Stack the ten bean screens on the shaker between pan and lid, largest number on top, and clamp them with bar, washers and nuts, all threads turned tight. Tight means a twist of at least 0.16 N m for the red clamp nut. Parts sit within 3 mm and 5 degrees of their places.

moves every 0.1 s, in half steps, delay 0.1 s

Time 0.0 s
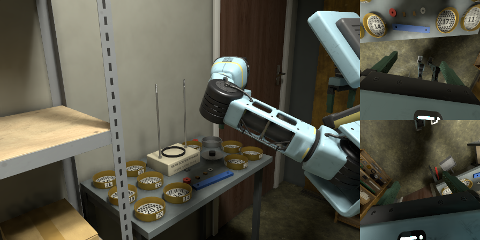C517 R651579523500600500411500454110e726542535 L546588508500600500589500546110e524546436

hold
B504500504
B513499514
B526497528
B539496541
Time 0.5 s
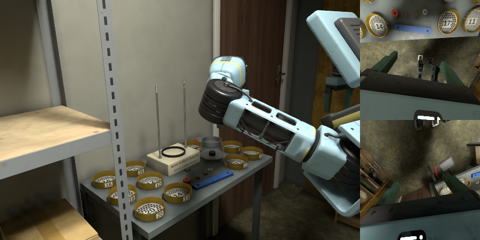C517 R647578525499600500412500452110e723542538 L543587508500600500588500548110e523546436

B549496551
B557496559
B561497565
B563497568
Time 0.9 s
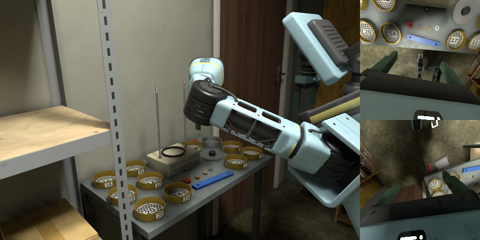C517 R620579542500600500421500438110e696542564 L520587508500600500579500562110e513546434

B562496566
B558496562
B552497555
B542497545
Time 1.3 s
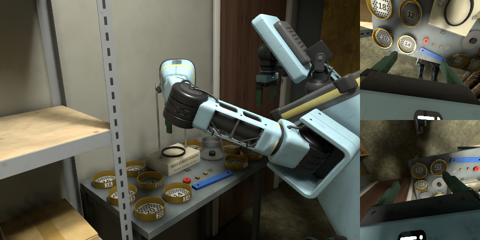C517 R585579556500600500435500424110e654542593 L493588504500600500565500576110e501546429

B531498533
B518498520
hold
hold
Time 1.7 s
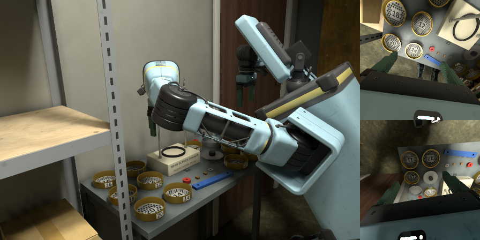C517 R567579560500600500442500419110e629542604 L480588499500600500558500581110e494546425

hold
hold
hold
hold
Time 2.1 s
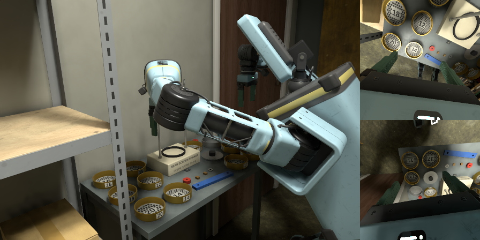C517 R569579559500600500441500419110e630542604 L481588499500600500558500581110e494546425

hold
hold
R500494500e493510504 L500494500e496506501
R500484500e482520510 L500482500e491512503
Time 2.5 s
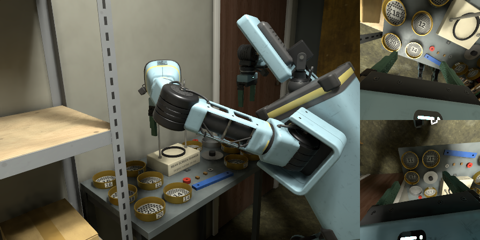C517 R569578560500600500441500419110e630542604 L481587499500600500558500581110e494546425

R500470500e474518508 L500468500e491508506
R500458500501500501500e473508504 L500456500501500501500e493500507
R501446499e473498501 L501446499e496490510
R501448499e479488498 L501448499e498480510
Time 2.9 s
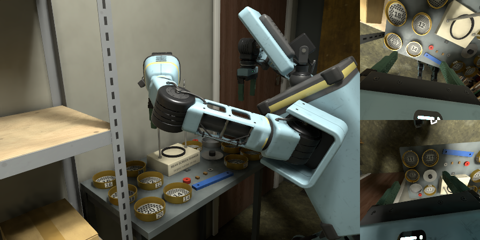C517 R569571560499600500442500419110e625545606 L481579499499600501558500581110e493547426

R500452500e483482497 L500452500e500474508
R500454500e487478496 L500454500e503472509
R500462500e493478496 L500462500e503474506
R500468500e496478496 L500468500e501476504
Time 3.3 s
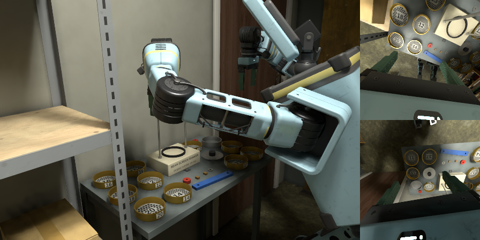C517 R569560559499600500442500419110e621541605 L482568499499600501558500581110e493541428

R500462500e499468496 L500460500e504472504
R500456500501500501500e503460494 L500456500e504466504
R500456500e504456493 L500456500e507466504
R500460500500500500500e506458494 L500460500e506468506
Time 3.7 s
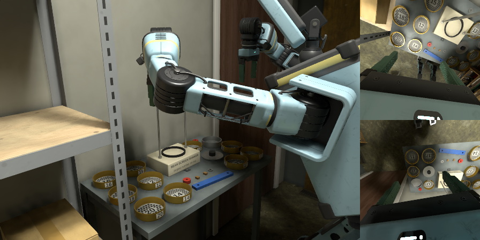C517 R569551559498600501442500419110e621534604 L481560499499600501558500581110e494535429

R500468500e504466493 L500468500e508474506
R497478500499500499500e509468494 L499482501e507480501
R496492501499500499500 L499496501499500499500e504492504
L499506501e501506501
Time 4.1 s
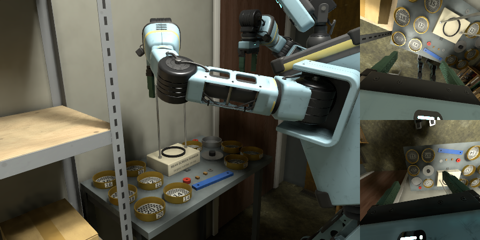C517 R568544559499600500442500419110e622526603 L481553499499600500558500581110e495529430

hold
hold
R501498499
R500498500500500500461
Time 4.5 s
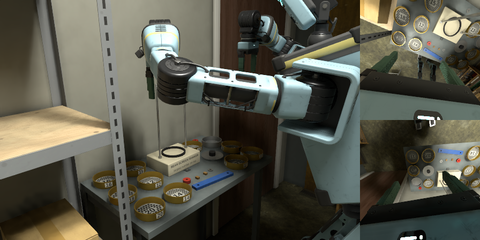C517 R568545560500600500442500419110e623526603 L481554499500600500558500581110e495530430

R499508504500502500500e508498503
R496520513500506500460e520494506
R491542525500514500460e530490507
R487564538500522500460e537490509
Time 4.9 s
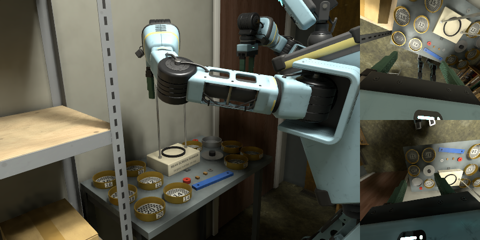C517 R568549562500600500439500421064e625525603 L481554499500600500558500581110e495530430

R484580547500526500465e534508512 L500500500
R483582551500526500500e527526513
R481586552500528500500
R481586552500528500500
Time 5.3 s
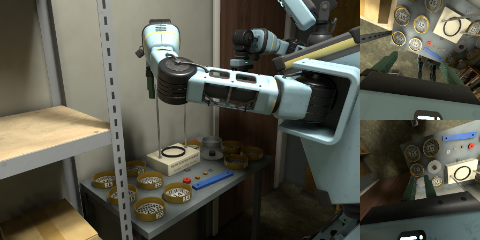C517 R564566572500600500425500434022e631527606 L481554499500600500558500581110e495530430

R480588551501528501500
R480586551501528501500
R480586551501528501500
R481586552500528500500
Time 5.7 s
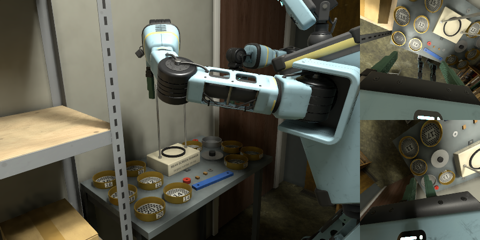C517 R559585583500600500412500452022e633536607 L481554499500600500558500581110e495530430

R481586552499528501500e497532500
R480586551501528501500e493530499
R480586551501528501500e489534497
R480588551500528500500
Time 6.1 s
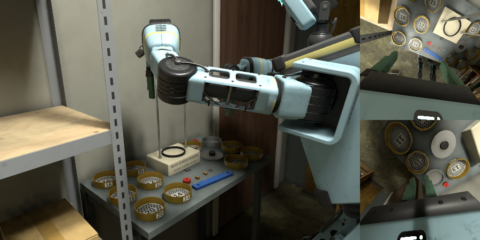C517 R555604594501600500404500471022e632544607 L481554499500600500558501581110e495530430

R480586551501528501500
R480586551501528501500
R483580545501524501500
R484574538501520501500
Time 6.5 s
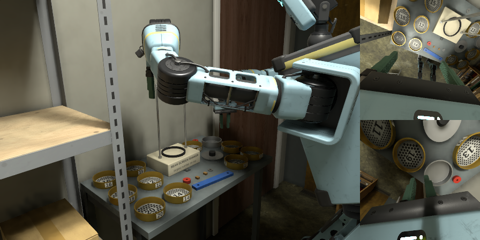C517 R551623606501600500400501492022e628553606 L481554499500600500558500581110e495530430

R488554525500514500500
R493530513
R496512504501502501500
R500506500
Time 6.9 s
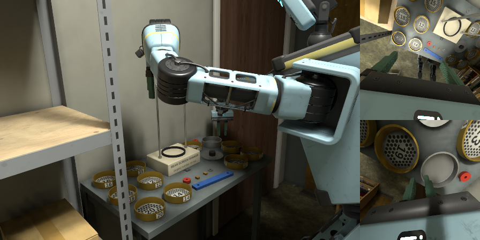C517 R549633610501600500400501500022e623559603 L481554499500600500558500581110e495530430

hold
R500500500
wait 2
R499504501
R496512501499500501500
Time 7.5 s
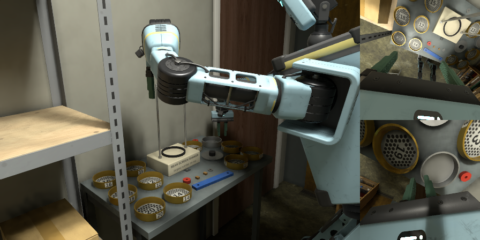C517 R549634610500600500400500501022e623559603 L481554499500600500558500581110e495530430

R494522503
R494528503
R497532503
R500532500
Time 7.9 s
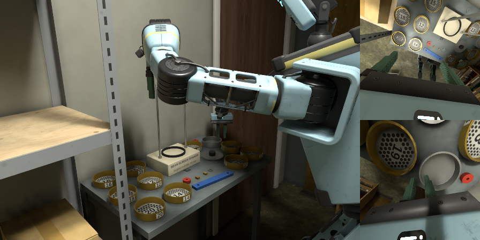C517 R548638611500600500400500501022e622561602 L481554499500600500558500581110e495530430

R500524500
R500516500
R500508500
hold
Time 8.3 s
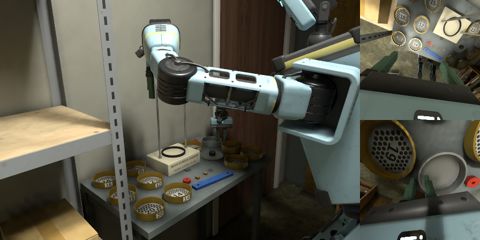C517 R548644611500600500400500501022e621564601 L481554499500600500558500581110e495530430

hold
R500500500500500500478
hold
hold
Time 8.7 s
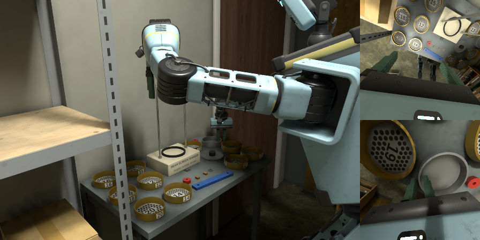C517 R548644611500600500400500501011e621564601 L481554499500600500558500581110e495530430

hold
hold
hold
R500492500
R500480497500502500500
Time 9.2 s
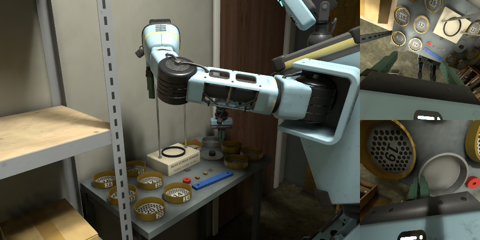C517 R548644611500600500400500501004e621564601 L481554499500600500558500581110e495530430

R496456487
R493438473500504500500
R490422456500508500500
R489422438500510500500e500460508
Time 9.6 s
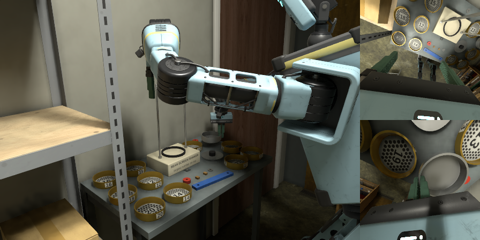C517 R547634607500600500400500503004e622560602 L481554499500600500558500581110e495530430

R485434422500510500500e490466501
R481452412500510500500e480478494
R477466402499510501500
R477478397499510499500
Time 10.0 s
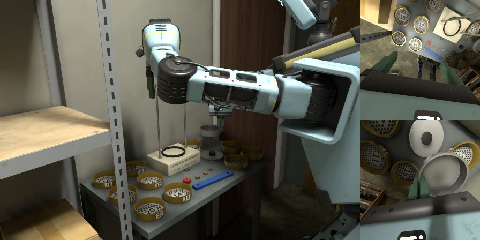C517 R544621589500600500401500511004e620553603 L481554499500600500558500581110e495529430

R474482394500508500500
R470482395500510500500
R461488401499510501500
R450494406499510501500
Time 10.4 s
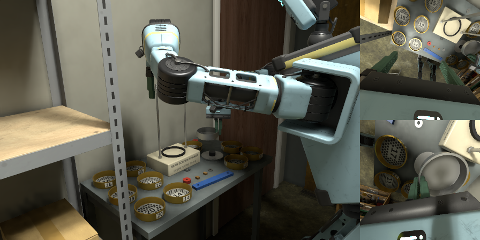C517 R538617567500600500402500519004e610553598 L481554499500600500558501581110e495530430

R440502413500510500500
R429508419500510500500
R421510437499510501500
R416508460500510503500
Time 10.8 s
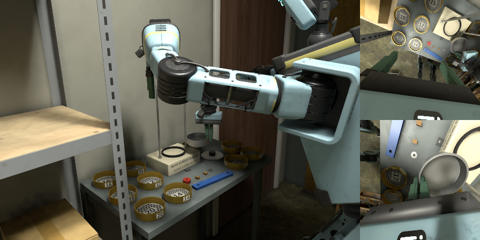C517 R524618548501600500403501526004e594555586 L481554499500600500558501581110e495530430

R415506491501508501500
R416506515501508501500
R425510526500508503500
R438514525
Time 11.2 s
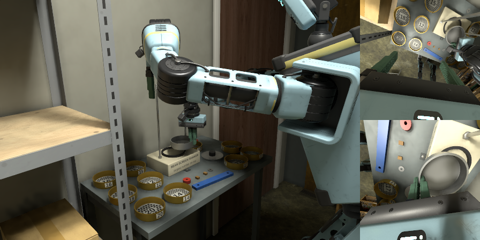C517 R506619546501600499406501533004e581556570 L481554499500600500558501581110e495530430

R452516522501504501500
R472516514
R489512508
R496506507
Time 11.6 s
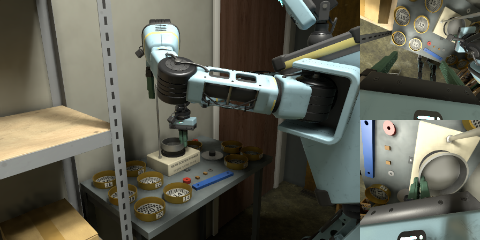C517 R498623549501600499406501535004e574557555 L481554499500600500558500581110e495530430

R499502504
hold
R500500500501500501500
hold
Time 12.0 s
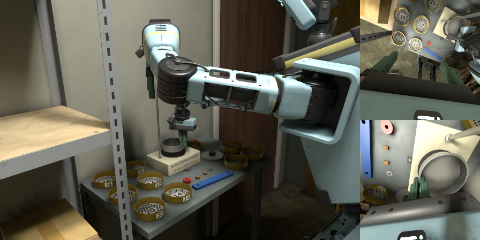C517 R498624550500600500406500535004e574557554 L481554499500600500558500581110e495530430

R500500503
hold
hold
R501504499
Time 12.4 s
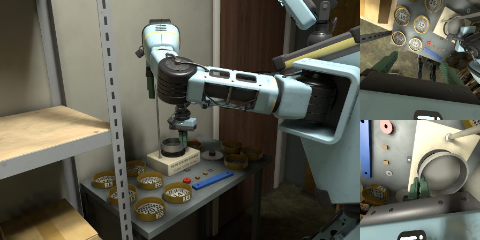C517 R498624550500600500406500535004e574557555 L481554499500600500558500581110e495530430

R501510499
R501516499
R500520500
R500518500
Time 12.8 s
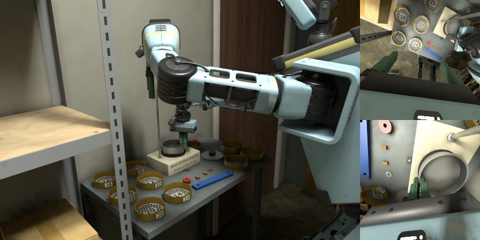C517 R498626550500600500406500535004e574558554 L481554499500600500558500581110e495530430

R499512499
hold
hold
hold
R501502501500500500512
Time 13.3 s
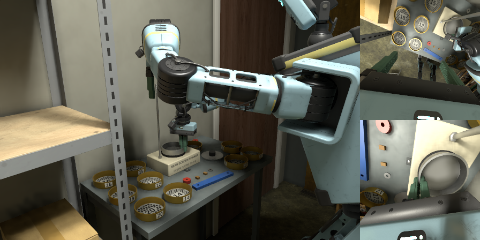C517 R498629550500600500406500535004e574560553 L481554499500600500558500581110e495530430

hold
R500500500
hold
R500494500
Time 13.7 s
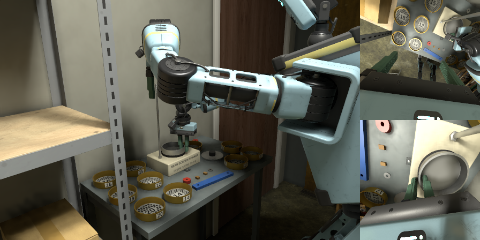C517 R498629550500600500406500535016e574560553 L481554499500600500558500581110e495530430

R500488500
R503478500
R509464497
R523462495500502500505
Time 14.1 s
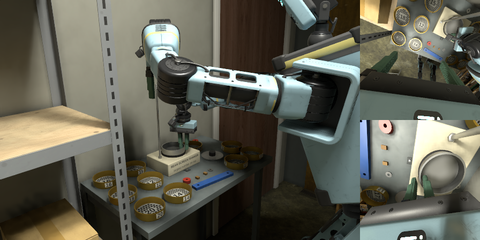C517 R498625550500600500406500535016e575559555 L481554499500600500558500581110e495530430

R541472488
R558482485499502499500
R575488482499504499500
R589494480499506499500
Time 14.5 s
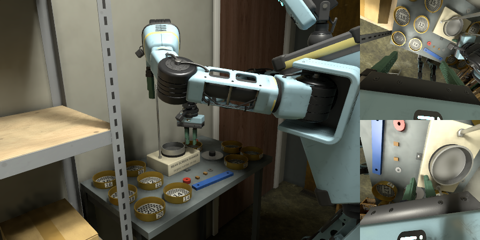C517 R508619547499600500407499536021e581556568 L481554499500600500558500581110e495530430

R598500483499506499500
R603508488500504497500e559498566
R605514495500504497500
R605516501499506499500
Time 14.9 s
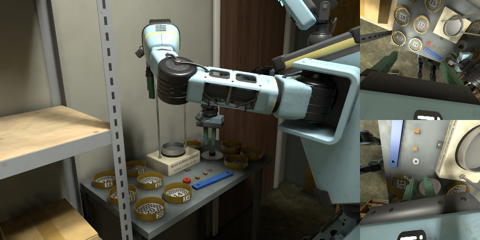C517 R529620544500600500408499540021e593556584 L481554499500600500558500581110e495530430

R605518509499506499500
R603522516499506499500
R602522524499506499500
R600522531
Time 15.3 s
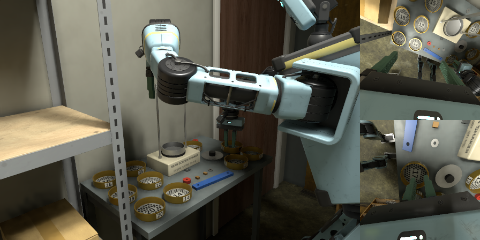C517 R552624547499600500410499544021e608557596 L481554499500600500558500581110e495530430

R597522536501504499500
R594524539500506497500
R593524540499506499500
R592524545500506500500e602494524
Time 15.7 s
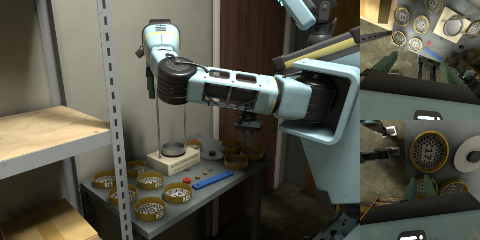C517 R572629555500600500412500547021e627559604 L481554499500600500558500581110e495530430

R583524542
R568524535500504500500
R544522522
R521518510
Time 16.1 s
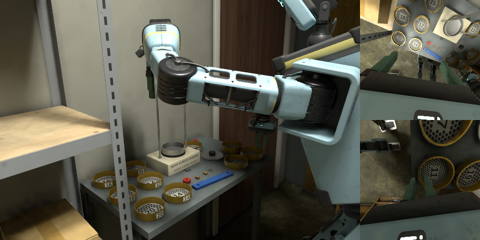C517 R589634564499600500414499550021e648558608 L481554499500600500558500581110e495530430

R506510503
R501504501
hold
hold
hold
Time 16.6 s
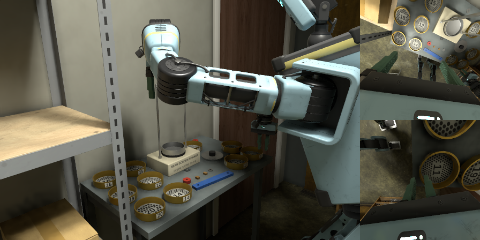C517 R590636564500600500413500550021e651559608 L481554499500600500558500581110e495530430

R499508501
R499516501
R500528500
R499536501
R499530501499502499500
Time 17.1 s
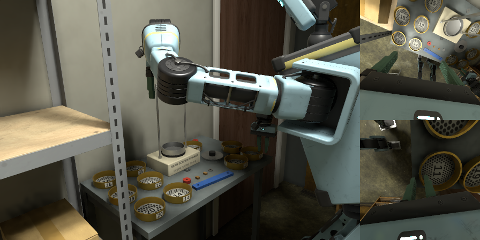C517 R590639565500600500413500550021e650561608 L481554499500600500558500581110e495530430

R500520500
R500510500
R500504500
hold
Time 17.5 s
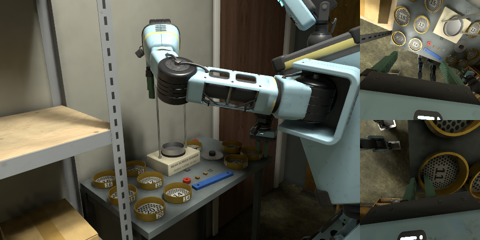C517 R590644565501600499414501551021e650563607 L481554499500600500558500581110e495530430

R500500500500500500479
hold
hold
hold
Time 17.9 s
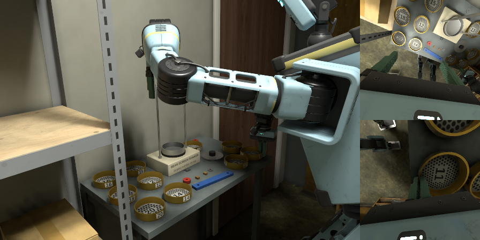C517 R590644565500600500414501551004e650563607 L481554499500600500558500581110e495530430

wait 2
R500492500
R500480497
R497460491
R494442483e490474504
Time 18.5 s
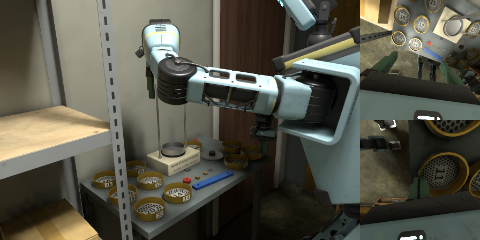C517 R590642565501600499414501551004e650562607 L481554499500600500558500581110e495530430

R482432473e470472504
R464436466
R440452464
R417462467
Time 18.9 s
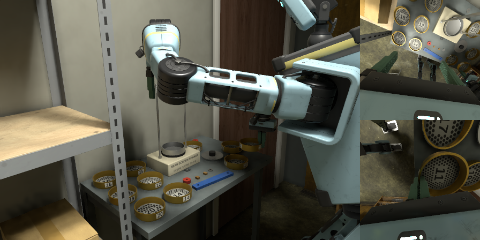C517 R586629559501600499414501551004e644557608 L481554499500600500558501581110e495530430

R408470467
R406472467501500501500
R403474467
R404476468e411486464
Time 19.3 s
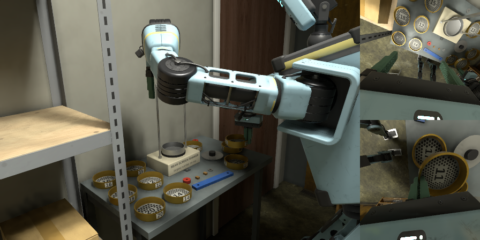C517 R567622551501600500414501551004e624557604 L481554499500600500558501581110e495530430

R403478469
R403478472
R401480474
R401480474
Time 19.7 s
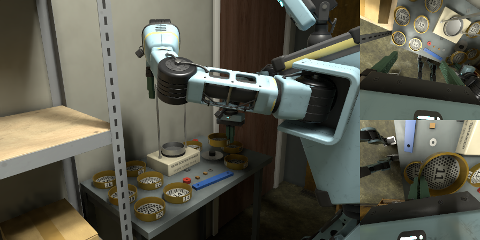C517 R546617544501600500414501551004e605554595 L481554499500600500558501581110e495530430

R401482474
R401482479
R404488496
R405492515
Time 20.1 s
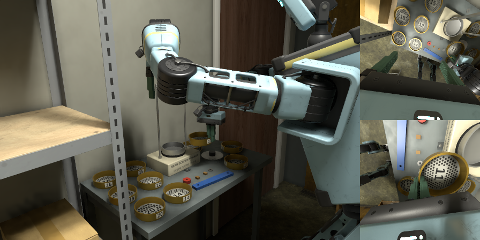C517 R525613539501600499414501551004e589553581 L481554499500600500558501581110e495530430

R411498532
R418500542
R429508542
R440514533
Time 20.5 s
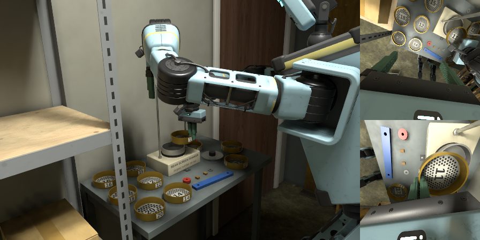C517 R506612544501600499414502551004e579552567 L481554499500600500558501581110e495530430

R463518522
R484514513
R496510507
hold
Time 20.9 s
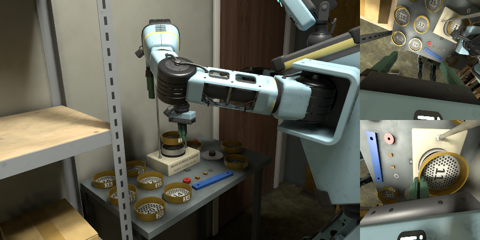C517 R497615548501600499414501551004e574553556 L481554499500600500558500581110e495530430

R500502503501500501500
hold
hold
R500504497
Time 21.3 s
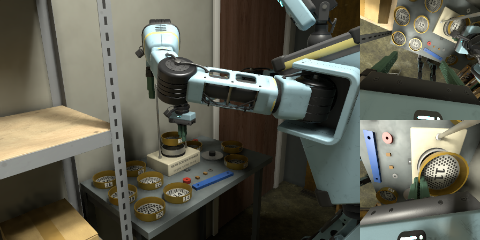C517 R497616549500600500414500551004e574553556 L481554499500600500558500581110e495530430

R499510496
R499516496
R500518497
R500520500
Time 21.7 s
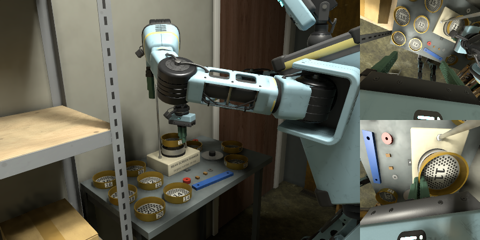C517 R497618548500600500414500551004e574554555 L481554499500600500558500581110e495530430

R500518500
R499514499
R499510499
hold
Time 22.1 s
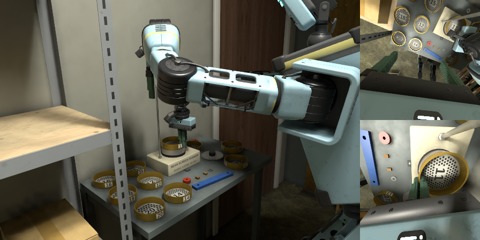C517 R497622548500600500414500551004e574556554 L481554499500600500558500581110e495530430

hold
hold
hold
R501502501500500500512
hold
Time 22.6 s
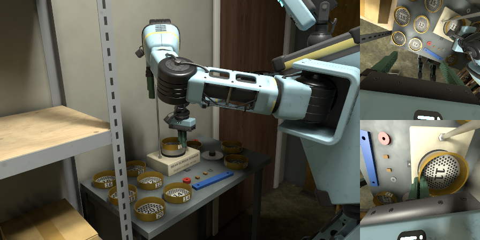C517 R497623548500600500414500551004e574557553 L481554499500600500558500581110e495530430

hold
hold
R499496499 L500508500500496500460
R499488499 L497522500500488500460e500494489
R503476500500502500500 L494544500500476500460e500490480
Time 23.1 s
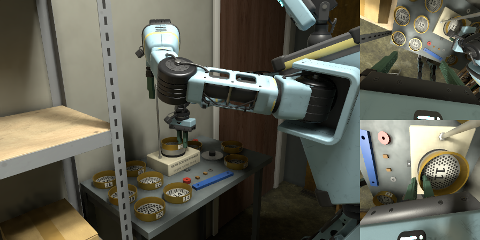C517 R497623548500600500414500551016e574557554 L481555499500600500558500582107e495530430

R508464500500506500500 L491568503501464499460e499502479
R521464499500522500503 L490588504501454499460e496524484
R538474496500546500500 L489596503500450500460
R558488496499564499500 L490594501500450500472
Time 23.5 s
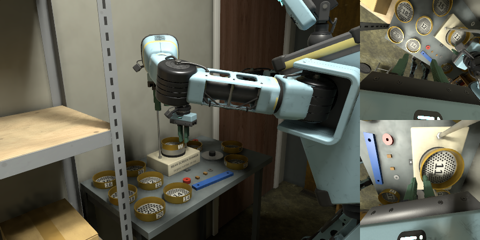C517 R499616548499600500418499557019e576553560 L480569500500600500535500594050e495531427

R568496495499574499500 L491588503500454500500
R572498494499580499503 L491584503500456500500
R575502494499584499500 L490586501500454500500
R576504498501588499500 L489590503501452501500
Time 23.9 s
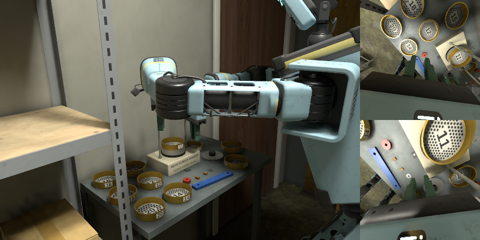C517 R513614547499600500458500591022e585553575 L478588500500600499500501600022e494540426

R571512512500592497500 L489596503503450500500
R563522530499596499500 L489600503501448499500
R545530551500598500500 L489600503500448500500
R522532565500598500500 L490598504500448500500
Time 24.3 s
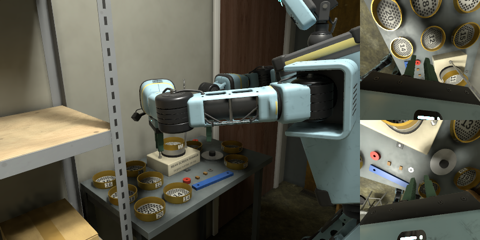C517 R528617550500600500525500597022e596556587 L475609500501600500463500593022e494550426

R502532574499598499500 L490594501500454500500e506536511
R488530576499598499500 L491584503500462500500
R479528579500596500500 L494558503501474501500
R474528579501596499500 L497530500501488501500
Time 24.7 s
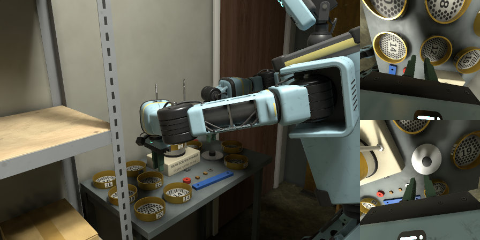C517 R529623565500600500584500555022e602561591 L473629501501600500434501575022e496559429

R472530578501598499500e486508486 L500512500
R470530572501596501500 L500506500500500500500
R471532565501586501500
R475534555500570500500
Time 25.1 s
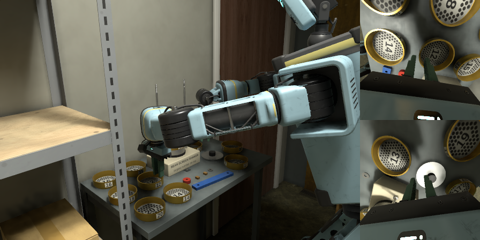C517 R523630582500600500599500485022e600563588 L473634501500600500430500571022e496561430

R484528535503546500500
R493518515503522500500
R496510504
hold
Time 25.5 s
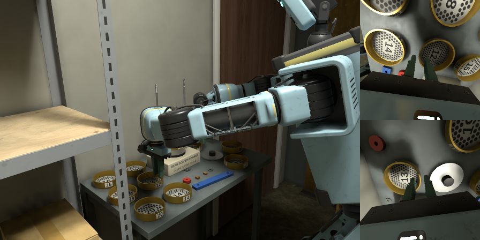C517 R520636590500600500587500450022e595566584 L473634501500600500430500571022e496561430

R499500499500500500500
R500500500
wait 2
L500506497
L499514496500502500500
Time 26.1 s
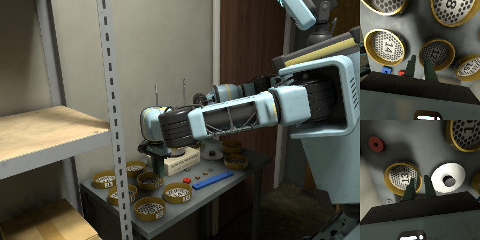C517 R519636590500600500586500449022e595566583 L473634501500600500430500571022e496561430

L497524494
L497532497500502500500
L499536499
L499534499
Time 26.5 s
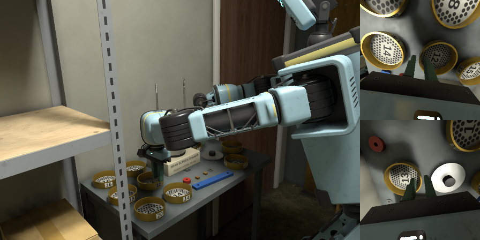C517 R519636590500600500586500450022e595566583 L472639500500600500431500572022e497563430

L500528500
L500518500
hold
L500502500
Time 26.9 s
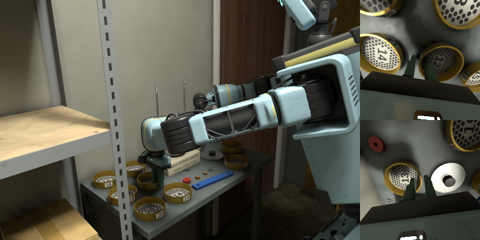C517 R519636590500600500586500450022e595566583 L472645500500600500431500572022e498566431

L501500501500500500478
hold
L500500500
hold
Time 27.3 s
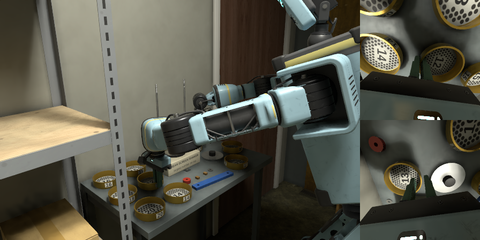C517 R519636590500600500586500450022e595566583 L472645500500600500431500572004e498566431

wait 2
L500492500
L503482500
L513460499
L524440496
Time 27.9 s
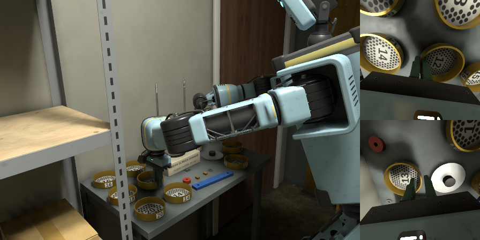C517 R519636590500600500586500450022e595566583 L473643500500600500431500572004e497565431

L538424493
L552420493
L561422505
L568430520
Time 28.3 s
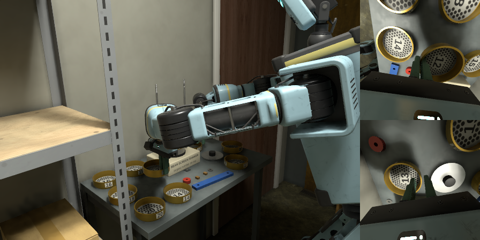C517 R519636590500600500586500450022e595566583 L481628499500600500431500572004e495559425

L570442540
L569452559
L560458573
L549462581e509480581
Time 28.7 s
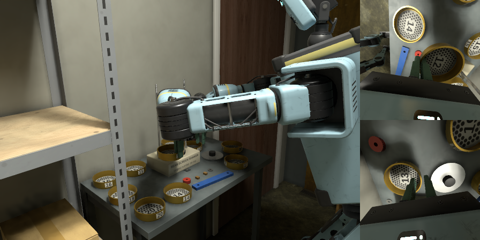C517 R519636590500600500586500450022e595566583 L495615507500600500431500572004e495554430

L530468588500498500500
L510474593
L486484595
L469494592
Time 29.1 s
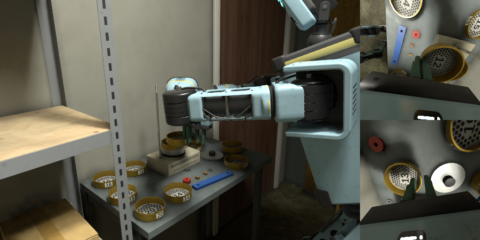C517 R519636590500600500586500450022e595566583 L502608526500600499430501571004e498551449

L465504576
L471512559
L481514532
L491514511
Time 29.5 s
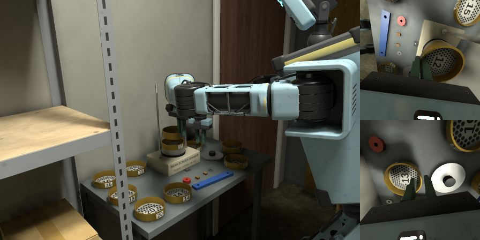C517 R519636590500600500586500450022e595566583 L496609542501600499430501571004e506550467

L496510501
hold
hold
hold
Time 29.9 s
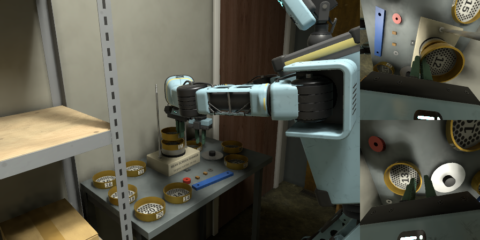C517 R519636590500600500586500450022e595566583 L494611544500600500430500572004e507551468

hold
R500508500 L499504501
R500516497 L500510503
R501526496 L500516506
R500532497500502503500 L499520504
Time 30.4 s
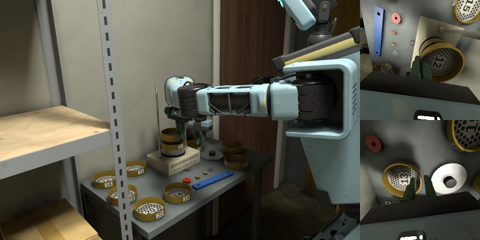C517 R519639590500600500586500450022e595567582 L494612544500600500430500572004e508552469

R500528497 L499520501
R501520499500500500478 L500518500
R500510500 L500514500
L500510500
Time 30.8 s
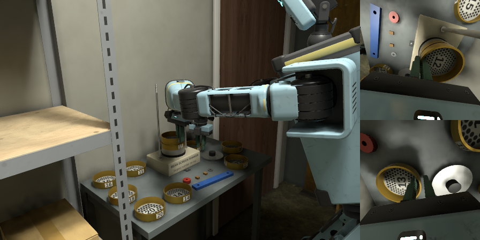C517 R520644589500600500586500449012e594569581 L494617545500600500430500572004e508554470

L500504500
hold
L500500500
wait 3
L500500500500500500512
hold
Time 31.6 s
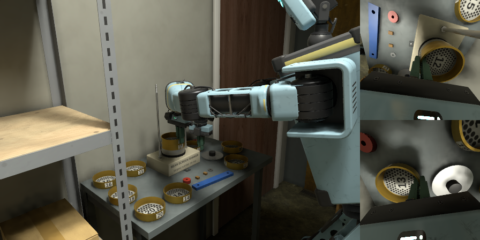C517 R519644589500600500586500449003e594570581 L494618545500600500430500572004e508555469

hold
hold
L500496500
L500488500
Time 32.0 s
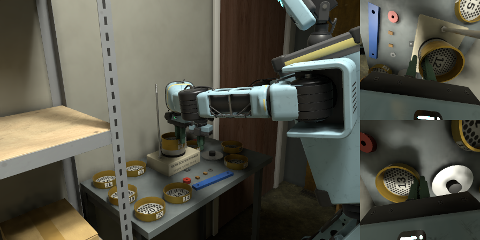C517 R519644589500600500586500449003e594570581 L494618545500600500430500572016e508555469

R501496499 L500476497
R501488499 L500464492500500500503
R504474493 L503460472500504500506
R514458480 L505468442500508500500
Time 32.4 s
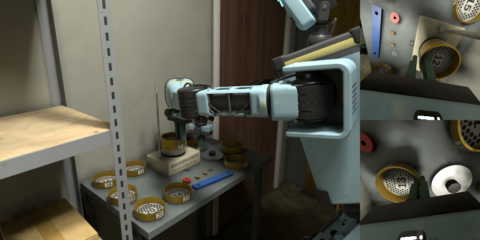C517 R520643589500600500586500449003e595569581 L494613544500600500430500572019e507552468

R527448465 L506484418500510500500
R541444448 L508500402500510500500
R550442437 L508516397499512499500
R554444433 L505532397499514499500
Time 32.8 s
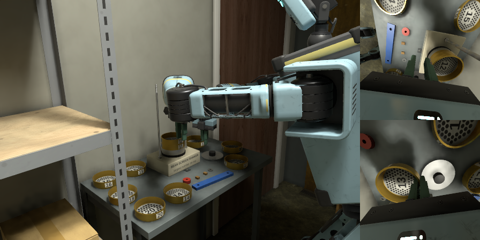C517 R525633582499600500586501449003e602565589 L496609528499600501435499576022e499551451

R547444431 L499542400499514499500
R533442428 L497546400499512499500
R515442424 L497546402499512499500
R498442418 L497550402500514500500
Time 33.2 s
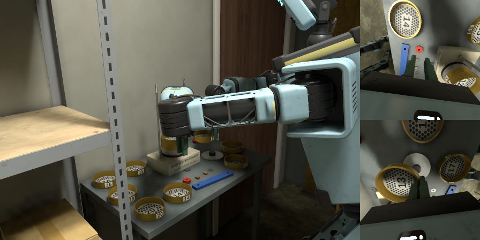C517 R535621567499600500586501449003e608562595 L496616506500600500443499582022e495554430

R481444418e452472474 L498550404500514500500
R468448419 L499552405500512500500e511506414
R455454426 L499552414500512500500
R440462439 L501550424499510499500
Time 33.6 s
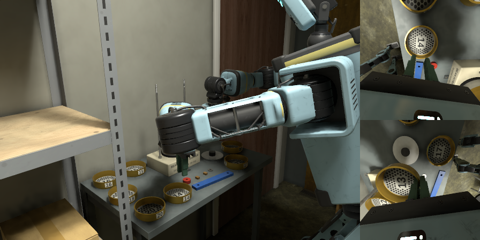C517 R532609550500600500586500449003e599556590 L496627485500600501452499587022e496557410

R427472463 L500542446499508499500
R414480492 L500528472
R412486513 L502514490
R415492528
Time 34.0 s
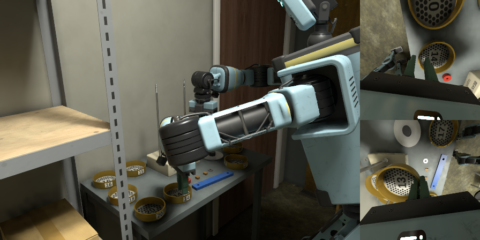C517 R517602541501600500586499449003e586552577 L497636473500600500457500590022e499559400

R421496530 L500502500
R432504525
R447510521
R470512515
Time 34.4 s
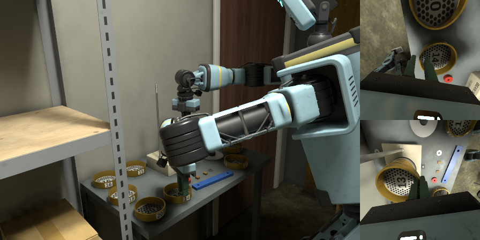C517 R500602546501600499586499449003e576549562 L497637473500600500457500590022e499559400

R489510508
R499508504
hold
hold
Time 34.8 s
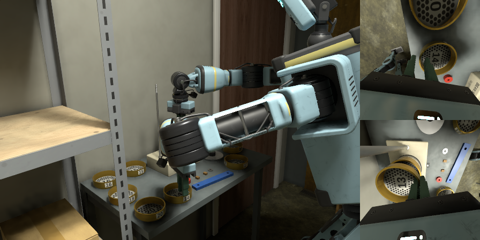C517 R497604548500600500586500449003e573549556 L497637473500600500457500590022e499559400

hold
hold
R500504500 L500506500500502500500
R501510501 L500516500
R503518500 L500528500500504500500
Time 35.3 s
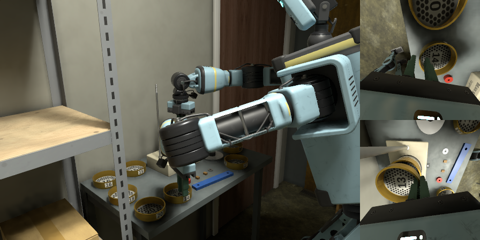C517 R497605548500600500586500449003e574549556 L497638473500600500458500591022e499559400

R503520500 L497534500500506500500
R503520500 L499530501
R501518501 L500520500500502503478
R500514500 L500510500
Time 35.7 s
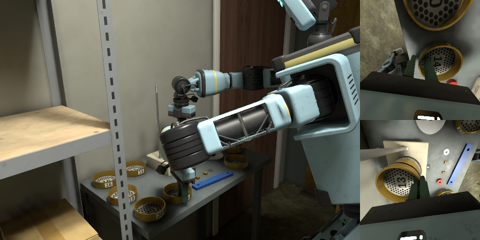C517 R497609548500600500586500449003e574551557 L496644473500600500460500592021e499562401

R499510499 L500502500500500500500
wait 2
L500500500
hold
R501500501500500500512
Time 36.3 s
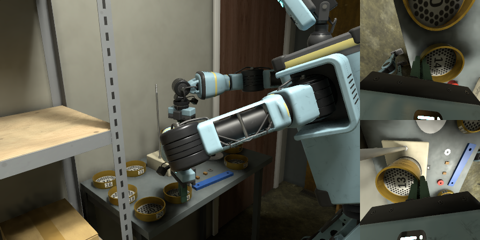C517 R497611548500600500586500449003e574553556 L496645473500600500460500592003e499563401

hold
hold
hold
hold
R499494499 L500492500
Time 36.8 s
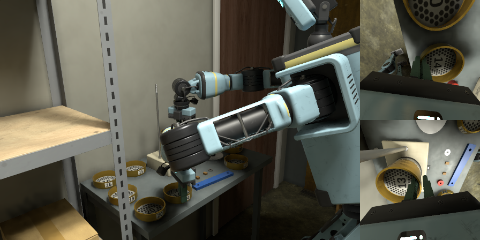C517 R497611548500600500586500449015e574553557 L496645473499600500460500592003e499563401

R500484500 L501482501
R504468501500498500500 L504462513
R514458503500496500500 L508444526
R535462505500488500500 L514432543500498500500
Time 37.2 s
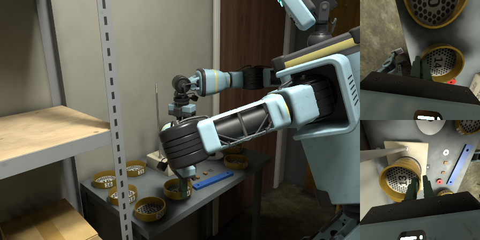C517 R498606548500600500587500450015e574551558 L497639475500600500460500592003e499561401

R556472509500480500500 L518430552e485474542
R576478512499474499500 L519426562500498500500
R590480515499470499500 L521426564500496500500
R597490522499468499500 L521428567
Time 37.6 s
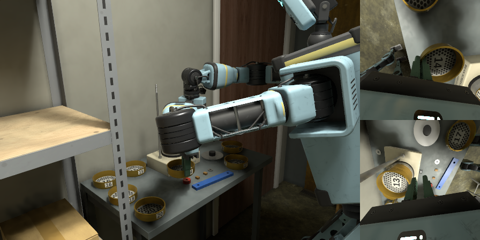C517 R511600550500600500593500464015e582549573 L501624487500600500459500591003e496556410

R594498531500466500500 L518426569500496500500
R589510545499464499500 L513430574
R583518556500464497500 L508434579503496500500
R579520566500464497500 L501440583503496500500
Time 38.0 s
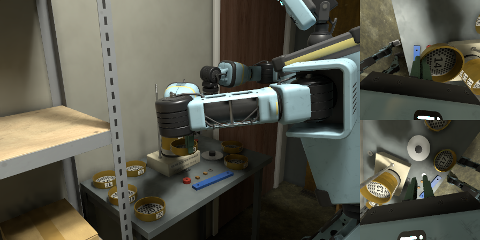C517 R530600558499600500599501489015e598551590 L504608502500600499456501590003e494551424

R574518570499464499500 L495444586500496500500
R570516571499466499500 L486456589
R564514571500468500500 L475468592501498501500
R550510557500474500500 L464482592501496501500
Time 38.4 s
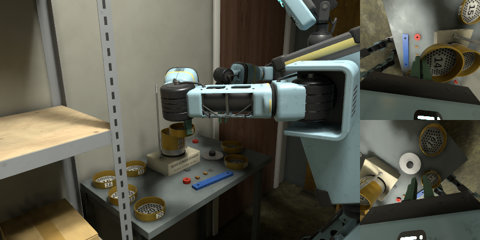C517 R546604573500600500599500515015e616553601 L502598521500600499454501589003e496546443

R535506539500482500500 L455490592501496501500
R517504520 L458500580
R504502507501498499500 L468510562503498500500
L478514538
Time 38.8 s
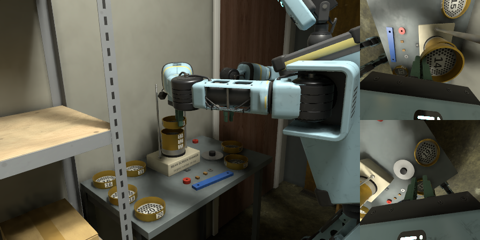C517 R552605581499600500597501526015e626553605 L493596539501600499452501588003e503544462

L487514515
L494510503
hold
L500502500
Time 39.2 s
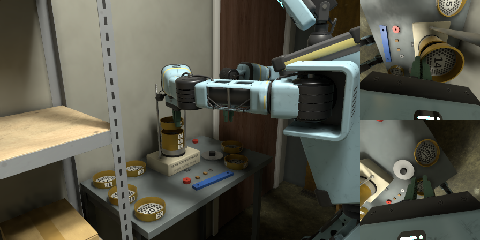C517 R552605581500600500596500526015e626553605 L491598543500600500451500587003e506545467

hold
hold
hold
L501504499
L501510499
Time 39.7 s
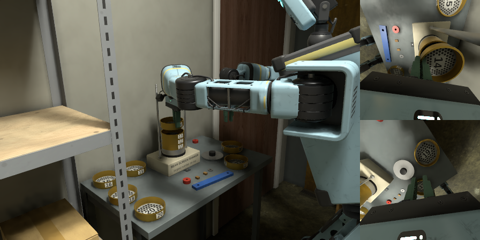C517 R552605581500600500596500526015e626553605 L491599543500600500451500587003e506545467

L501518499
L501520499
L500520500
L500518500
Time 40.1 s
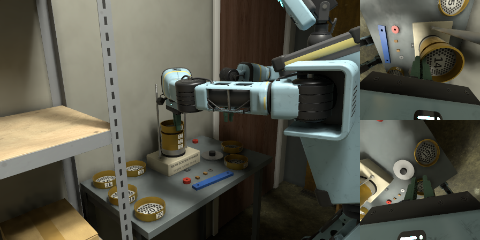C517 R552605581500600500596500526015e626553605 L491603542500600500451500587003e506547467

L500516500
L500510500
L500504500
hold
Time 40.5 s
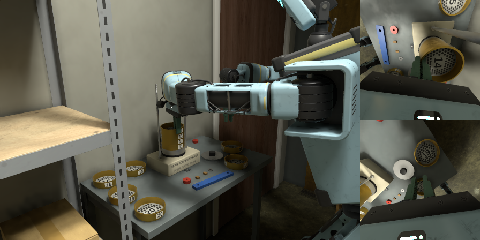C517 R552605581500600500596500526015e626553605 L491605542500600500451500587003e506549467

hold
L500502500500500500512
hold
hold
hold
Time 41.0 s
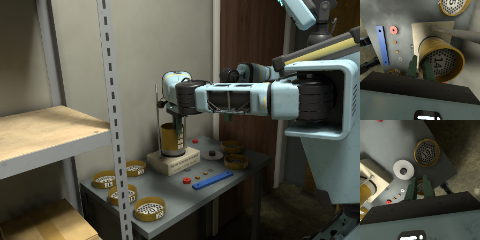C517 R552605581500600500596500526015e626553605 L491606542500600500451500587015e506549467

L500496500
L500488500
L503474497
L507462493500504500500
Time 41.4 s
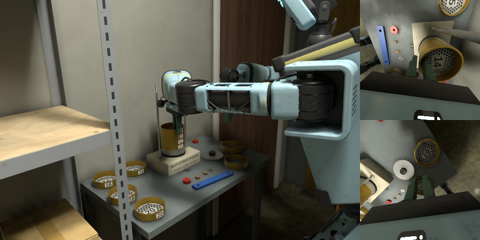C517 R552605581500600500596500526015e626553605 L491604542500600500451500587015e506548467

L517460478500516500500
L534466455500532500500
L550478434500544500500e467486432
L559492420500554500500
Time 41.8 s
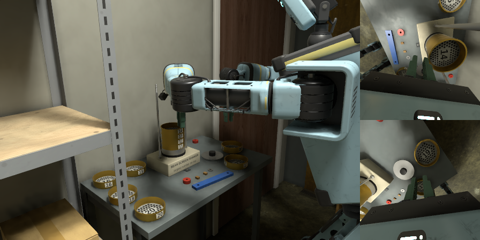C517 R552605581500600500596500526015e626553605 L497596536500600501466499594015e502545461

L563506413499558499500
L564516411499558499500
L562522411499558499500
L560528410497560500500
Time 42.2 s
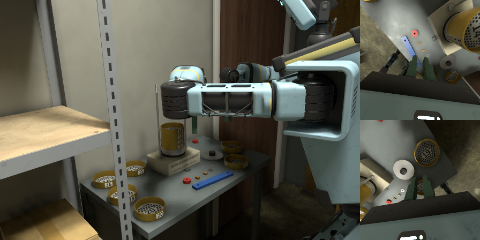C517 R552605581500600500596500526015e626553605 L511598517500600501508499600015e496545444

L557532413497558500500
L556532417499556499500
L547528431499548499500e496508450
L533520454500532500500
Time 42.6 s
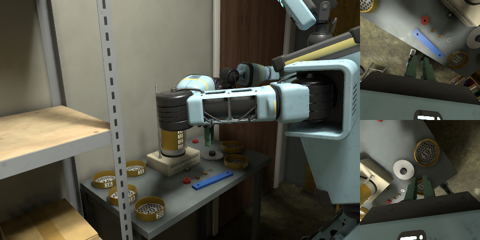C517 R552605581500600500596500526015e626553605 L523604499500600500549500587015e494549429

L519510473500518500500
L509506489499508499500
L501502499
hold
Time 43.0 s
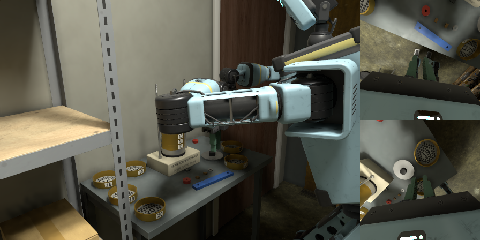C517 R552605581500600500596500526015e626553605 L527606494500600500559500581015e494549425

hold
B502498498
B510492491
B520484482
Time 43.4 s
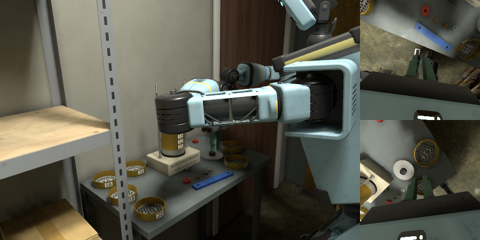C517 R553605581500600501597500526015e626553605 L527606495500600500559500581015e494549425

B529476474
B535470469
B537468467
B535470468
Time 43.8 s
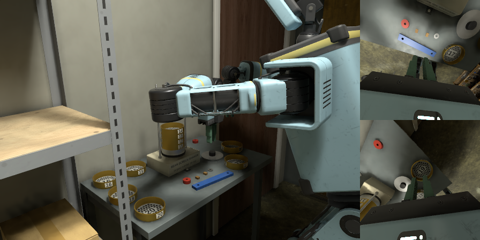C517 R558605604500600501598500518015e632553619 L525606520500600500565500576015e488549449

B530476473
B521483481
R500498494500500500500 B511491490
hold
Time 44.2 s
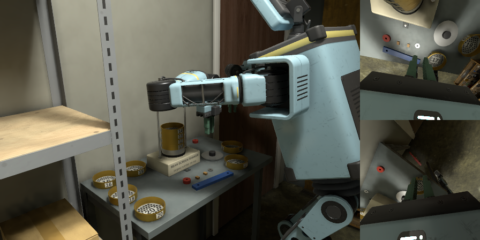C517 R564606624500600500599500511015e641553635 L526606543500600500571500571015e483549477

hold
hold
hold
hold
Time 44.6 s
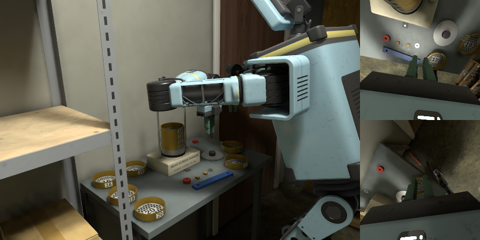C517 R565605623500600500599500511015e642553635 L526606542500600500571500571015e483549478

hold
hold
R501500499500498500500 L499500499500500500503
R511500500500488500500 L490506493500494500500
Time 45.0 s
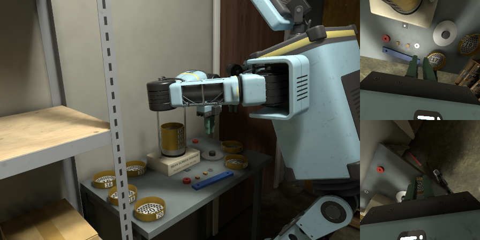C517 R565605623500600500599500511015e642553635 L526606542500600500571500571015e483549478

R527500502500474500500 L478516483500488500505
R550500499500452500500 L461528466500478500500
R568500498500432500500 L444538451500470500500
R576500498500424500500 L434542444500466500500
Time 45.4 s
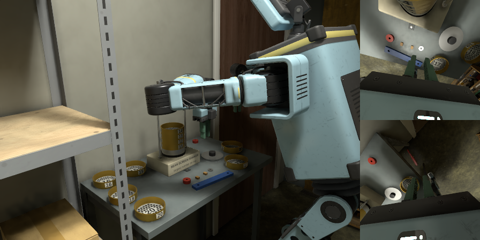C517 R573605623500600500593500537015e647553636 L520610537500600500561500579021e482551472

R575498499499426499500 L430544443500464500500
R557498501499442499500 L426544444500462500500
R535500499500464500500 L424542446500462500500
R516500499500482500500 L423540447500462500500e512496429
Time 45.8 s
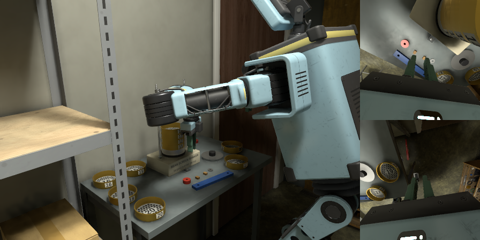C517 R586605623500600500565500576015e662552636 L504620524500600500538500593021e483554453

R506500500 L423540447500462500500
L423538447500462500500
L423538450499462501500
L418532465499464501500
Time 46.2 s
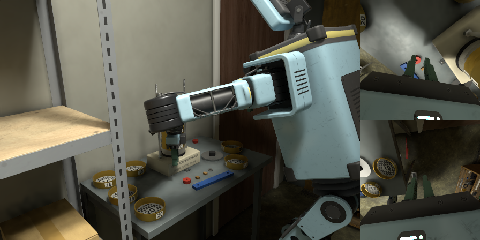C517 R588605623500600500561500579015e665552636 L488629512501600500510500600021e486554439

L414524481500464500500
L408512503501462501500
L404504519501462501500
L402502526500464500500e485502551
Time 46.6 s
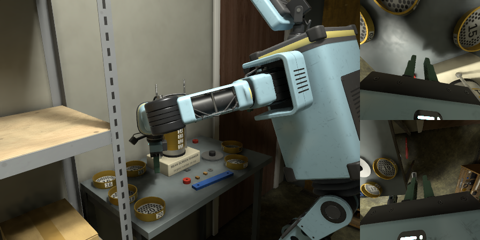C517 R588605623500600500561500579015e665552636 L468633509500600500482500598021e487555437

L402502526500464500500
L408500529500462500500
L422502532500462500500
L460502542499464501500
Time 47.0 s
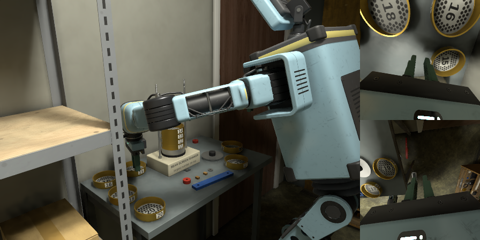C517 R588605623500600500561500579015e665551636 L448633515501600500455500589021e484556449

L500504551500464503500
L531508554500468503500
L542512546500474500500
L534514529500484500500
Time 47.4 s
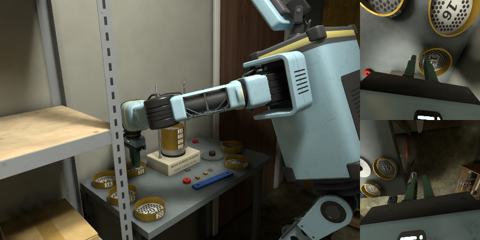C517 R588605623500600500561500579015e665551636 L448635525500600500434500575021e483558460

L517512514500492500500
L506508503
L501504501
hold
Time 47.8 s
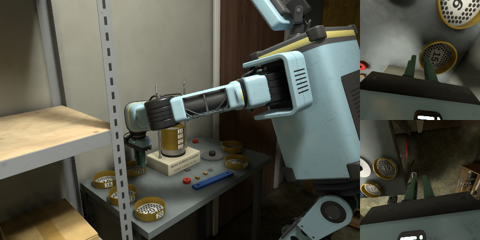C517 R588605623500600500561500579015e665551636 L452637528500600500430500571021e483560462

hold
hold
L500506500
L500514500
L499526499
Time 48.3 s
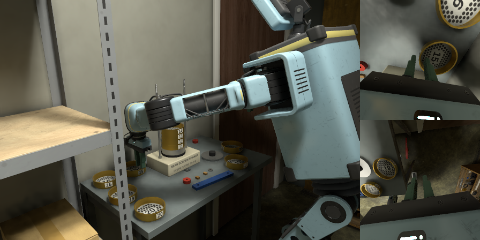C517 R588605623500600500561500579015e665551636 L452638528500600500430500571021e483560462

L499534499
L500532497
L500520497
L500508500
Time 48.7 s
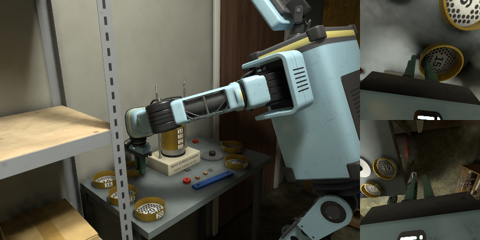C517 R588605623500600500561500579015e665551636 L452644528500600500430500571021e484563463

hold
hold
L500502500500500500479
hold
L500500500
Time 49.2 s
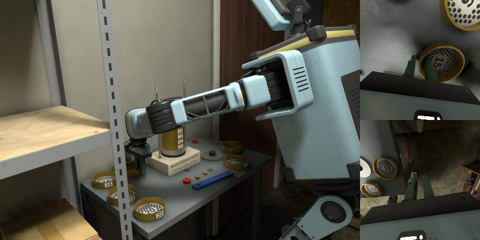C517 R588605623500600500561500579015e665551636 L452645528500600500430500571016e484563464

hold
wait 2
L500490500
L499480499
L487458493
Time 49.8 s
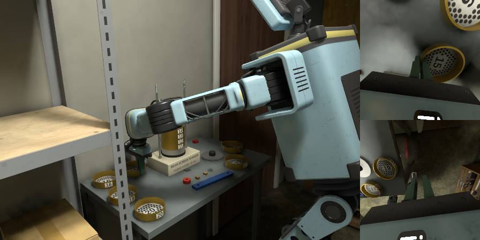C517 R588605623500600500561500579015e665551636 L452644528500600500430500571004e484563464

L479440484
R500500500 L463422474501500501500
L458416466
L466412463
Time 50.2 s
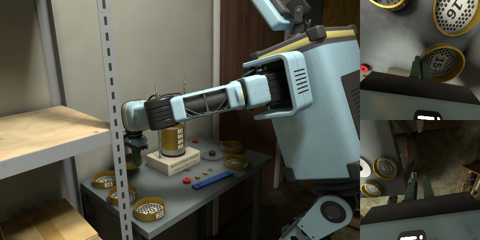C517 R588605623500600500561500579015e665551636 L447632525500600500430500571004e483558459

L486414463e498458463
L513414465
L537412464
L550412462
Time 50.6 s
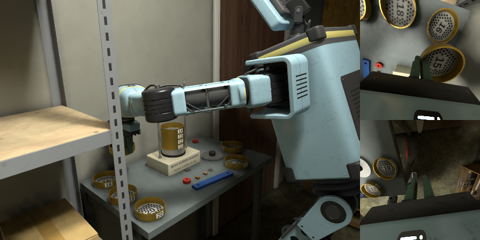C517 R588605623500600500561500579015e665552636 L444614517500600501430499571004e483549451

L554414461
L554414464
L554414464
L554412464
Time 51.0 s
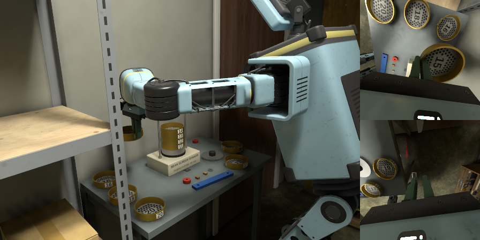C517 R588605623500600500561500579015e665552636 L455595509499600501430499571004e486543438

L555416465499502499500
L562430478
L568452495
L578478522e497486508
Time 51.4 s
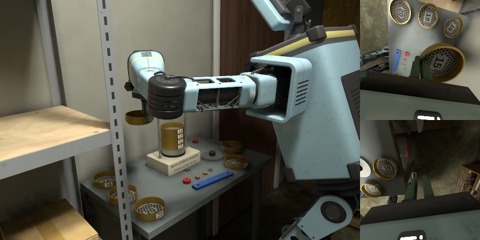C517 R588605623500600500561500579015e665552636 L468577502500600500430500572004e489540430

L584500543
L590514555
L590520557
L587518557
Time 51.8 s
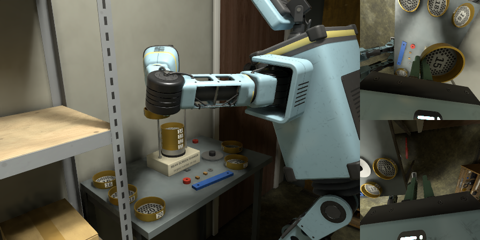C517 R588605623500600500561500579015e665551636 L486576510500600500430500572004e487538435

L580520559e482496568
L550524566e485496576
L518528575
L485534582
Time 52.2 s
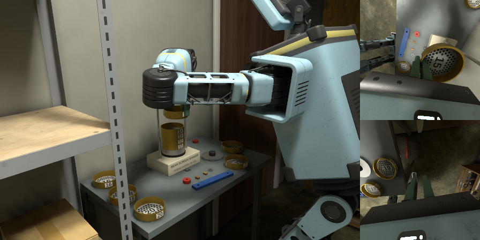C517 R588605623500600500561500579015e665551636 L501581523500600500430500572004e483537450

L465538585
L463540573
L471536556
L483528531
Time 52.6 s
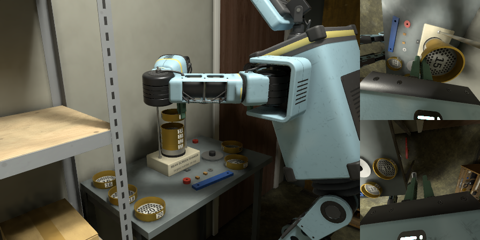C517 R588605623500600500561500579015e665552636 L496589540501600500430501572004e481541465

L491516511
L497508503
hold
hold
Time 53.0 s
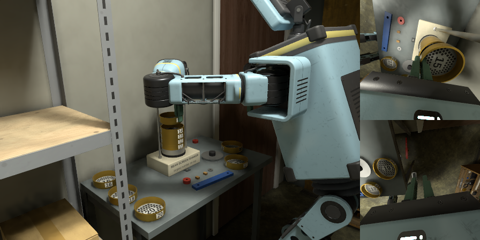C517 R588605623500600500561500579015e665551636 L494593544500600500430500572004e481543469

hold
hold
L500504500
L503510500
L504516501
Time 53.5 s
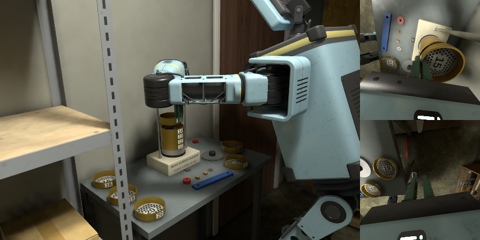C517 R588605623500600500561500579015e665551636 L494594544500600500430500572004e481543469

L504518501
L504520501
L503518500
L500514500
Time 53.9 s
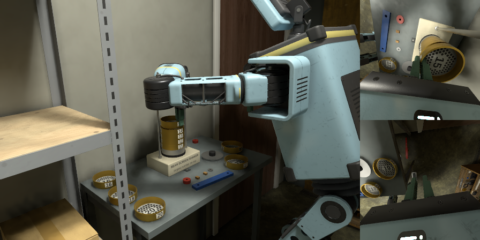C517 R588605623500600500561500579015e665552636 L495598545500600500430500572004e481545469

L500510500
L500506500
Le500492500
hold
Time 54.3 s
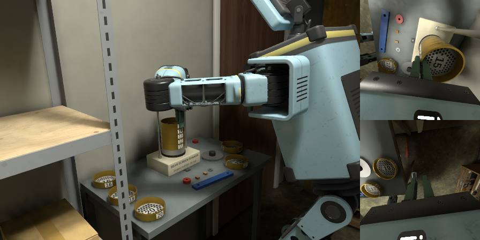C517 R588605623500600500561500579015e665551636 L495600545500600500430500572004e481546469

hold
L500500500500498500512
hold
hold
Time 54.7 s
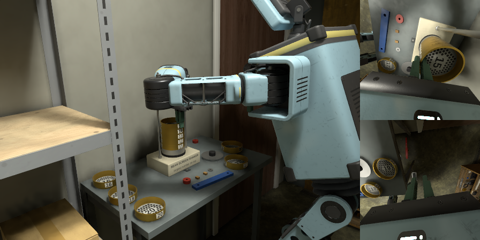C517 R588605623500600500561500579015e665551636 L495600545500600500430500571013e481545469

hold
hold
L500492500
L499482499500502500504
L499468493
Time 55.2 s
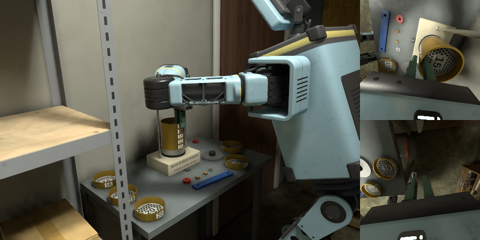C517 R588605623500600500561500579015e665551636 L495599545500600500430500571016e481545469

L500460483500502500503
L499464456500504500500
L492478432500506500500
L474502422500508500500
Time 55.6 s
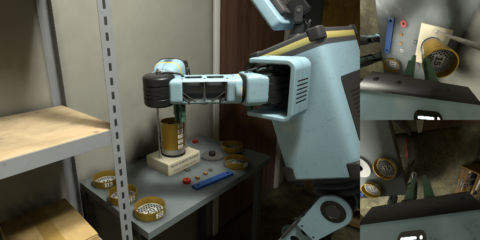C517 R588605623500600500561500579015e665551636 L494591538500600501432500573022e481542464

L457526422500508500500
L441544426499508499500
L433550432499510501500
L426554444499510501500
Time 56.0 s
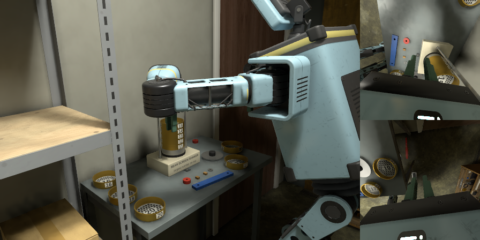C517 R588605623500600500561500579015e665551636 L484598521500600500436500577022e483544446

L418554457500510500500
L411556469500510500500e504508484
L408556478500508500500e500506500
L407554482500508500500
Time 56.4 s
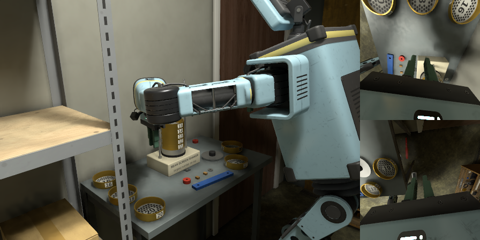C517 R588605623500600500561500579015e665552636 L467610512500600500443500582022e486547438

L405554484501510501500
L405556481501510501500
L405556481500510500500
L405554481499510501500
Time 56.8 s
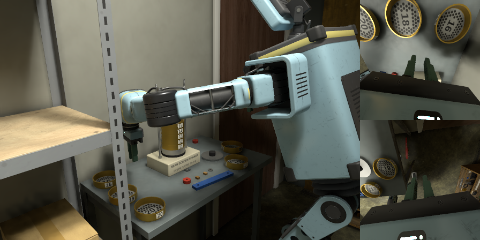C517 R588605623500600500561500579015e665552636 L446621508501600500448500586022e485550442

L408554481500508503500
L418552482501508501500
L432548488501506501500
L458534494500504503500
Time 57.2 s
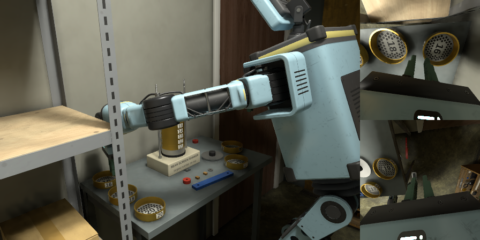C517 R588605623500600500561500579015e665552636 L427633503501600500454500589022e483556453

L482520498
L496510501
L497504503500500500500
hold
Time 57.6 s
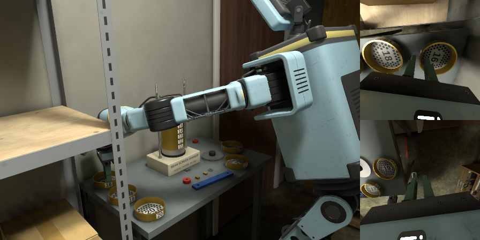C517 R588605623500600500561500579015e665552636 L423637502500600500455500589022e483560459

L500500503
hold
hold
L500506500
L500514500500502500500
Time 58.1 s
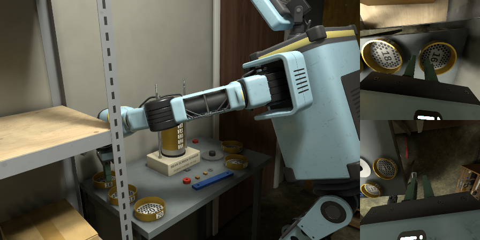C517 R588605623500600500561500579015e665552636 L423637502500600500455500589022e483560460

L501526499500504500500
L501534499500504500500
L501530499
L500518500501502501500
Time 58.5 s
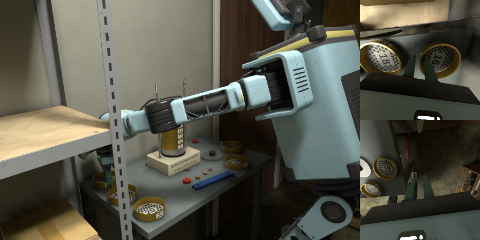C517 R588605623500600500561500579015e665552636 L423642502500600500457500590022e484562462

L500508500
hold
hold
L500500500500500500478
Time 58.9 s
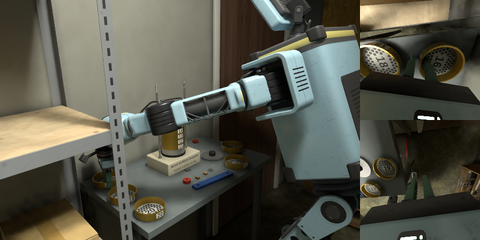C517 R588605623500600500561500579015e665552636 L423644502500600500458499591022e484563462

hold
hold
hold
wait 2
L500492500
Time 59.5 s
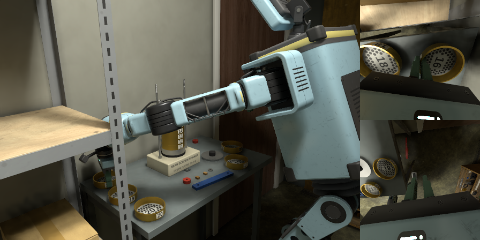C517 R588605623500600500561500579015e665552636 L423644502500600500458500591004e484563462

L503482500
L518464502500498500500
L538452502500496500500
L559444501500494500500
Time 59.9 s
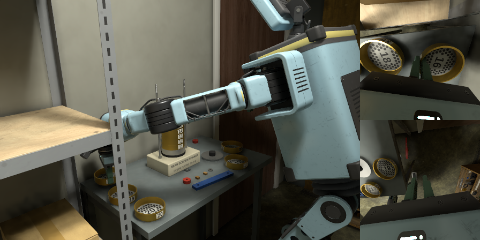C517 R588605623500600500561500579015e665552636 L426639502499600500457500590004e484561458

L576444501501494499500
L588442504501492499500e509462432
L592442502500492497500
L593442504500492497500
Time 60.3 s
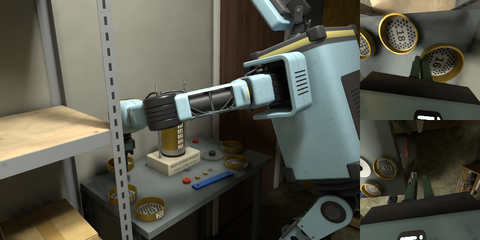C517 R588605623500600500562500579015e665552636 L443627503499600500453499588004e485553443

L592442502499492499500
L590440504500492500500
L592440505501492499500
L592440505500492497500
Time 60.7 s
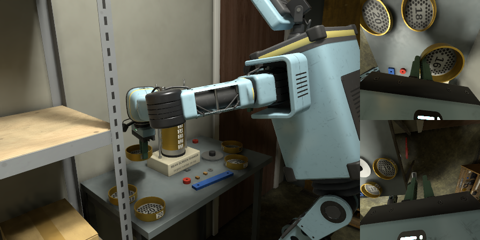C517 R588605623500600500561500579015e665551636 L463615504499600500447499585004e488548433

L592440508499492499500
L590440509499492499500
L589440514501492499500
L586440522501492499500
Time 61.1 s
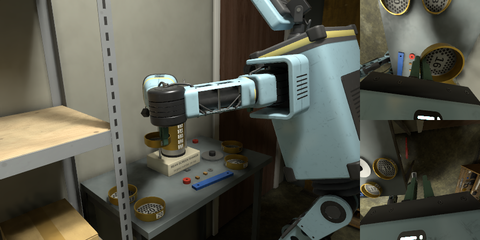C517 R588605623500600500561500579015e665551636 L482602506499600500442500582004e489545429

L583440533499492499500e483480539
L575444547499492499500
L562450557500492500500
L532462572501492499500
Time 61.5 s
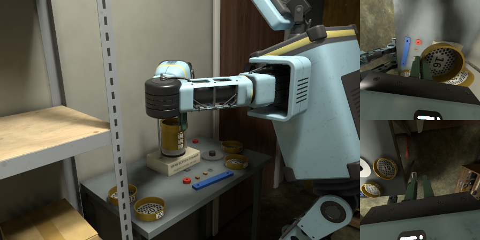C517 R588605623500600500561500579015e665551636 L499590514499600500437500578004e486542437

L499474585501492499500
L479484596501492499500
L471490599500492500500e492490595
L471500585500492500500e496494576
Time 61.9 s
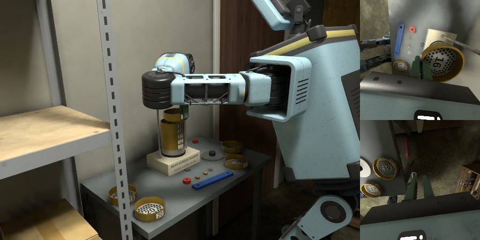C517 R588605623500600500561500579015e665551636 L499585532501600500433501574004e482540456

L475508566501494501500e501498558
L484510538
L493510515
L500510503
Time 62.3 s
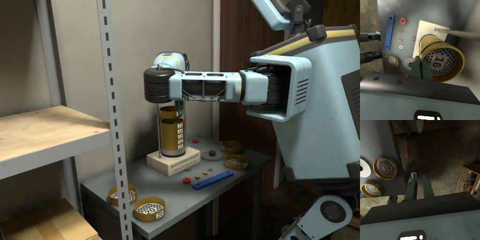C517 R588605623500600500562500579015e665551636 L494586544500600500430500571004e482539469

L500504500
hold
hold
L500500500
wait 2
L501504501
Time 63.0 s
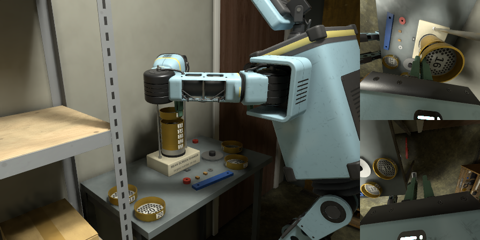C517 R588605623500600500561500579015e665551636 L494587545500600500430500572004e482540469

L503510500
L503516500
L503518500
L501518501
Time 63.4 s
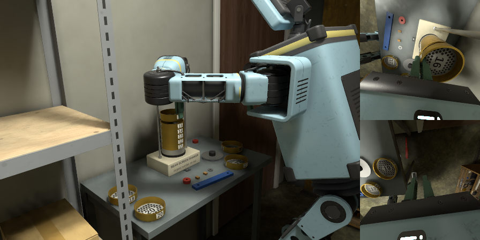C517 R588605623500600500561500579015e665551636 L495590545500600500430500572004e482541469

L501516501
L500514500
L500510500
hold
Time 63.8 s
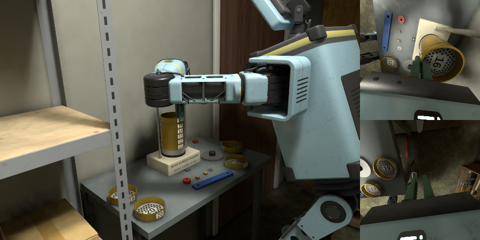C517 R588605623500600500561500579015e665551636 L495593545500600500430500572004e481543469

L500500500
L500500500
hold
L500500500500500500512
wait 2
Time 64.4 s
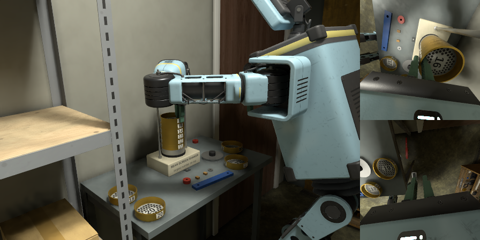C517 R588605623500600500561500579015e665551636 L495594545500600500430500572016e481543469

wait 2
L500492500
L500484500
L504470499
L513460499
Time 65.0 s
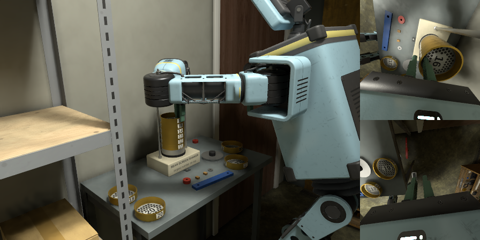C517 R588605623500600500561500579015e665551636 L495592545500600500430500572016e481542469

L535458499
L561464502
L581474508
L593482512e507482547
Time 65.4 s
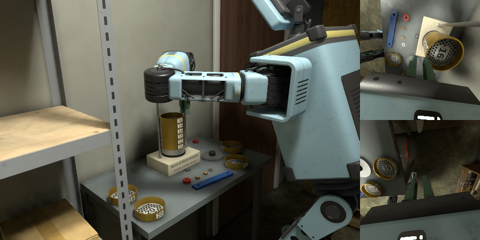C517 R588605623500600500561500579015e665551636 L502583545500600500430500572016e482539472

L599484518e509478555
L599482521
L595480522
L586482522
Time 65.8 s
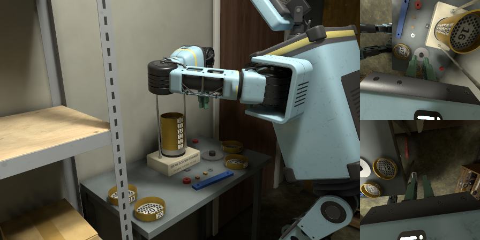C517 R588605623500600500561500579015e665552636 L523579549500600500430500572016e484535484

L562484518
L539488512
L518494504
hold
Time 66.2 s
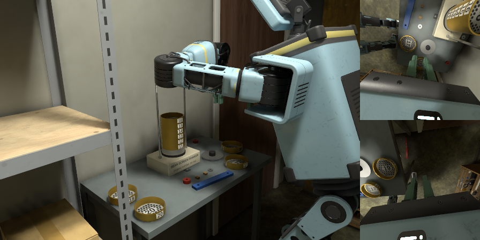C517 R588605623500600500561500579015e665552636 L537576553500600500430500571016e488532495

L500500500
hold
B500500501
B499500508
B499499520
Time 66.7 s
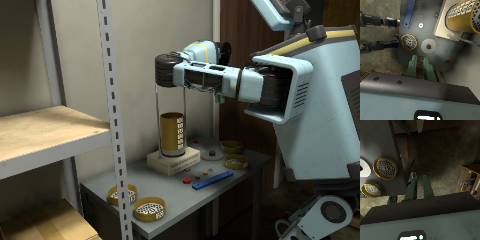C517 R588605623500600500561500579015e664552636 L538576553500600500430500571016e488532495

B498497535
B498496549
B498495559
B497495566
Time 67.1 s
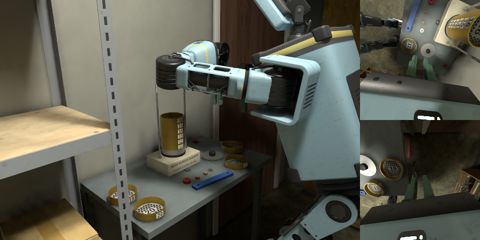C517 R577605620500600500554500584015e652552640 L534576545500600500423500564016e490532483

B497495571
B497495573
B497494571
B497495566
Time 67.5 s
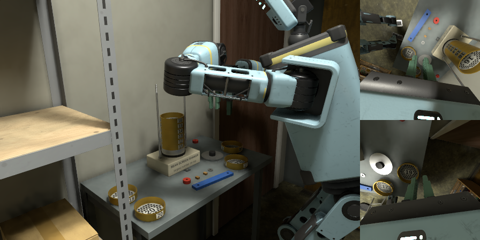C517 R555605609500600500535500594015e625552645 L529576527500600500412500547016e499532457

B497496558
B498497547
B498497534
B499498520
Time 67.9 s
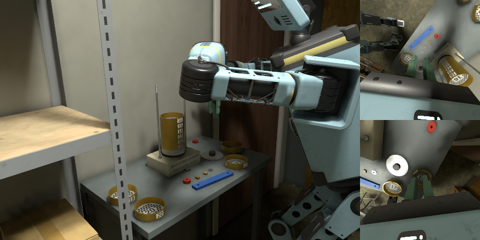C517 R539605597500600500518500598015e601552644 L528576511500600500405500531016e511532437

hold
hold
hold
hold
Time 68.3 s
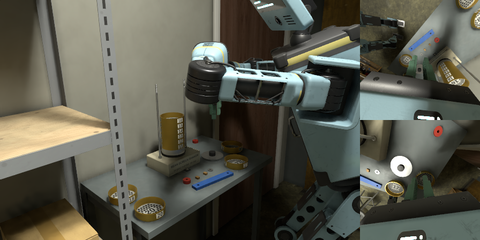C517 R536605595500600500514500599015e597552644 L528576509500600500404500527016e513532434

hold
L507510504500506500503
L514524511500512500506
L525546520500520500500
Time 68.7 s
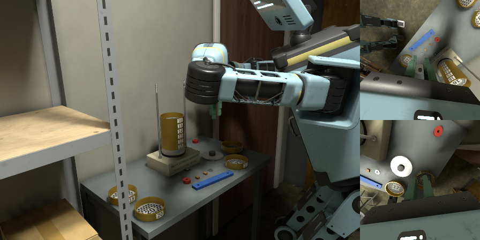C517 R536605594500600500514500599015e597552644 L529577509500600500405500530022e513532434

L537562529500528500500
L542572531500534500500
L542574534500536500500
L544576533500536500500
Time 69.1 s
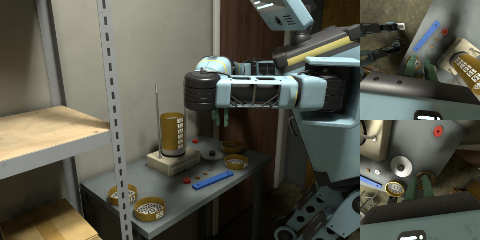C517 R536605594500600500514500599015e597552644 L537591515500600500413500550022e512539442

L545576534501534499500
L545574534501534499500
L544574536501536501500
L545576534501536501500e511536554
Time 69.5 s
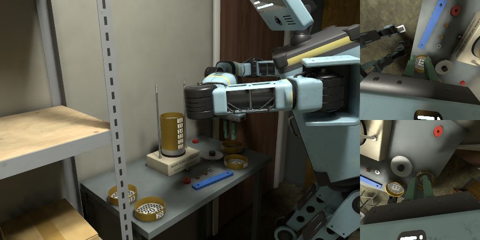C517 R536605594500600500514500599015e597552644 L546608523500600500430500571022e512549452

L545576534500534500500
L544576533500536500500
L542574534501536499500
L538568530501530499500
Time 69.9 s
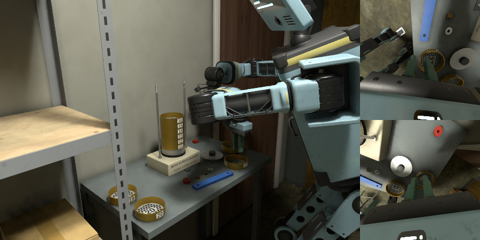C517 R536605594500600500514500599015e597552644 L556624530500600500452500588022e515558465

L531560523500524500500
L518542513501514501500
L508524506501506501500
L501510501
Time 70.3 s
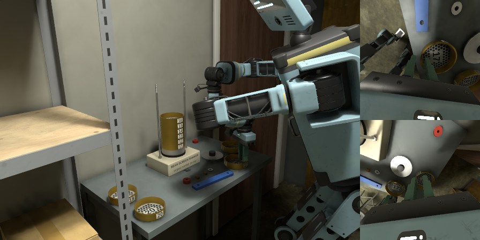C517 R536605594500600500514500599015e597552644 L561636535500600500465500594022e519565472

hold
L500502500
hold
L500500500
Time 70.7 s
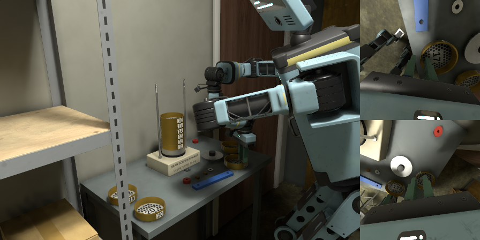C517 R536605594500600500514500599015e597552644 L561637535500600500466500594022e520566473

hold
L500500500
L499506501501504499500
L496516501
L494528503499504499500
L494536503499506499500
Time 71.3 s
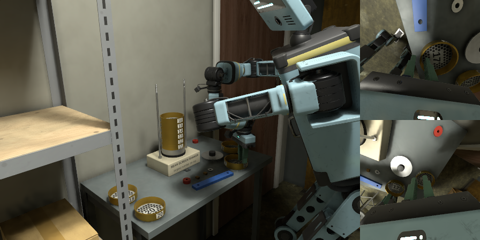C517 R536605594500600500514500599015e597552644 L561638535500600501467500595022e520567472

L497530503
L500520500
L500510500
hold
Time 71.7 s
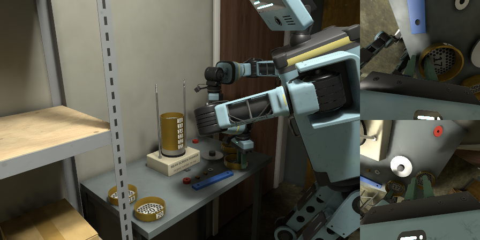C517 R536605594500600500514500599015e597552644 L560645535501600500470501595022e521570472

hold
L501500501501500501478
hold
L500500500500500500500
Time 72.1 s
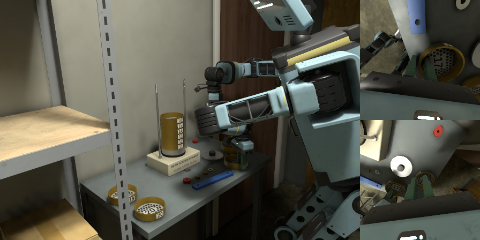C517 R536605594500600500514500599015e597552644 L560645535500600500470500595012e521570472

hold
hold
hold
L500492500
L499480499
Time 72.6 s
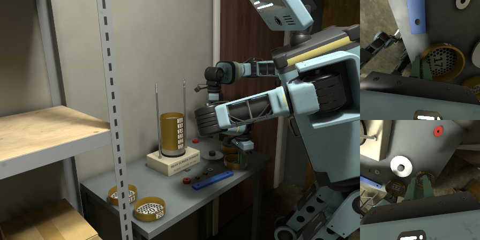C517 R536605594500600500514500599015e597552644 L560645535500600500470500595004e521570472

L492458497
L480436494
L469418491
L459410487
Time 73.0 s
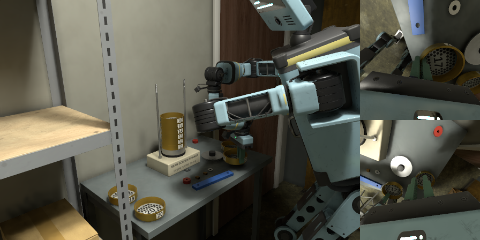C517 R536605594500600500514500599015e597552644 L558636535500600500470500595004e519565471

L455406485500498500500
L452406485
L448406487
L446408488
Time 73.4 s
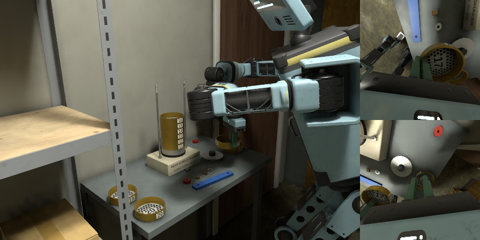C517 R536605594500600500514500599015e597552644 L549616532501600500469500595004e514553463

L442414490
L435416491499498501500
L429422497e497450475
L424426502
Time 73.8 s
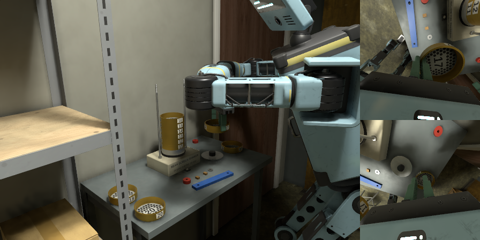C517 R536605594500600500514500599015e597552644 L536597529500600500468500595004e512542456

L418434511
L414446515500498500500
L411460523
L406474533
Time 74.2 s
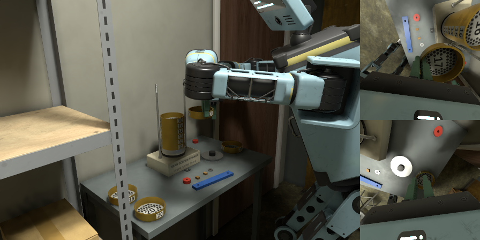C517 R536605594500600500514500599015e597552644 L519583531501600500468501595004e513534455

L405484540
L406490542
L420500536
L440508528503498503500
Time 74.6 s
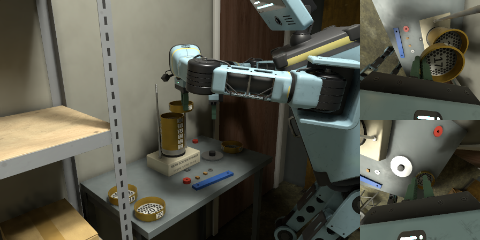C517 R536605594500600500514500599015e597552644 L498578538501600499467501594004e515532464

L467514515
L487514507
hold
L500502500
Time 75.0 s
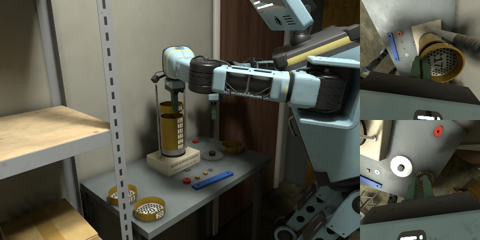C517 R536605594500600500514500599015e597552644 L489581542500600500466500594004e516534470

L500502500
hold
L500500500
hold
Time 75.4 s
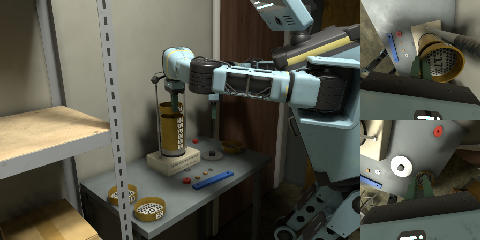C517 R536605594500600500514500599015e597552644 L489581542500600500466500594004e516534470

hold
L501504499
L501510499
L504516499
L504518499
L501520499
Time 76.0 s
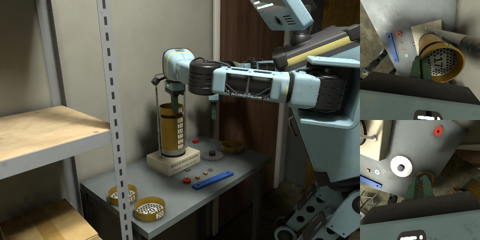C517 R536605594500600500514500599015e597552644 L490583542500600500466500594004e516535470

L500518500
L500514500
L500510500
hold
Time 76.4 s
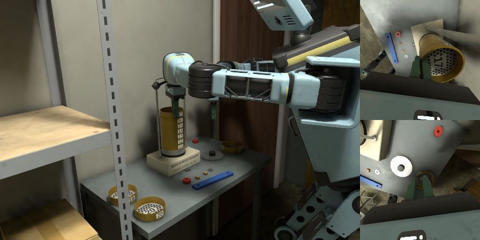C517 R536605594500600500514500599015e597552644 L490587541500600500466500594004e515537469

hold
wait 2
L500502500500500500512
hold
hold
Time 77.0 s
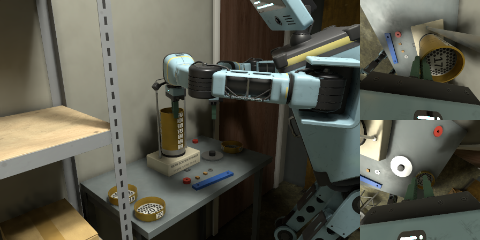C517 R536605594500600500514500599015e597552644 L490588541500600500466500594011e515537469

hold
R504504499500498500505 L500496500
R511510494500492500500 L500488500
R523522489500484500500 L500474497500500500504
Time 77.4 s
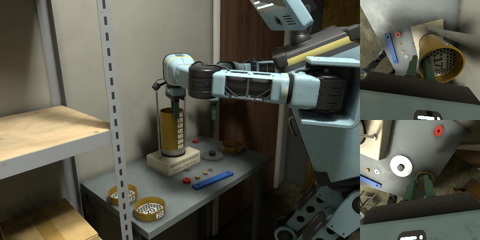C517 R537606594500600500513500599020e597552644 L490587541500600500466500594016e515537469

R538536482500476500500 L503462492
R548546478500470500500 L502462473500496500500
R553550476500466500500 L503474446500492500500
R553550474500466500500 L495494424500490500500
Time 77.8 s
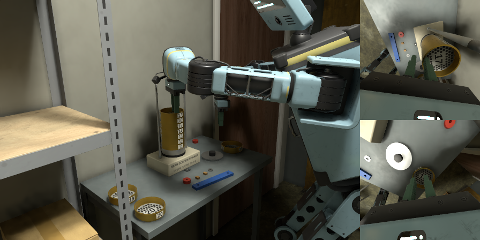C517 R545614591500600500494500600020e600555645 L490580537500600500465500594020e515534466

R554552475500466500500 L481518415500488500500
R554552475500464500500 L467538415499486499500
R554552475499464499500 L458550418499486499500e495520429
R548548478499468499500 L451556422500486500500
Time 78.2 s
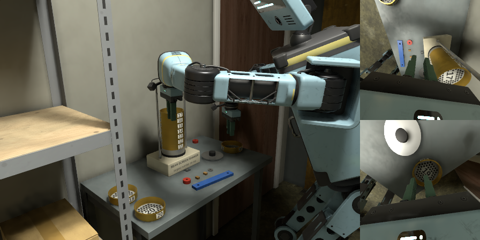C517 R557626585500600500467500594020e605559645 L486585519500600500456500590020e512536449

R543546481500474500500 L451558425500486500500
R531538486500482500500 L450564429500488500500
R516526493500490500500e499506499 L447566434500488500500
R504514499500496500500 L444570437500486500500
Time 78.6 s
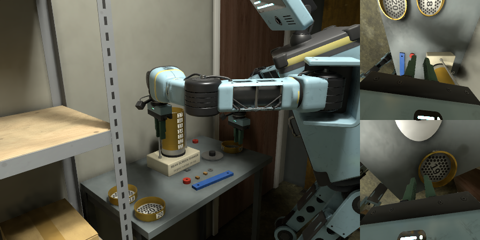C517 R565635581500600500451500587020e607564645 L475598503500600500448500585020e512542437

R500506500 L445570439500486500500
L445570442499486501500
L445574444500486500500
L447576446500486500500
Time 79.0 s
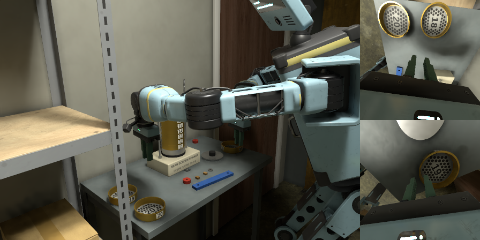C517 R566636581500600500450500587020e606564645 L464614490500600500439500579020e513549432

L447578446500488500500
L450576451499488501500
L458570460500490503500
L471554473501492501500
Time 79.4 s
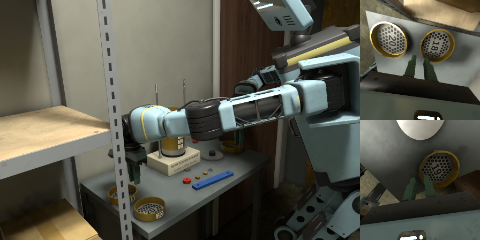C517 R566636581500600500451500587020e606564645 L453630478501600500432501573020e514558435

L483534486
L492516497
L497506500499500501500
L500502500
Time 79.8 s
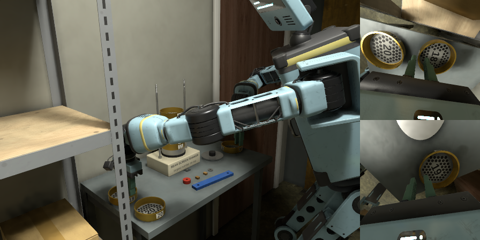C517 R566636581500600500451500587020e606564645 L449637475500600500430500571020e514562439

hold
hold
L501506499500498500500
L503514497500496500500
L503526497500496500500
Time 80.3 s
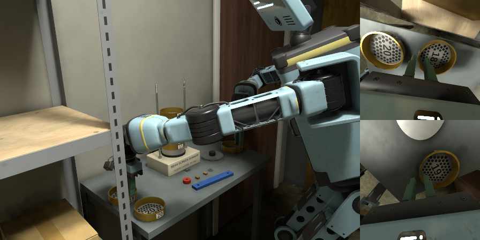C517 R566636581500600500451500587020e606564645 L449638475500600500429500571020e514563439

L503534497500496500500
L503530500
L501520501
hold
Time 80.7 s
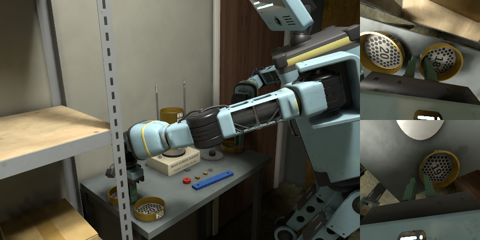C517 R566636581500600500451500587020e606564645 L450644474500600500428500569020e515566440

hold
L499500499
L499500499500500500480
hold
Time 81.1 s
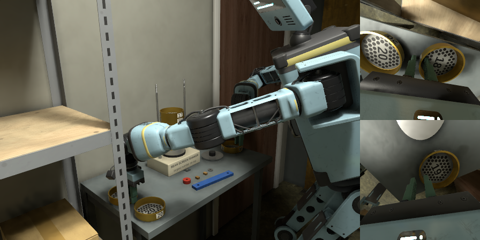C517 R566636581500600500451500587020e606564645 L450645474500600500428500569020e515566441

L501500501
hold
hold
hold
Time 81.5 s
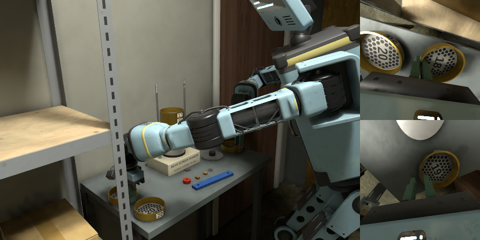C517 R566636581500600500451500587020e606564645 L450645475500600500428500569004e515566441

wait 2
L500492500
L501482501
L510460507
L522444514
L537430523
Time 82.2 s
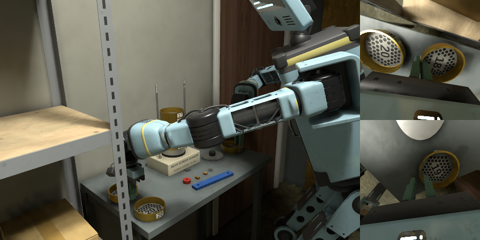C517 R565636581500600500451500587020e606564645 L451641475500600500428500569004e515564438

L549424530
L556418534
L558420536e499454473
L556420537500502500500
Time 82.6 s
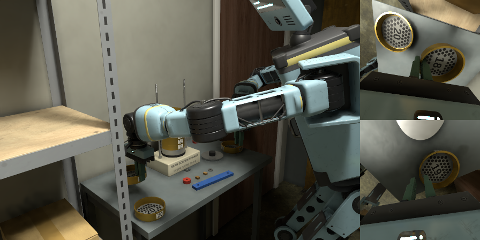C517 R565636581500600500451500587020e607564645 L461625481500600500428500569004e514556428

L556418537
L556420537
L555418539
L556418540
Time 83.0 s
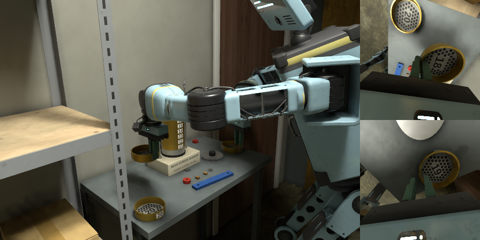C517 R566636581500600500451500587020e607563645 L473608489499600500428500569004e514547425

L555420542501502499500
L553424546
L553430551
L552436561
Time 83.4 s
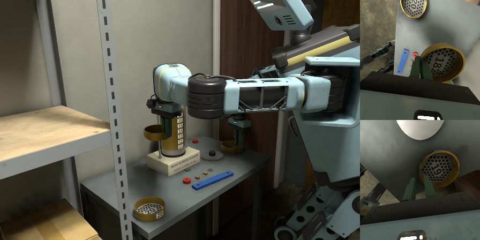C517 R566636581500600500451500587020e607563645 L485591499500600500429500570004e514539428

L549442570500502500500
L547446577
L545450577e501462569
L533456580
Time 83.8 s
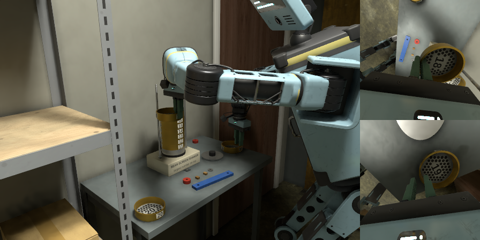C517 R566636581500600500451500587020e606563645 L495578513500600500429500571004e513533439

L519466582500502500500
L495484586
L475498589
L471512576
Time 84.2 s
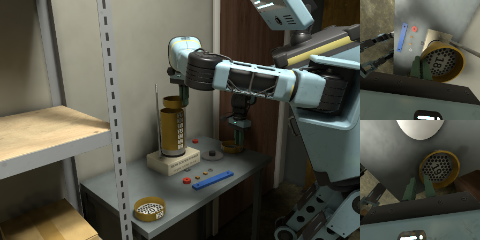C517 R566636581500600500451500587020e606563645 L499571531500600500430501571004e514527458

L475520558
L486518531
L493514510
L497508500
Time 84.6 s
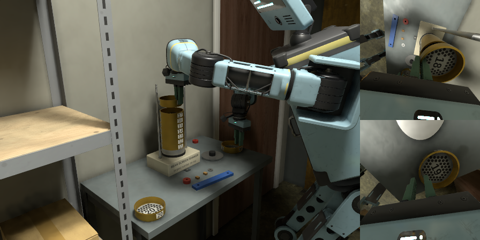C517 R566636581500600500451500587020e606563645 L494574544500600499430500571004e517529472

L499504499
hold
hold
hold
R500508500500498500500 L500506500
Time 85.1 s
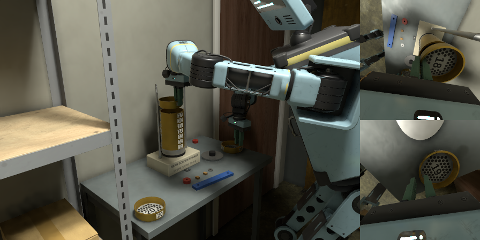C517 R565636581500600500451500587020e607563645 L494575544500600500430500571004e517530472

R500516500 L501510501
R500528500500498500500 L504516501
R501536501500496500500 L504518501
R501532501 L501520501
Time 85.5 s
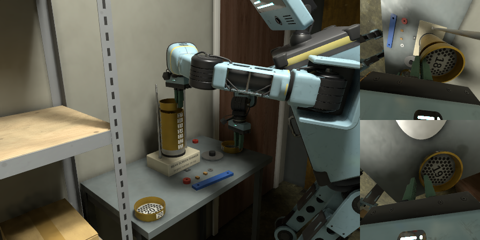C517 R566641581500600500449500586020e606565644 L494578544500600500430500571004e517531472

R500520500500498500479 L501518501
R499510501 L501514501
L500510500
hold
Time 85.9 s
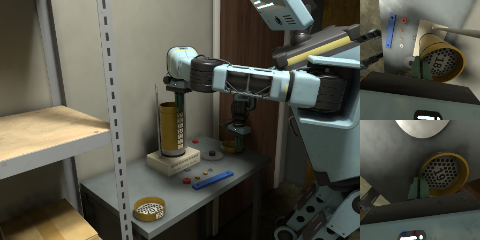C517 R565644582500600500448500585004e606567644 L495582545500600500430500571004e517533471

hold
hold
L500500500500500500500
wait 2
L500502500500500500512
hold
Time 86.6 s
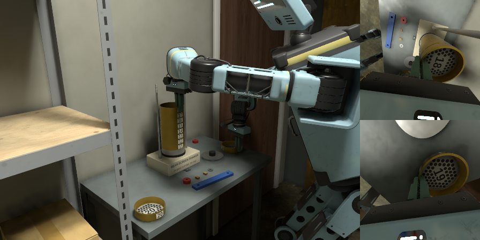C517 R565644582500600500448500585003e606567644 L495582545500600500430500571005e517533471

hold
hold
R501496499 L500494500
R501488499 L500486500
R494470494 L500476497
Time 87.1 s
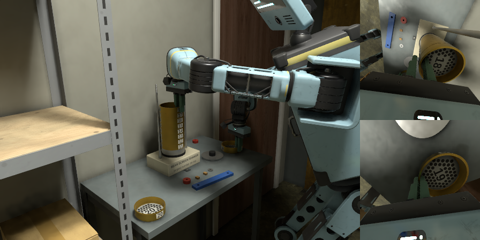C517 R566644581500600500448500585003e606567644 L494582544500600500430500571016e517533471

R486452486 L500464492
R475436471 L499462470500502500503
R465426459 L496470442500504500500
R457420450e428480478 L494480417500504500500
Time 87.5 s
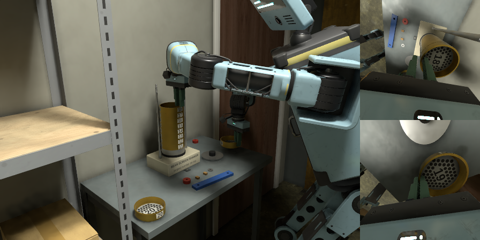C517 R563635578500600500448500585003e603565643 L495575542500600500430500572019e516530469

R452418446e420472472 L492486401500506500500
R454418447 L492496395499506499500
R455418449500502500500 L492506398499506499500
R452420449 L491526405499508499503
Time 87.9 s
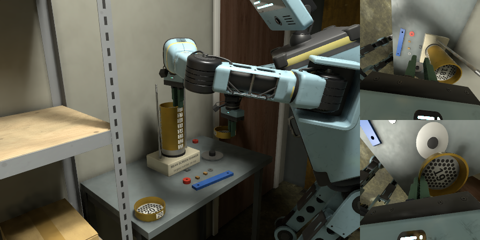C517 R553617567500600500448500585003e586560637 L493572522500600500433500574019e513529449

R452420449 L491550414500508500500
R451420447 L489566421500506500500
R450422449 L488570422500506500500e512530424
R447422451501502501500 L488572422500506500500
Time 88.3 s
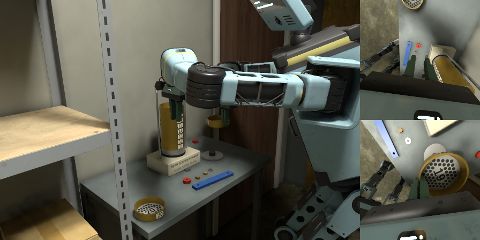C517 R543599555501600500449501586003e572553627 L492581503500600500437500578022e514535429

R447422451e450446446 L487572424499506499500
R447422449e457426447 L487572424499506499500
R445422450e462426445 L482570422500506500500
R442426453e467438440 L478570421500506500500
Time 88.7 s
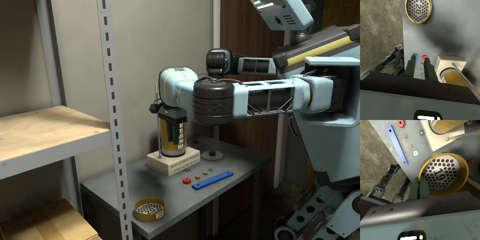C517 R532582544500600500450500586003e560540615 L489597486500600500441500581022e518542415

R437432458e475436443 L475568421500506500500
R425446472e481446446 L474566422500506500500
R411462489499502501500e482470450 L472568421500506500500
R405476509 L470568426501506501500
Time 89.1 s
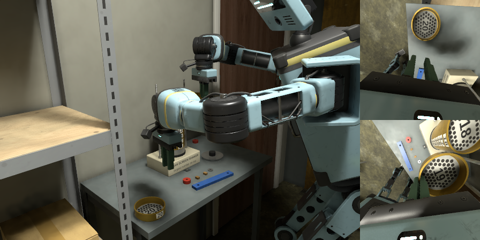C517 R518568536501600500449500586003e554527603 L484612468501600500445500583022e523548403

R404490527 L468576430499506501500
R415500536 L468574442499506501500
R435512539501502501500 L472572454500504500500
R459518532 L479556470500502500500
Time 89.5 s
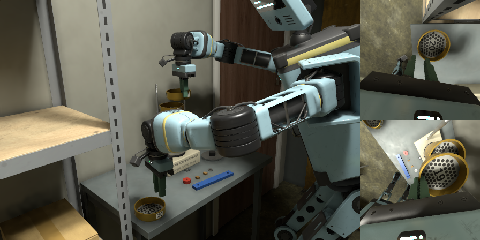C517 R498565539501600499450501587003e551526594 L478628453500600500449500586022e527554398

R480518517 L489536486
R494512506 L496516496
R500506503 L499506499
R501502501 L499502499
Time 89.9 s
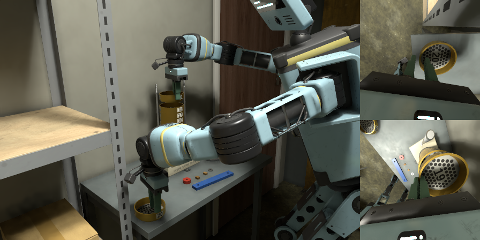C517 R493568543500600500451501587003e550528593 L475637449501600500450501587022e527557399

hold
hold
hold
R499504499 L500506500501502501500
R497510497 L501516501
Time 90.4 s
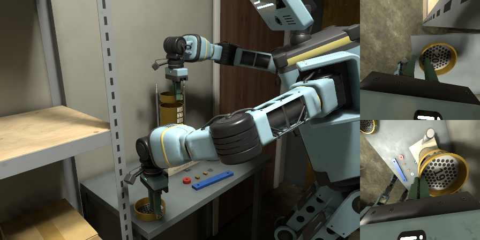C517 R493568544500600500451500587003e551528593 L475637449500600500450500587022e527558399

R499516496 L501528501
R499518496 L501534501
R499520499 L501530501
R500518500 L501520501500500500478
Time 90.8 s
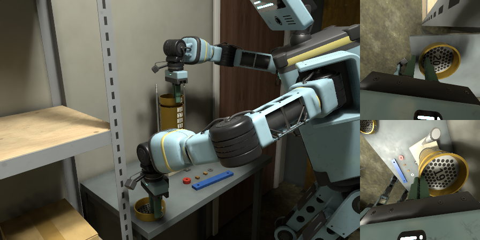C517 R492571543500600500451500587003e550530593 L475642449500600500451500587022e527560400

R500514500 L500510500
R500510500
hold
hold
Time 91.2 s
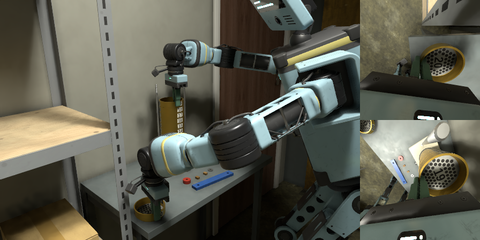C517 R492575543500600500451500587003e550531593 L475645449500600500451500587004e527561401

hold
hold
R500502500500500500512
hold
hold
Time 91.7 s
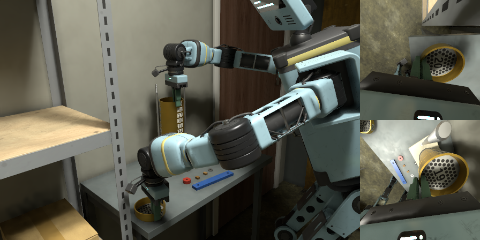C517 R492575543500600500451500587014e550531593 L475645449500600500451500587003e527561401

hold
R500494500 L500496500
R500488500 L500488500
R503476500500498500512 L501470507
R507464501 L508450517
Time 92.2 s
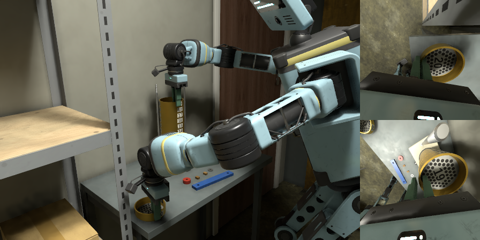C517 R492574543500600500451500587015e550531593 L475644449500600500451500587003e527561400

R524460504500492500531 L514432531e496468496
R548468512500484500500 L521422544e493462499
R571482518500478500500 L525416551
R583502522500472500500 L528414554
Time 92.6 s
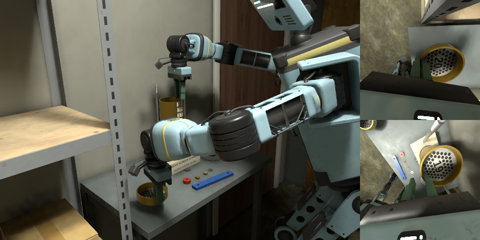C517 R498566544500600500445500584032e552527597 L478631455499600500451499587003e527555399

R580526525500468500500 L528414557
R568554529499468499500 L528416557
R551574529499468499500 L526416555
R538588530500466497500 L528416557
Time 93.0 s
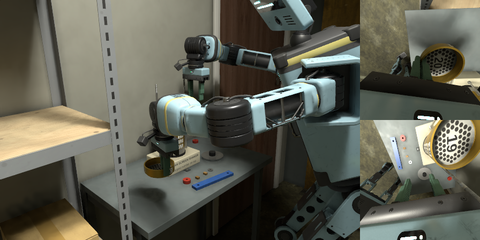C517 R514571549499600500428500570046e559531611 L484612467500600500450500587003e524548402

R531592529501466499500e524544536 L531418557
R527594527500468500500e525544534 L529416555
R525594529499468499500e527546533 L528416557
R527596533499468499500 L528420560
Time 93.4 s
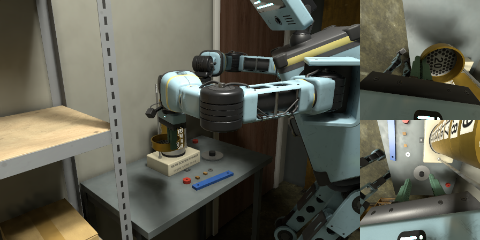C517 R521591556499600500413499550046e564541620 L490594479500600500450499587003e520541409

R525590534500468500500 L526424567
R525592534500468500500 L525432574e482458565
R525592534500468500500 L522440579
R524592536500468500500 L518442584500502500500
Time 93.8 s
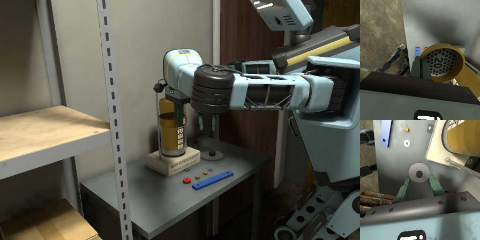C517 R526611563500600500404500527046e571552627 L495578494500600500450500587003e516533421

R524588533500470500500 L519444585
R520578528500476500500 L519442585500500500500
R514560520499484501500 L512450586
R507536510499490501500 L501462589
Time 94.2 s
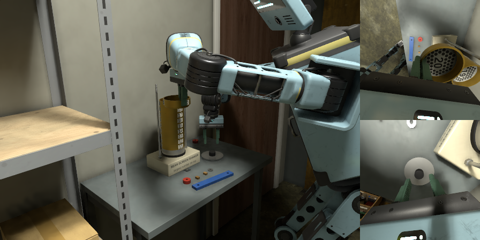C517 R531630570500600500400500505046e577560630 L499565512500600500451500587003e514526439

R501518504 L485476590
L469488592
R500502500 L464502583
L468512568
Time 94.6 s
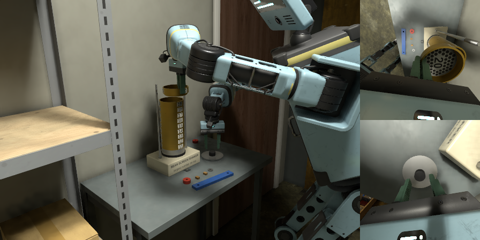C517 R532636572500600500400500501046e579562631 L496559532500600500451501587003e516522460

L478516544501500501500
L489514520
L493510504
L497506500
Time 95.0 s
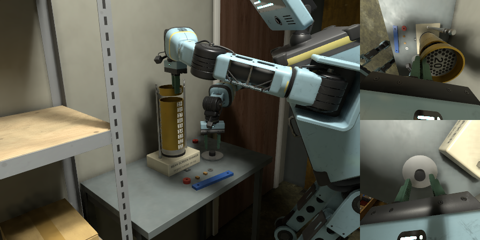C517 R532636572500600500400500501046e579562631 L491562542500600500451500587003e519523473

hold
L500502500
hold
hold
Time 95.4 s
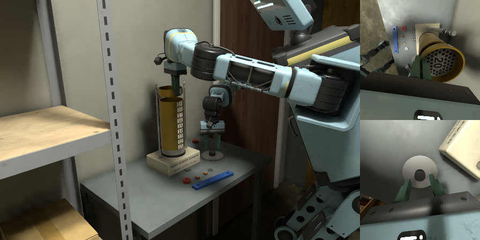C517 R532636572500600500400500501046e579562631 L491563542500600500451500587003e519524473

hold
R500506500 L500504500
R500516500 L503510500
R500526500 L503516500
R500532500501500499500 L501518499
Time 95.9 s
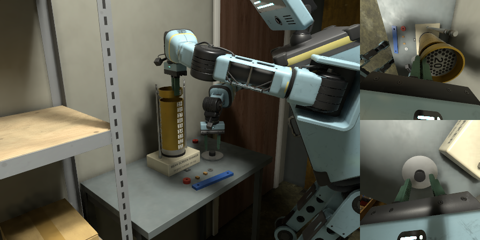C517 R532637572500600500400500501046e579563631 L491564542500600500451500587003e518524472

R500530500 L501520499
R500520500500500500474 L500518500
R501510499 L501514501
L501510501
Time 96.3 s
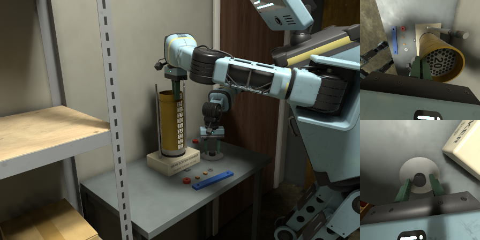C517 R532643572501600500400501501044e578566629 L491568542500600500451500587003e518526471

R500500500
hold
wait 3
L500500500500500500512
hold
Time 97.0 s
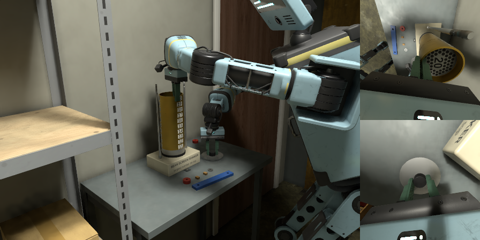C517 R532644572501600500400501501031e578566629 L492570542500600500451500587003e517527471

hold
hold
R500496500 L500496500
R500488500e497488503 L500488500
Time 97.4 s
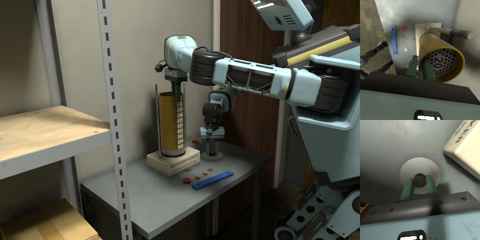C517 R532644572501600500400501501031e578566629 L492570542500600500451500587015e517527471

R500470497 L503476497
R500448492 L503464492500502500500
R499426484 L507460473500508500500
R500410477 L515466449500516500500
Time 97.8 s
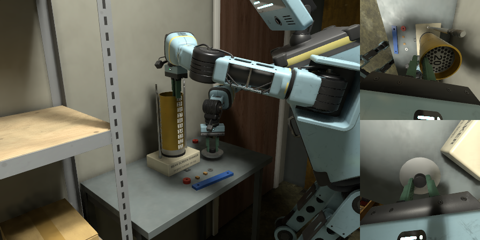C517 R532637571500600500400500501031e578563630 L492565542500600500451500587015e518525471

R500402472 L520476424500522500500e484486415
R499400470 L525480408500526500500e487484398
R500400472 L531486400500530500500e494478391
R500402472 L532492398499530499500e501482393
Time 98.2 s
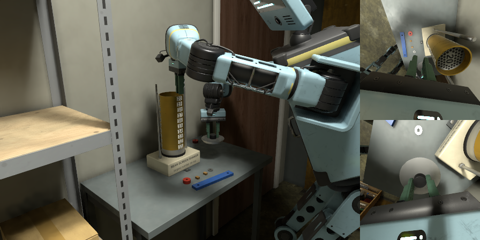C517 R532617565500600500400500501031e574554630 L496559527499600500465500594015e515521454

R497404472 L532496398499530499500
R492404469e475448480 L532500398499530499500
R483404469e473444473 L532502398499530499500
R476404467 L532504398499530499500
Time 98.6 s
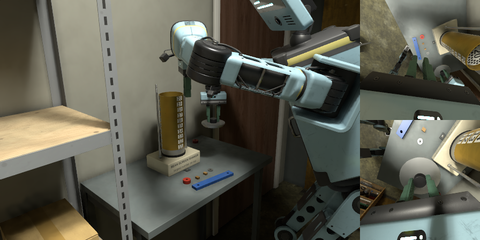C517 R531596559500600500400500501031e570543626 L504558505499600500487500599015e516520431

R472406466 L531506400500530500500
R472408466 L531512397499530499500
R465410467 L529510398499528499500
R455414468e474446450 L528512403499528499500
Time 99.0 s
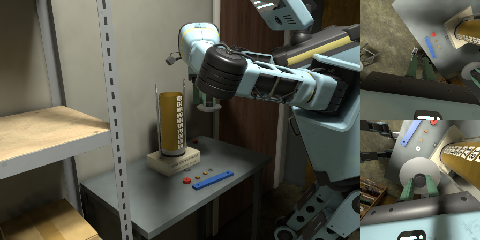C517 R526575552501600500400501501031e564532618 L511559484499600500510500600015e522524410

R444422471e479432447 L523510421499524499500e544516428
R435430477e482442445 L516506445499516499500
R427440491e482456445 L510502470500510500500
R419464509e486464452
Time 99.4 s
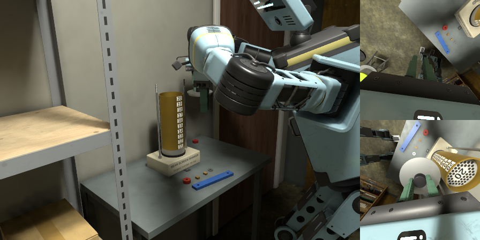C517 R515558545501600500400501501031e559520607 L516561466500600500526500596015e531528395

R413482526e486480460
R409492539e483494460
R418504542 L499500499
R433510535
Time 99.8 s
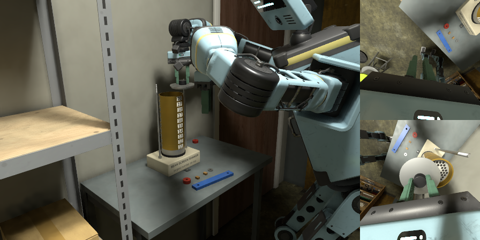C517 R496552550501600500400501501031e555515596 L517562465500600500528500596015e532528393

R456518524
R480518511
R494512506 L501500501
R499506501
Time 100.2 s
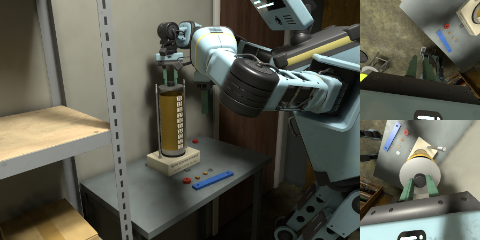C517 R486555554501600500400501501031e552518591 L516561465500600500528500596015e532528393

R500502500
hold
hold
hold
R501504499
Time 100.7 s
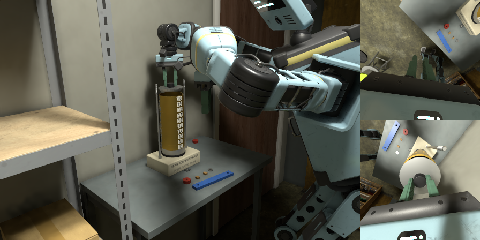C517 R486556555500600500400500501031e552518591 L516561465500600500528500596015e532528393

R500510497
R500516497
R500520497
R501520499
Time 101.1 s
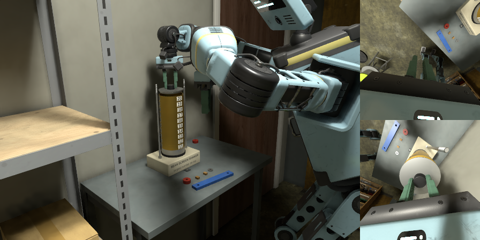C517 R486558554500600500400500501031e552519591 L516561465500600500528500596015e532528393

R500518500
R500514500
R500510500
R500504500
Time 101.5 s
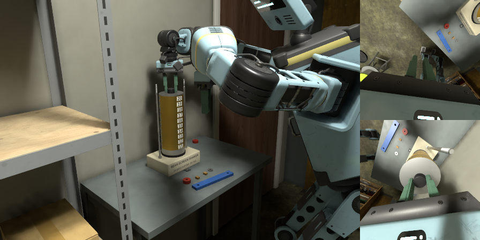C517 R486562554500600500400500501031e552521592 L516561465500600500528500596015e532528393

hold
hold
R500504500500500500513
hold
hold
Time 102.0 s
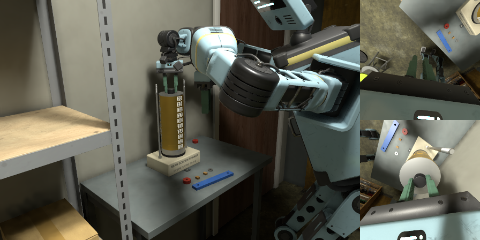C517 R486562554501600500400501501038e552521593 L517561465500600500528500596015e532528393

hold
R500494500
R500486500
R503476494
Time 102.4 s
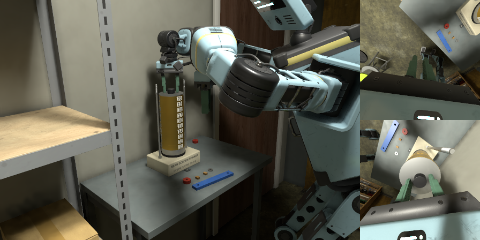C517 R486562554501600500400501501044e552521593 L516561465500600500528500596015e532528393

R509466486500504500500
R523466469500510500503
R539474445500516500500
R549492433501520501500
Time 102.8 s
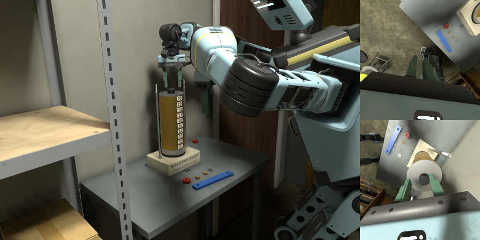C517 R490555549500600500400500506047e552518591 L516561465500600500528500596015e532528393

R553516431500524500500
R553542437499526499500
R550564445500526500500
R547578448500526500500
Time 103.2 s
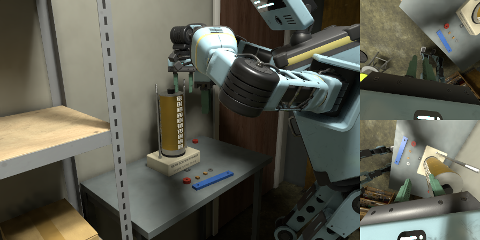C517 R501561535500600500403500524047e553517591 L517561465500600500528500596015e532528393

R547580448499524499500e492524497
R549580450499524499500
R547580451500526500500
R543580455500526500500
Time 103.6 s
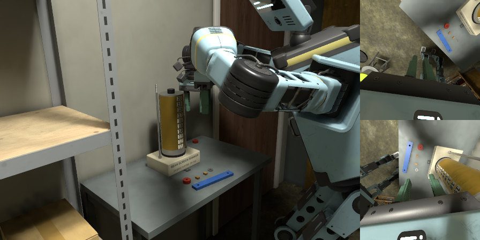C517 R512578524500600500409500542047e551523591 L517561465500600500528500596015e532529393

R539588462500524500500
R534594469499524501500
R531598475499526499500
R526600483499526499500
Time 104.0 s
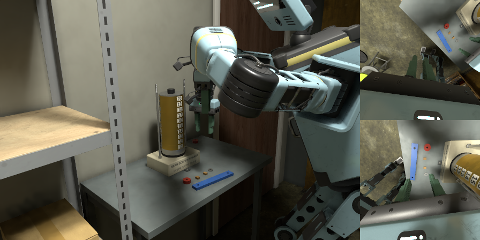C517 R520598516500600500419500558047e548531588 L516561465500600500528500596015e532528393

R523602489500526500500
R521602493500524500500
R518602493500524500500e499550487
R516598496500524500500
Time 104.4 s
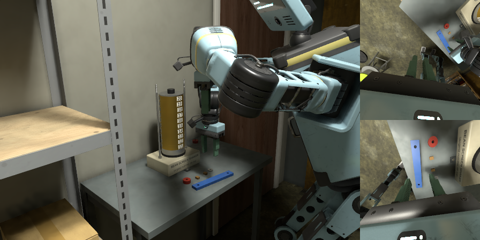C517 R525620514501600500431500573047e547543585 L516561465500600500528500596015e532528393

R513588496499520501500
R510572499500514500500
R506542500
R500518500499502501500
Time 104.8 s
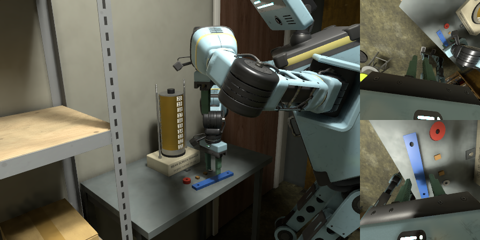C517 R527638513501600500441500581047e547553582 L516561465500600500528500596015e532528393

R500506500
R500502500
hold
hold
hold
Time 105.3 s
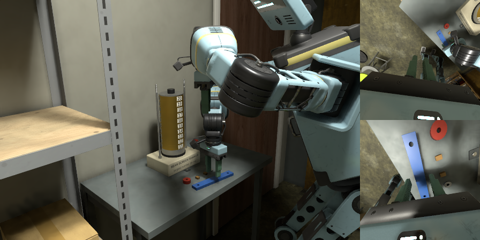C517 R527639513500600499442500581047e547555582 L516561465500600500528500596015e532528393

R500504500
R500510500
R500520500
R501526499503500500500
R503528497
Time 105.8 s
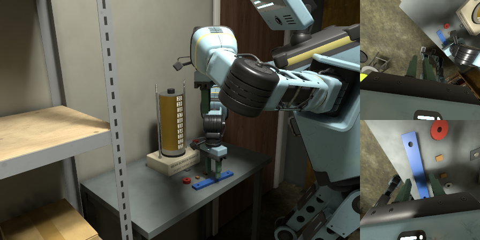C517 R527641513500600500442500581047e547557582 L516561465500600500528500596015e532528393

R501524499
R500520500
R500514500
R500506500
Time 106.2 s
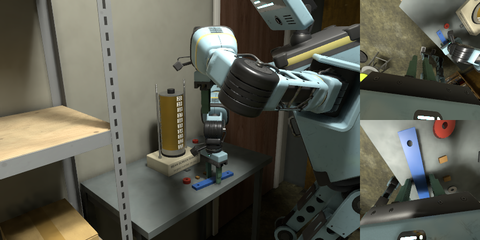C517 R527647513500600501442499581047e548560580 L516561465500600500528500596015e532528393

R500502500
R500502500500500500472
hold
hold
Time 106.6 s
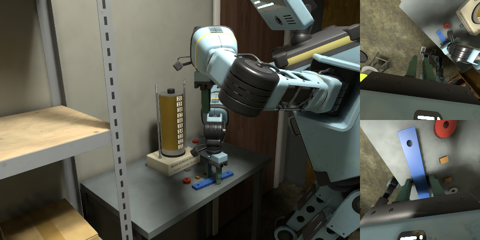C517 R527647513500600500442500581038e548560580 L517561465500600500528500596015e532528393

hold
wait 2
R500494500
R499482501
R494458506
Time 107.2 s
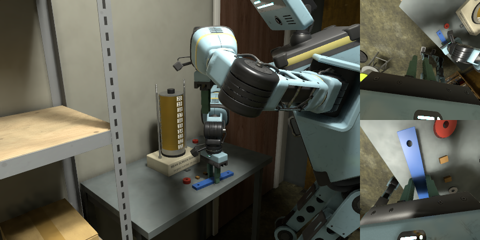C517 R527647513500600501442500581029e548560580 L516561465500600500528500596015e532528393

R490436510
R484416515500498500500
R480406520500496500500e498438527
R477402522500496500500e501436527
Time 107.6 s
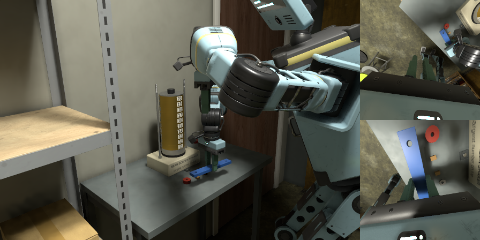C517 R525632515500600501441499581029e547552584 L516561465500600500528500596015e532528393

R476402524500496500500e505440528
R474400525500496500500
R476402527500496500500
R473402527500496500500
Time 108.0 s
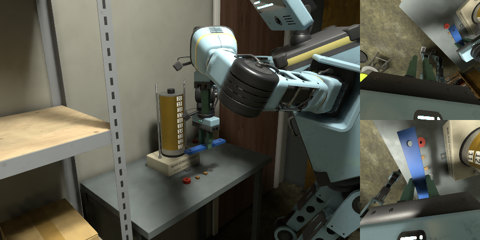C517 R519610521500600500438500579029e548539590 L516561465500600500528500596015e532528393

R470404527501496499500
R467402527501496499500
R467404527500496500500
R467404527500496500500
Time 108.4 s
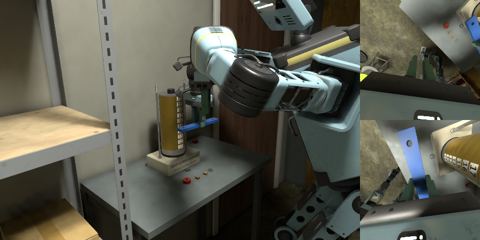C517 R513589526500600500436500577029e550529594 L516561465500600500528500596015e532528393

R467404529500496500500
R466406531500496500500
R462410532500496500500
R456412535500496500500
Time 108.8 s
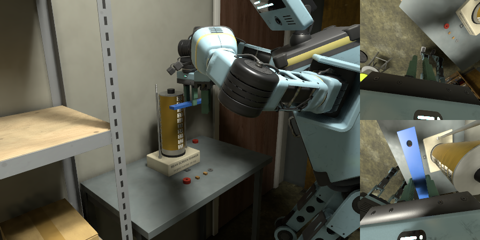C517 R506569533500600500434500575029e553520594 L516561465500600500528500596015e532528393

R453416538500496500500
R449422542500496500500
R447430546501496501500
R454450539501496501500
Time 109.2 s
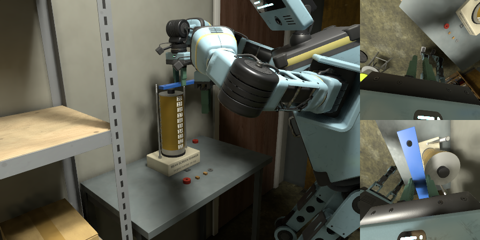C517 R495551542501600500431501573029e553514590 L516561465500600500528500596015e532528393

R464472529
R480494517
R491504508
R499506501
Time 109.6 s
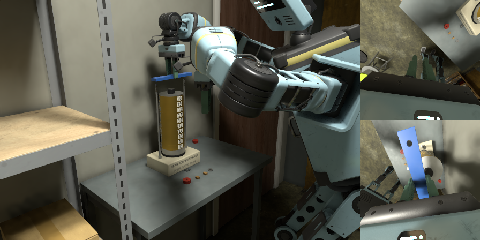C517 R489546547500600500430500572029e553512585 L516561465500600500528500596015e532528393

hold
hold
R500500500
hold
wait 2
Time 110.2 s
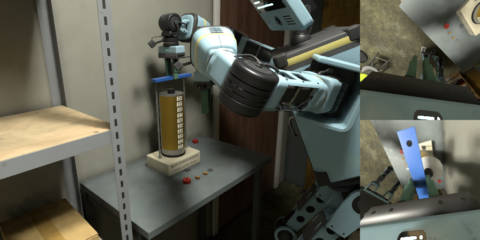C517 R489547547500600500430500572029e553512585 L516561465500600500528500596015e532528393

R499502507
R496506516
R493510524500498500500
R491512528
R491510525
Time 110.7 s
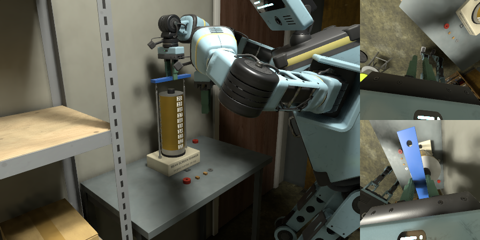C517 R488548550500600500430500571029e553513587 L516561465500600500528500596015e532528393

R494506517
R497502508
hold
hold
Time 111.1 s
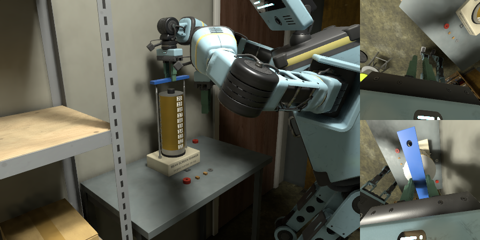C517 R486550554500600500430500571029e553514589 L516561465500600500528500596015e532528393

hold
R500502500
R500508500
R500510500
R500510500
hold
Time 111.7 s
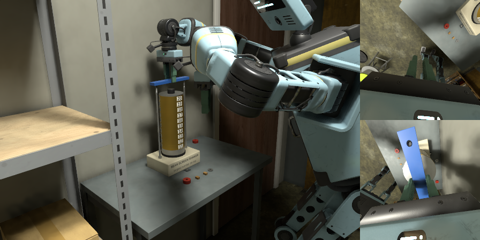C517 R486551554500600500430500571029e553515589 L516561465500600500528500596015e532528393

hold
hold
R501504501
R501512501
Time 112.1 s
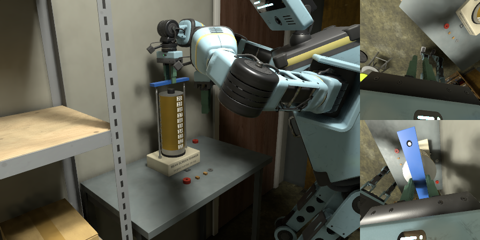C517 R486552554500600500430500571029e553515589 L516561465500600500528500596015e532528393

R501520499
R501522499
R500520500
R500516500e501500504
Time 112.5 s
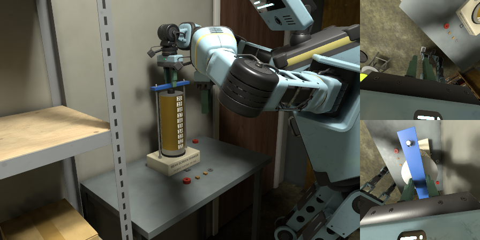C517 R486557554500600500430500571029e553517591 L516561465500600500528500596015e532528393

R500512500
R500506500
hold
hold
R500500500
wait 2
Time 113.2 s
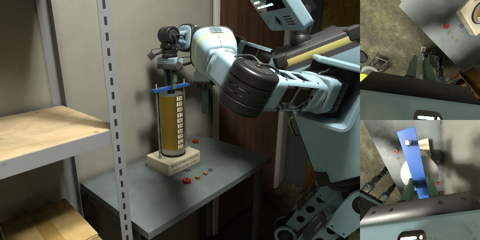C517 R486558554500600500430500571029e553517592 L516561465500600500528500596015e532528393

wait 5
R500500500500500500515
hold
hold
hold
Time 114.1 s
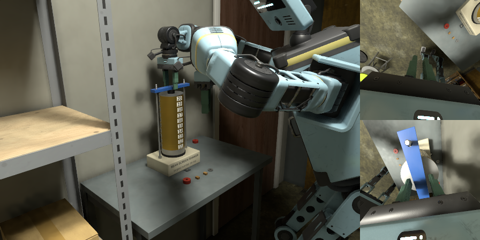C517 R486558554500600500430500571044e553517592 L516561465500600500528500596015e532528393

R500498500
R500494500
R500484503
R500468511500494500497
R501450521501488499500
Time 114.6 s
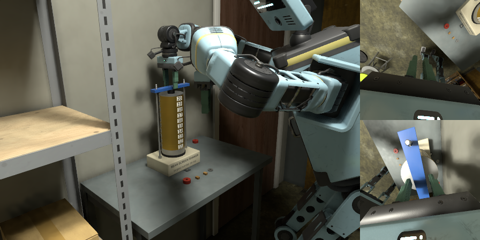C517 R486557554500600500430500571044e553517591 L516561465500600500528500596015e532528393

R502440540503478497500
R504438555503470497500
R505442565504466496500
R506454569506464497500
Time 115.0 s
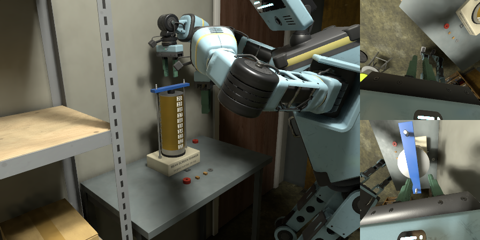C517 R487545562501600502419500559041e554512591 L516561465500600500528500596015e532528393

R509484569506462497500
R512516569506462497500e521494547
R515544569506464497500e526502561
R516558568507464499500e525518568
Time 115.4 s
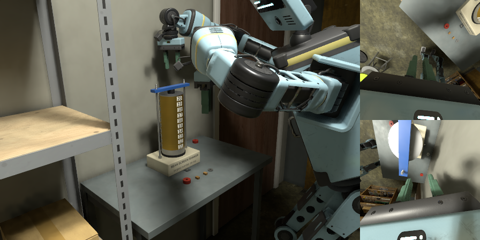C517 R489541577502600506406500535041e558509596 L516561465500600500528500596015e532528393

R516568565507464499500
R518568561506464500500
R521572555506464500500
R524574553506464500500
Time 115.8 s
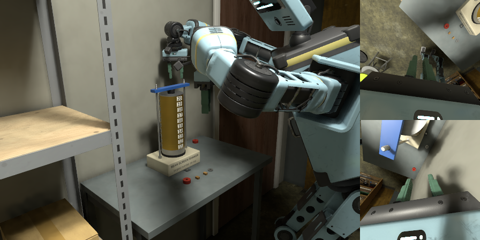C517 R492554592500599512400499508041e564515611 L516561465500600500528500596015e532529393

R522576551506464500500
R524576550506464500500
R522576548506464500500
R521576547506462500500
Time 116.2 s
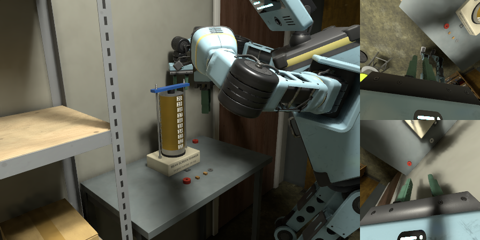C517 R497571603496599516402499480041e571522624 L516561465500600500528500596015e532529393

R515576538506464503500
R504576524506464503500
R486576500506464503500
R469576480504464504500
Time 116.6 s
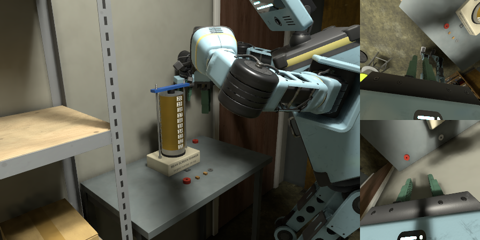C517 R500588611490598519411500454041e577530631 L517561465500600500528500596015e532529393

R459576467504464504500
R456576464503464506500
R457576461503464506500
R456574464503464506500
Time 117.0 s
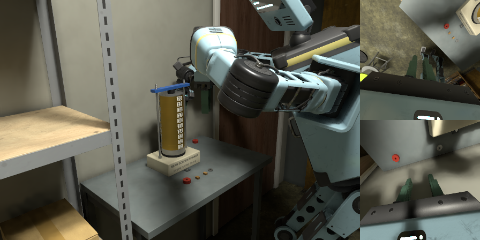C517 R492605605482597518427499431041e571539628 L516561465500600500528500596015e532529393

R457576461503462506500
R457578461504462507500
R457576461504464507500
R456574464504466504500
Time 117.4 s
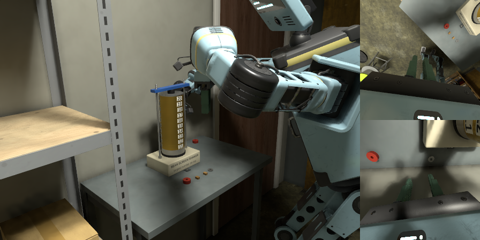C517 R482621597474595514449499414041e565548621 L516561465500600500528500596015e532529393

R462570467504470504500
R472560474503476506500
R483540486501484504500
R492522494
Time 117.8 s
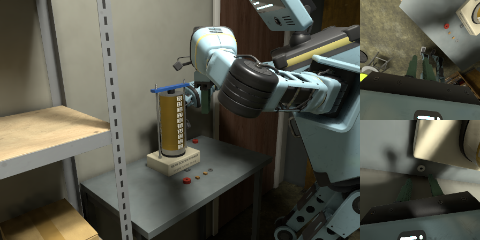C517 R475636590468594510470500405041e560557612 L516561465500600500528500596015e532529393

R496510499500498500500
hold
hold
hold
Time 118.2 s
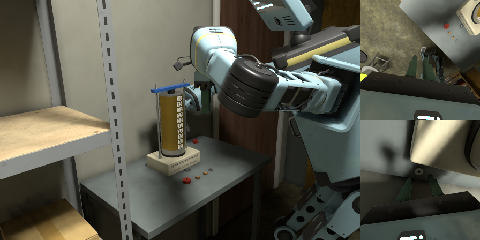C517 R473639589467594509474500404041e559560610 L516561465500600500528500596015e532529393

R500500500
R500506500
R500514500
R499524501
R497530500
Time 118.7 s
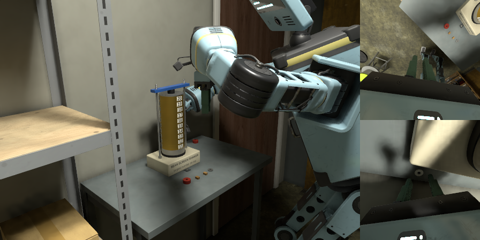C517 R473641589467594509473500404041e559560610 L516561465500600500528500596015e532529393

R499526499
R499516499
R500508500
hold
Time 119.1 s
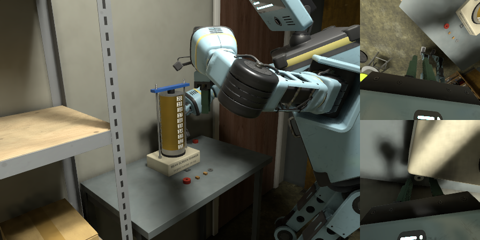C517 R473646589467594509473500404041e558564608 L516561465500600500528500596015e532529393

R500502500
R500502500500502500472
hold
hold
hold
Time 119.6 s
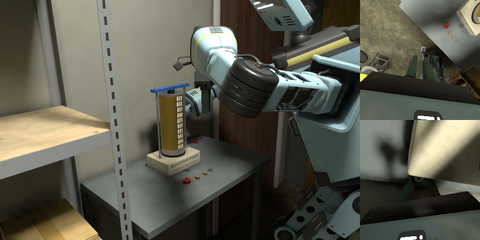C517 R473646589467594509473500404025e558564607 L517561465500600500528500596015e532529393

hold
hold
R501494501
R503482503
R511458506
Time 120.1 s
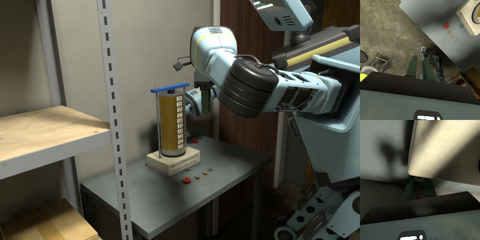C517 R473645589467594510473500404023e558564608 L516561465500600500528500596015e532529393

R523438509
R538422516e531440557
R552414519
R559410523
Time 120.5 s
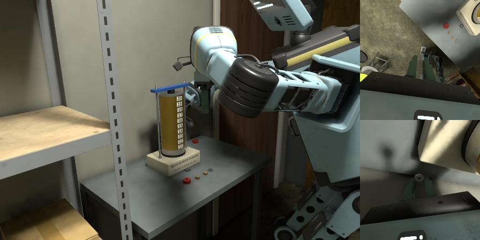C517 R479631592467594510473500404023e562555616 L516561465500600500528500596015e532529393

R561412522
R558410522
R558410522
R559410523
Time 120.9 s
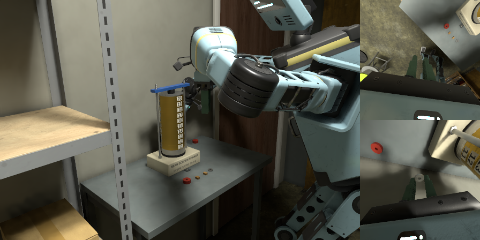C517 R492612597467594510473500404023e573543630 L516561465500600500528500596015e532528393

R559410523
R559410523500498500500e562454535
R556410520e559458529
R542410509
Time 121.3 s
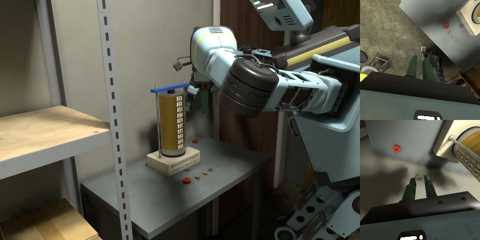C517 R505592602466594509473500404023e586534638 L516561465500600500528500596015e532528393

R521414493
R493414473
R469416457
R458416446
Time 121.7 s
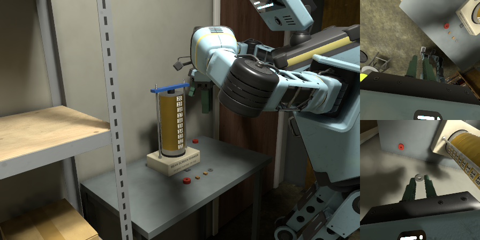C517 R508574599467594509473500404023e591526640 L517561465500600500528500596015e532528393

R455416443e450450451
R462418442
R472420438
R486424429
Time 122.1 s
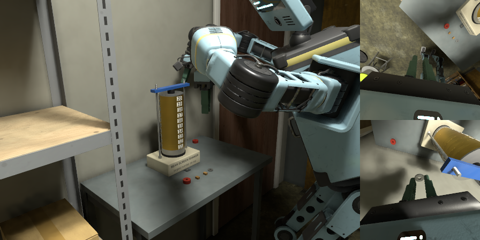C517 R499556586467594509473500404023e580516629 L516561465500600500528500596015e532529393

R498432426
R505452434
R508474448
R505494470
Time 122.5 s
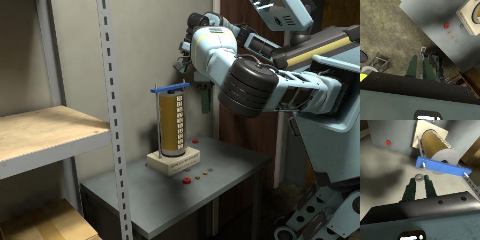C517 R499543571467594509473500404023e573508619 L517561465500600500528500596015e532529393

R500504489
R500508497
hold
hold
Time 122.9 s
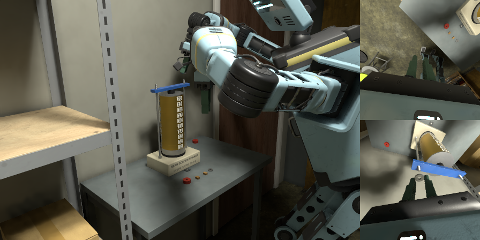C517 R500543569467594509473500404023e572508617 L516561465500600500528500596015e532529393

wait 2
R499506501
R497512500
R497518500
R497522500
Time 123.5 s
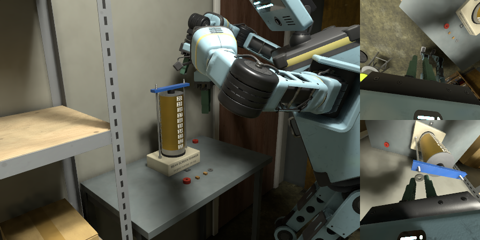C517 R499545569467594509473500404023e571508617 L517561465500600500528500596015e532529393

R497520500
R499514501
R500508500
hold
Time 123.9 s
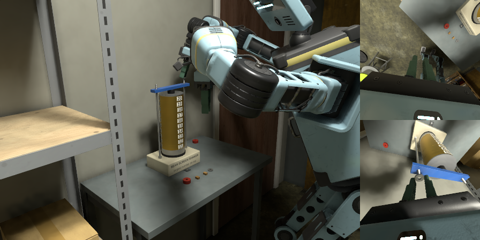C517 R499549569467594509473500404023e571510618 L516561465500600500528500596015e532529393

hold
hold
R500502500
R500506500e500494497
R499510501
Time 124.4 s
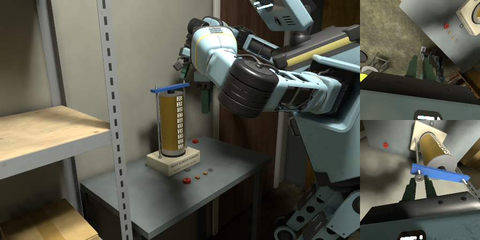C517 R499549568467594509473500404023e571510618 L516561465500600500528500596015e532529393

R500510500
R499514501
R499512501
R499512501
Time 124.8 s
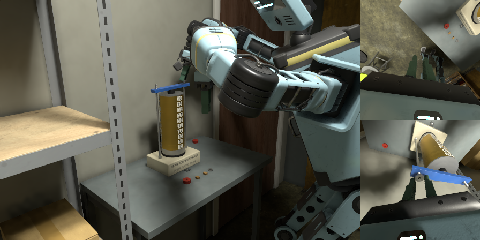C517 R499552568467594509473500404023e571510618 L517561465500600500528500596015e532528393

R500512500
R500510500
R500512500
hold
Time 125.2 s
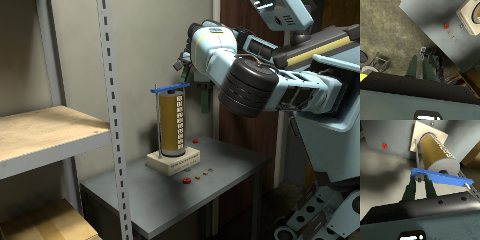C517 R499554568467594509473500404023e571511619 L516561465500600500528500596015e532528393

R499504501
hold
hold
R500502500500500500511
hold
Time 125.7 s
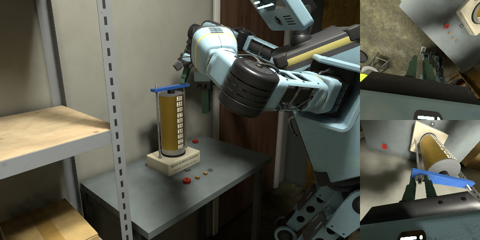C517 R499555568467594509473500404023e571512619 L517561465500600500528500596015e532528393

hold
hold
R500496500
R500488500
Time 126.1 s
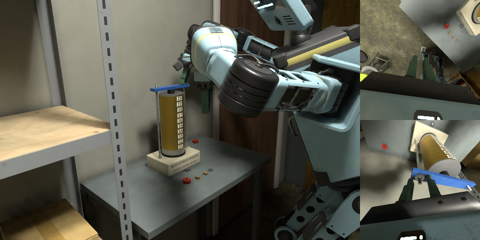C517 R499555569467594509473500404034e571512619 L516561465500600500528500596015e532528393

R504476499
R513464496500500497500
R534470489499500493500
R564490482496500487500
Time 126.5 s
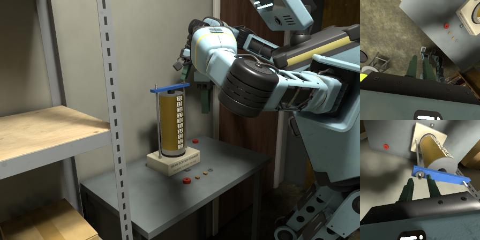C517 R501549568468594509473500404034e571510618 L516561465500600500528500596015e532528393

R586518480494500483500
R596540481495500480500e522506526
R596560487495500477500e520514526
R593570487495500477500
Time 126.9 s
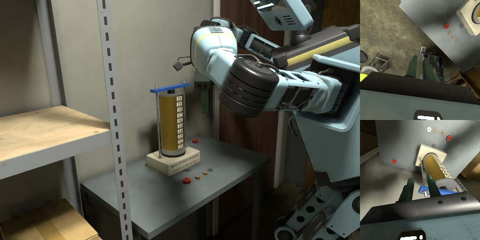C517 R520554564480598505474500404034e575510622 L517561465500600500528500596015e532528393

R588576489493500479500
R582576492493500479500
R568566495496500482500
R545546498496500487500
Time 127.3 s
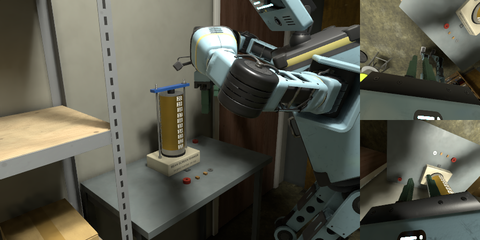C517 R538570562496600501474500404034e578517628 L517561465500600500528500596015e532529393

R524524496e504506504
R510510499499500496500
hold
hold
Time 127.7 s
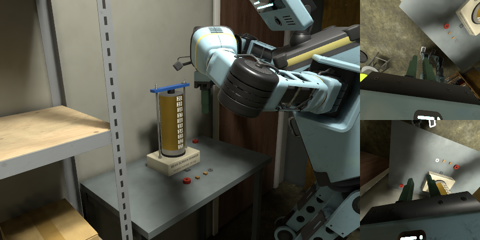C517 R542575562500600500474500404034e579519630 L517561465500600500528500596015e532528393

hold
B501501495
B502503482
B504505464
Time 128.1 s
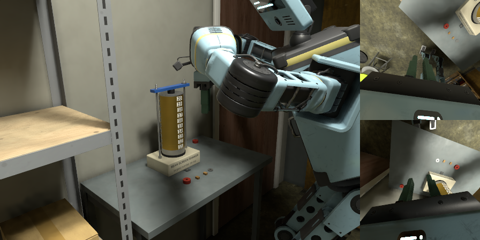C517 R543575563500600500473500404034e580519630 L516561466500600500529500596015e531529394

B506507449
B508509440
B508509439
B507508446
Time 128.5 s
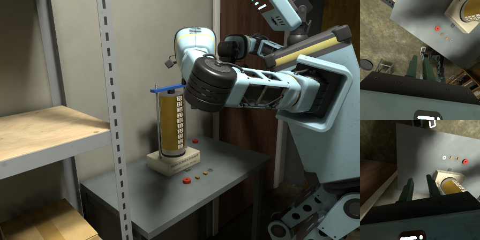C517 R549575572500600500458500409034e595519633 L508561481500600500544500590015e514528405

B505506460
B503504477
hold
hold
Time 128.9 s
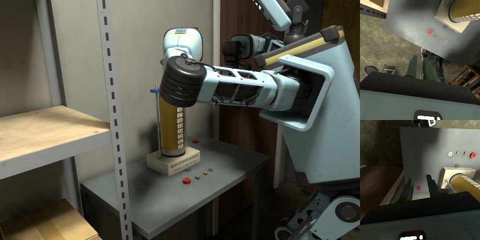C517 R555575578500600500449500414034e608519634 L504561492500600500553500585015e499528418

hold
hold
hold
hold
R493512507500510500512 L504512507500498500512
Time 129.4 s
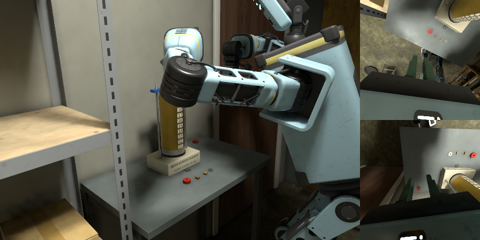C517 R554575578500600500449500414034e608519634 L504561492500600500553500585015e499528418

R486526517500522500524 L510528516500494500524
R474548534500540500500 L515552530500490500500
R463568545500556500500 L521572544500486500500
R457580551500564500500 L526582550500482500500
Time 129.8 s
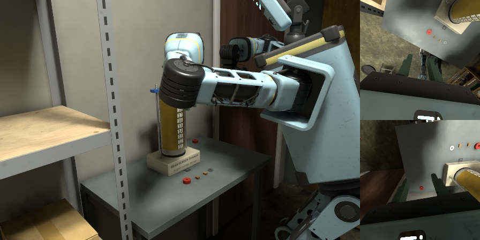C517 R551581581500600500435500424058e608522635 L506568495500600500549500587039e498530421

R454582553500566500500e489534503 L528586551500482500500e481526549
R454582553501568501500e484532498 L526588550500482500500e483526551
R453582552501568501500e480536497 L526586550501482499500
R453584552501570501500 L528586551501482499500
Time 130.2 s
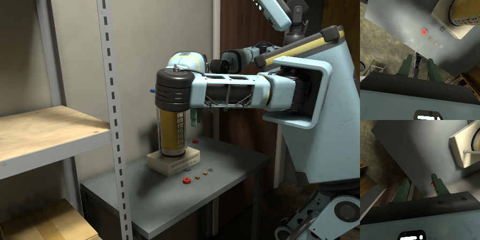C517 R542598593501600500407500464058e605530635 L511586506500600499537501593039e493536432

R451584553501570501500 L526588553501482501500
R450582555501568501500 L526588553501482501500
R450580555500568500500 L528586551501482499500
R447576555501570501500 L528586551501482499500
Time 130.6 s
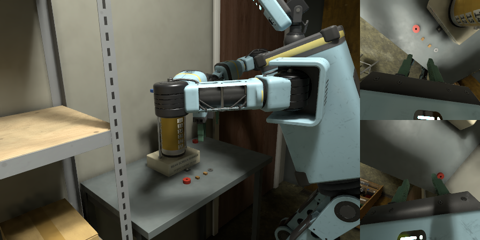C517 R531617605501600500401501515058e599540634 L517605517500600500524500597039e491546445

R444572555501568501500 L528588551501482501500
R447566552501558501500 L528586551501482501500
R454558542501548501500 L526586550500482500500
R470538527501532501500 L524580544500484500500e518544552
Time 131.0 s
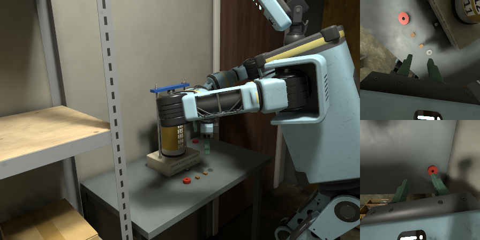C517 R520633616501600500420501560058e591551628 L523624528500600500511500599039e493558459

R484520510500514503500 L518570536503488500500
R493508501500504503500 L511546523503494500500
L506526509500496500500
R499500501 L500510503
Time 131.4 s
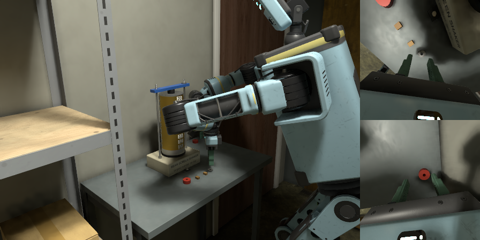C517 R516638620500600500430500571058e588555625 L527639536500600500502500600039e496566468

L500506500
hold
hold
hold
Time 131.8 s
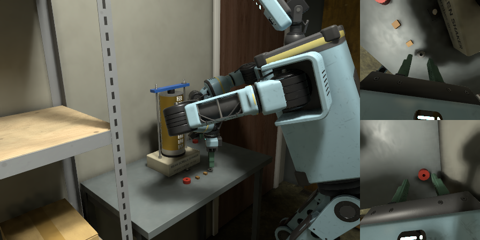C517 R516639620500600500430500571058e588555625 L527641536500600500501500600039e497567469

L499502501
L499508501
L499516501
L499522501
L499524501
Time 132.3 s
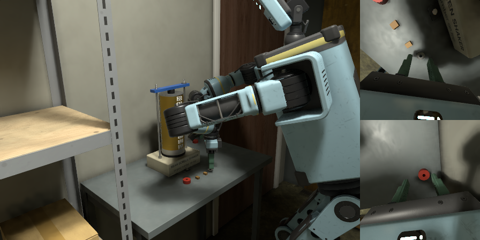C517 R516639620500600500430500571058e588555625 L527643537500600500501500600039e497568469

L499524501
L499518501
L499512501
hold
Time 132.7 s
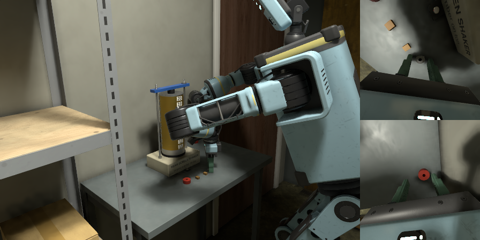C517 R516639620500600500430500571058e588555625 L527648537500600500501500600039e498571469

L500502500
L500500500501500499473
hold
hold
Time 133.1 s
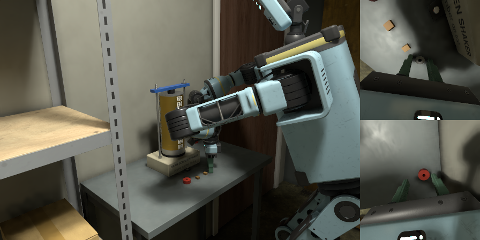C517 R516638620500600500430500571058e588555625 L526648537500600500501500600030e498571469

hold
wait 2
L500492500
L499480499
L492456497
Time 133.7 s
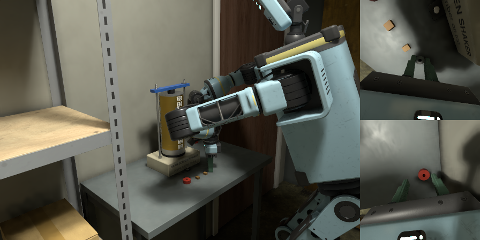C517 R516639620500600500430500571058e588555625 L527648537501600500501500600022e498571469

L486432494
L479410490499500501500
L472400486
L469396486
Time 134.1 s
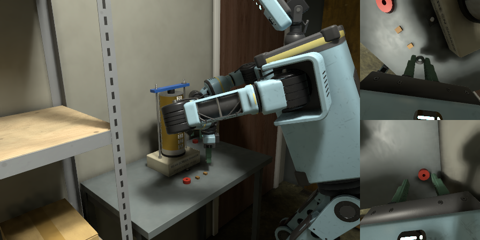C517 R516638620500600500430500571058e588555625 L524634536500600500501500600022e495563466

L469394486
L468394487e488436473
L466394486e490436476
Re497494500 L468394487e495442477
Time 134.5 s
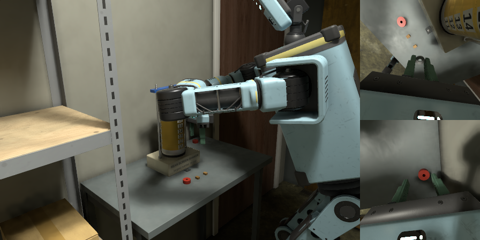C517 R516639620500600500430500571058e588555625 L517611532500600500501500600022e492550460

R500500500 L466394488e497446477
L465394490e500446480
L463398491e503448489
L459400498
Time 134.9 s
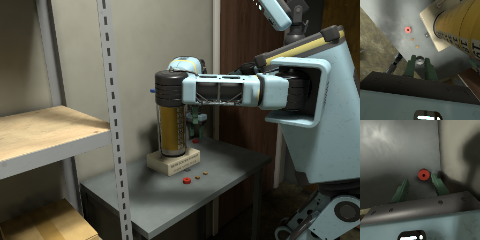C517 R516639620500600500430500571058e587554625 L509587530500600501501499600022e491538455

L449404505
L440412514
L433418521e513442518
L428422526e517436526
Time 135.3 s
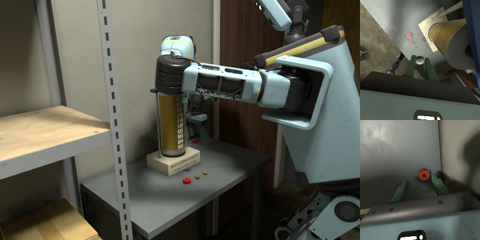C517 R516639620500600500430500571058e587554625 L499566531500600500501500600022e492528456

L422424526e519438534
L418432528e522452543
L415440528e525454554
L428462523e524468550
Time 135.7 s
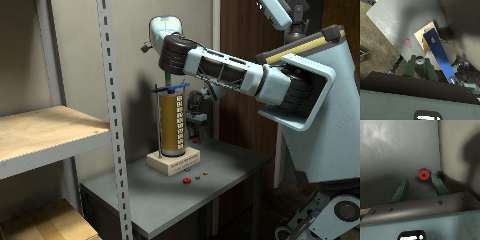C517 R516638620500600500430500571058e587554625 L482550536501600500501500600022e497515464

L445474518e518480544
L467494510
L484508504
L496508501
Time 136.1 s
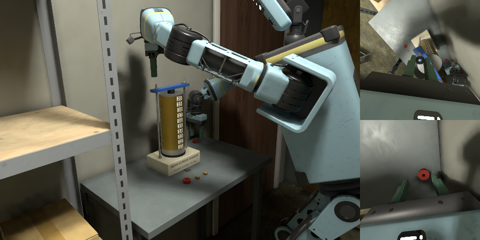C517 R516638620500600500430500571058e587554625 L470544539500600500501500600022e500511473

L499504501500502500500
hold
L500502500
hold
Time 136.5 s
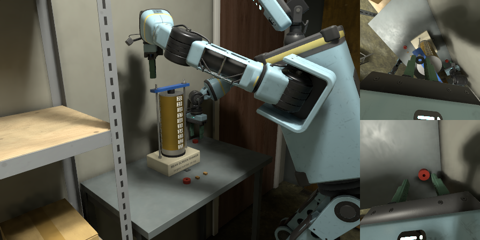C517 R516639620500600500430500571058e587554625 L469545540500600500501500600022e500511473

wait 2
R500504500 L503506500
R500510500 L506514500
R500518500 L508520500
R500524500 L508524500
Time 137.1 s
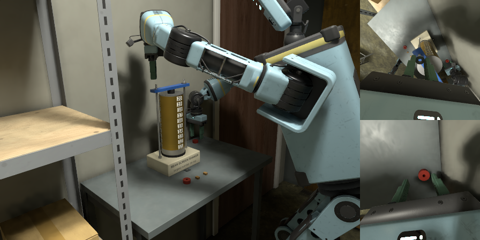C517 R516640620500600500430500571058e587555625 L470546540500600500501500600022e500512472

R500528500 L508520500
R501526501 L506516500
R501518501
R500512500 L501502499
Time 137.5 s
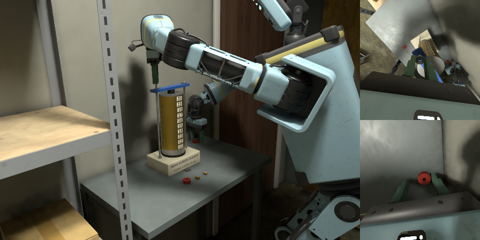C517 R516645620500600500430500571058e586558623 L471551540500600500501500600022e498514470

R500508500
hold
hold
R500500500501500499463
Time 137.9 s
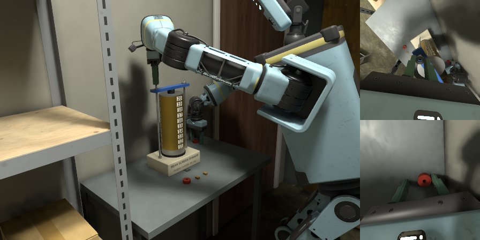C517 R516647620500600500430500571058e586559623 L471551540500600500501500600022e498514470

hold
R500500500500500500500
hold
hold
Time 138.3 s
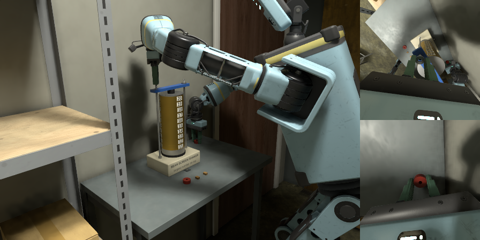C517 R516647620500600500430500571030e586559623 L471551540500600500501500600022e498514470

hold
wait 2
L500504500
L500508500
L500510500
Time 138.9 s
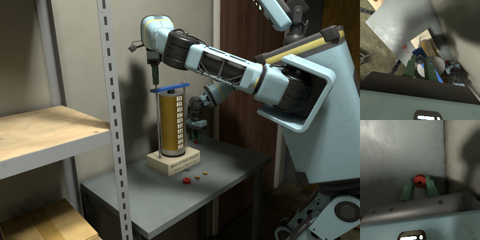C517 R516647620500600500430500571029e586559623 L471551540500600500501500600022e498514470

L500510500
L500512500
L500512500
L500510500
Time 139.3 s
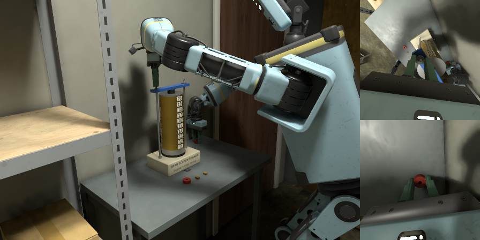C517 R516647620500600500430500571029e586559623 L471554540500600500501500600022e498515469

L500510500
L500510500
L500512500
hold
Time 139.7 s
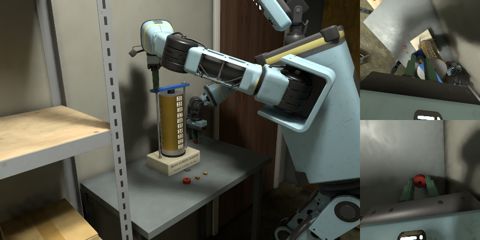C517 R516647620500600500430500571029e586559623 L472556540500600500501500600022e497517469

L500504500
hold
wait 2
L500502500500500500512
hold
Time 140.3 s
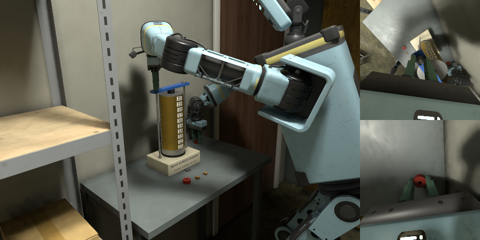C517 R516647620500600500430500571029e586559623 L472557540500600500501500600022e497517469

hold
hold
R500494500 L500496500
R500488500 L500488500
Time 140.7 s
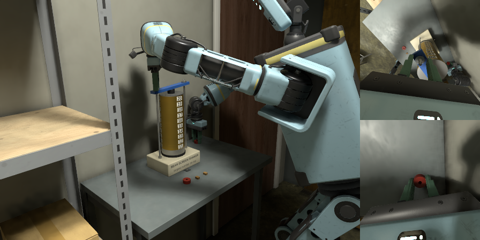C517 R516647620500600500430500571029e586559623 L471557539500600500501500600034e497517469

R501472493500494500500 L501476499500500500508
R506452483500484500500 L507464496
R510430468500470500500 L521462485500500500509
R516420453499458499500 L543472469
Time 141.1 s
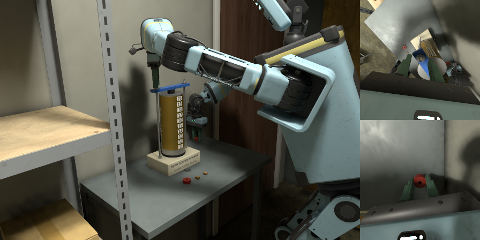C517 R516641618500600500426500567029e588555625 L472552539500600500501500600042e498515469

R517416444499450499500 L551498458
R519414439499446499500 L550530454e489506438
R519414439500444500500 L544560457e488518442
R520414441500444500500e507446504 L540578461e488530445
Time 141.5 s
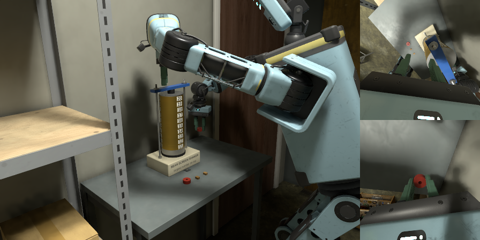C517 R520623607500600500407500537029e591545628 L482552531500600500501500600047e496514458

R520414441499446499500 L537588464e486538452
R518408441499446499500 L534588464e490534456
R515412441499444499500 L529592466e492538463
R508412445499444499500 L523596475
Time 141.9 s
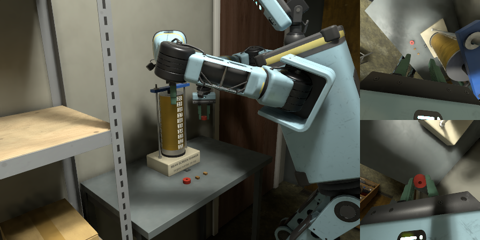C517 R525604594500600500400500497029e593533629 L490570523500600500501500600047e494521447

R496406450500446500500 L519596482500498500500
R488408456500446500500 L516602485
R482406459499446499500 L511600486
R479404459499446499500 L511602486
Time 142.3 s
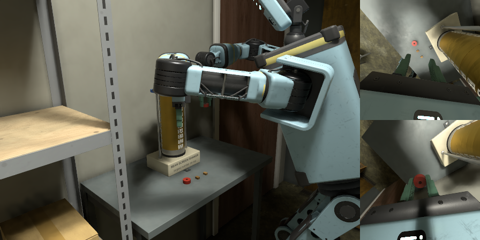C517 R525584583499600500410500456029e590525625 L495591519500600500501500600047e492531442

R476404459500444500500 L511600486e497542494
R473406462500444500500 L511600486e499540496
R464410466500446500500 L511600486e499544496
R451414473500446500500 L511600483e500548497
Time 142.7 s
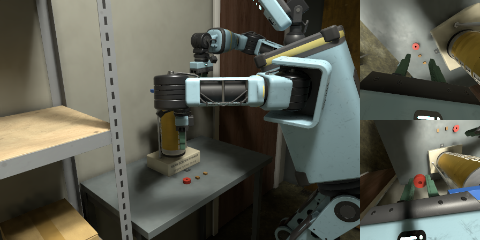C517 R520563574500600500436500423029e584516617 L498613516500600500501500600047e492541441

R438422480500446500500 L509594483e501546499
R427432485501448501500 L507582487e503538500
R425452489501452501500 L507566490
R435472494501460501500 L503542494
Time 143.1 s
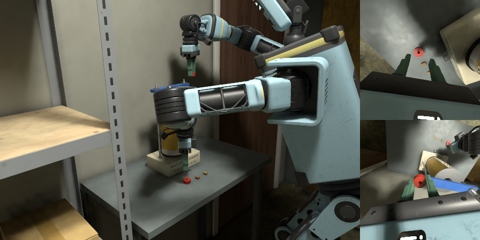C517 R507546569501600500471500404029e574511602 L500634512500600500501500600047e492551441

R453490498501472501500 L500520500
R476504501501486501500 L501506501
R491510503 L501502501
hold
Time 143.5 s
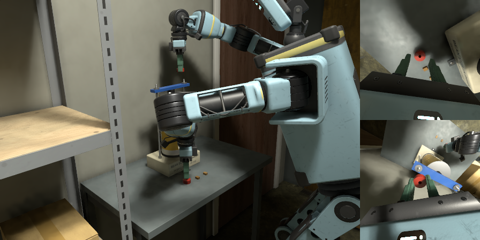C517 R497542568500600500492500400029e568511590 L500640511500600500501500600047e492554442

hold
R500502500
hold
hold
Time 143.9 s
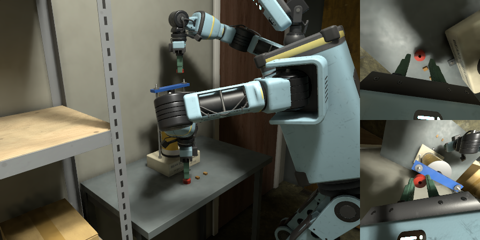C517 R497543568500600500492500400029e568511590 L500640512500600500501500600047e492554442

hold
R506506500 L500504500
R510512499 L500510500
R514520500 L500516500
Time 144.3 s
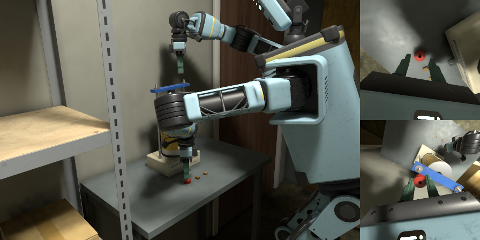C517 R498544568500600501492501400029e568511591 L500640512500600500501500600047e492554442

R516524499 L500522500
R516522499 L501526499
R513516499 L500524497
L499518499
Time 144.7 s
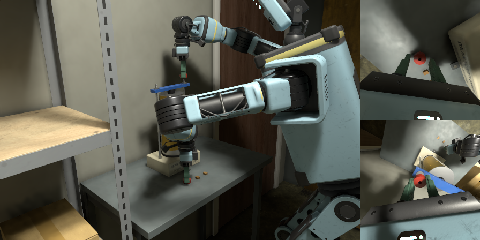C517 R501549568500600501492500400029e570513596 L500645511500600500501500600047e492556443

R501502499 L500512500
L500506500
hold
hold
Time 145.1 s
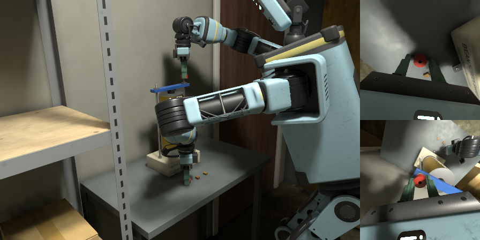C517 R501549568500600500492500400029e570514598 L500647511500600500501500600047e493558443

L500500500500500500473
hold
hold
hold
hold
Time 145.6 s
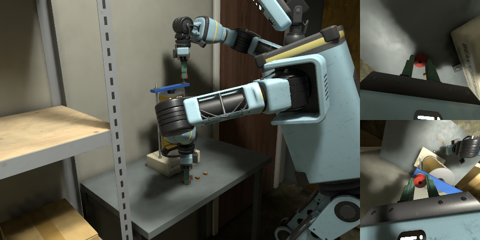C517 R501549568500600500492500400029e570514598 L500647511500600500501500600028e493558443

hold
R500502500
R500506500
R500510500
R500512500
R500514500
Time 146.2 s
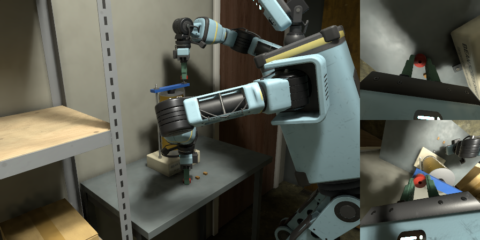C517 R501550568500600500492500400029e570514598 L500647511500600500501500600029e493558443

R500500500
hold
hold
hold
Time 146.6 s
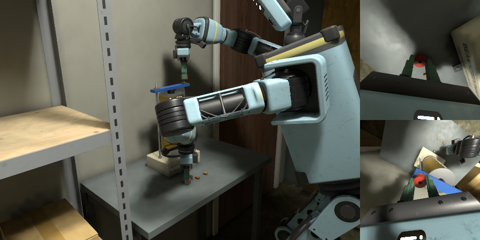C517 R501550568500600500492500400029e570514598 L500647511500600500501500600029e493558443

hold
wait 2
R501504501499498499500
R501508501
R501512501
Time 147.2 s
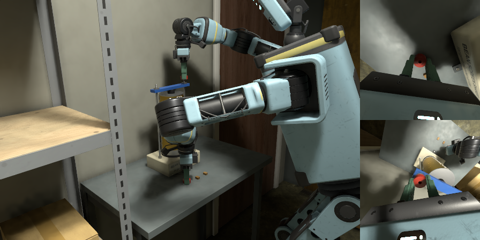C517 R501550568500600500493500400029e570514598 L500647511500600500501500600029e493558443

R503516500
R503514500
R503510500
hold
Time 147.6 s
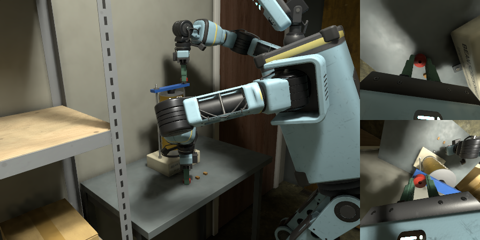C517 R501553568500600500493500400029e570515599 L500647511500600500501500600029e493558443

hold
R503504500499546499500
R504504499499592499500
R504504499500612497500
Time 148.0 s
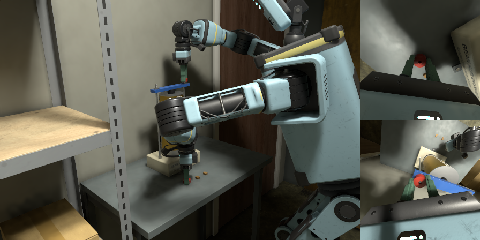C517 R501553568500600500471500404029e570515599 L500647511500600500501500600029e493558443

R504504499500612497500
R501504499500612500500
R501504499500612497500e507486496
R501504499500612497500
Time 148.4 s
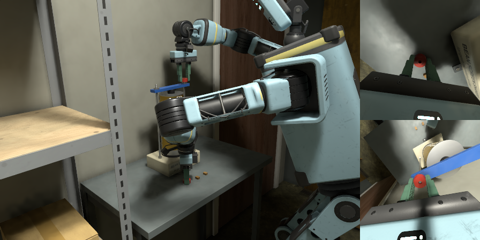C517 R501553568500600500410500457029e571514598 L500647511500600500501500600029e493558443

R501506499501614499500
R503506500501612499500
R503506500499612499500
R503506500500612497500
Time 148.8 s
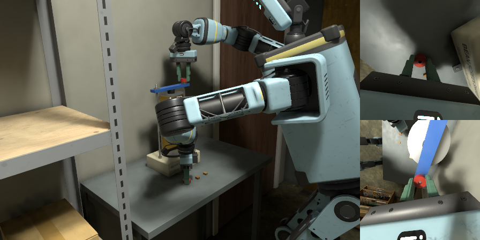C517 R500553568500600500407500538029e571511597 L500647511500600500501500600029e493558443

R503506500500612497500
R503506500500612497500e503484492
R503506500500612497500
R503506500500612497500
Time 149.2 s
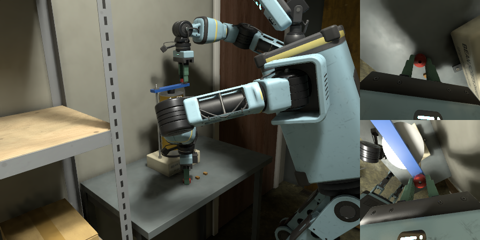C517 R500553568499600500466500594029e572508596 L500647511500600500501500600029e493558443

R503506500500612497500
R503506500500612497500
R504506501500612497500
R504506501500610497500e504484490
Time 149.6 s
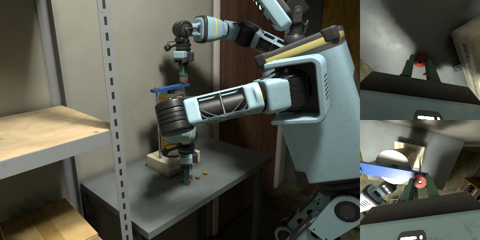C517 R500553568499600500547500588029e573505595 L500647511500600500501500600029e493558443

R504506501500612497500
R504506501500612497500
R504506501500612497500
R506506500500612497500
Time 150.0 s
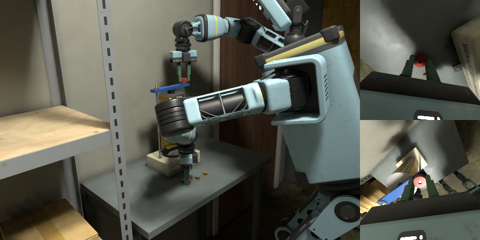C517 R500553568499600500597501525029e574501593 L500647511500600500501500600029e493558443

R506506500500612497500e506482486
R506506500500612497500
R506506500500604497500
R506506500500566497500
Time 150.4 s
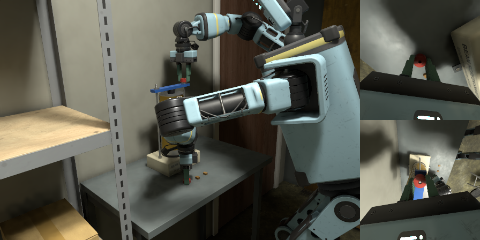C517 R500553568499600500584501446029e575497590 L500647511500600500501500600029e493558443

R506506500500524497500
hold
hold
R501500501500500500500
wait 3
R500500500
hold
hold
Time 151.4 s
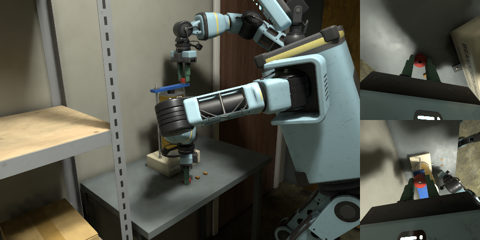C517 R500553568499600500572501431029e576496588 L500647511500600500501500600029e493558443

hold
R503502500499456499510
R503504500499412499508
R503504500499396499500
R499502499500396500500
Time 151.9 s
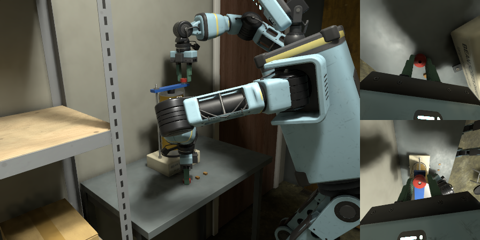C517 R501553568500600500590500457037e575498590 L500647511500600500501500600029e493558443

R499498499499396501500
R499498499499396501500
R500500500500394500500
R500502500500394500500e494512506
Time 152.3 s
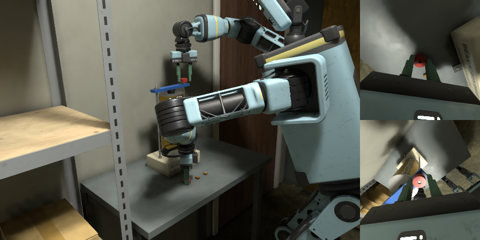C517 R501553568500600499594500533037e574502593 L500647511500600500501500600029e493558443

R500500500500396500500
R500500500499396501500
R500502500499394501500
R500500500500396500500
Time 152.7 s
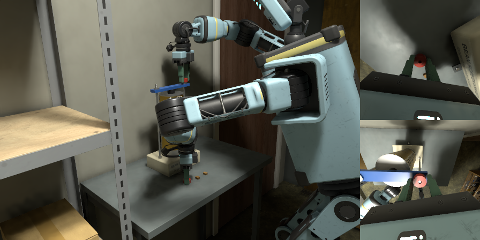C517 R501553568500600500543500590037e573505595 L500647511500600500501500600029e493558443

R500500500500396500500
R499500499500394500500
R500500500499394501500
R500500500499396501500e499506504
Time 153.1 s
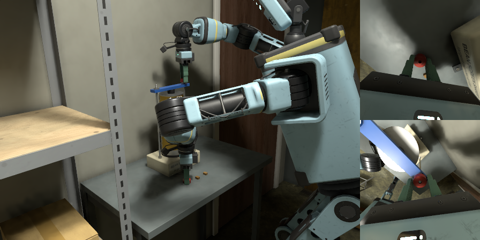C517 R501553568500600500466500594037e572509597 L500647511500600500501500600029e493558443

R500500500500394500500
R500500500500394500500
R500500500500396500500
R499500501500396500500
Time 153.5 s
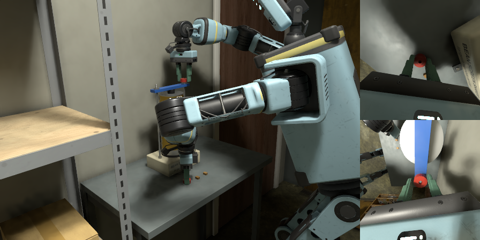C517 R501553568500600500409500542037e571511598 L500647511500600500501500600029e493558443

R500500500499394499500
R500500500499394499500
R500500500500394500500
R500502500499396501500
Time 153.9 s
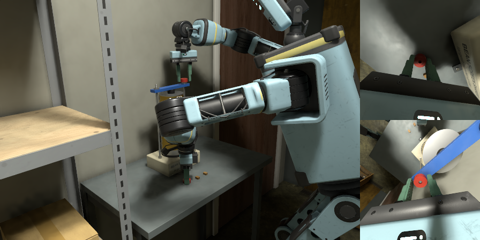C517 R501553568501600500406500465037e570514598 L500647511500600500501500600029e493558443

R500500500499394501500e500504503
R500500500500408500485
R500500500500484500500
R500500500501566499500
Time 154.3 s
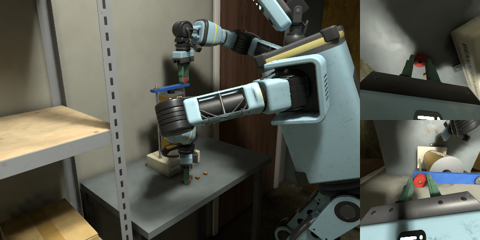C517 R501553568500600500455500410030e570515598 L500647511500600500501500600029e493558443

R500500500501602499500
R500502500500608500500
R501502501500610500490
R501502501501610499500e504484496
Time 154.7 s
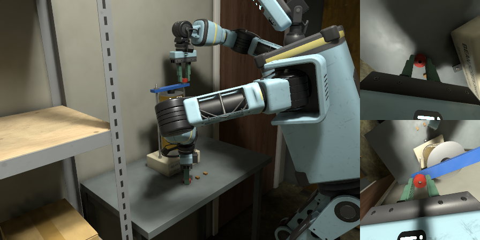C517 R501553568500600499412500453030e570514598 L500647511500600500501500600029e493558443

R501502501501610499500
R501502501501608499500
R501502501501610499500
R501502501501610499500
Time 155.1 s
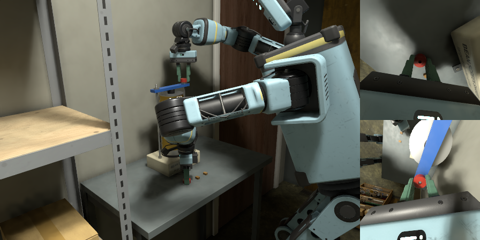C517 R500553568500600499405500533029e571511598 L500647511500600500501500600029e493558443

R501502501500608497500
R503502500500608497500
R503502500500610497500e503484492
R503502500500610497500
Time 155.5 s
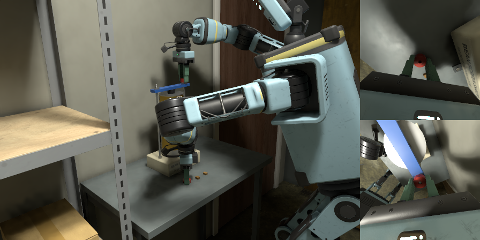C517 R500553568499600500459500591029e572509597 L500647511500600500501500600029e493558443

R503502500500610497500
R503502500500610497500
R504502499500608497500e503484489
R504502499499608496500
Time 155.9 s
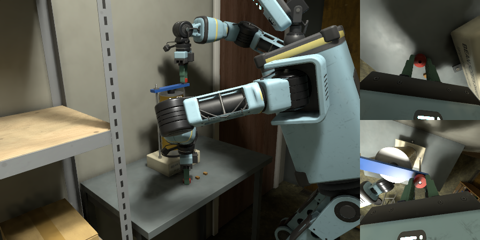C517 R500553568499600500539500592029e573506595 L500647511500600500501500600029e493558443

R504502499499610496500
R504502499500610497500
R504502499500608497500e504480484
R503502497500608497500
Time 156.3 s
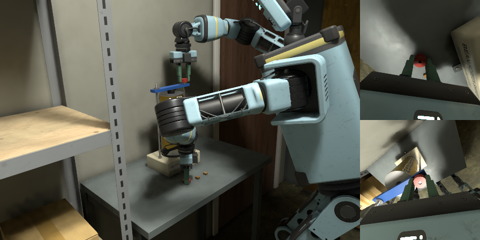C517 R500553568499600500594500534029e574502593 L500647511500600500501500600029e493558443

R503502497500610497500
R503502497499610499500
R501502499500608497500
R501502499500600497500
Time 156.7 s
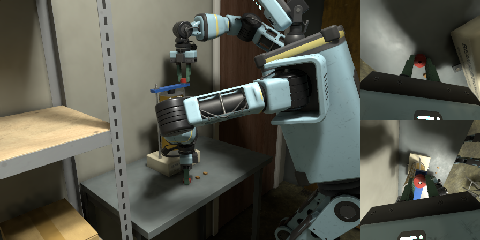C517 R500553568499600500589501454029e575498590 L500647511500600500501500600029e493558443

R501502499499564499500
R501502499499524499500
hold
hold
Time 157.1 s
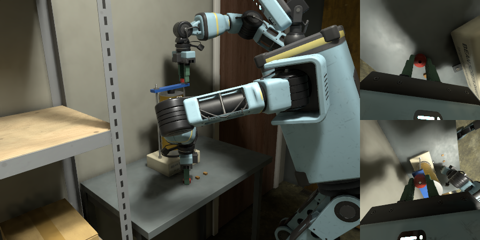C517 R500553568499600500557500418029e576496588 L500647511500600500501500600029e493558443

R501502499499454499510
R501502499499408499508
R500500500499392499500
R499500501499392501500
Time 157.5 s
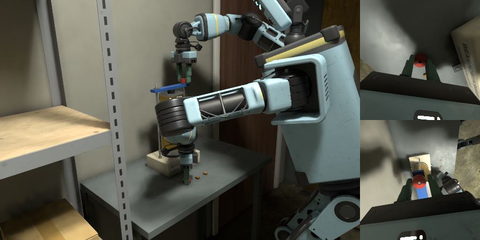C517 R501554568500600500581500441039e575498590 L500647511500600500501500600029e493558443

R500500500499390501500e497512511
R500500500500390500500
R499498499500390500500
R500500500499392501500
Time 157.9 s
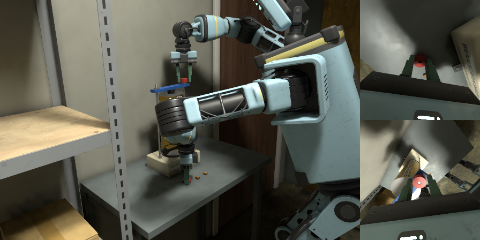C517 R501554568500600500598500519037e574501592 L500647511500600500501500600029e493558443

R500502500499392501500
R500500500500390500500
R499500501500390500500
R500500500499390501500e496510507
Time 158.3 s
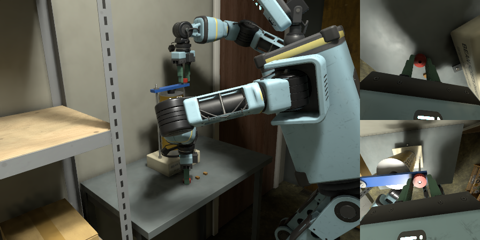C517 R501554568500600500553500585037e573505595 L500647511500600500501500600029e493558443

R500500500499392501500
R500500500500392500500
R500502500500390500500
R500500500500390500500
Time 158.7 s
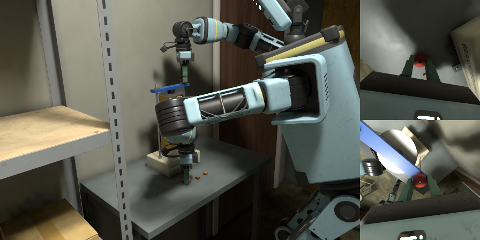C517 R501554568500600500475500597037e572508596 L500647511500600500501500600029e493558443

R500500500500390500500
R500500500497392500500
R500500500497392500500
R500500500500392500500e499508501
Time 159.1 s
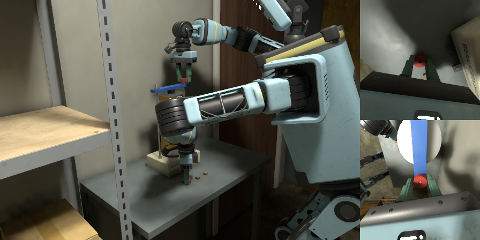C517 R501553568500600499412500547037e571512598 L500647511500600500501500600029e493558443

R500500500501390501500
R500500500500390500500
R500500500500392500500
R500502500500390500500
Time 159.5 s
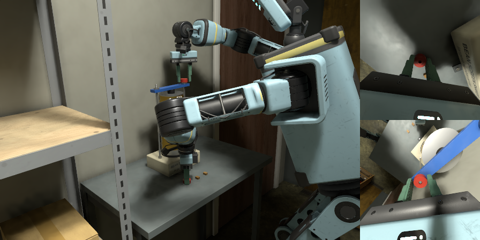C517 R501553568500600500405500468037e570514598 L500647511500600500501500600029e493558443

R500500500500390500500
R500500500500406500485e499500499
R500500500499482499500
R500500500500564500500
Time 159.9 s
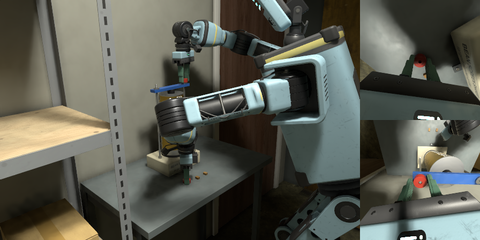C517 R501554568500600500455500411032e570516599 L500647511500600500501500600029e493558443

R500500500500602500500
R500500500500608500500
R501500501501610499500
R501500501500610500500
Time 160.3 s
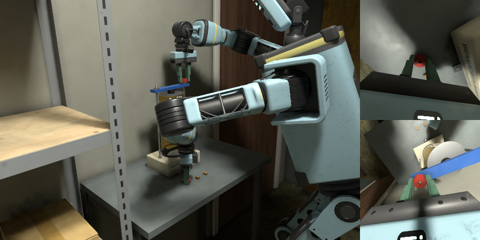C517 R501554568500600500412500453031e570514598 L500647511500600500501500600029e493558443

R501500501501610499500
R501500501501610499500
R501500501501608499500e504482493
R501500501501610499500
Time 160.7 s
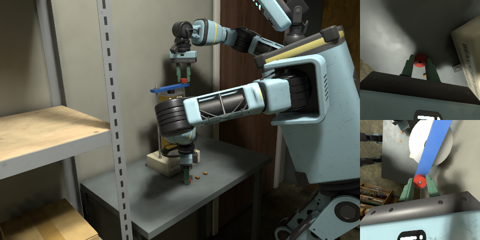C517 R500554568500600500405500533031e571512598 L500647511500600500501500600029e493558443

R503500500501610499500
R503500500500610497500
R503500500501610499500
R503500500501610499500
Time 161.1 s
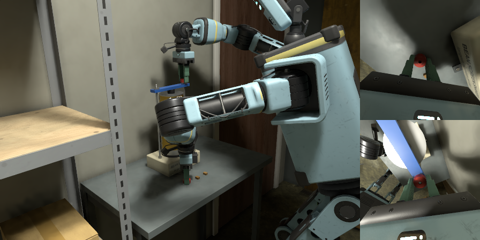C517 R500554568500600500459500591031e572509597 L500647511500600500501500600029e493558443

R503500500500608497500e504484490
R503500500500608497500
R503500500501610499500
R503500500501610499500
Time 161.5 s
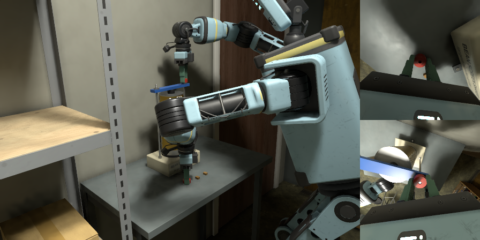C517 R500554568500600499539501592031e573506595 L500647511500600500501500600029e493558443

R503500500500610497500
R503502500500608497500
R503502500500608497500e504480484
R503502500500610497500
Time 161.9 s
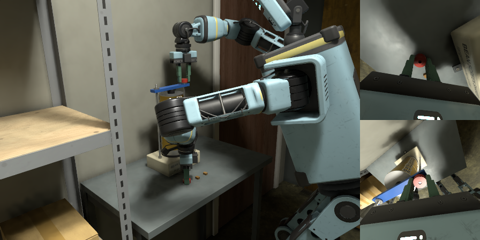C517 R500554568499600499594501535031e574503594 L500647511500600500501500600029e493558443

R501502499501610496500
R501502499501608496500
R501502499500608497500
R503502500500602497500
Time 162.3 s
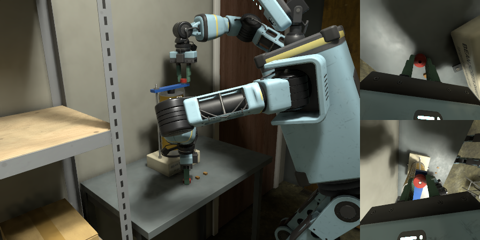C517 R500554568500600500589500455031e575499590 L500647511500600500501500600029e493558443

R503502500500564497500
hold
hold
R501502499499500499500
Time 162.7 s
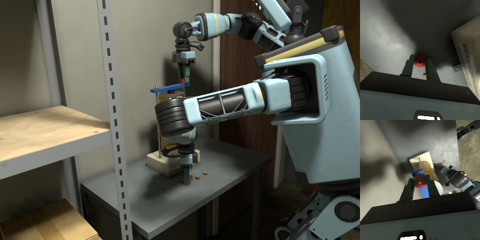C517 R500554568500600500558500418031e575497589 L500647511500600500501500600029e493558443

hold
hold
R500500500500500500500
hold
hold
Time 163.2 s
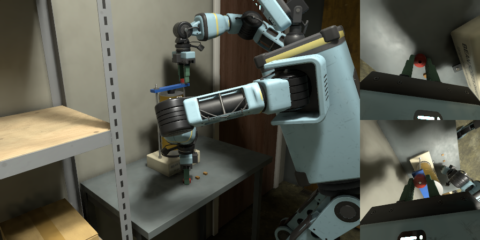C517 R500554568499600500557500418031e575497588 L500647511500600500501500600029e493558443

hold
R501500499499452499510
R501500499499408499506
R501500499500392500500
R500502500499390501500
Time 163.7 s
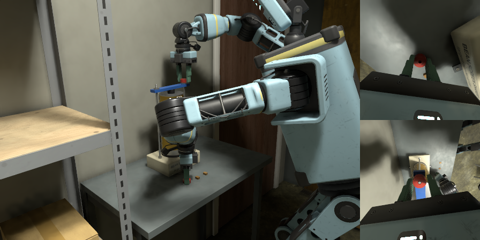C517 R501554568500600500586500450037e575498590 L500647511500600500501500600029e493558443

R500500500499390501500
R499500501500392500500
R500500500500392500500
R500502500500390500500e497514508
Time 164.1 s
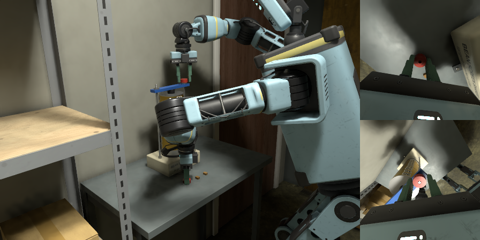C517 R501554568500600500596500529037e574502593 L500647511500600500501500600029e493558443

R500500500499390501500
R500500500499392501500
R500500500500392500500
R500500500500390500500
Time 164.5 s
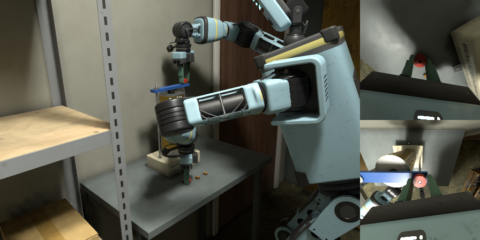C517 R501554568500600500544500590037e573506595 L500647511500600500501500600029e493558443

R500500500499390501500
R500500500499392501500e500506506
R500500500500392500500
R500498500500390500500
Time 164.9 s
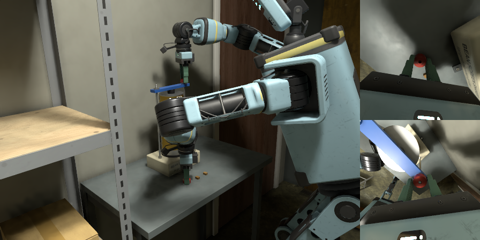C517 R501554568500600500465500594037e572509597 L500647511500600500501500600029e493558443

R500502500500390500500
R499500501499392501500
R500500500500392500500
R500500500500392500500
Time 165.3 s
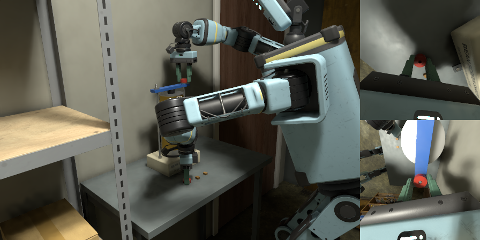C517 R501554568500600500407500538037e571512598 L500647511500600500501500600029e493558443

R499500499500390500500
R500500500499390499500
R500502500499392499500
R500500500499392501500e500504503
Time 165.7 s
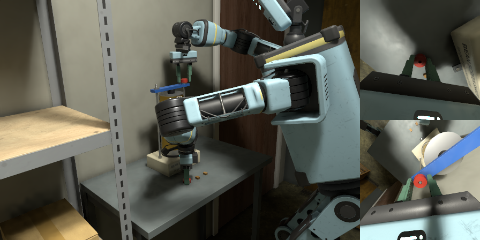C517 R501554568500600500409500458037e570515598 L500647511500600500501500600029e493558443

R500500500499392501500
R500500500500404500485
R500502500500480500500
R500500500500564500500
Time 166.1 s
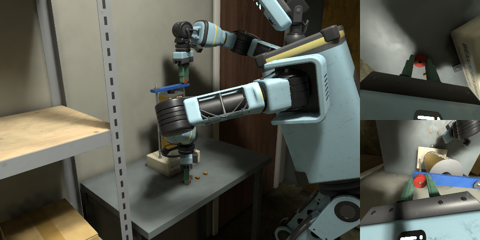C517 R501554568500600499457500410030e570516599 L500647511500600500501500600029e493558443

R500500500501602499500
R500500500501610499500
R501500501500610500500
R501500501501608499490e504484496
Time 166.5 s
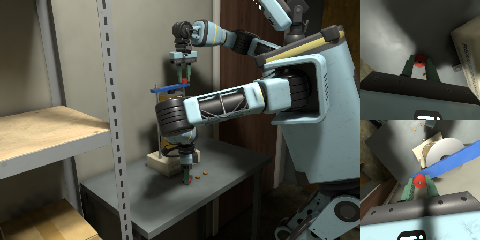C517 R501554568500600499407500462029e570515599 L500647511500600500501500600029e493558443

R501500501501608499500
R501500501501610499500
R501500501501610499500
R501500501501608499500
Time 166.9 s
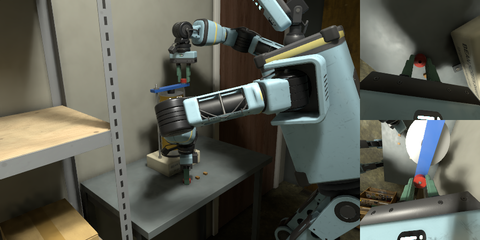C517 R500554568499600499409500542029e571512598 L500647511500600500501500600029e493558443

R503500500500608497500
R503500500500610497500e503482492
R503500500500610497500
R503500500500610497500
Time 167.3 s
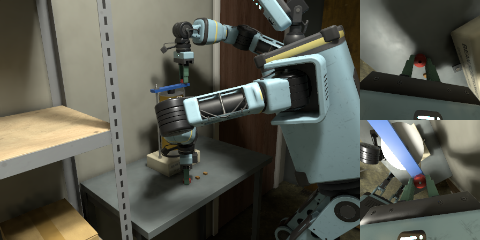C517 R500554568499600500468500595029e572510597 L500647511500600500501500600029e493558443

R503500500500610497500
R503500500500608497500
R503500500500608497500
R504500499499610496500e503482486
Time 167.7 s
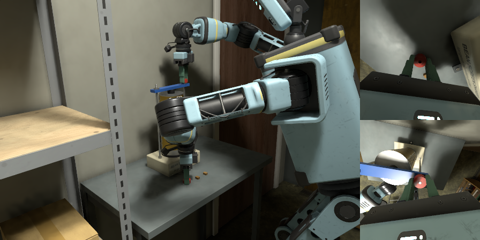C517 R500554568499600500547500588029e573507596 L500647511500600500501500600029e493558443

R504500499499610496500
R504500499500608497500
R504500499500610497500
R503500497500610497500
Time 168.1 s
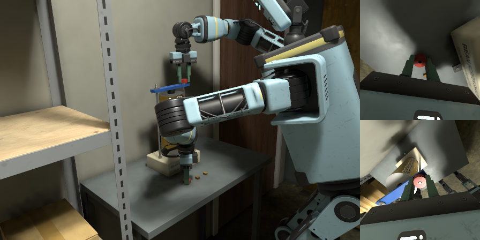C517 R500554568500600500597500525029e574503594 L500647511500600500501500600029e493558443

R503500497500608497500
R501500499500608497500
R501502499500610497500
R501502499500602497500
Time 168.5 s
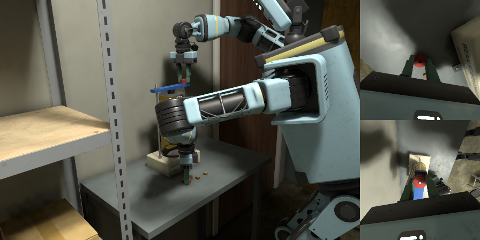C517 R500554568499600500585500447029e575500591 L500647511500600500501500600029e493558443

R501502499500564497500e502488484
hold
hold
R501500499499500499500
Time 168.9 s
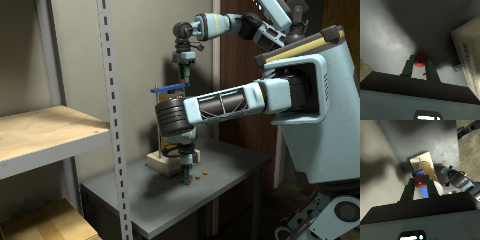C517 R500554568499600500558500419029e575497589 L500647511500600500501500600029e493558443

hold
R501500499499492499510
R501500499499454499508
R500500500499414499500
R500500503500394500500
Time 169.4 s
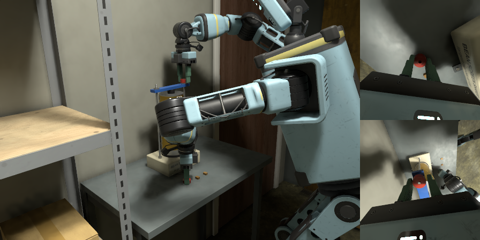C517 R501554568500600500575500434037e575498590 L500647511500600500501500600029e493558443

R499502501500392500500
R500500500500392500500
R500500500499390501500
R500500500499390501500
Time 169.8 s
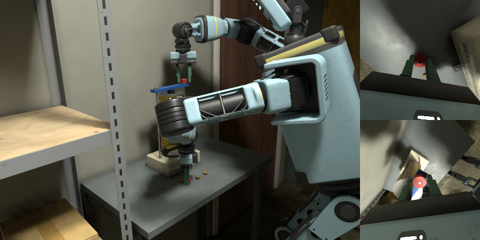C517 R501554568500600500600500509037e574502593 L500647511500600500501500600029e493558443

R500500500500390500500
R500500500500390500500e496510504
R500500500499392501500
R500500500499392501500
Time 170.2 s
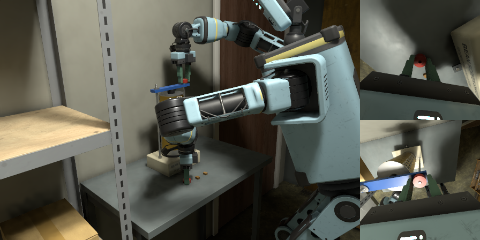C517 R501554568500600500561500580037e573505595 L500647511500600500501500600029e493558443

R500500500500392500500
R500500500500390500500
R500502500500390500500
R500500500499390501500
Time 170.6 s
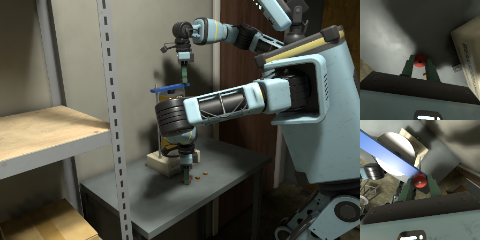C517 R501554568500600500484500599037e572509597 L500647511500600500501500600029e493558443

R500500500497392500500
R500500500500392500500e499506501
R500500500500390500500
R500500500500390500500
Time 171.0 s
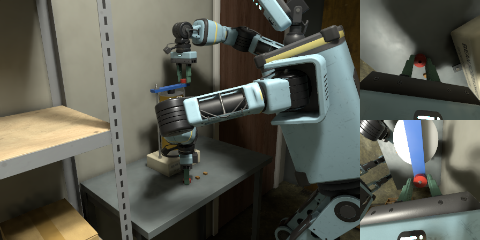C517 R501554568500600500417500556037e571511598 L500647511500600500501500600029e493558443

R499502501500390500500
R500500500499392501500
R500500500499392501500
R500500500500390500500
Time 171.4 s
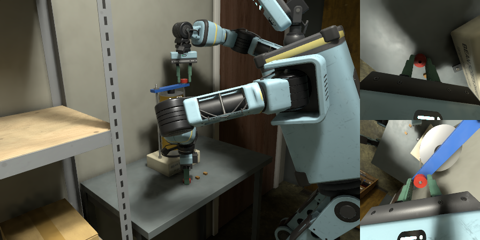C517 R501554568500600499403500477037e571514599 L500647511500600500501500600029e493558443

R500500500500390500500
R500500500500392500500
R500500500500406500485e497502500
R499500499500480500500
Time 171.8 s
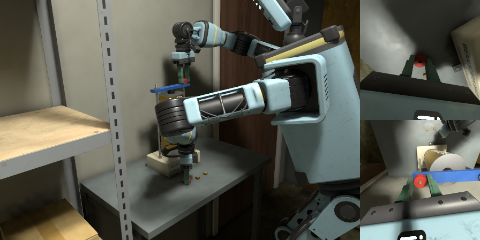C517 R501554568500600500449500414036e570517599 L500647511500600500501500600029e493558443

R500500500501562499500
R500500500500600500500
R500500500500608500500
R501500501501608499500
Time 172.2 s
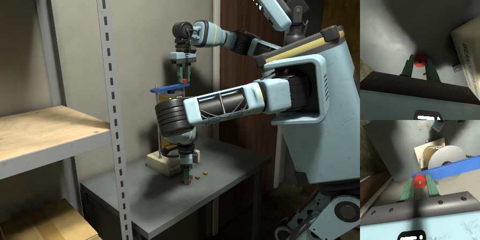C517 R501554568500600499418500443031e570516599 L500647511500600500501500600029e493558443

R501500501501608499500
R501500501501606499500e504486496
R501500501501608499500
R501500501500608497500
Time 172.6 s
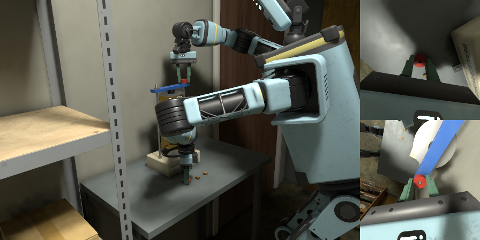C517 R500554568500600500402500519031e571514598 L500647511500600500501500600029e493558443

R501500501500608497500
R503500500500608497500e506484494
R503500500501606499500
R503500500500606497500
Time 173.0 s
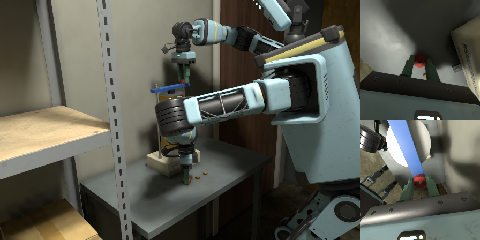C517 R500554568500600500447500585031e571511598 L500647511500600500501500600029e493558443

R503500500500608497500
R503500500500608497500
R503500500501600499500
R503500500501562499500
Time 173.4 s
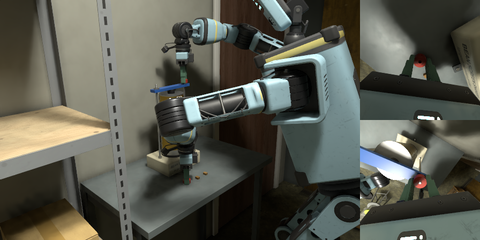C517 R500554568500600500523500597031e572508597 L500647511500600500501500600029e493558443

hold
hold
R503500500499500499500
hold
R503500500501502499500
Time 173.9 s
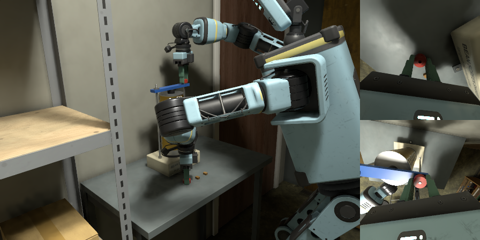C517 R500554568500600499541501591031e572507596 L500647511500600500501500600029e493558443

R503500500501514499500
R503500500500526500500
R503500500501532499500e501490493
R503500500500534497500
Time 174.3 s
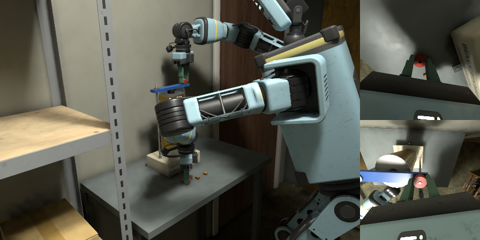C517 R500554568500600500553501585031e573507596 L500647511500600500501500600029e493558443

R503500500500534500500
R503500500501534499500
R503500500500536497500
R503500500500536500500
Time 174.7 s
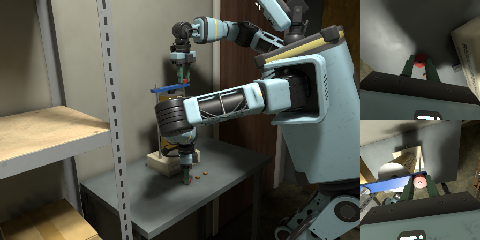C517 R500554568500600500573500568031e573505595 L500647511500600500501500600029e493558443

R503500500501534499500
R503500500500534497500
R503500500500534500500
R503500500501534499500
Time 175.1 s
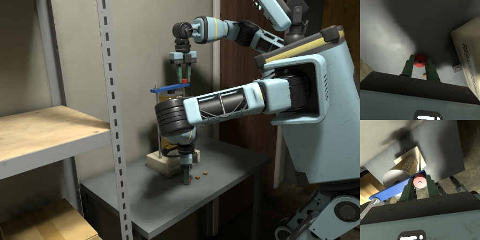C517 R500554568500600499589501546031e573504595 L500647511500600500501500600029e493558443

R503500500500534497500
R501500499501536499500
R503500500501534499500
R503500500499534499500
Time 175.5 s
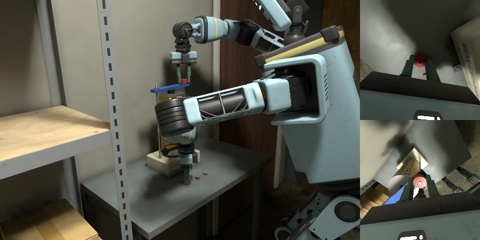C517 R500554568500600500598500521031e574503594 L500647511500600500501500600029e493558443

R503500500500534497500
R501500499501534499500
R501500499501536499500
R501500499500536497500
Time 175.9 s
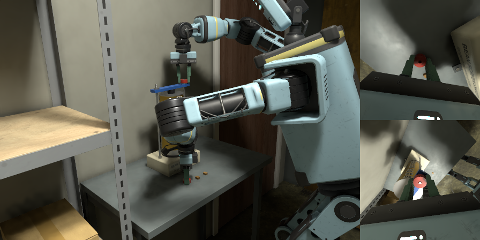C517 R500554568500600500600500496031e574502593 L500647511500600500501500600029e493558443

R501500499500534497500e502492490
R501500499500534497500
R501500499500526497500
R500500500500488500500
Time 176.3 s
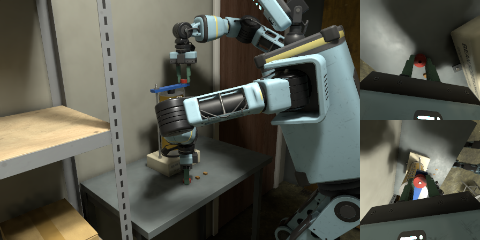C517 R500554568500600500596500471031e574501592 L500647511500600500501500600029e493558443

hold
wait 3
R500500500500502500500
R500500500500504500500
hold
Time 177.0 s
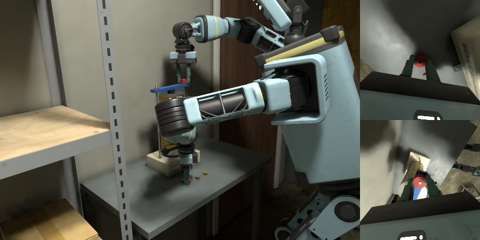C517 R500554568500600500598500478030e574501592 L500647511500600500501500600029e493558443

hold
R500500500500504500514
hold
hold
hold
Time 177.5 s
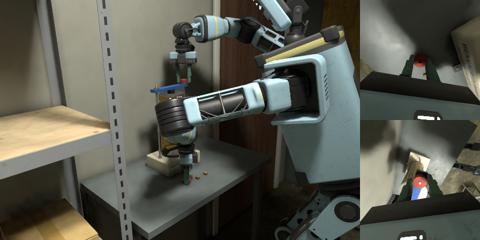C517 R500554568500600500597500476044e574501592 L500647511500600500501500600029e493558443

R500498500 L500498500
R500492500 L500492500
R501484499500498500500 L500480500500496500500
R507472499500494500500 L500456500500482500500
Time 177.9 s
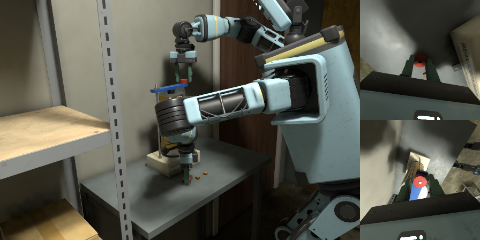C517 R500553568500600500597500476044e574501592 L500646511500600500501500600029e493558443

R520464500500488500500 L500434497500462500500
R544464505500470500500 L501412496500438500500
R568470506500454500500 L503400494499420499500
R585480509500444500500 L504394496499412499500e499450479
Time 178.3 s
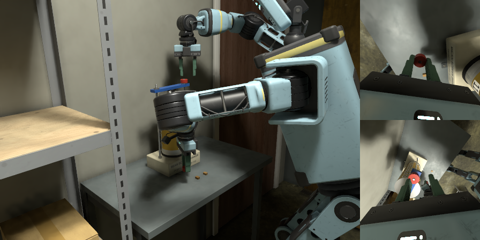C517 R507546568499600500600501493044e578497595 L500630511500600500466500594029e492552439

R592490514499438499500 L503394494500410500500
R592500516499438499500 L501394496500408500500
R588504515500442500500 L501394496499406499500
R566506511500456500500 L499394499499406499500
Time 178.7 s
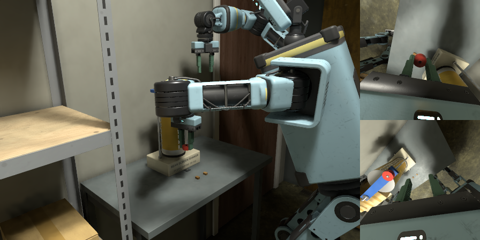C517 R526544571499600500593501536044e592493608 L501607510500600500414499551029e493542434

R542506506500472497500 L496396504497408500500e503448503
R518504502500486497500 L486400517499408499500e503446517
L477404528500408500500e504444530
L471406539500408500500
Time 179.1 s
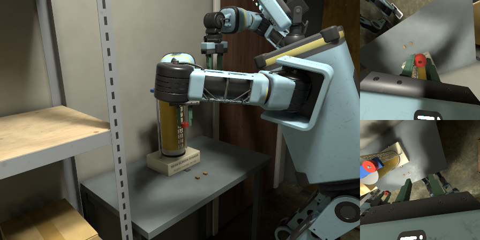C517 R534545573500600500585500553044e599495615 L499584512500600500401500483029e493532435

L470410546499408501500
L467414552499408501500
L464416555500408500500
L460420556500406500500
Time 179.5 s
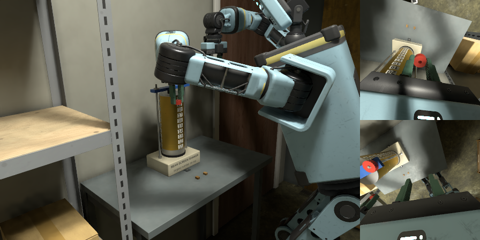C517 R534545573500600500585500553044e599494615 L492565522500600499435499424029e494521445

L456424558500408503500e519450568
L450428558500408503500e523452572
L447434558500410500500e526464575
L453454549501426501500
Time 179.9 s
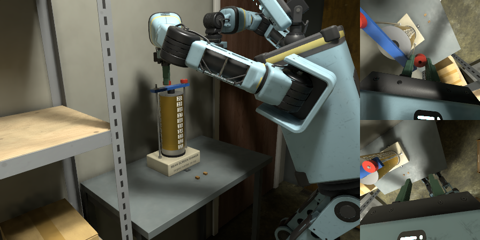C517 R534545573500600500585500553044e599494615 L481548535500600499499499400029e498511460

L463476536500444503500
L477492520500468503500
L491504506500488500500
L497508500
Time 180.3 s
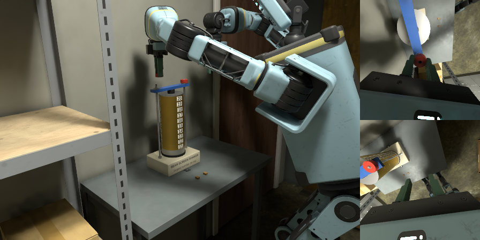C517 R534545573500600500585500553044e599494615 L475544541500600499534500406029e502507472

hold
hold
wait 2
L497506497
L493512496
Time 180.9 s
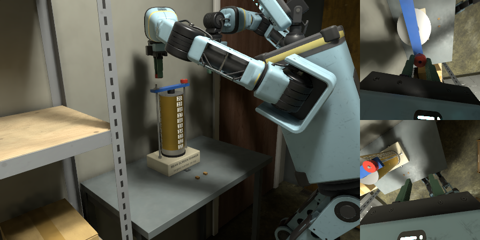C517 R534545573500600500585500553044e599494615 L475544541500600499534499406029e501508472

L487520496
L487524496
L487520496
L492514497
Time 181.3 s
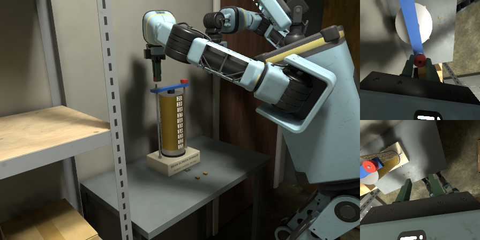C517 R534545573500600500585500553044e599494615 L473548540500600499534499406029e500510471

L496508499
hold
hold
hold
L500504500
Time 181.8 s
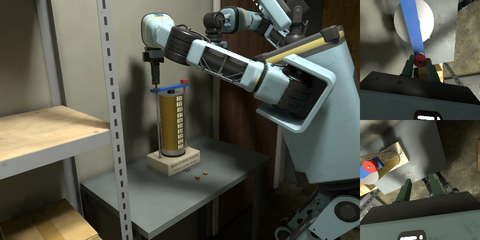C517 R534545573500600500585500553044e599494615 L471550540500600499534499406029e500511470

L500508500
L500510500
L500510500
L500510500
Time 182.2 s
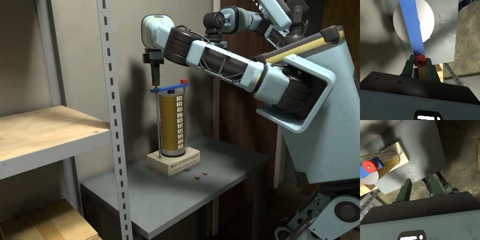C517 R534545573500600500585500553044e599494615 L471552540500600499534499406029e499512470

L500510500
L500510500
L500510500
hold
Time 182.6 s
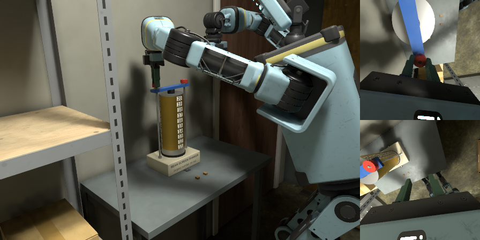C517 R534545573500600500585500553044e599494615 L471553540500600500534500406029e499512470

L500500500
hold
hold
hold
hold
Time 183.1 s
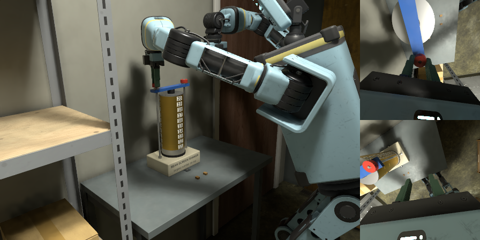C517 R534545573500600500585500553044e599494615 L471553540500600499534500406029e499512470

hold
L500502500500544500500
L500502500500590500500
L500502500500608500500
L500502500501610499500
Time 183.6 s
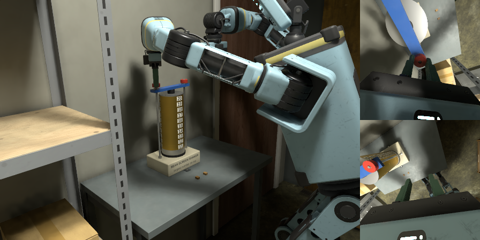C517 R534545573500600500585500553044e599494615 L471553540500600499502499400029e498513470

L500502500501610499500
L500502500500608500500
L500502500500608500500
L500502500501608499500
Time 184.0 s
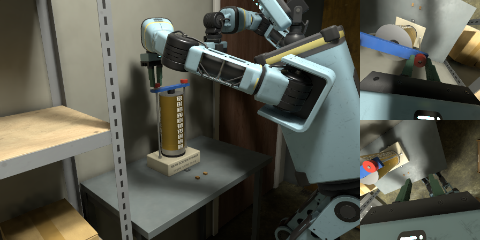C517 R534545573500600500585500553044e599494615 L471553540500600499429499430029e498516470

L500502500501610499500e497506500
L500502500500610500500
L499502499500610500500
L499502499500608497500
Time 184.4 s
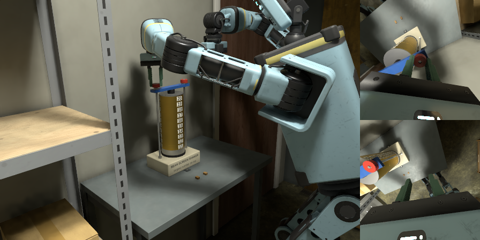C517 R534545573500600500585500553044e599494615 L471553540499600500400499504029e497517470

L499502499499608499500
L499502499500608500500
L499502499501610499500
L499502499499610499500e501500499
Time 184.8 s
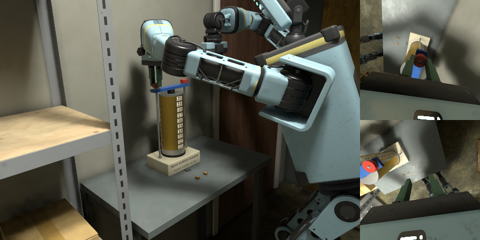C517 R534545573500600500585500553044e599494615 L471553540500600500434500575029e497519470

L499502499500608500500
L499502499500608500500e500496500
L499502499499610499500e503490503
L499502499500608500500
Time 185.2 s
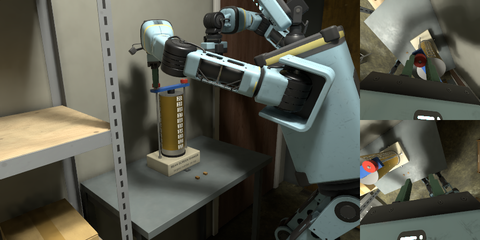C517 R534545573500600500585500553044e599494615 L471553540500600500510500599029e497519470

L499502499500608500500
L499502499500602500500
L499502499500564500500
hold
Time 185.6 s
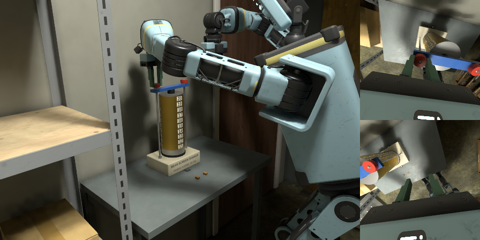C517 R534545573500600500585500553044e599494615 L471554540500600500578500562029e496520470

hold
hold
L499502499500456500510
L499500499500410500508
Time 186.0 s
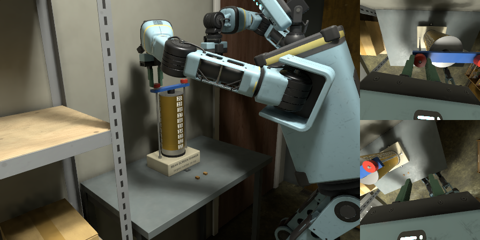C517 R534545573500600500585500553044e599494615 L471554540500600500584500554029e496520470

L500500500500394500500e503488497
L501498501500394500500
L501498501500392500500
L501500501500392500500
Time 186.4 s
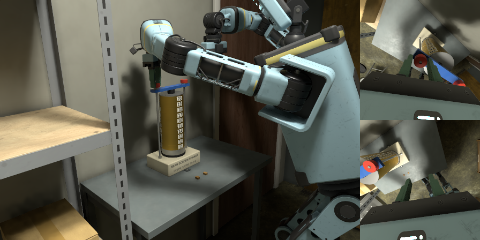C517 R534545573500600500585500553044e599494615 L471554539500600500528500596037e497518470

L500500500500394500500
L500500500500394500500
L500498500500392500500
L500498500500392500500e504488501
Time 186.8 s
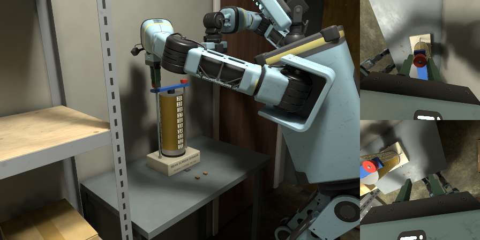C517 R534545573500600500585500553044e599494615 L471554540500600500450500587037e497517470

L500500500500394500500
R500500500 L500502500500394500500
L500502500500394500500
L500500500500394500500e504488499
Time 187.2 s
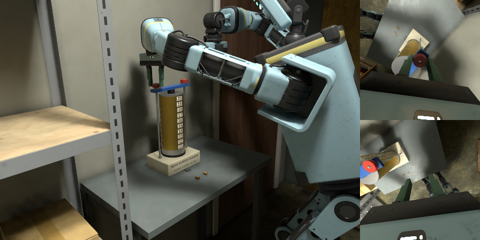C517 R534545573500600500585500553044e599494615 L471554540500600500403500524037e498515470

L500498500500392500500
L500500500500392500500
L500500500500394500500
L500500500500394500500
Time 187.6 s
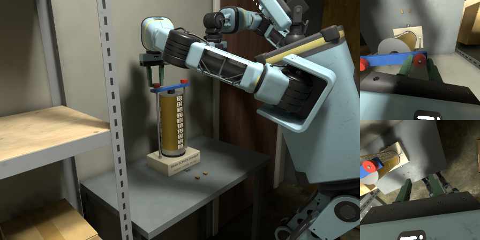C517 R534545573500600500585500553044e599494615 L471553540500600500415500447037e499513469

L500500500500392500500e506484500
L500500500499392501500
L500498500499394501500
L500502500500394500500
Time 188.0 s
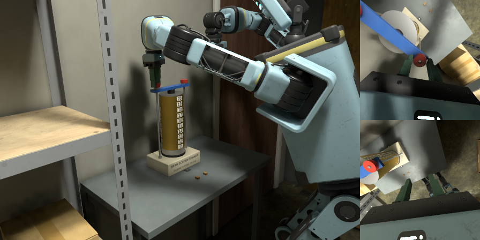C517 R534545573500600500585500553044e599494615 L471553540500600500479500402037e500510469

L500500500500394500500
L500500500500394500500
L500500500500394500500
L500500500500394500500e510482502
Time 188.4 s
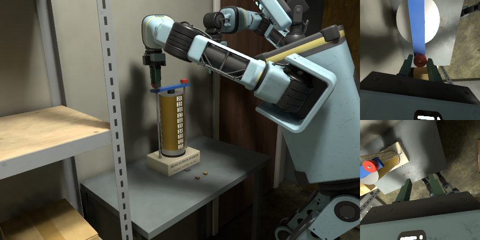C517 R534545573500600500585500553044e599494615 L471553540500600500555500417037e501508469

L500500500500392500500
L500500500500408500485
L500498500500482500500
L500500500500562500500
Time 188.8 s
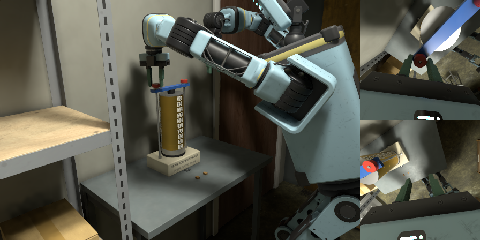C517 R534545573500600500585500553044e599494615 L471553540500600500597500478034e502505470

L500500500500600500500
L500500500500608500500
L500500500500608500500
L500500500500608500490
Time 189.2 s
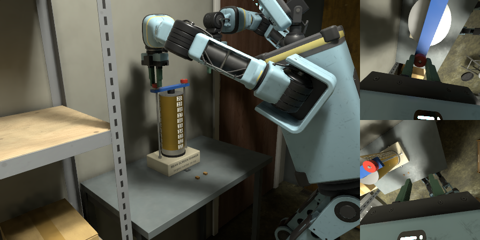C517 R534545573500600500585500553044e599494615 L471554540500600500568500426029e501507469

L500500500500608500500e496508501
L500500500500608500500
L500500500500608500500
L500500500499608499500
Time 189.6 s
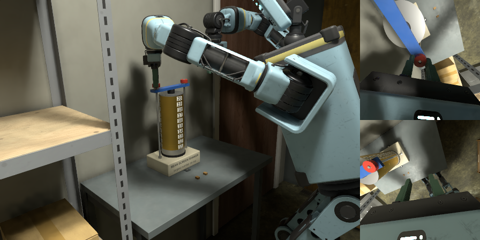C517 R534545573500600500585500553044e599494615 L471554540499600500493500400028e500510469

L500500500500608500500
L500500500500606500500
L500500500499608499500
L500500500500608500500e497506503
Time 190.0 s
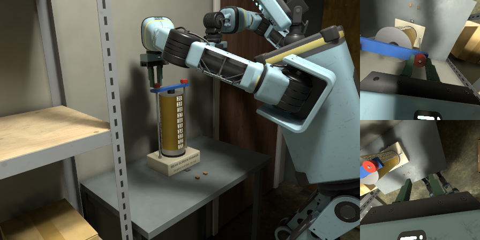C517 R534545573500600500585500553044e599494615 L471554540500600500424500436028e499513469

L500500500500608500500
L500500500500608500500
L500500500500606500500
L500500500500608500500
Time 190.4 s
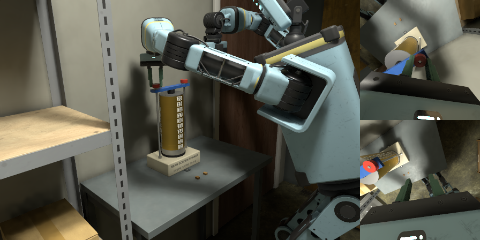C517 R534545573500600500585500553044e599494615 L471554540500600500401500511028e498515469

L500500500500608500500e499504501
L499500499500608500500
L499500499500608500500
L499500499500608500500
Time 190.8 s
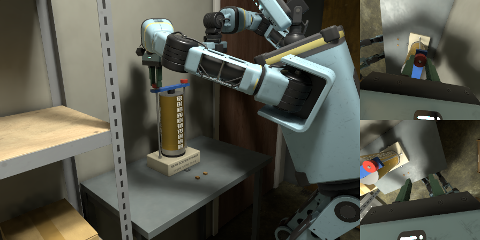C517 R534545573500600500585500553044e599494615 L471554540500600500439500579028e497516470

L500500500500606500500
L500500500500608500500
L500500500500608500500
L499500499500608500500e499502504
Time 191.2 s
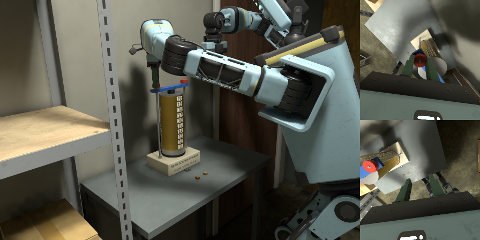C517 R534545573500600500585500553044e599494615 L471554540500600500515500599028e497519470

L499500499500608500500
L500500500500600500500
L500500500500562500500
L500500500500522500500
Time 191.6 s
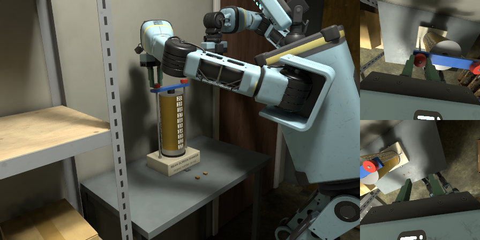C517 R534545573500600500585500553044e599494615 L471554540500600500581500559028e496520470

hold
hold
L500500500500456500510
L500500500500410500508
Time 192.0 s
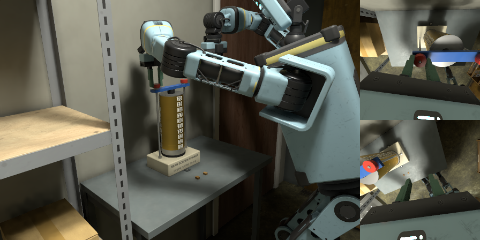C517 R534545573500600500585500553044e599494615 L471554540500600500586500551028e496520470

L500500500500394500500e503486497
L500500500500394500500
L500498500500392500500
L500498500500392500500
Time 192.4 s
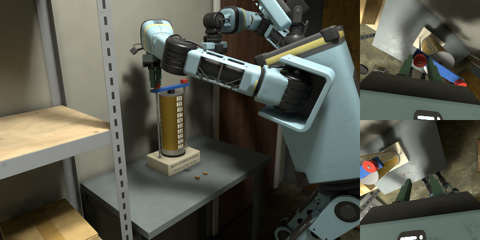C517 R534545573500600500585500553044e599494615 L471554540500600500531500595036e497518470

L500500500500392500500
L500500500500392500500
L500500500500394500500
L500500500500394500500
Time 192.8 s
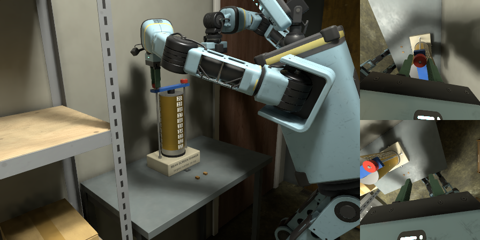C517 R534545573500600500585500553044e599494615 L471554540500600500452500588036e497517470

L500500500500392500500
L500500500500392500500e504488499
L500500500500394500500
L500500500500394500500
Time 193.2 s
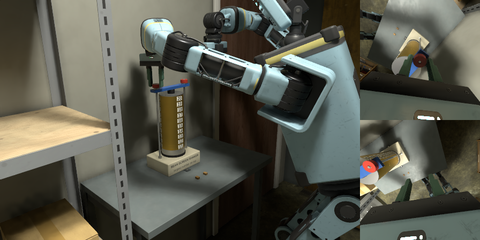C517 R534545573500600500585500553044e599495615 L471554540500600500404500526036e498515470

L500498500500392500500
L500500500500392500500
L500500500500392500500e504486501
L500502500500394500500
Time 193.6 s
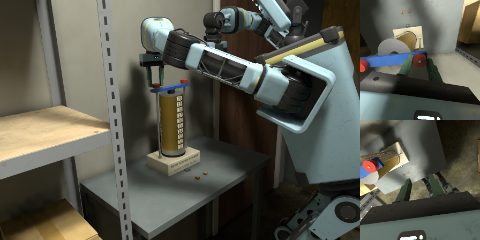C517 R534545573500600500585500553044e599495615 L471554540500600500414500449036e498514469

L500500500500394500500
L500500500500392500500
L500500500500392500500
L500500500499394501500
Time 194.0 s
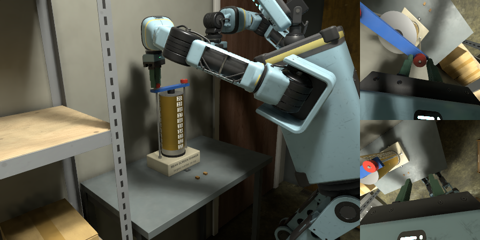C517 R534545573500600500585500553044e599495615 L471554540500600500478500403036e499511469

L500500500499394501500e508482503
L500498500500392500500
L500500500500392500500
L500500500500392500500
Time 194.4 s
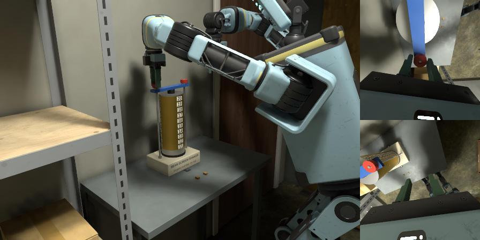C517 R534545573500600500585500553044e599494615 L471554540500600500555500416036e501508469

L500500500500394500500
L500500500500408500485
L500500500500482500500
L500500500501562499500
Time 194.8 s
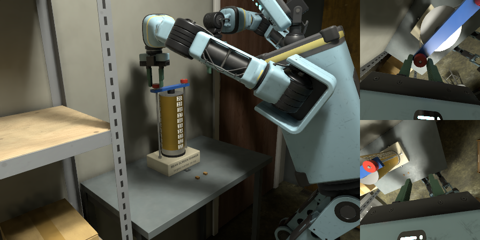C517 R534545573500600500585500553044e599495615 L471554539500600499597500477030e502506470

L500500500501600499500e494508497
L500500500500608500500
L500500500500608500500
L500500500500606500490
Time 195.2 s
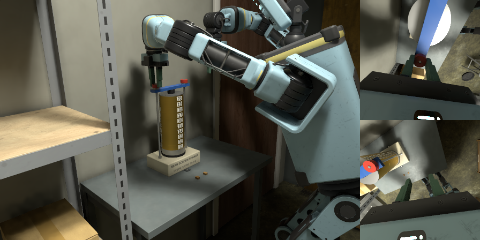C517 R534545573500600500585500553044e599494615 L471554540500600500567500426029e501507469

L500500500500608500500
L500500500500608500500
L500500500500608500500
L500500500500608500500
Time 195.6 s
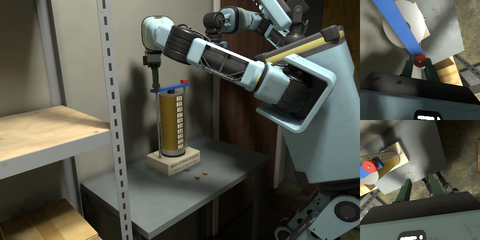C517 R534545573500600500585500553044e599494615 L471554540500600500493500400028e499511469

L500500500500606500500e499504499
L500500500501606499500
L500500500500608500500
L500500500500608500500
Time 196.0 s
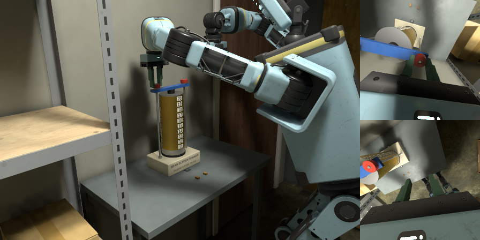C517 R534545573500600500585500553044e599494615 L471554540500600500423500436028e499512469

L500500500500606497500
L500500500500606500500
L499500499500608500500
L499500499499608499500
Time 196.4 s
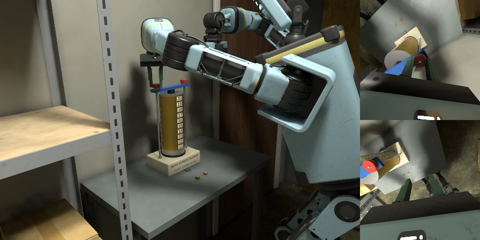C517 R534545573500600500585500553044e599494615 L471554540499600500401499511028e498515469

L499500499500608500500
L499500499500608500500e497504503
L499500499499608499500
L499500499499608499500
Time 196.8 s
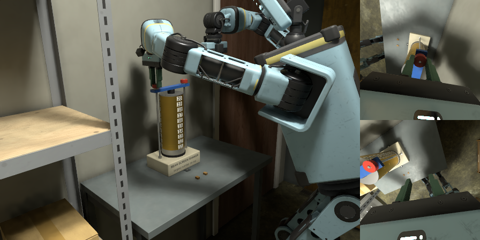C517 R534545573500600500585500553044e599494615 L472554540500600500440500580028e497517470

L499500499500608500500
L499498499500606500500
L499498499500606500500
L497498500500608500500e500500506
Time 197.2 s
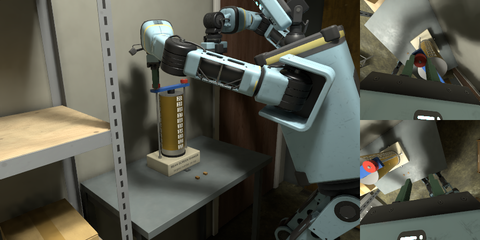C517 R534545573500600500585500553044e599494615 L472554540500600500515500599028e497519470

L497498500500608500500
L497498500500600500500
L499498499500562500500
L500498500500522500500
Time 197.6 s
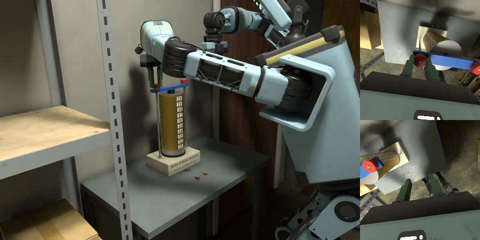C517 R534545573500600500585500553044e599494615 L472554540500600500581500559028e496520470

hold
L499498501500500500500
hold
hold
L500498500500456500510
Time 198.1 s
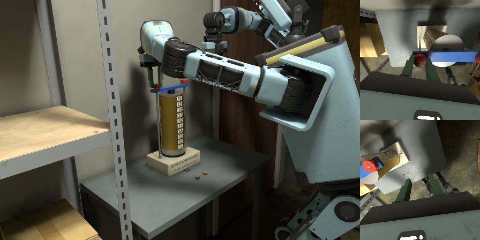C517 R534545573500600500585500553044e599494615 L472554540500600500586500550028e496520470

L500498500500410500508
L500500500500392500500
L500502500500392500500e501488501
L500500500500394500500
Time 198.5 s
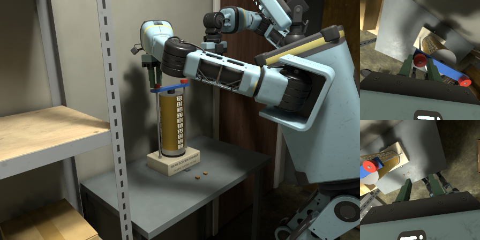C517 R534545573500600500585500553044e599494615 L471554540500600500540500592036e496520470

L500498500500394500500
L500500500500394500500
L500500500500392500500
L500500500500392500500
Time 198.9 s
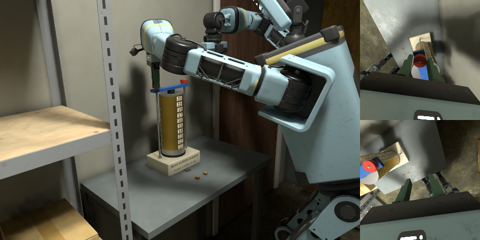C517 R534545573500600500585500553044e599494615 L471554540500600500462500592036e497518470

L500500500500392500500
L500500500500392500500e504488501
L500500500500392500500
L501500501500394500500
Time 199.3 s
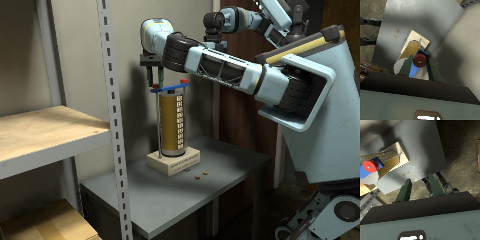C517 R534545573500600500585500553044e599494615 L471554540500600499407500536036e497516470

L500504500500394500500
L500498500500394500500
L500498500500392500500e507484496
L500500500500392500500
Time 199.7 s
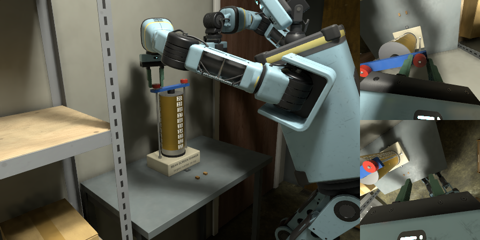C517 R534545573500600500585500553044e599494615 L471554540500600500409500458036e498515469

L500500500500392500500
L500498500500392500500
L500500500500392500500
L500500500500394500500
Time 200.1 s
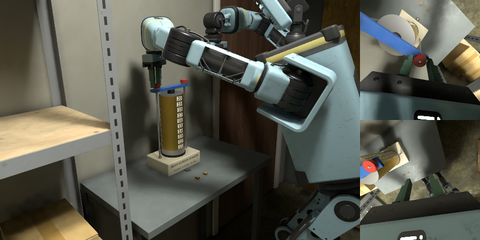C517 R534545573500600500585500553044e599494615 L471554540500600500468500405036e499512469

L500500500499392501500
L500500500499392501500e508482506
L500500500500392500500
L500500500500394500500
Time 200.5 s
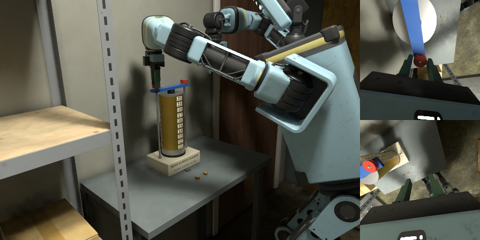C517 R534546573500600500585500553044e599494615 L471554540500600499546500411036e500509469

L500498500500394500500
L500500500500392500500
L500500500500408500485
L500500500500482500500
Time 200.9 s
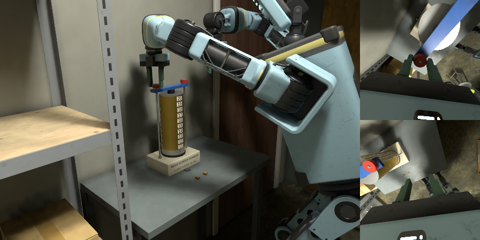C517 R534545573500600500585500553044e599494615 L471554540500600500596500471035e502507470

L500500500500562500500
L500500500500600500500
L500500500500608500500e496508499
L500500500500608500490
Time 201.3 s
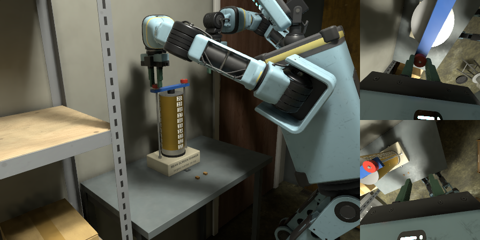C517 R534545573500600500585500553044e599494615 L471554540500600500574500433029e501508469

L500500500500608500500
L500500500501608499500
L500500500501608499500
L500500500500606500500
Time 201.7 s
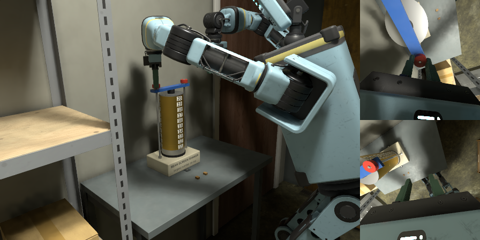C517 R534545573500600500585500553044e599494615 L471554540500600500503500400029e500510469

L500500500500606500500
L500500500500608500500e497506500
L500500500501608499500
L500500500500608500500
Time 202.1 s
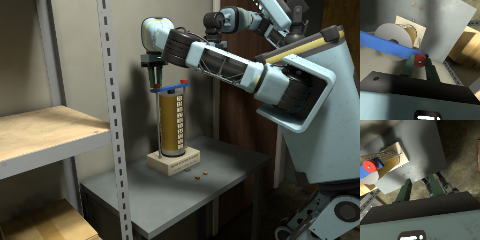C517 R534545573500600500585500553044e599494615 L471554540499600500430499429029e499513469

L500500500500608500500
L500500500499608499500
L500500500500608500500
L500500500500608500500
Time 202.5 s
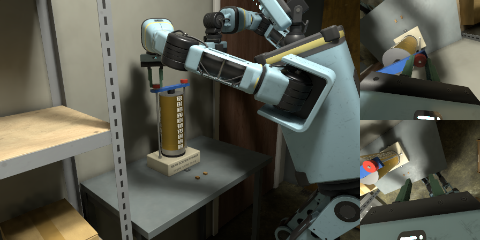C517 R534545573500600500585500553044e599494615 L471554540499600500400499501029e498515469

L500500500499608499500e501502504
L500500500499608499500
L499500499500608500500
L499500499500608500500
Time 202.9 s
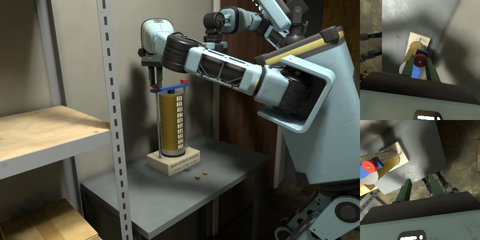C517 R534545573500600500585500553044e599495615 L471554540499600500432500573029e497516470

L499500499499606499500
L500500500500606500500
L500500500500608500500
L500500500500608500500
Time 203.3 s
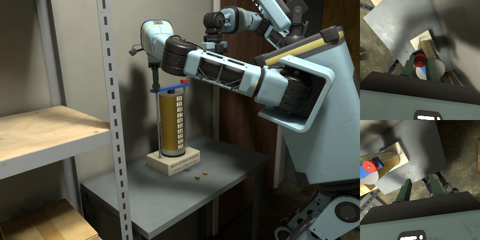C517 R534545573500600500585500553044e599495615 L471554540500600500505500600029e497519470

L499500499500608500500e500500500
L499500499500608500500
L500500500500600500500
L500500500500564500500
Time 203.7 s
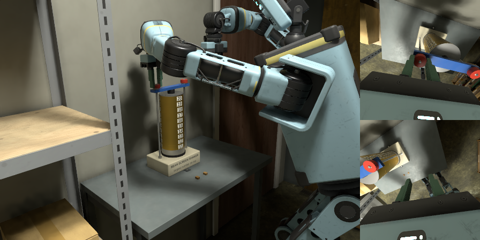C517 R534545573500600500585500553044e599494615 L471554540500600500575500566029e496520470

hold
hold
hold
L500500500500456500510
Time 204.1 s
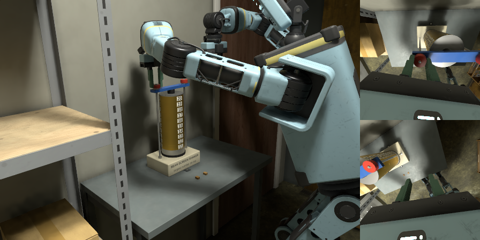C517 R534545573500600500585500553044e599494615 L471554540500600500586500551029e496520470

L500500500500410500508
L500500500500394500500
L500500500500394500500
L500498500500394500500e503486500
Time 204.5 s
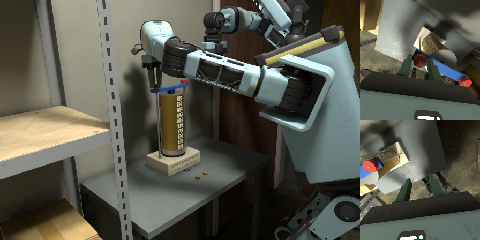C517 R534545573500600500585500553044e599494615 L471554540500600500540500592039e496520470

L500498500500392500500
L500500500500392500500
L500502500500392500500
L500500500500392500500
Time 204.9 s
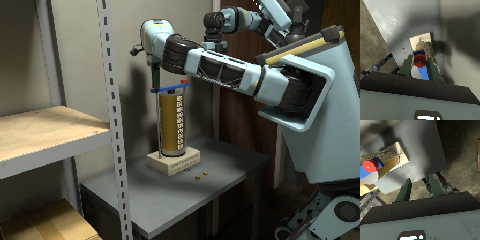C517 R534545573500600500585500553044e599494615 L471554540500600500462500592037e497518470

L500498500500394500500
L500500500500394500500
L500500500500392500500
L500500500500392500500e504488499
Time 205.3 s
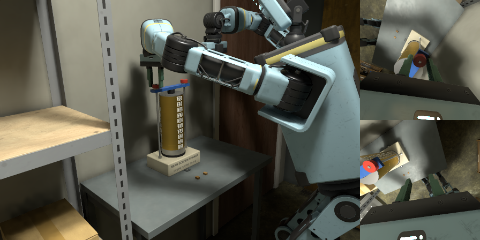C517 R534545573500600500585500553044e599494615 L471554540500600500407500537037e497517470

L500500500500392500500
L500500500500392500500
L500500500500392500500
L500500500500394500500
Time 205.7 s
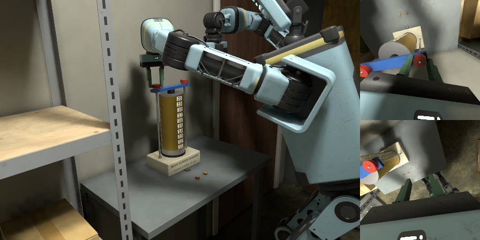C517 R534545573500600500585500553044e599495615 L471554540500600500409500458037e498514469

L500500500500392500500e506484497
L500500500499392501500
L501498501500394500500
L500502500500394500500
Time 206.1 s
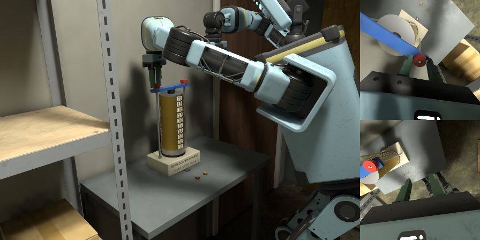C517 R534545573500600500585500553044e599494615 L471554540500600500467500405037e499512469

L499500499500392500500
L500500500500392500500
L500500500500392500500
L500498500500392500500e508482503
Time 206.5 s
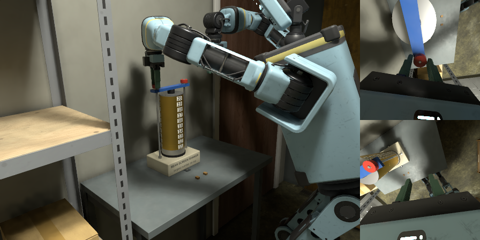C517 R534545573500600500585500553044e599494615 L471554540500600500546500411037e500510469

L500500500499392499500
L500500500500392500500
L500498500500408500485
L500500500500482500500
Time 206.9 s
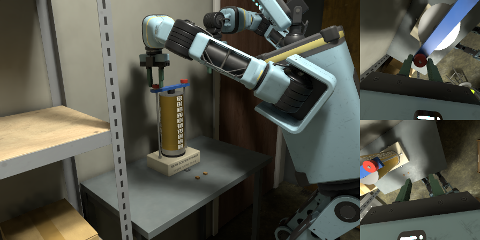C517 R534545573500600500585500553044e599494615 L471554540500600500596500470036e501507469

L501500501500560500500
L499500501500598500500
L500500500500606500500
L500500500500606500500
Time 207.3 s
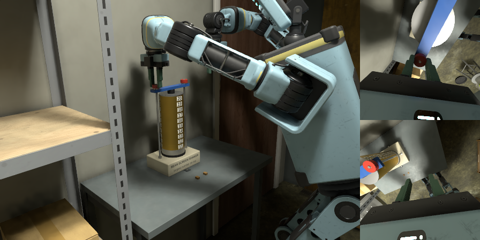C517 R534545573500600500585500553044e599494615 L471554539500600500575500434029e501508469

L501500501500606500490e497506500
L501500501500604500500
L500500500500604500500
L500500500501606499500
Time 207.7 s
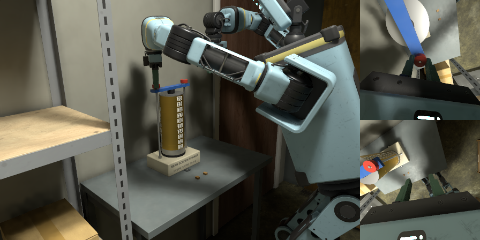C517 R534545573500600500585500553044e599494615 L471554540500600499507499400029e500510469

L500500500500606500500
L500500500500606500500
L500500500501606499500
L501500499500604500500
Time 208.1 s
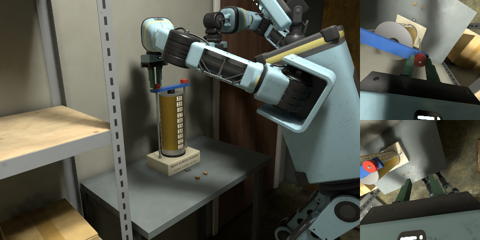C517 R534545573500600500585500553044e599494615 L471554540500600500433499425029e499513469

L501500499500604500500
L500500500500606497500e500506500
L499500499499604499500
L499500499500604500500
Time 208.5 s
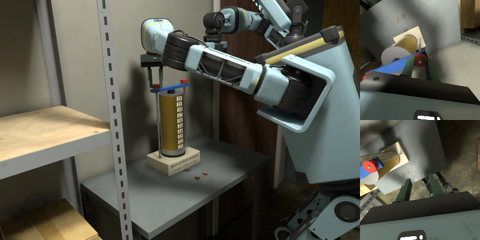C517 R534545573500600500585500553044e599494615 L471554540500600500400500494029e498515469

L499500499500598500500
L499500499500562500500
L499500499500522500500
hold
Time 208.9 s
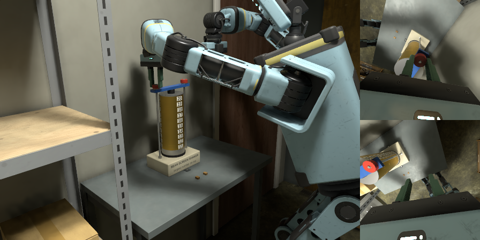C517 R534545573500600500585500553044e599495615 L472554540500600500413500549029e497517469

hold
L499500499500516500500
L499500499500530500500
L499500499500536500500
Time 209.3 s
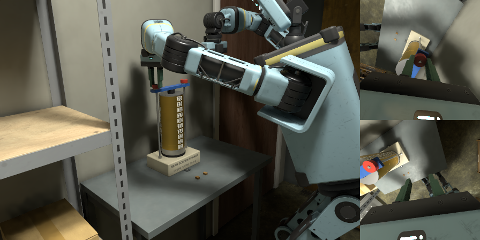C517 R534545573500600500585500553044e599495615 L472554540500600500417500556029e497517470

L499500499500536500500
L499500499500536500500
L499500499500536500500
L499500499500536500500
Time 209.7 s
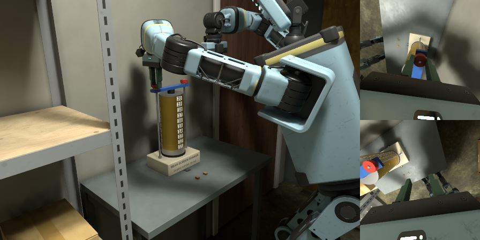C517 R534545573500600500585500553044e599495615 L472554540500600500435500576029e497518470

L499500499500536500500
L499500499500538500500e500496503
L499500499500536500500
L500500500500500500500
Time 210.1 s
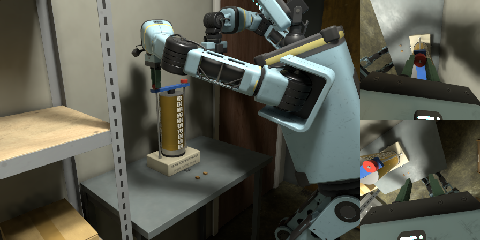C517 R534545573500600500585500553044e599494615 L472555540500600500458500591029e497518470

hold
hold
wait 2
L500500500500498500515
hold
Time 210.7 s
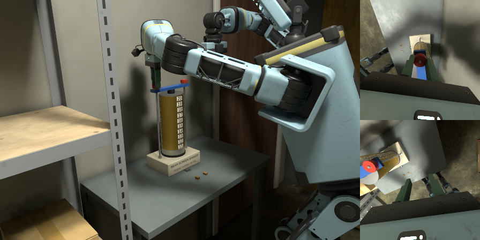C517 R534545573500600500585500553044e599494615 L472555540500600500456500590029e497518470

hold
L500500500
hold
L500496500
L500488500
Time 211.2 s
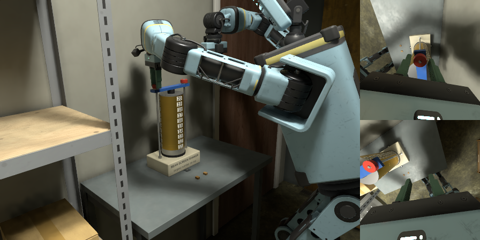C517 R534545573500600500585500553044e599494615 L472555540500600500456500590044e497518470

L504476496500504500500
L511466489500510500500
L529466472500524500500e503474463
L549474450500542500500e498476435
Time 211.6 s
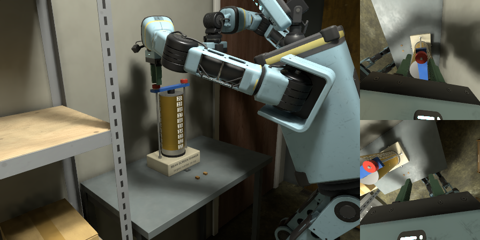C517 R534545573500600500585500553044e599494615 L473550539500600500459500591044e497516469

L563484433500554500500e494488419
L569492427500560500500e498488415
L570498426499560499500e504488415
L570500429499560499500e505496419
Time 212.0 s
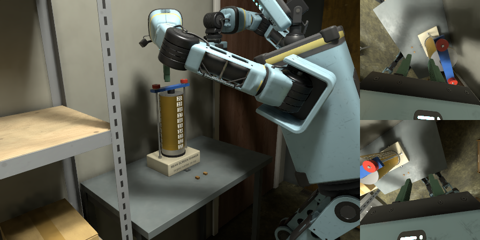C517 R534545573500600500585500553044e599495615 L485546526499600500494500600044e497511453

L557502441499550499500
L539500459499534499500
L521500479499518499500
hold
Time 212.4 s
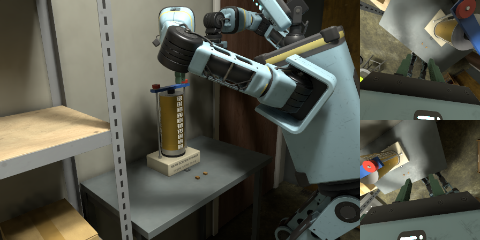C517 R534545573500600500585500553044e599495615 L497546514499600500530500595044e498512440

L501502499500502497500
hold
L500500500
hold
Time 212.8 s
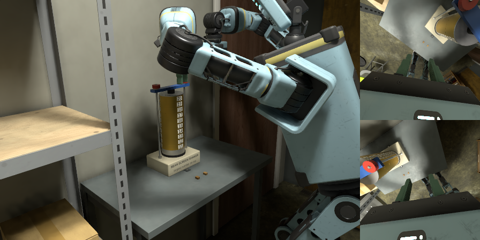C517 R534545573500600500585500553044e599495615 L498546513500600500533500594044e498512439

hold
hold
hold
hold
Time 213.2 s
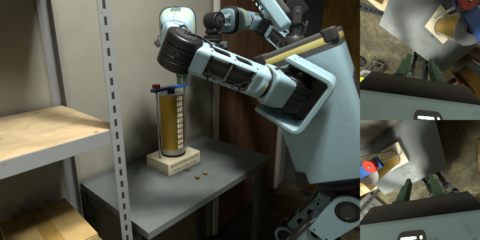C517 R534545573500600500585500553044e599495615 L499546513500600500533500594044e498512439

hold
hold
hold
hold
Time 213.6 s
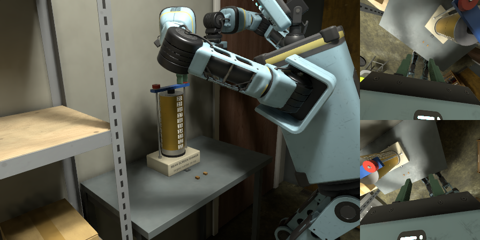C517 R534545573500600500585500553044e599495615 L499546513500600500533500594044e498512439

done
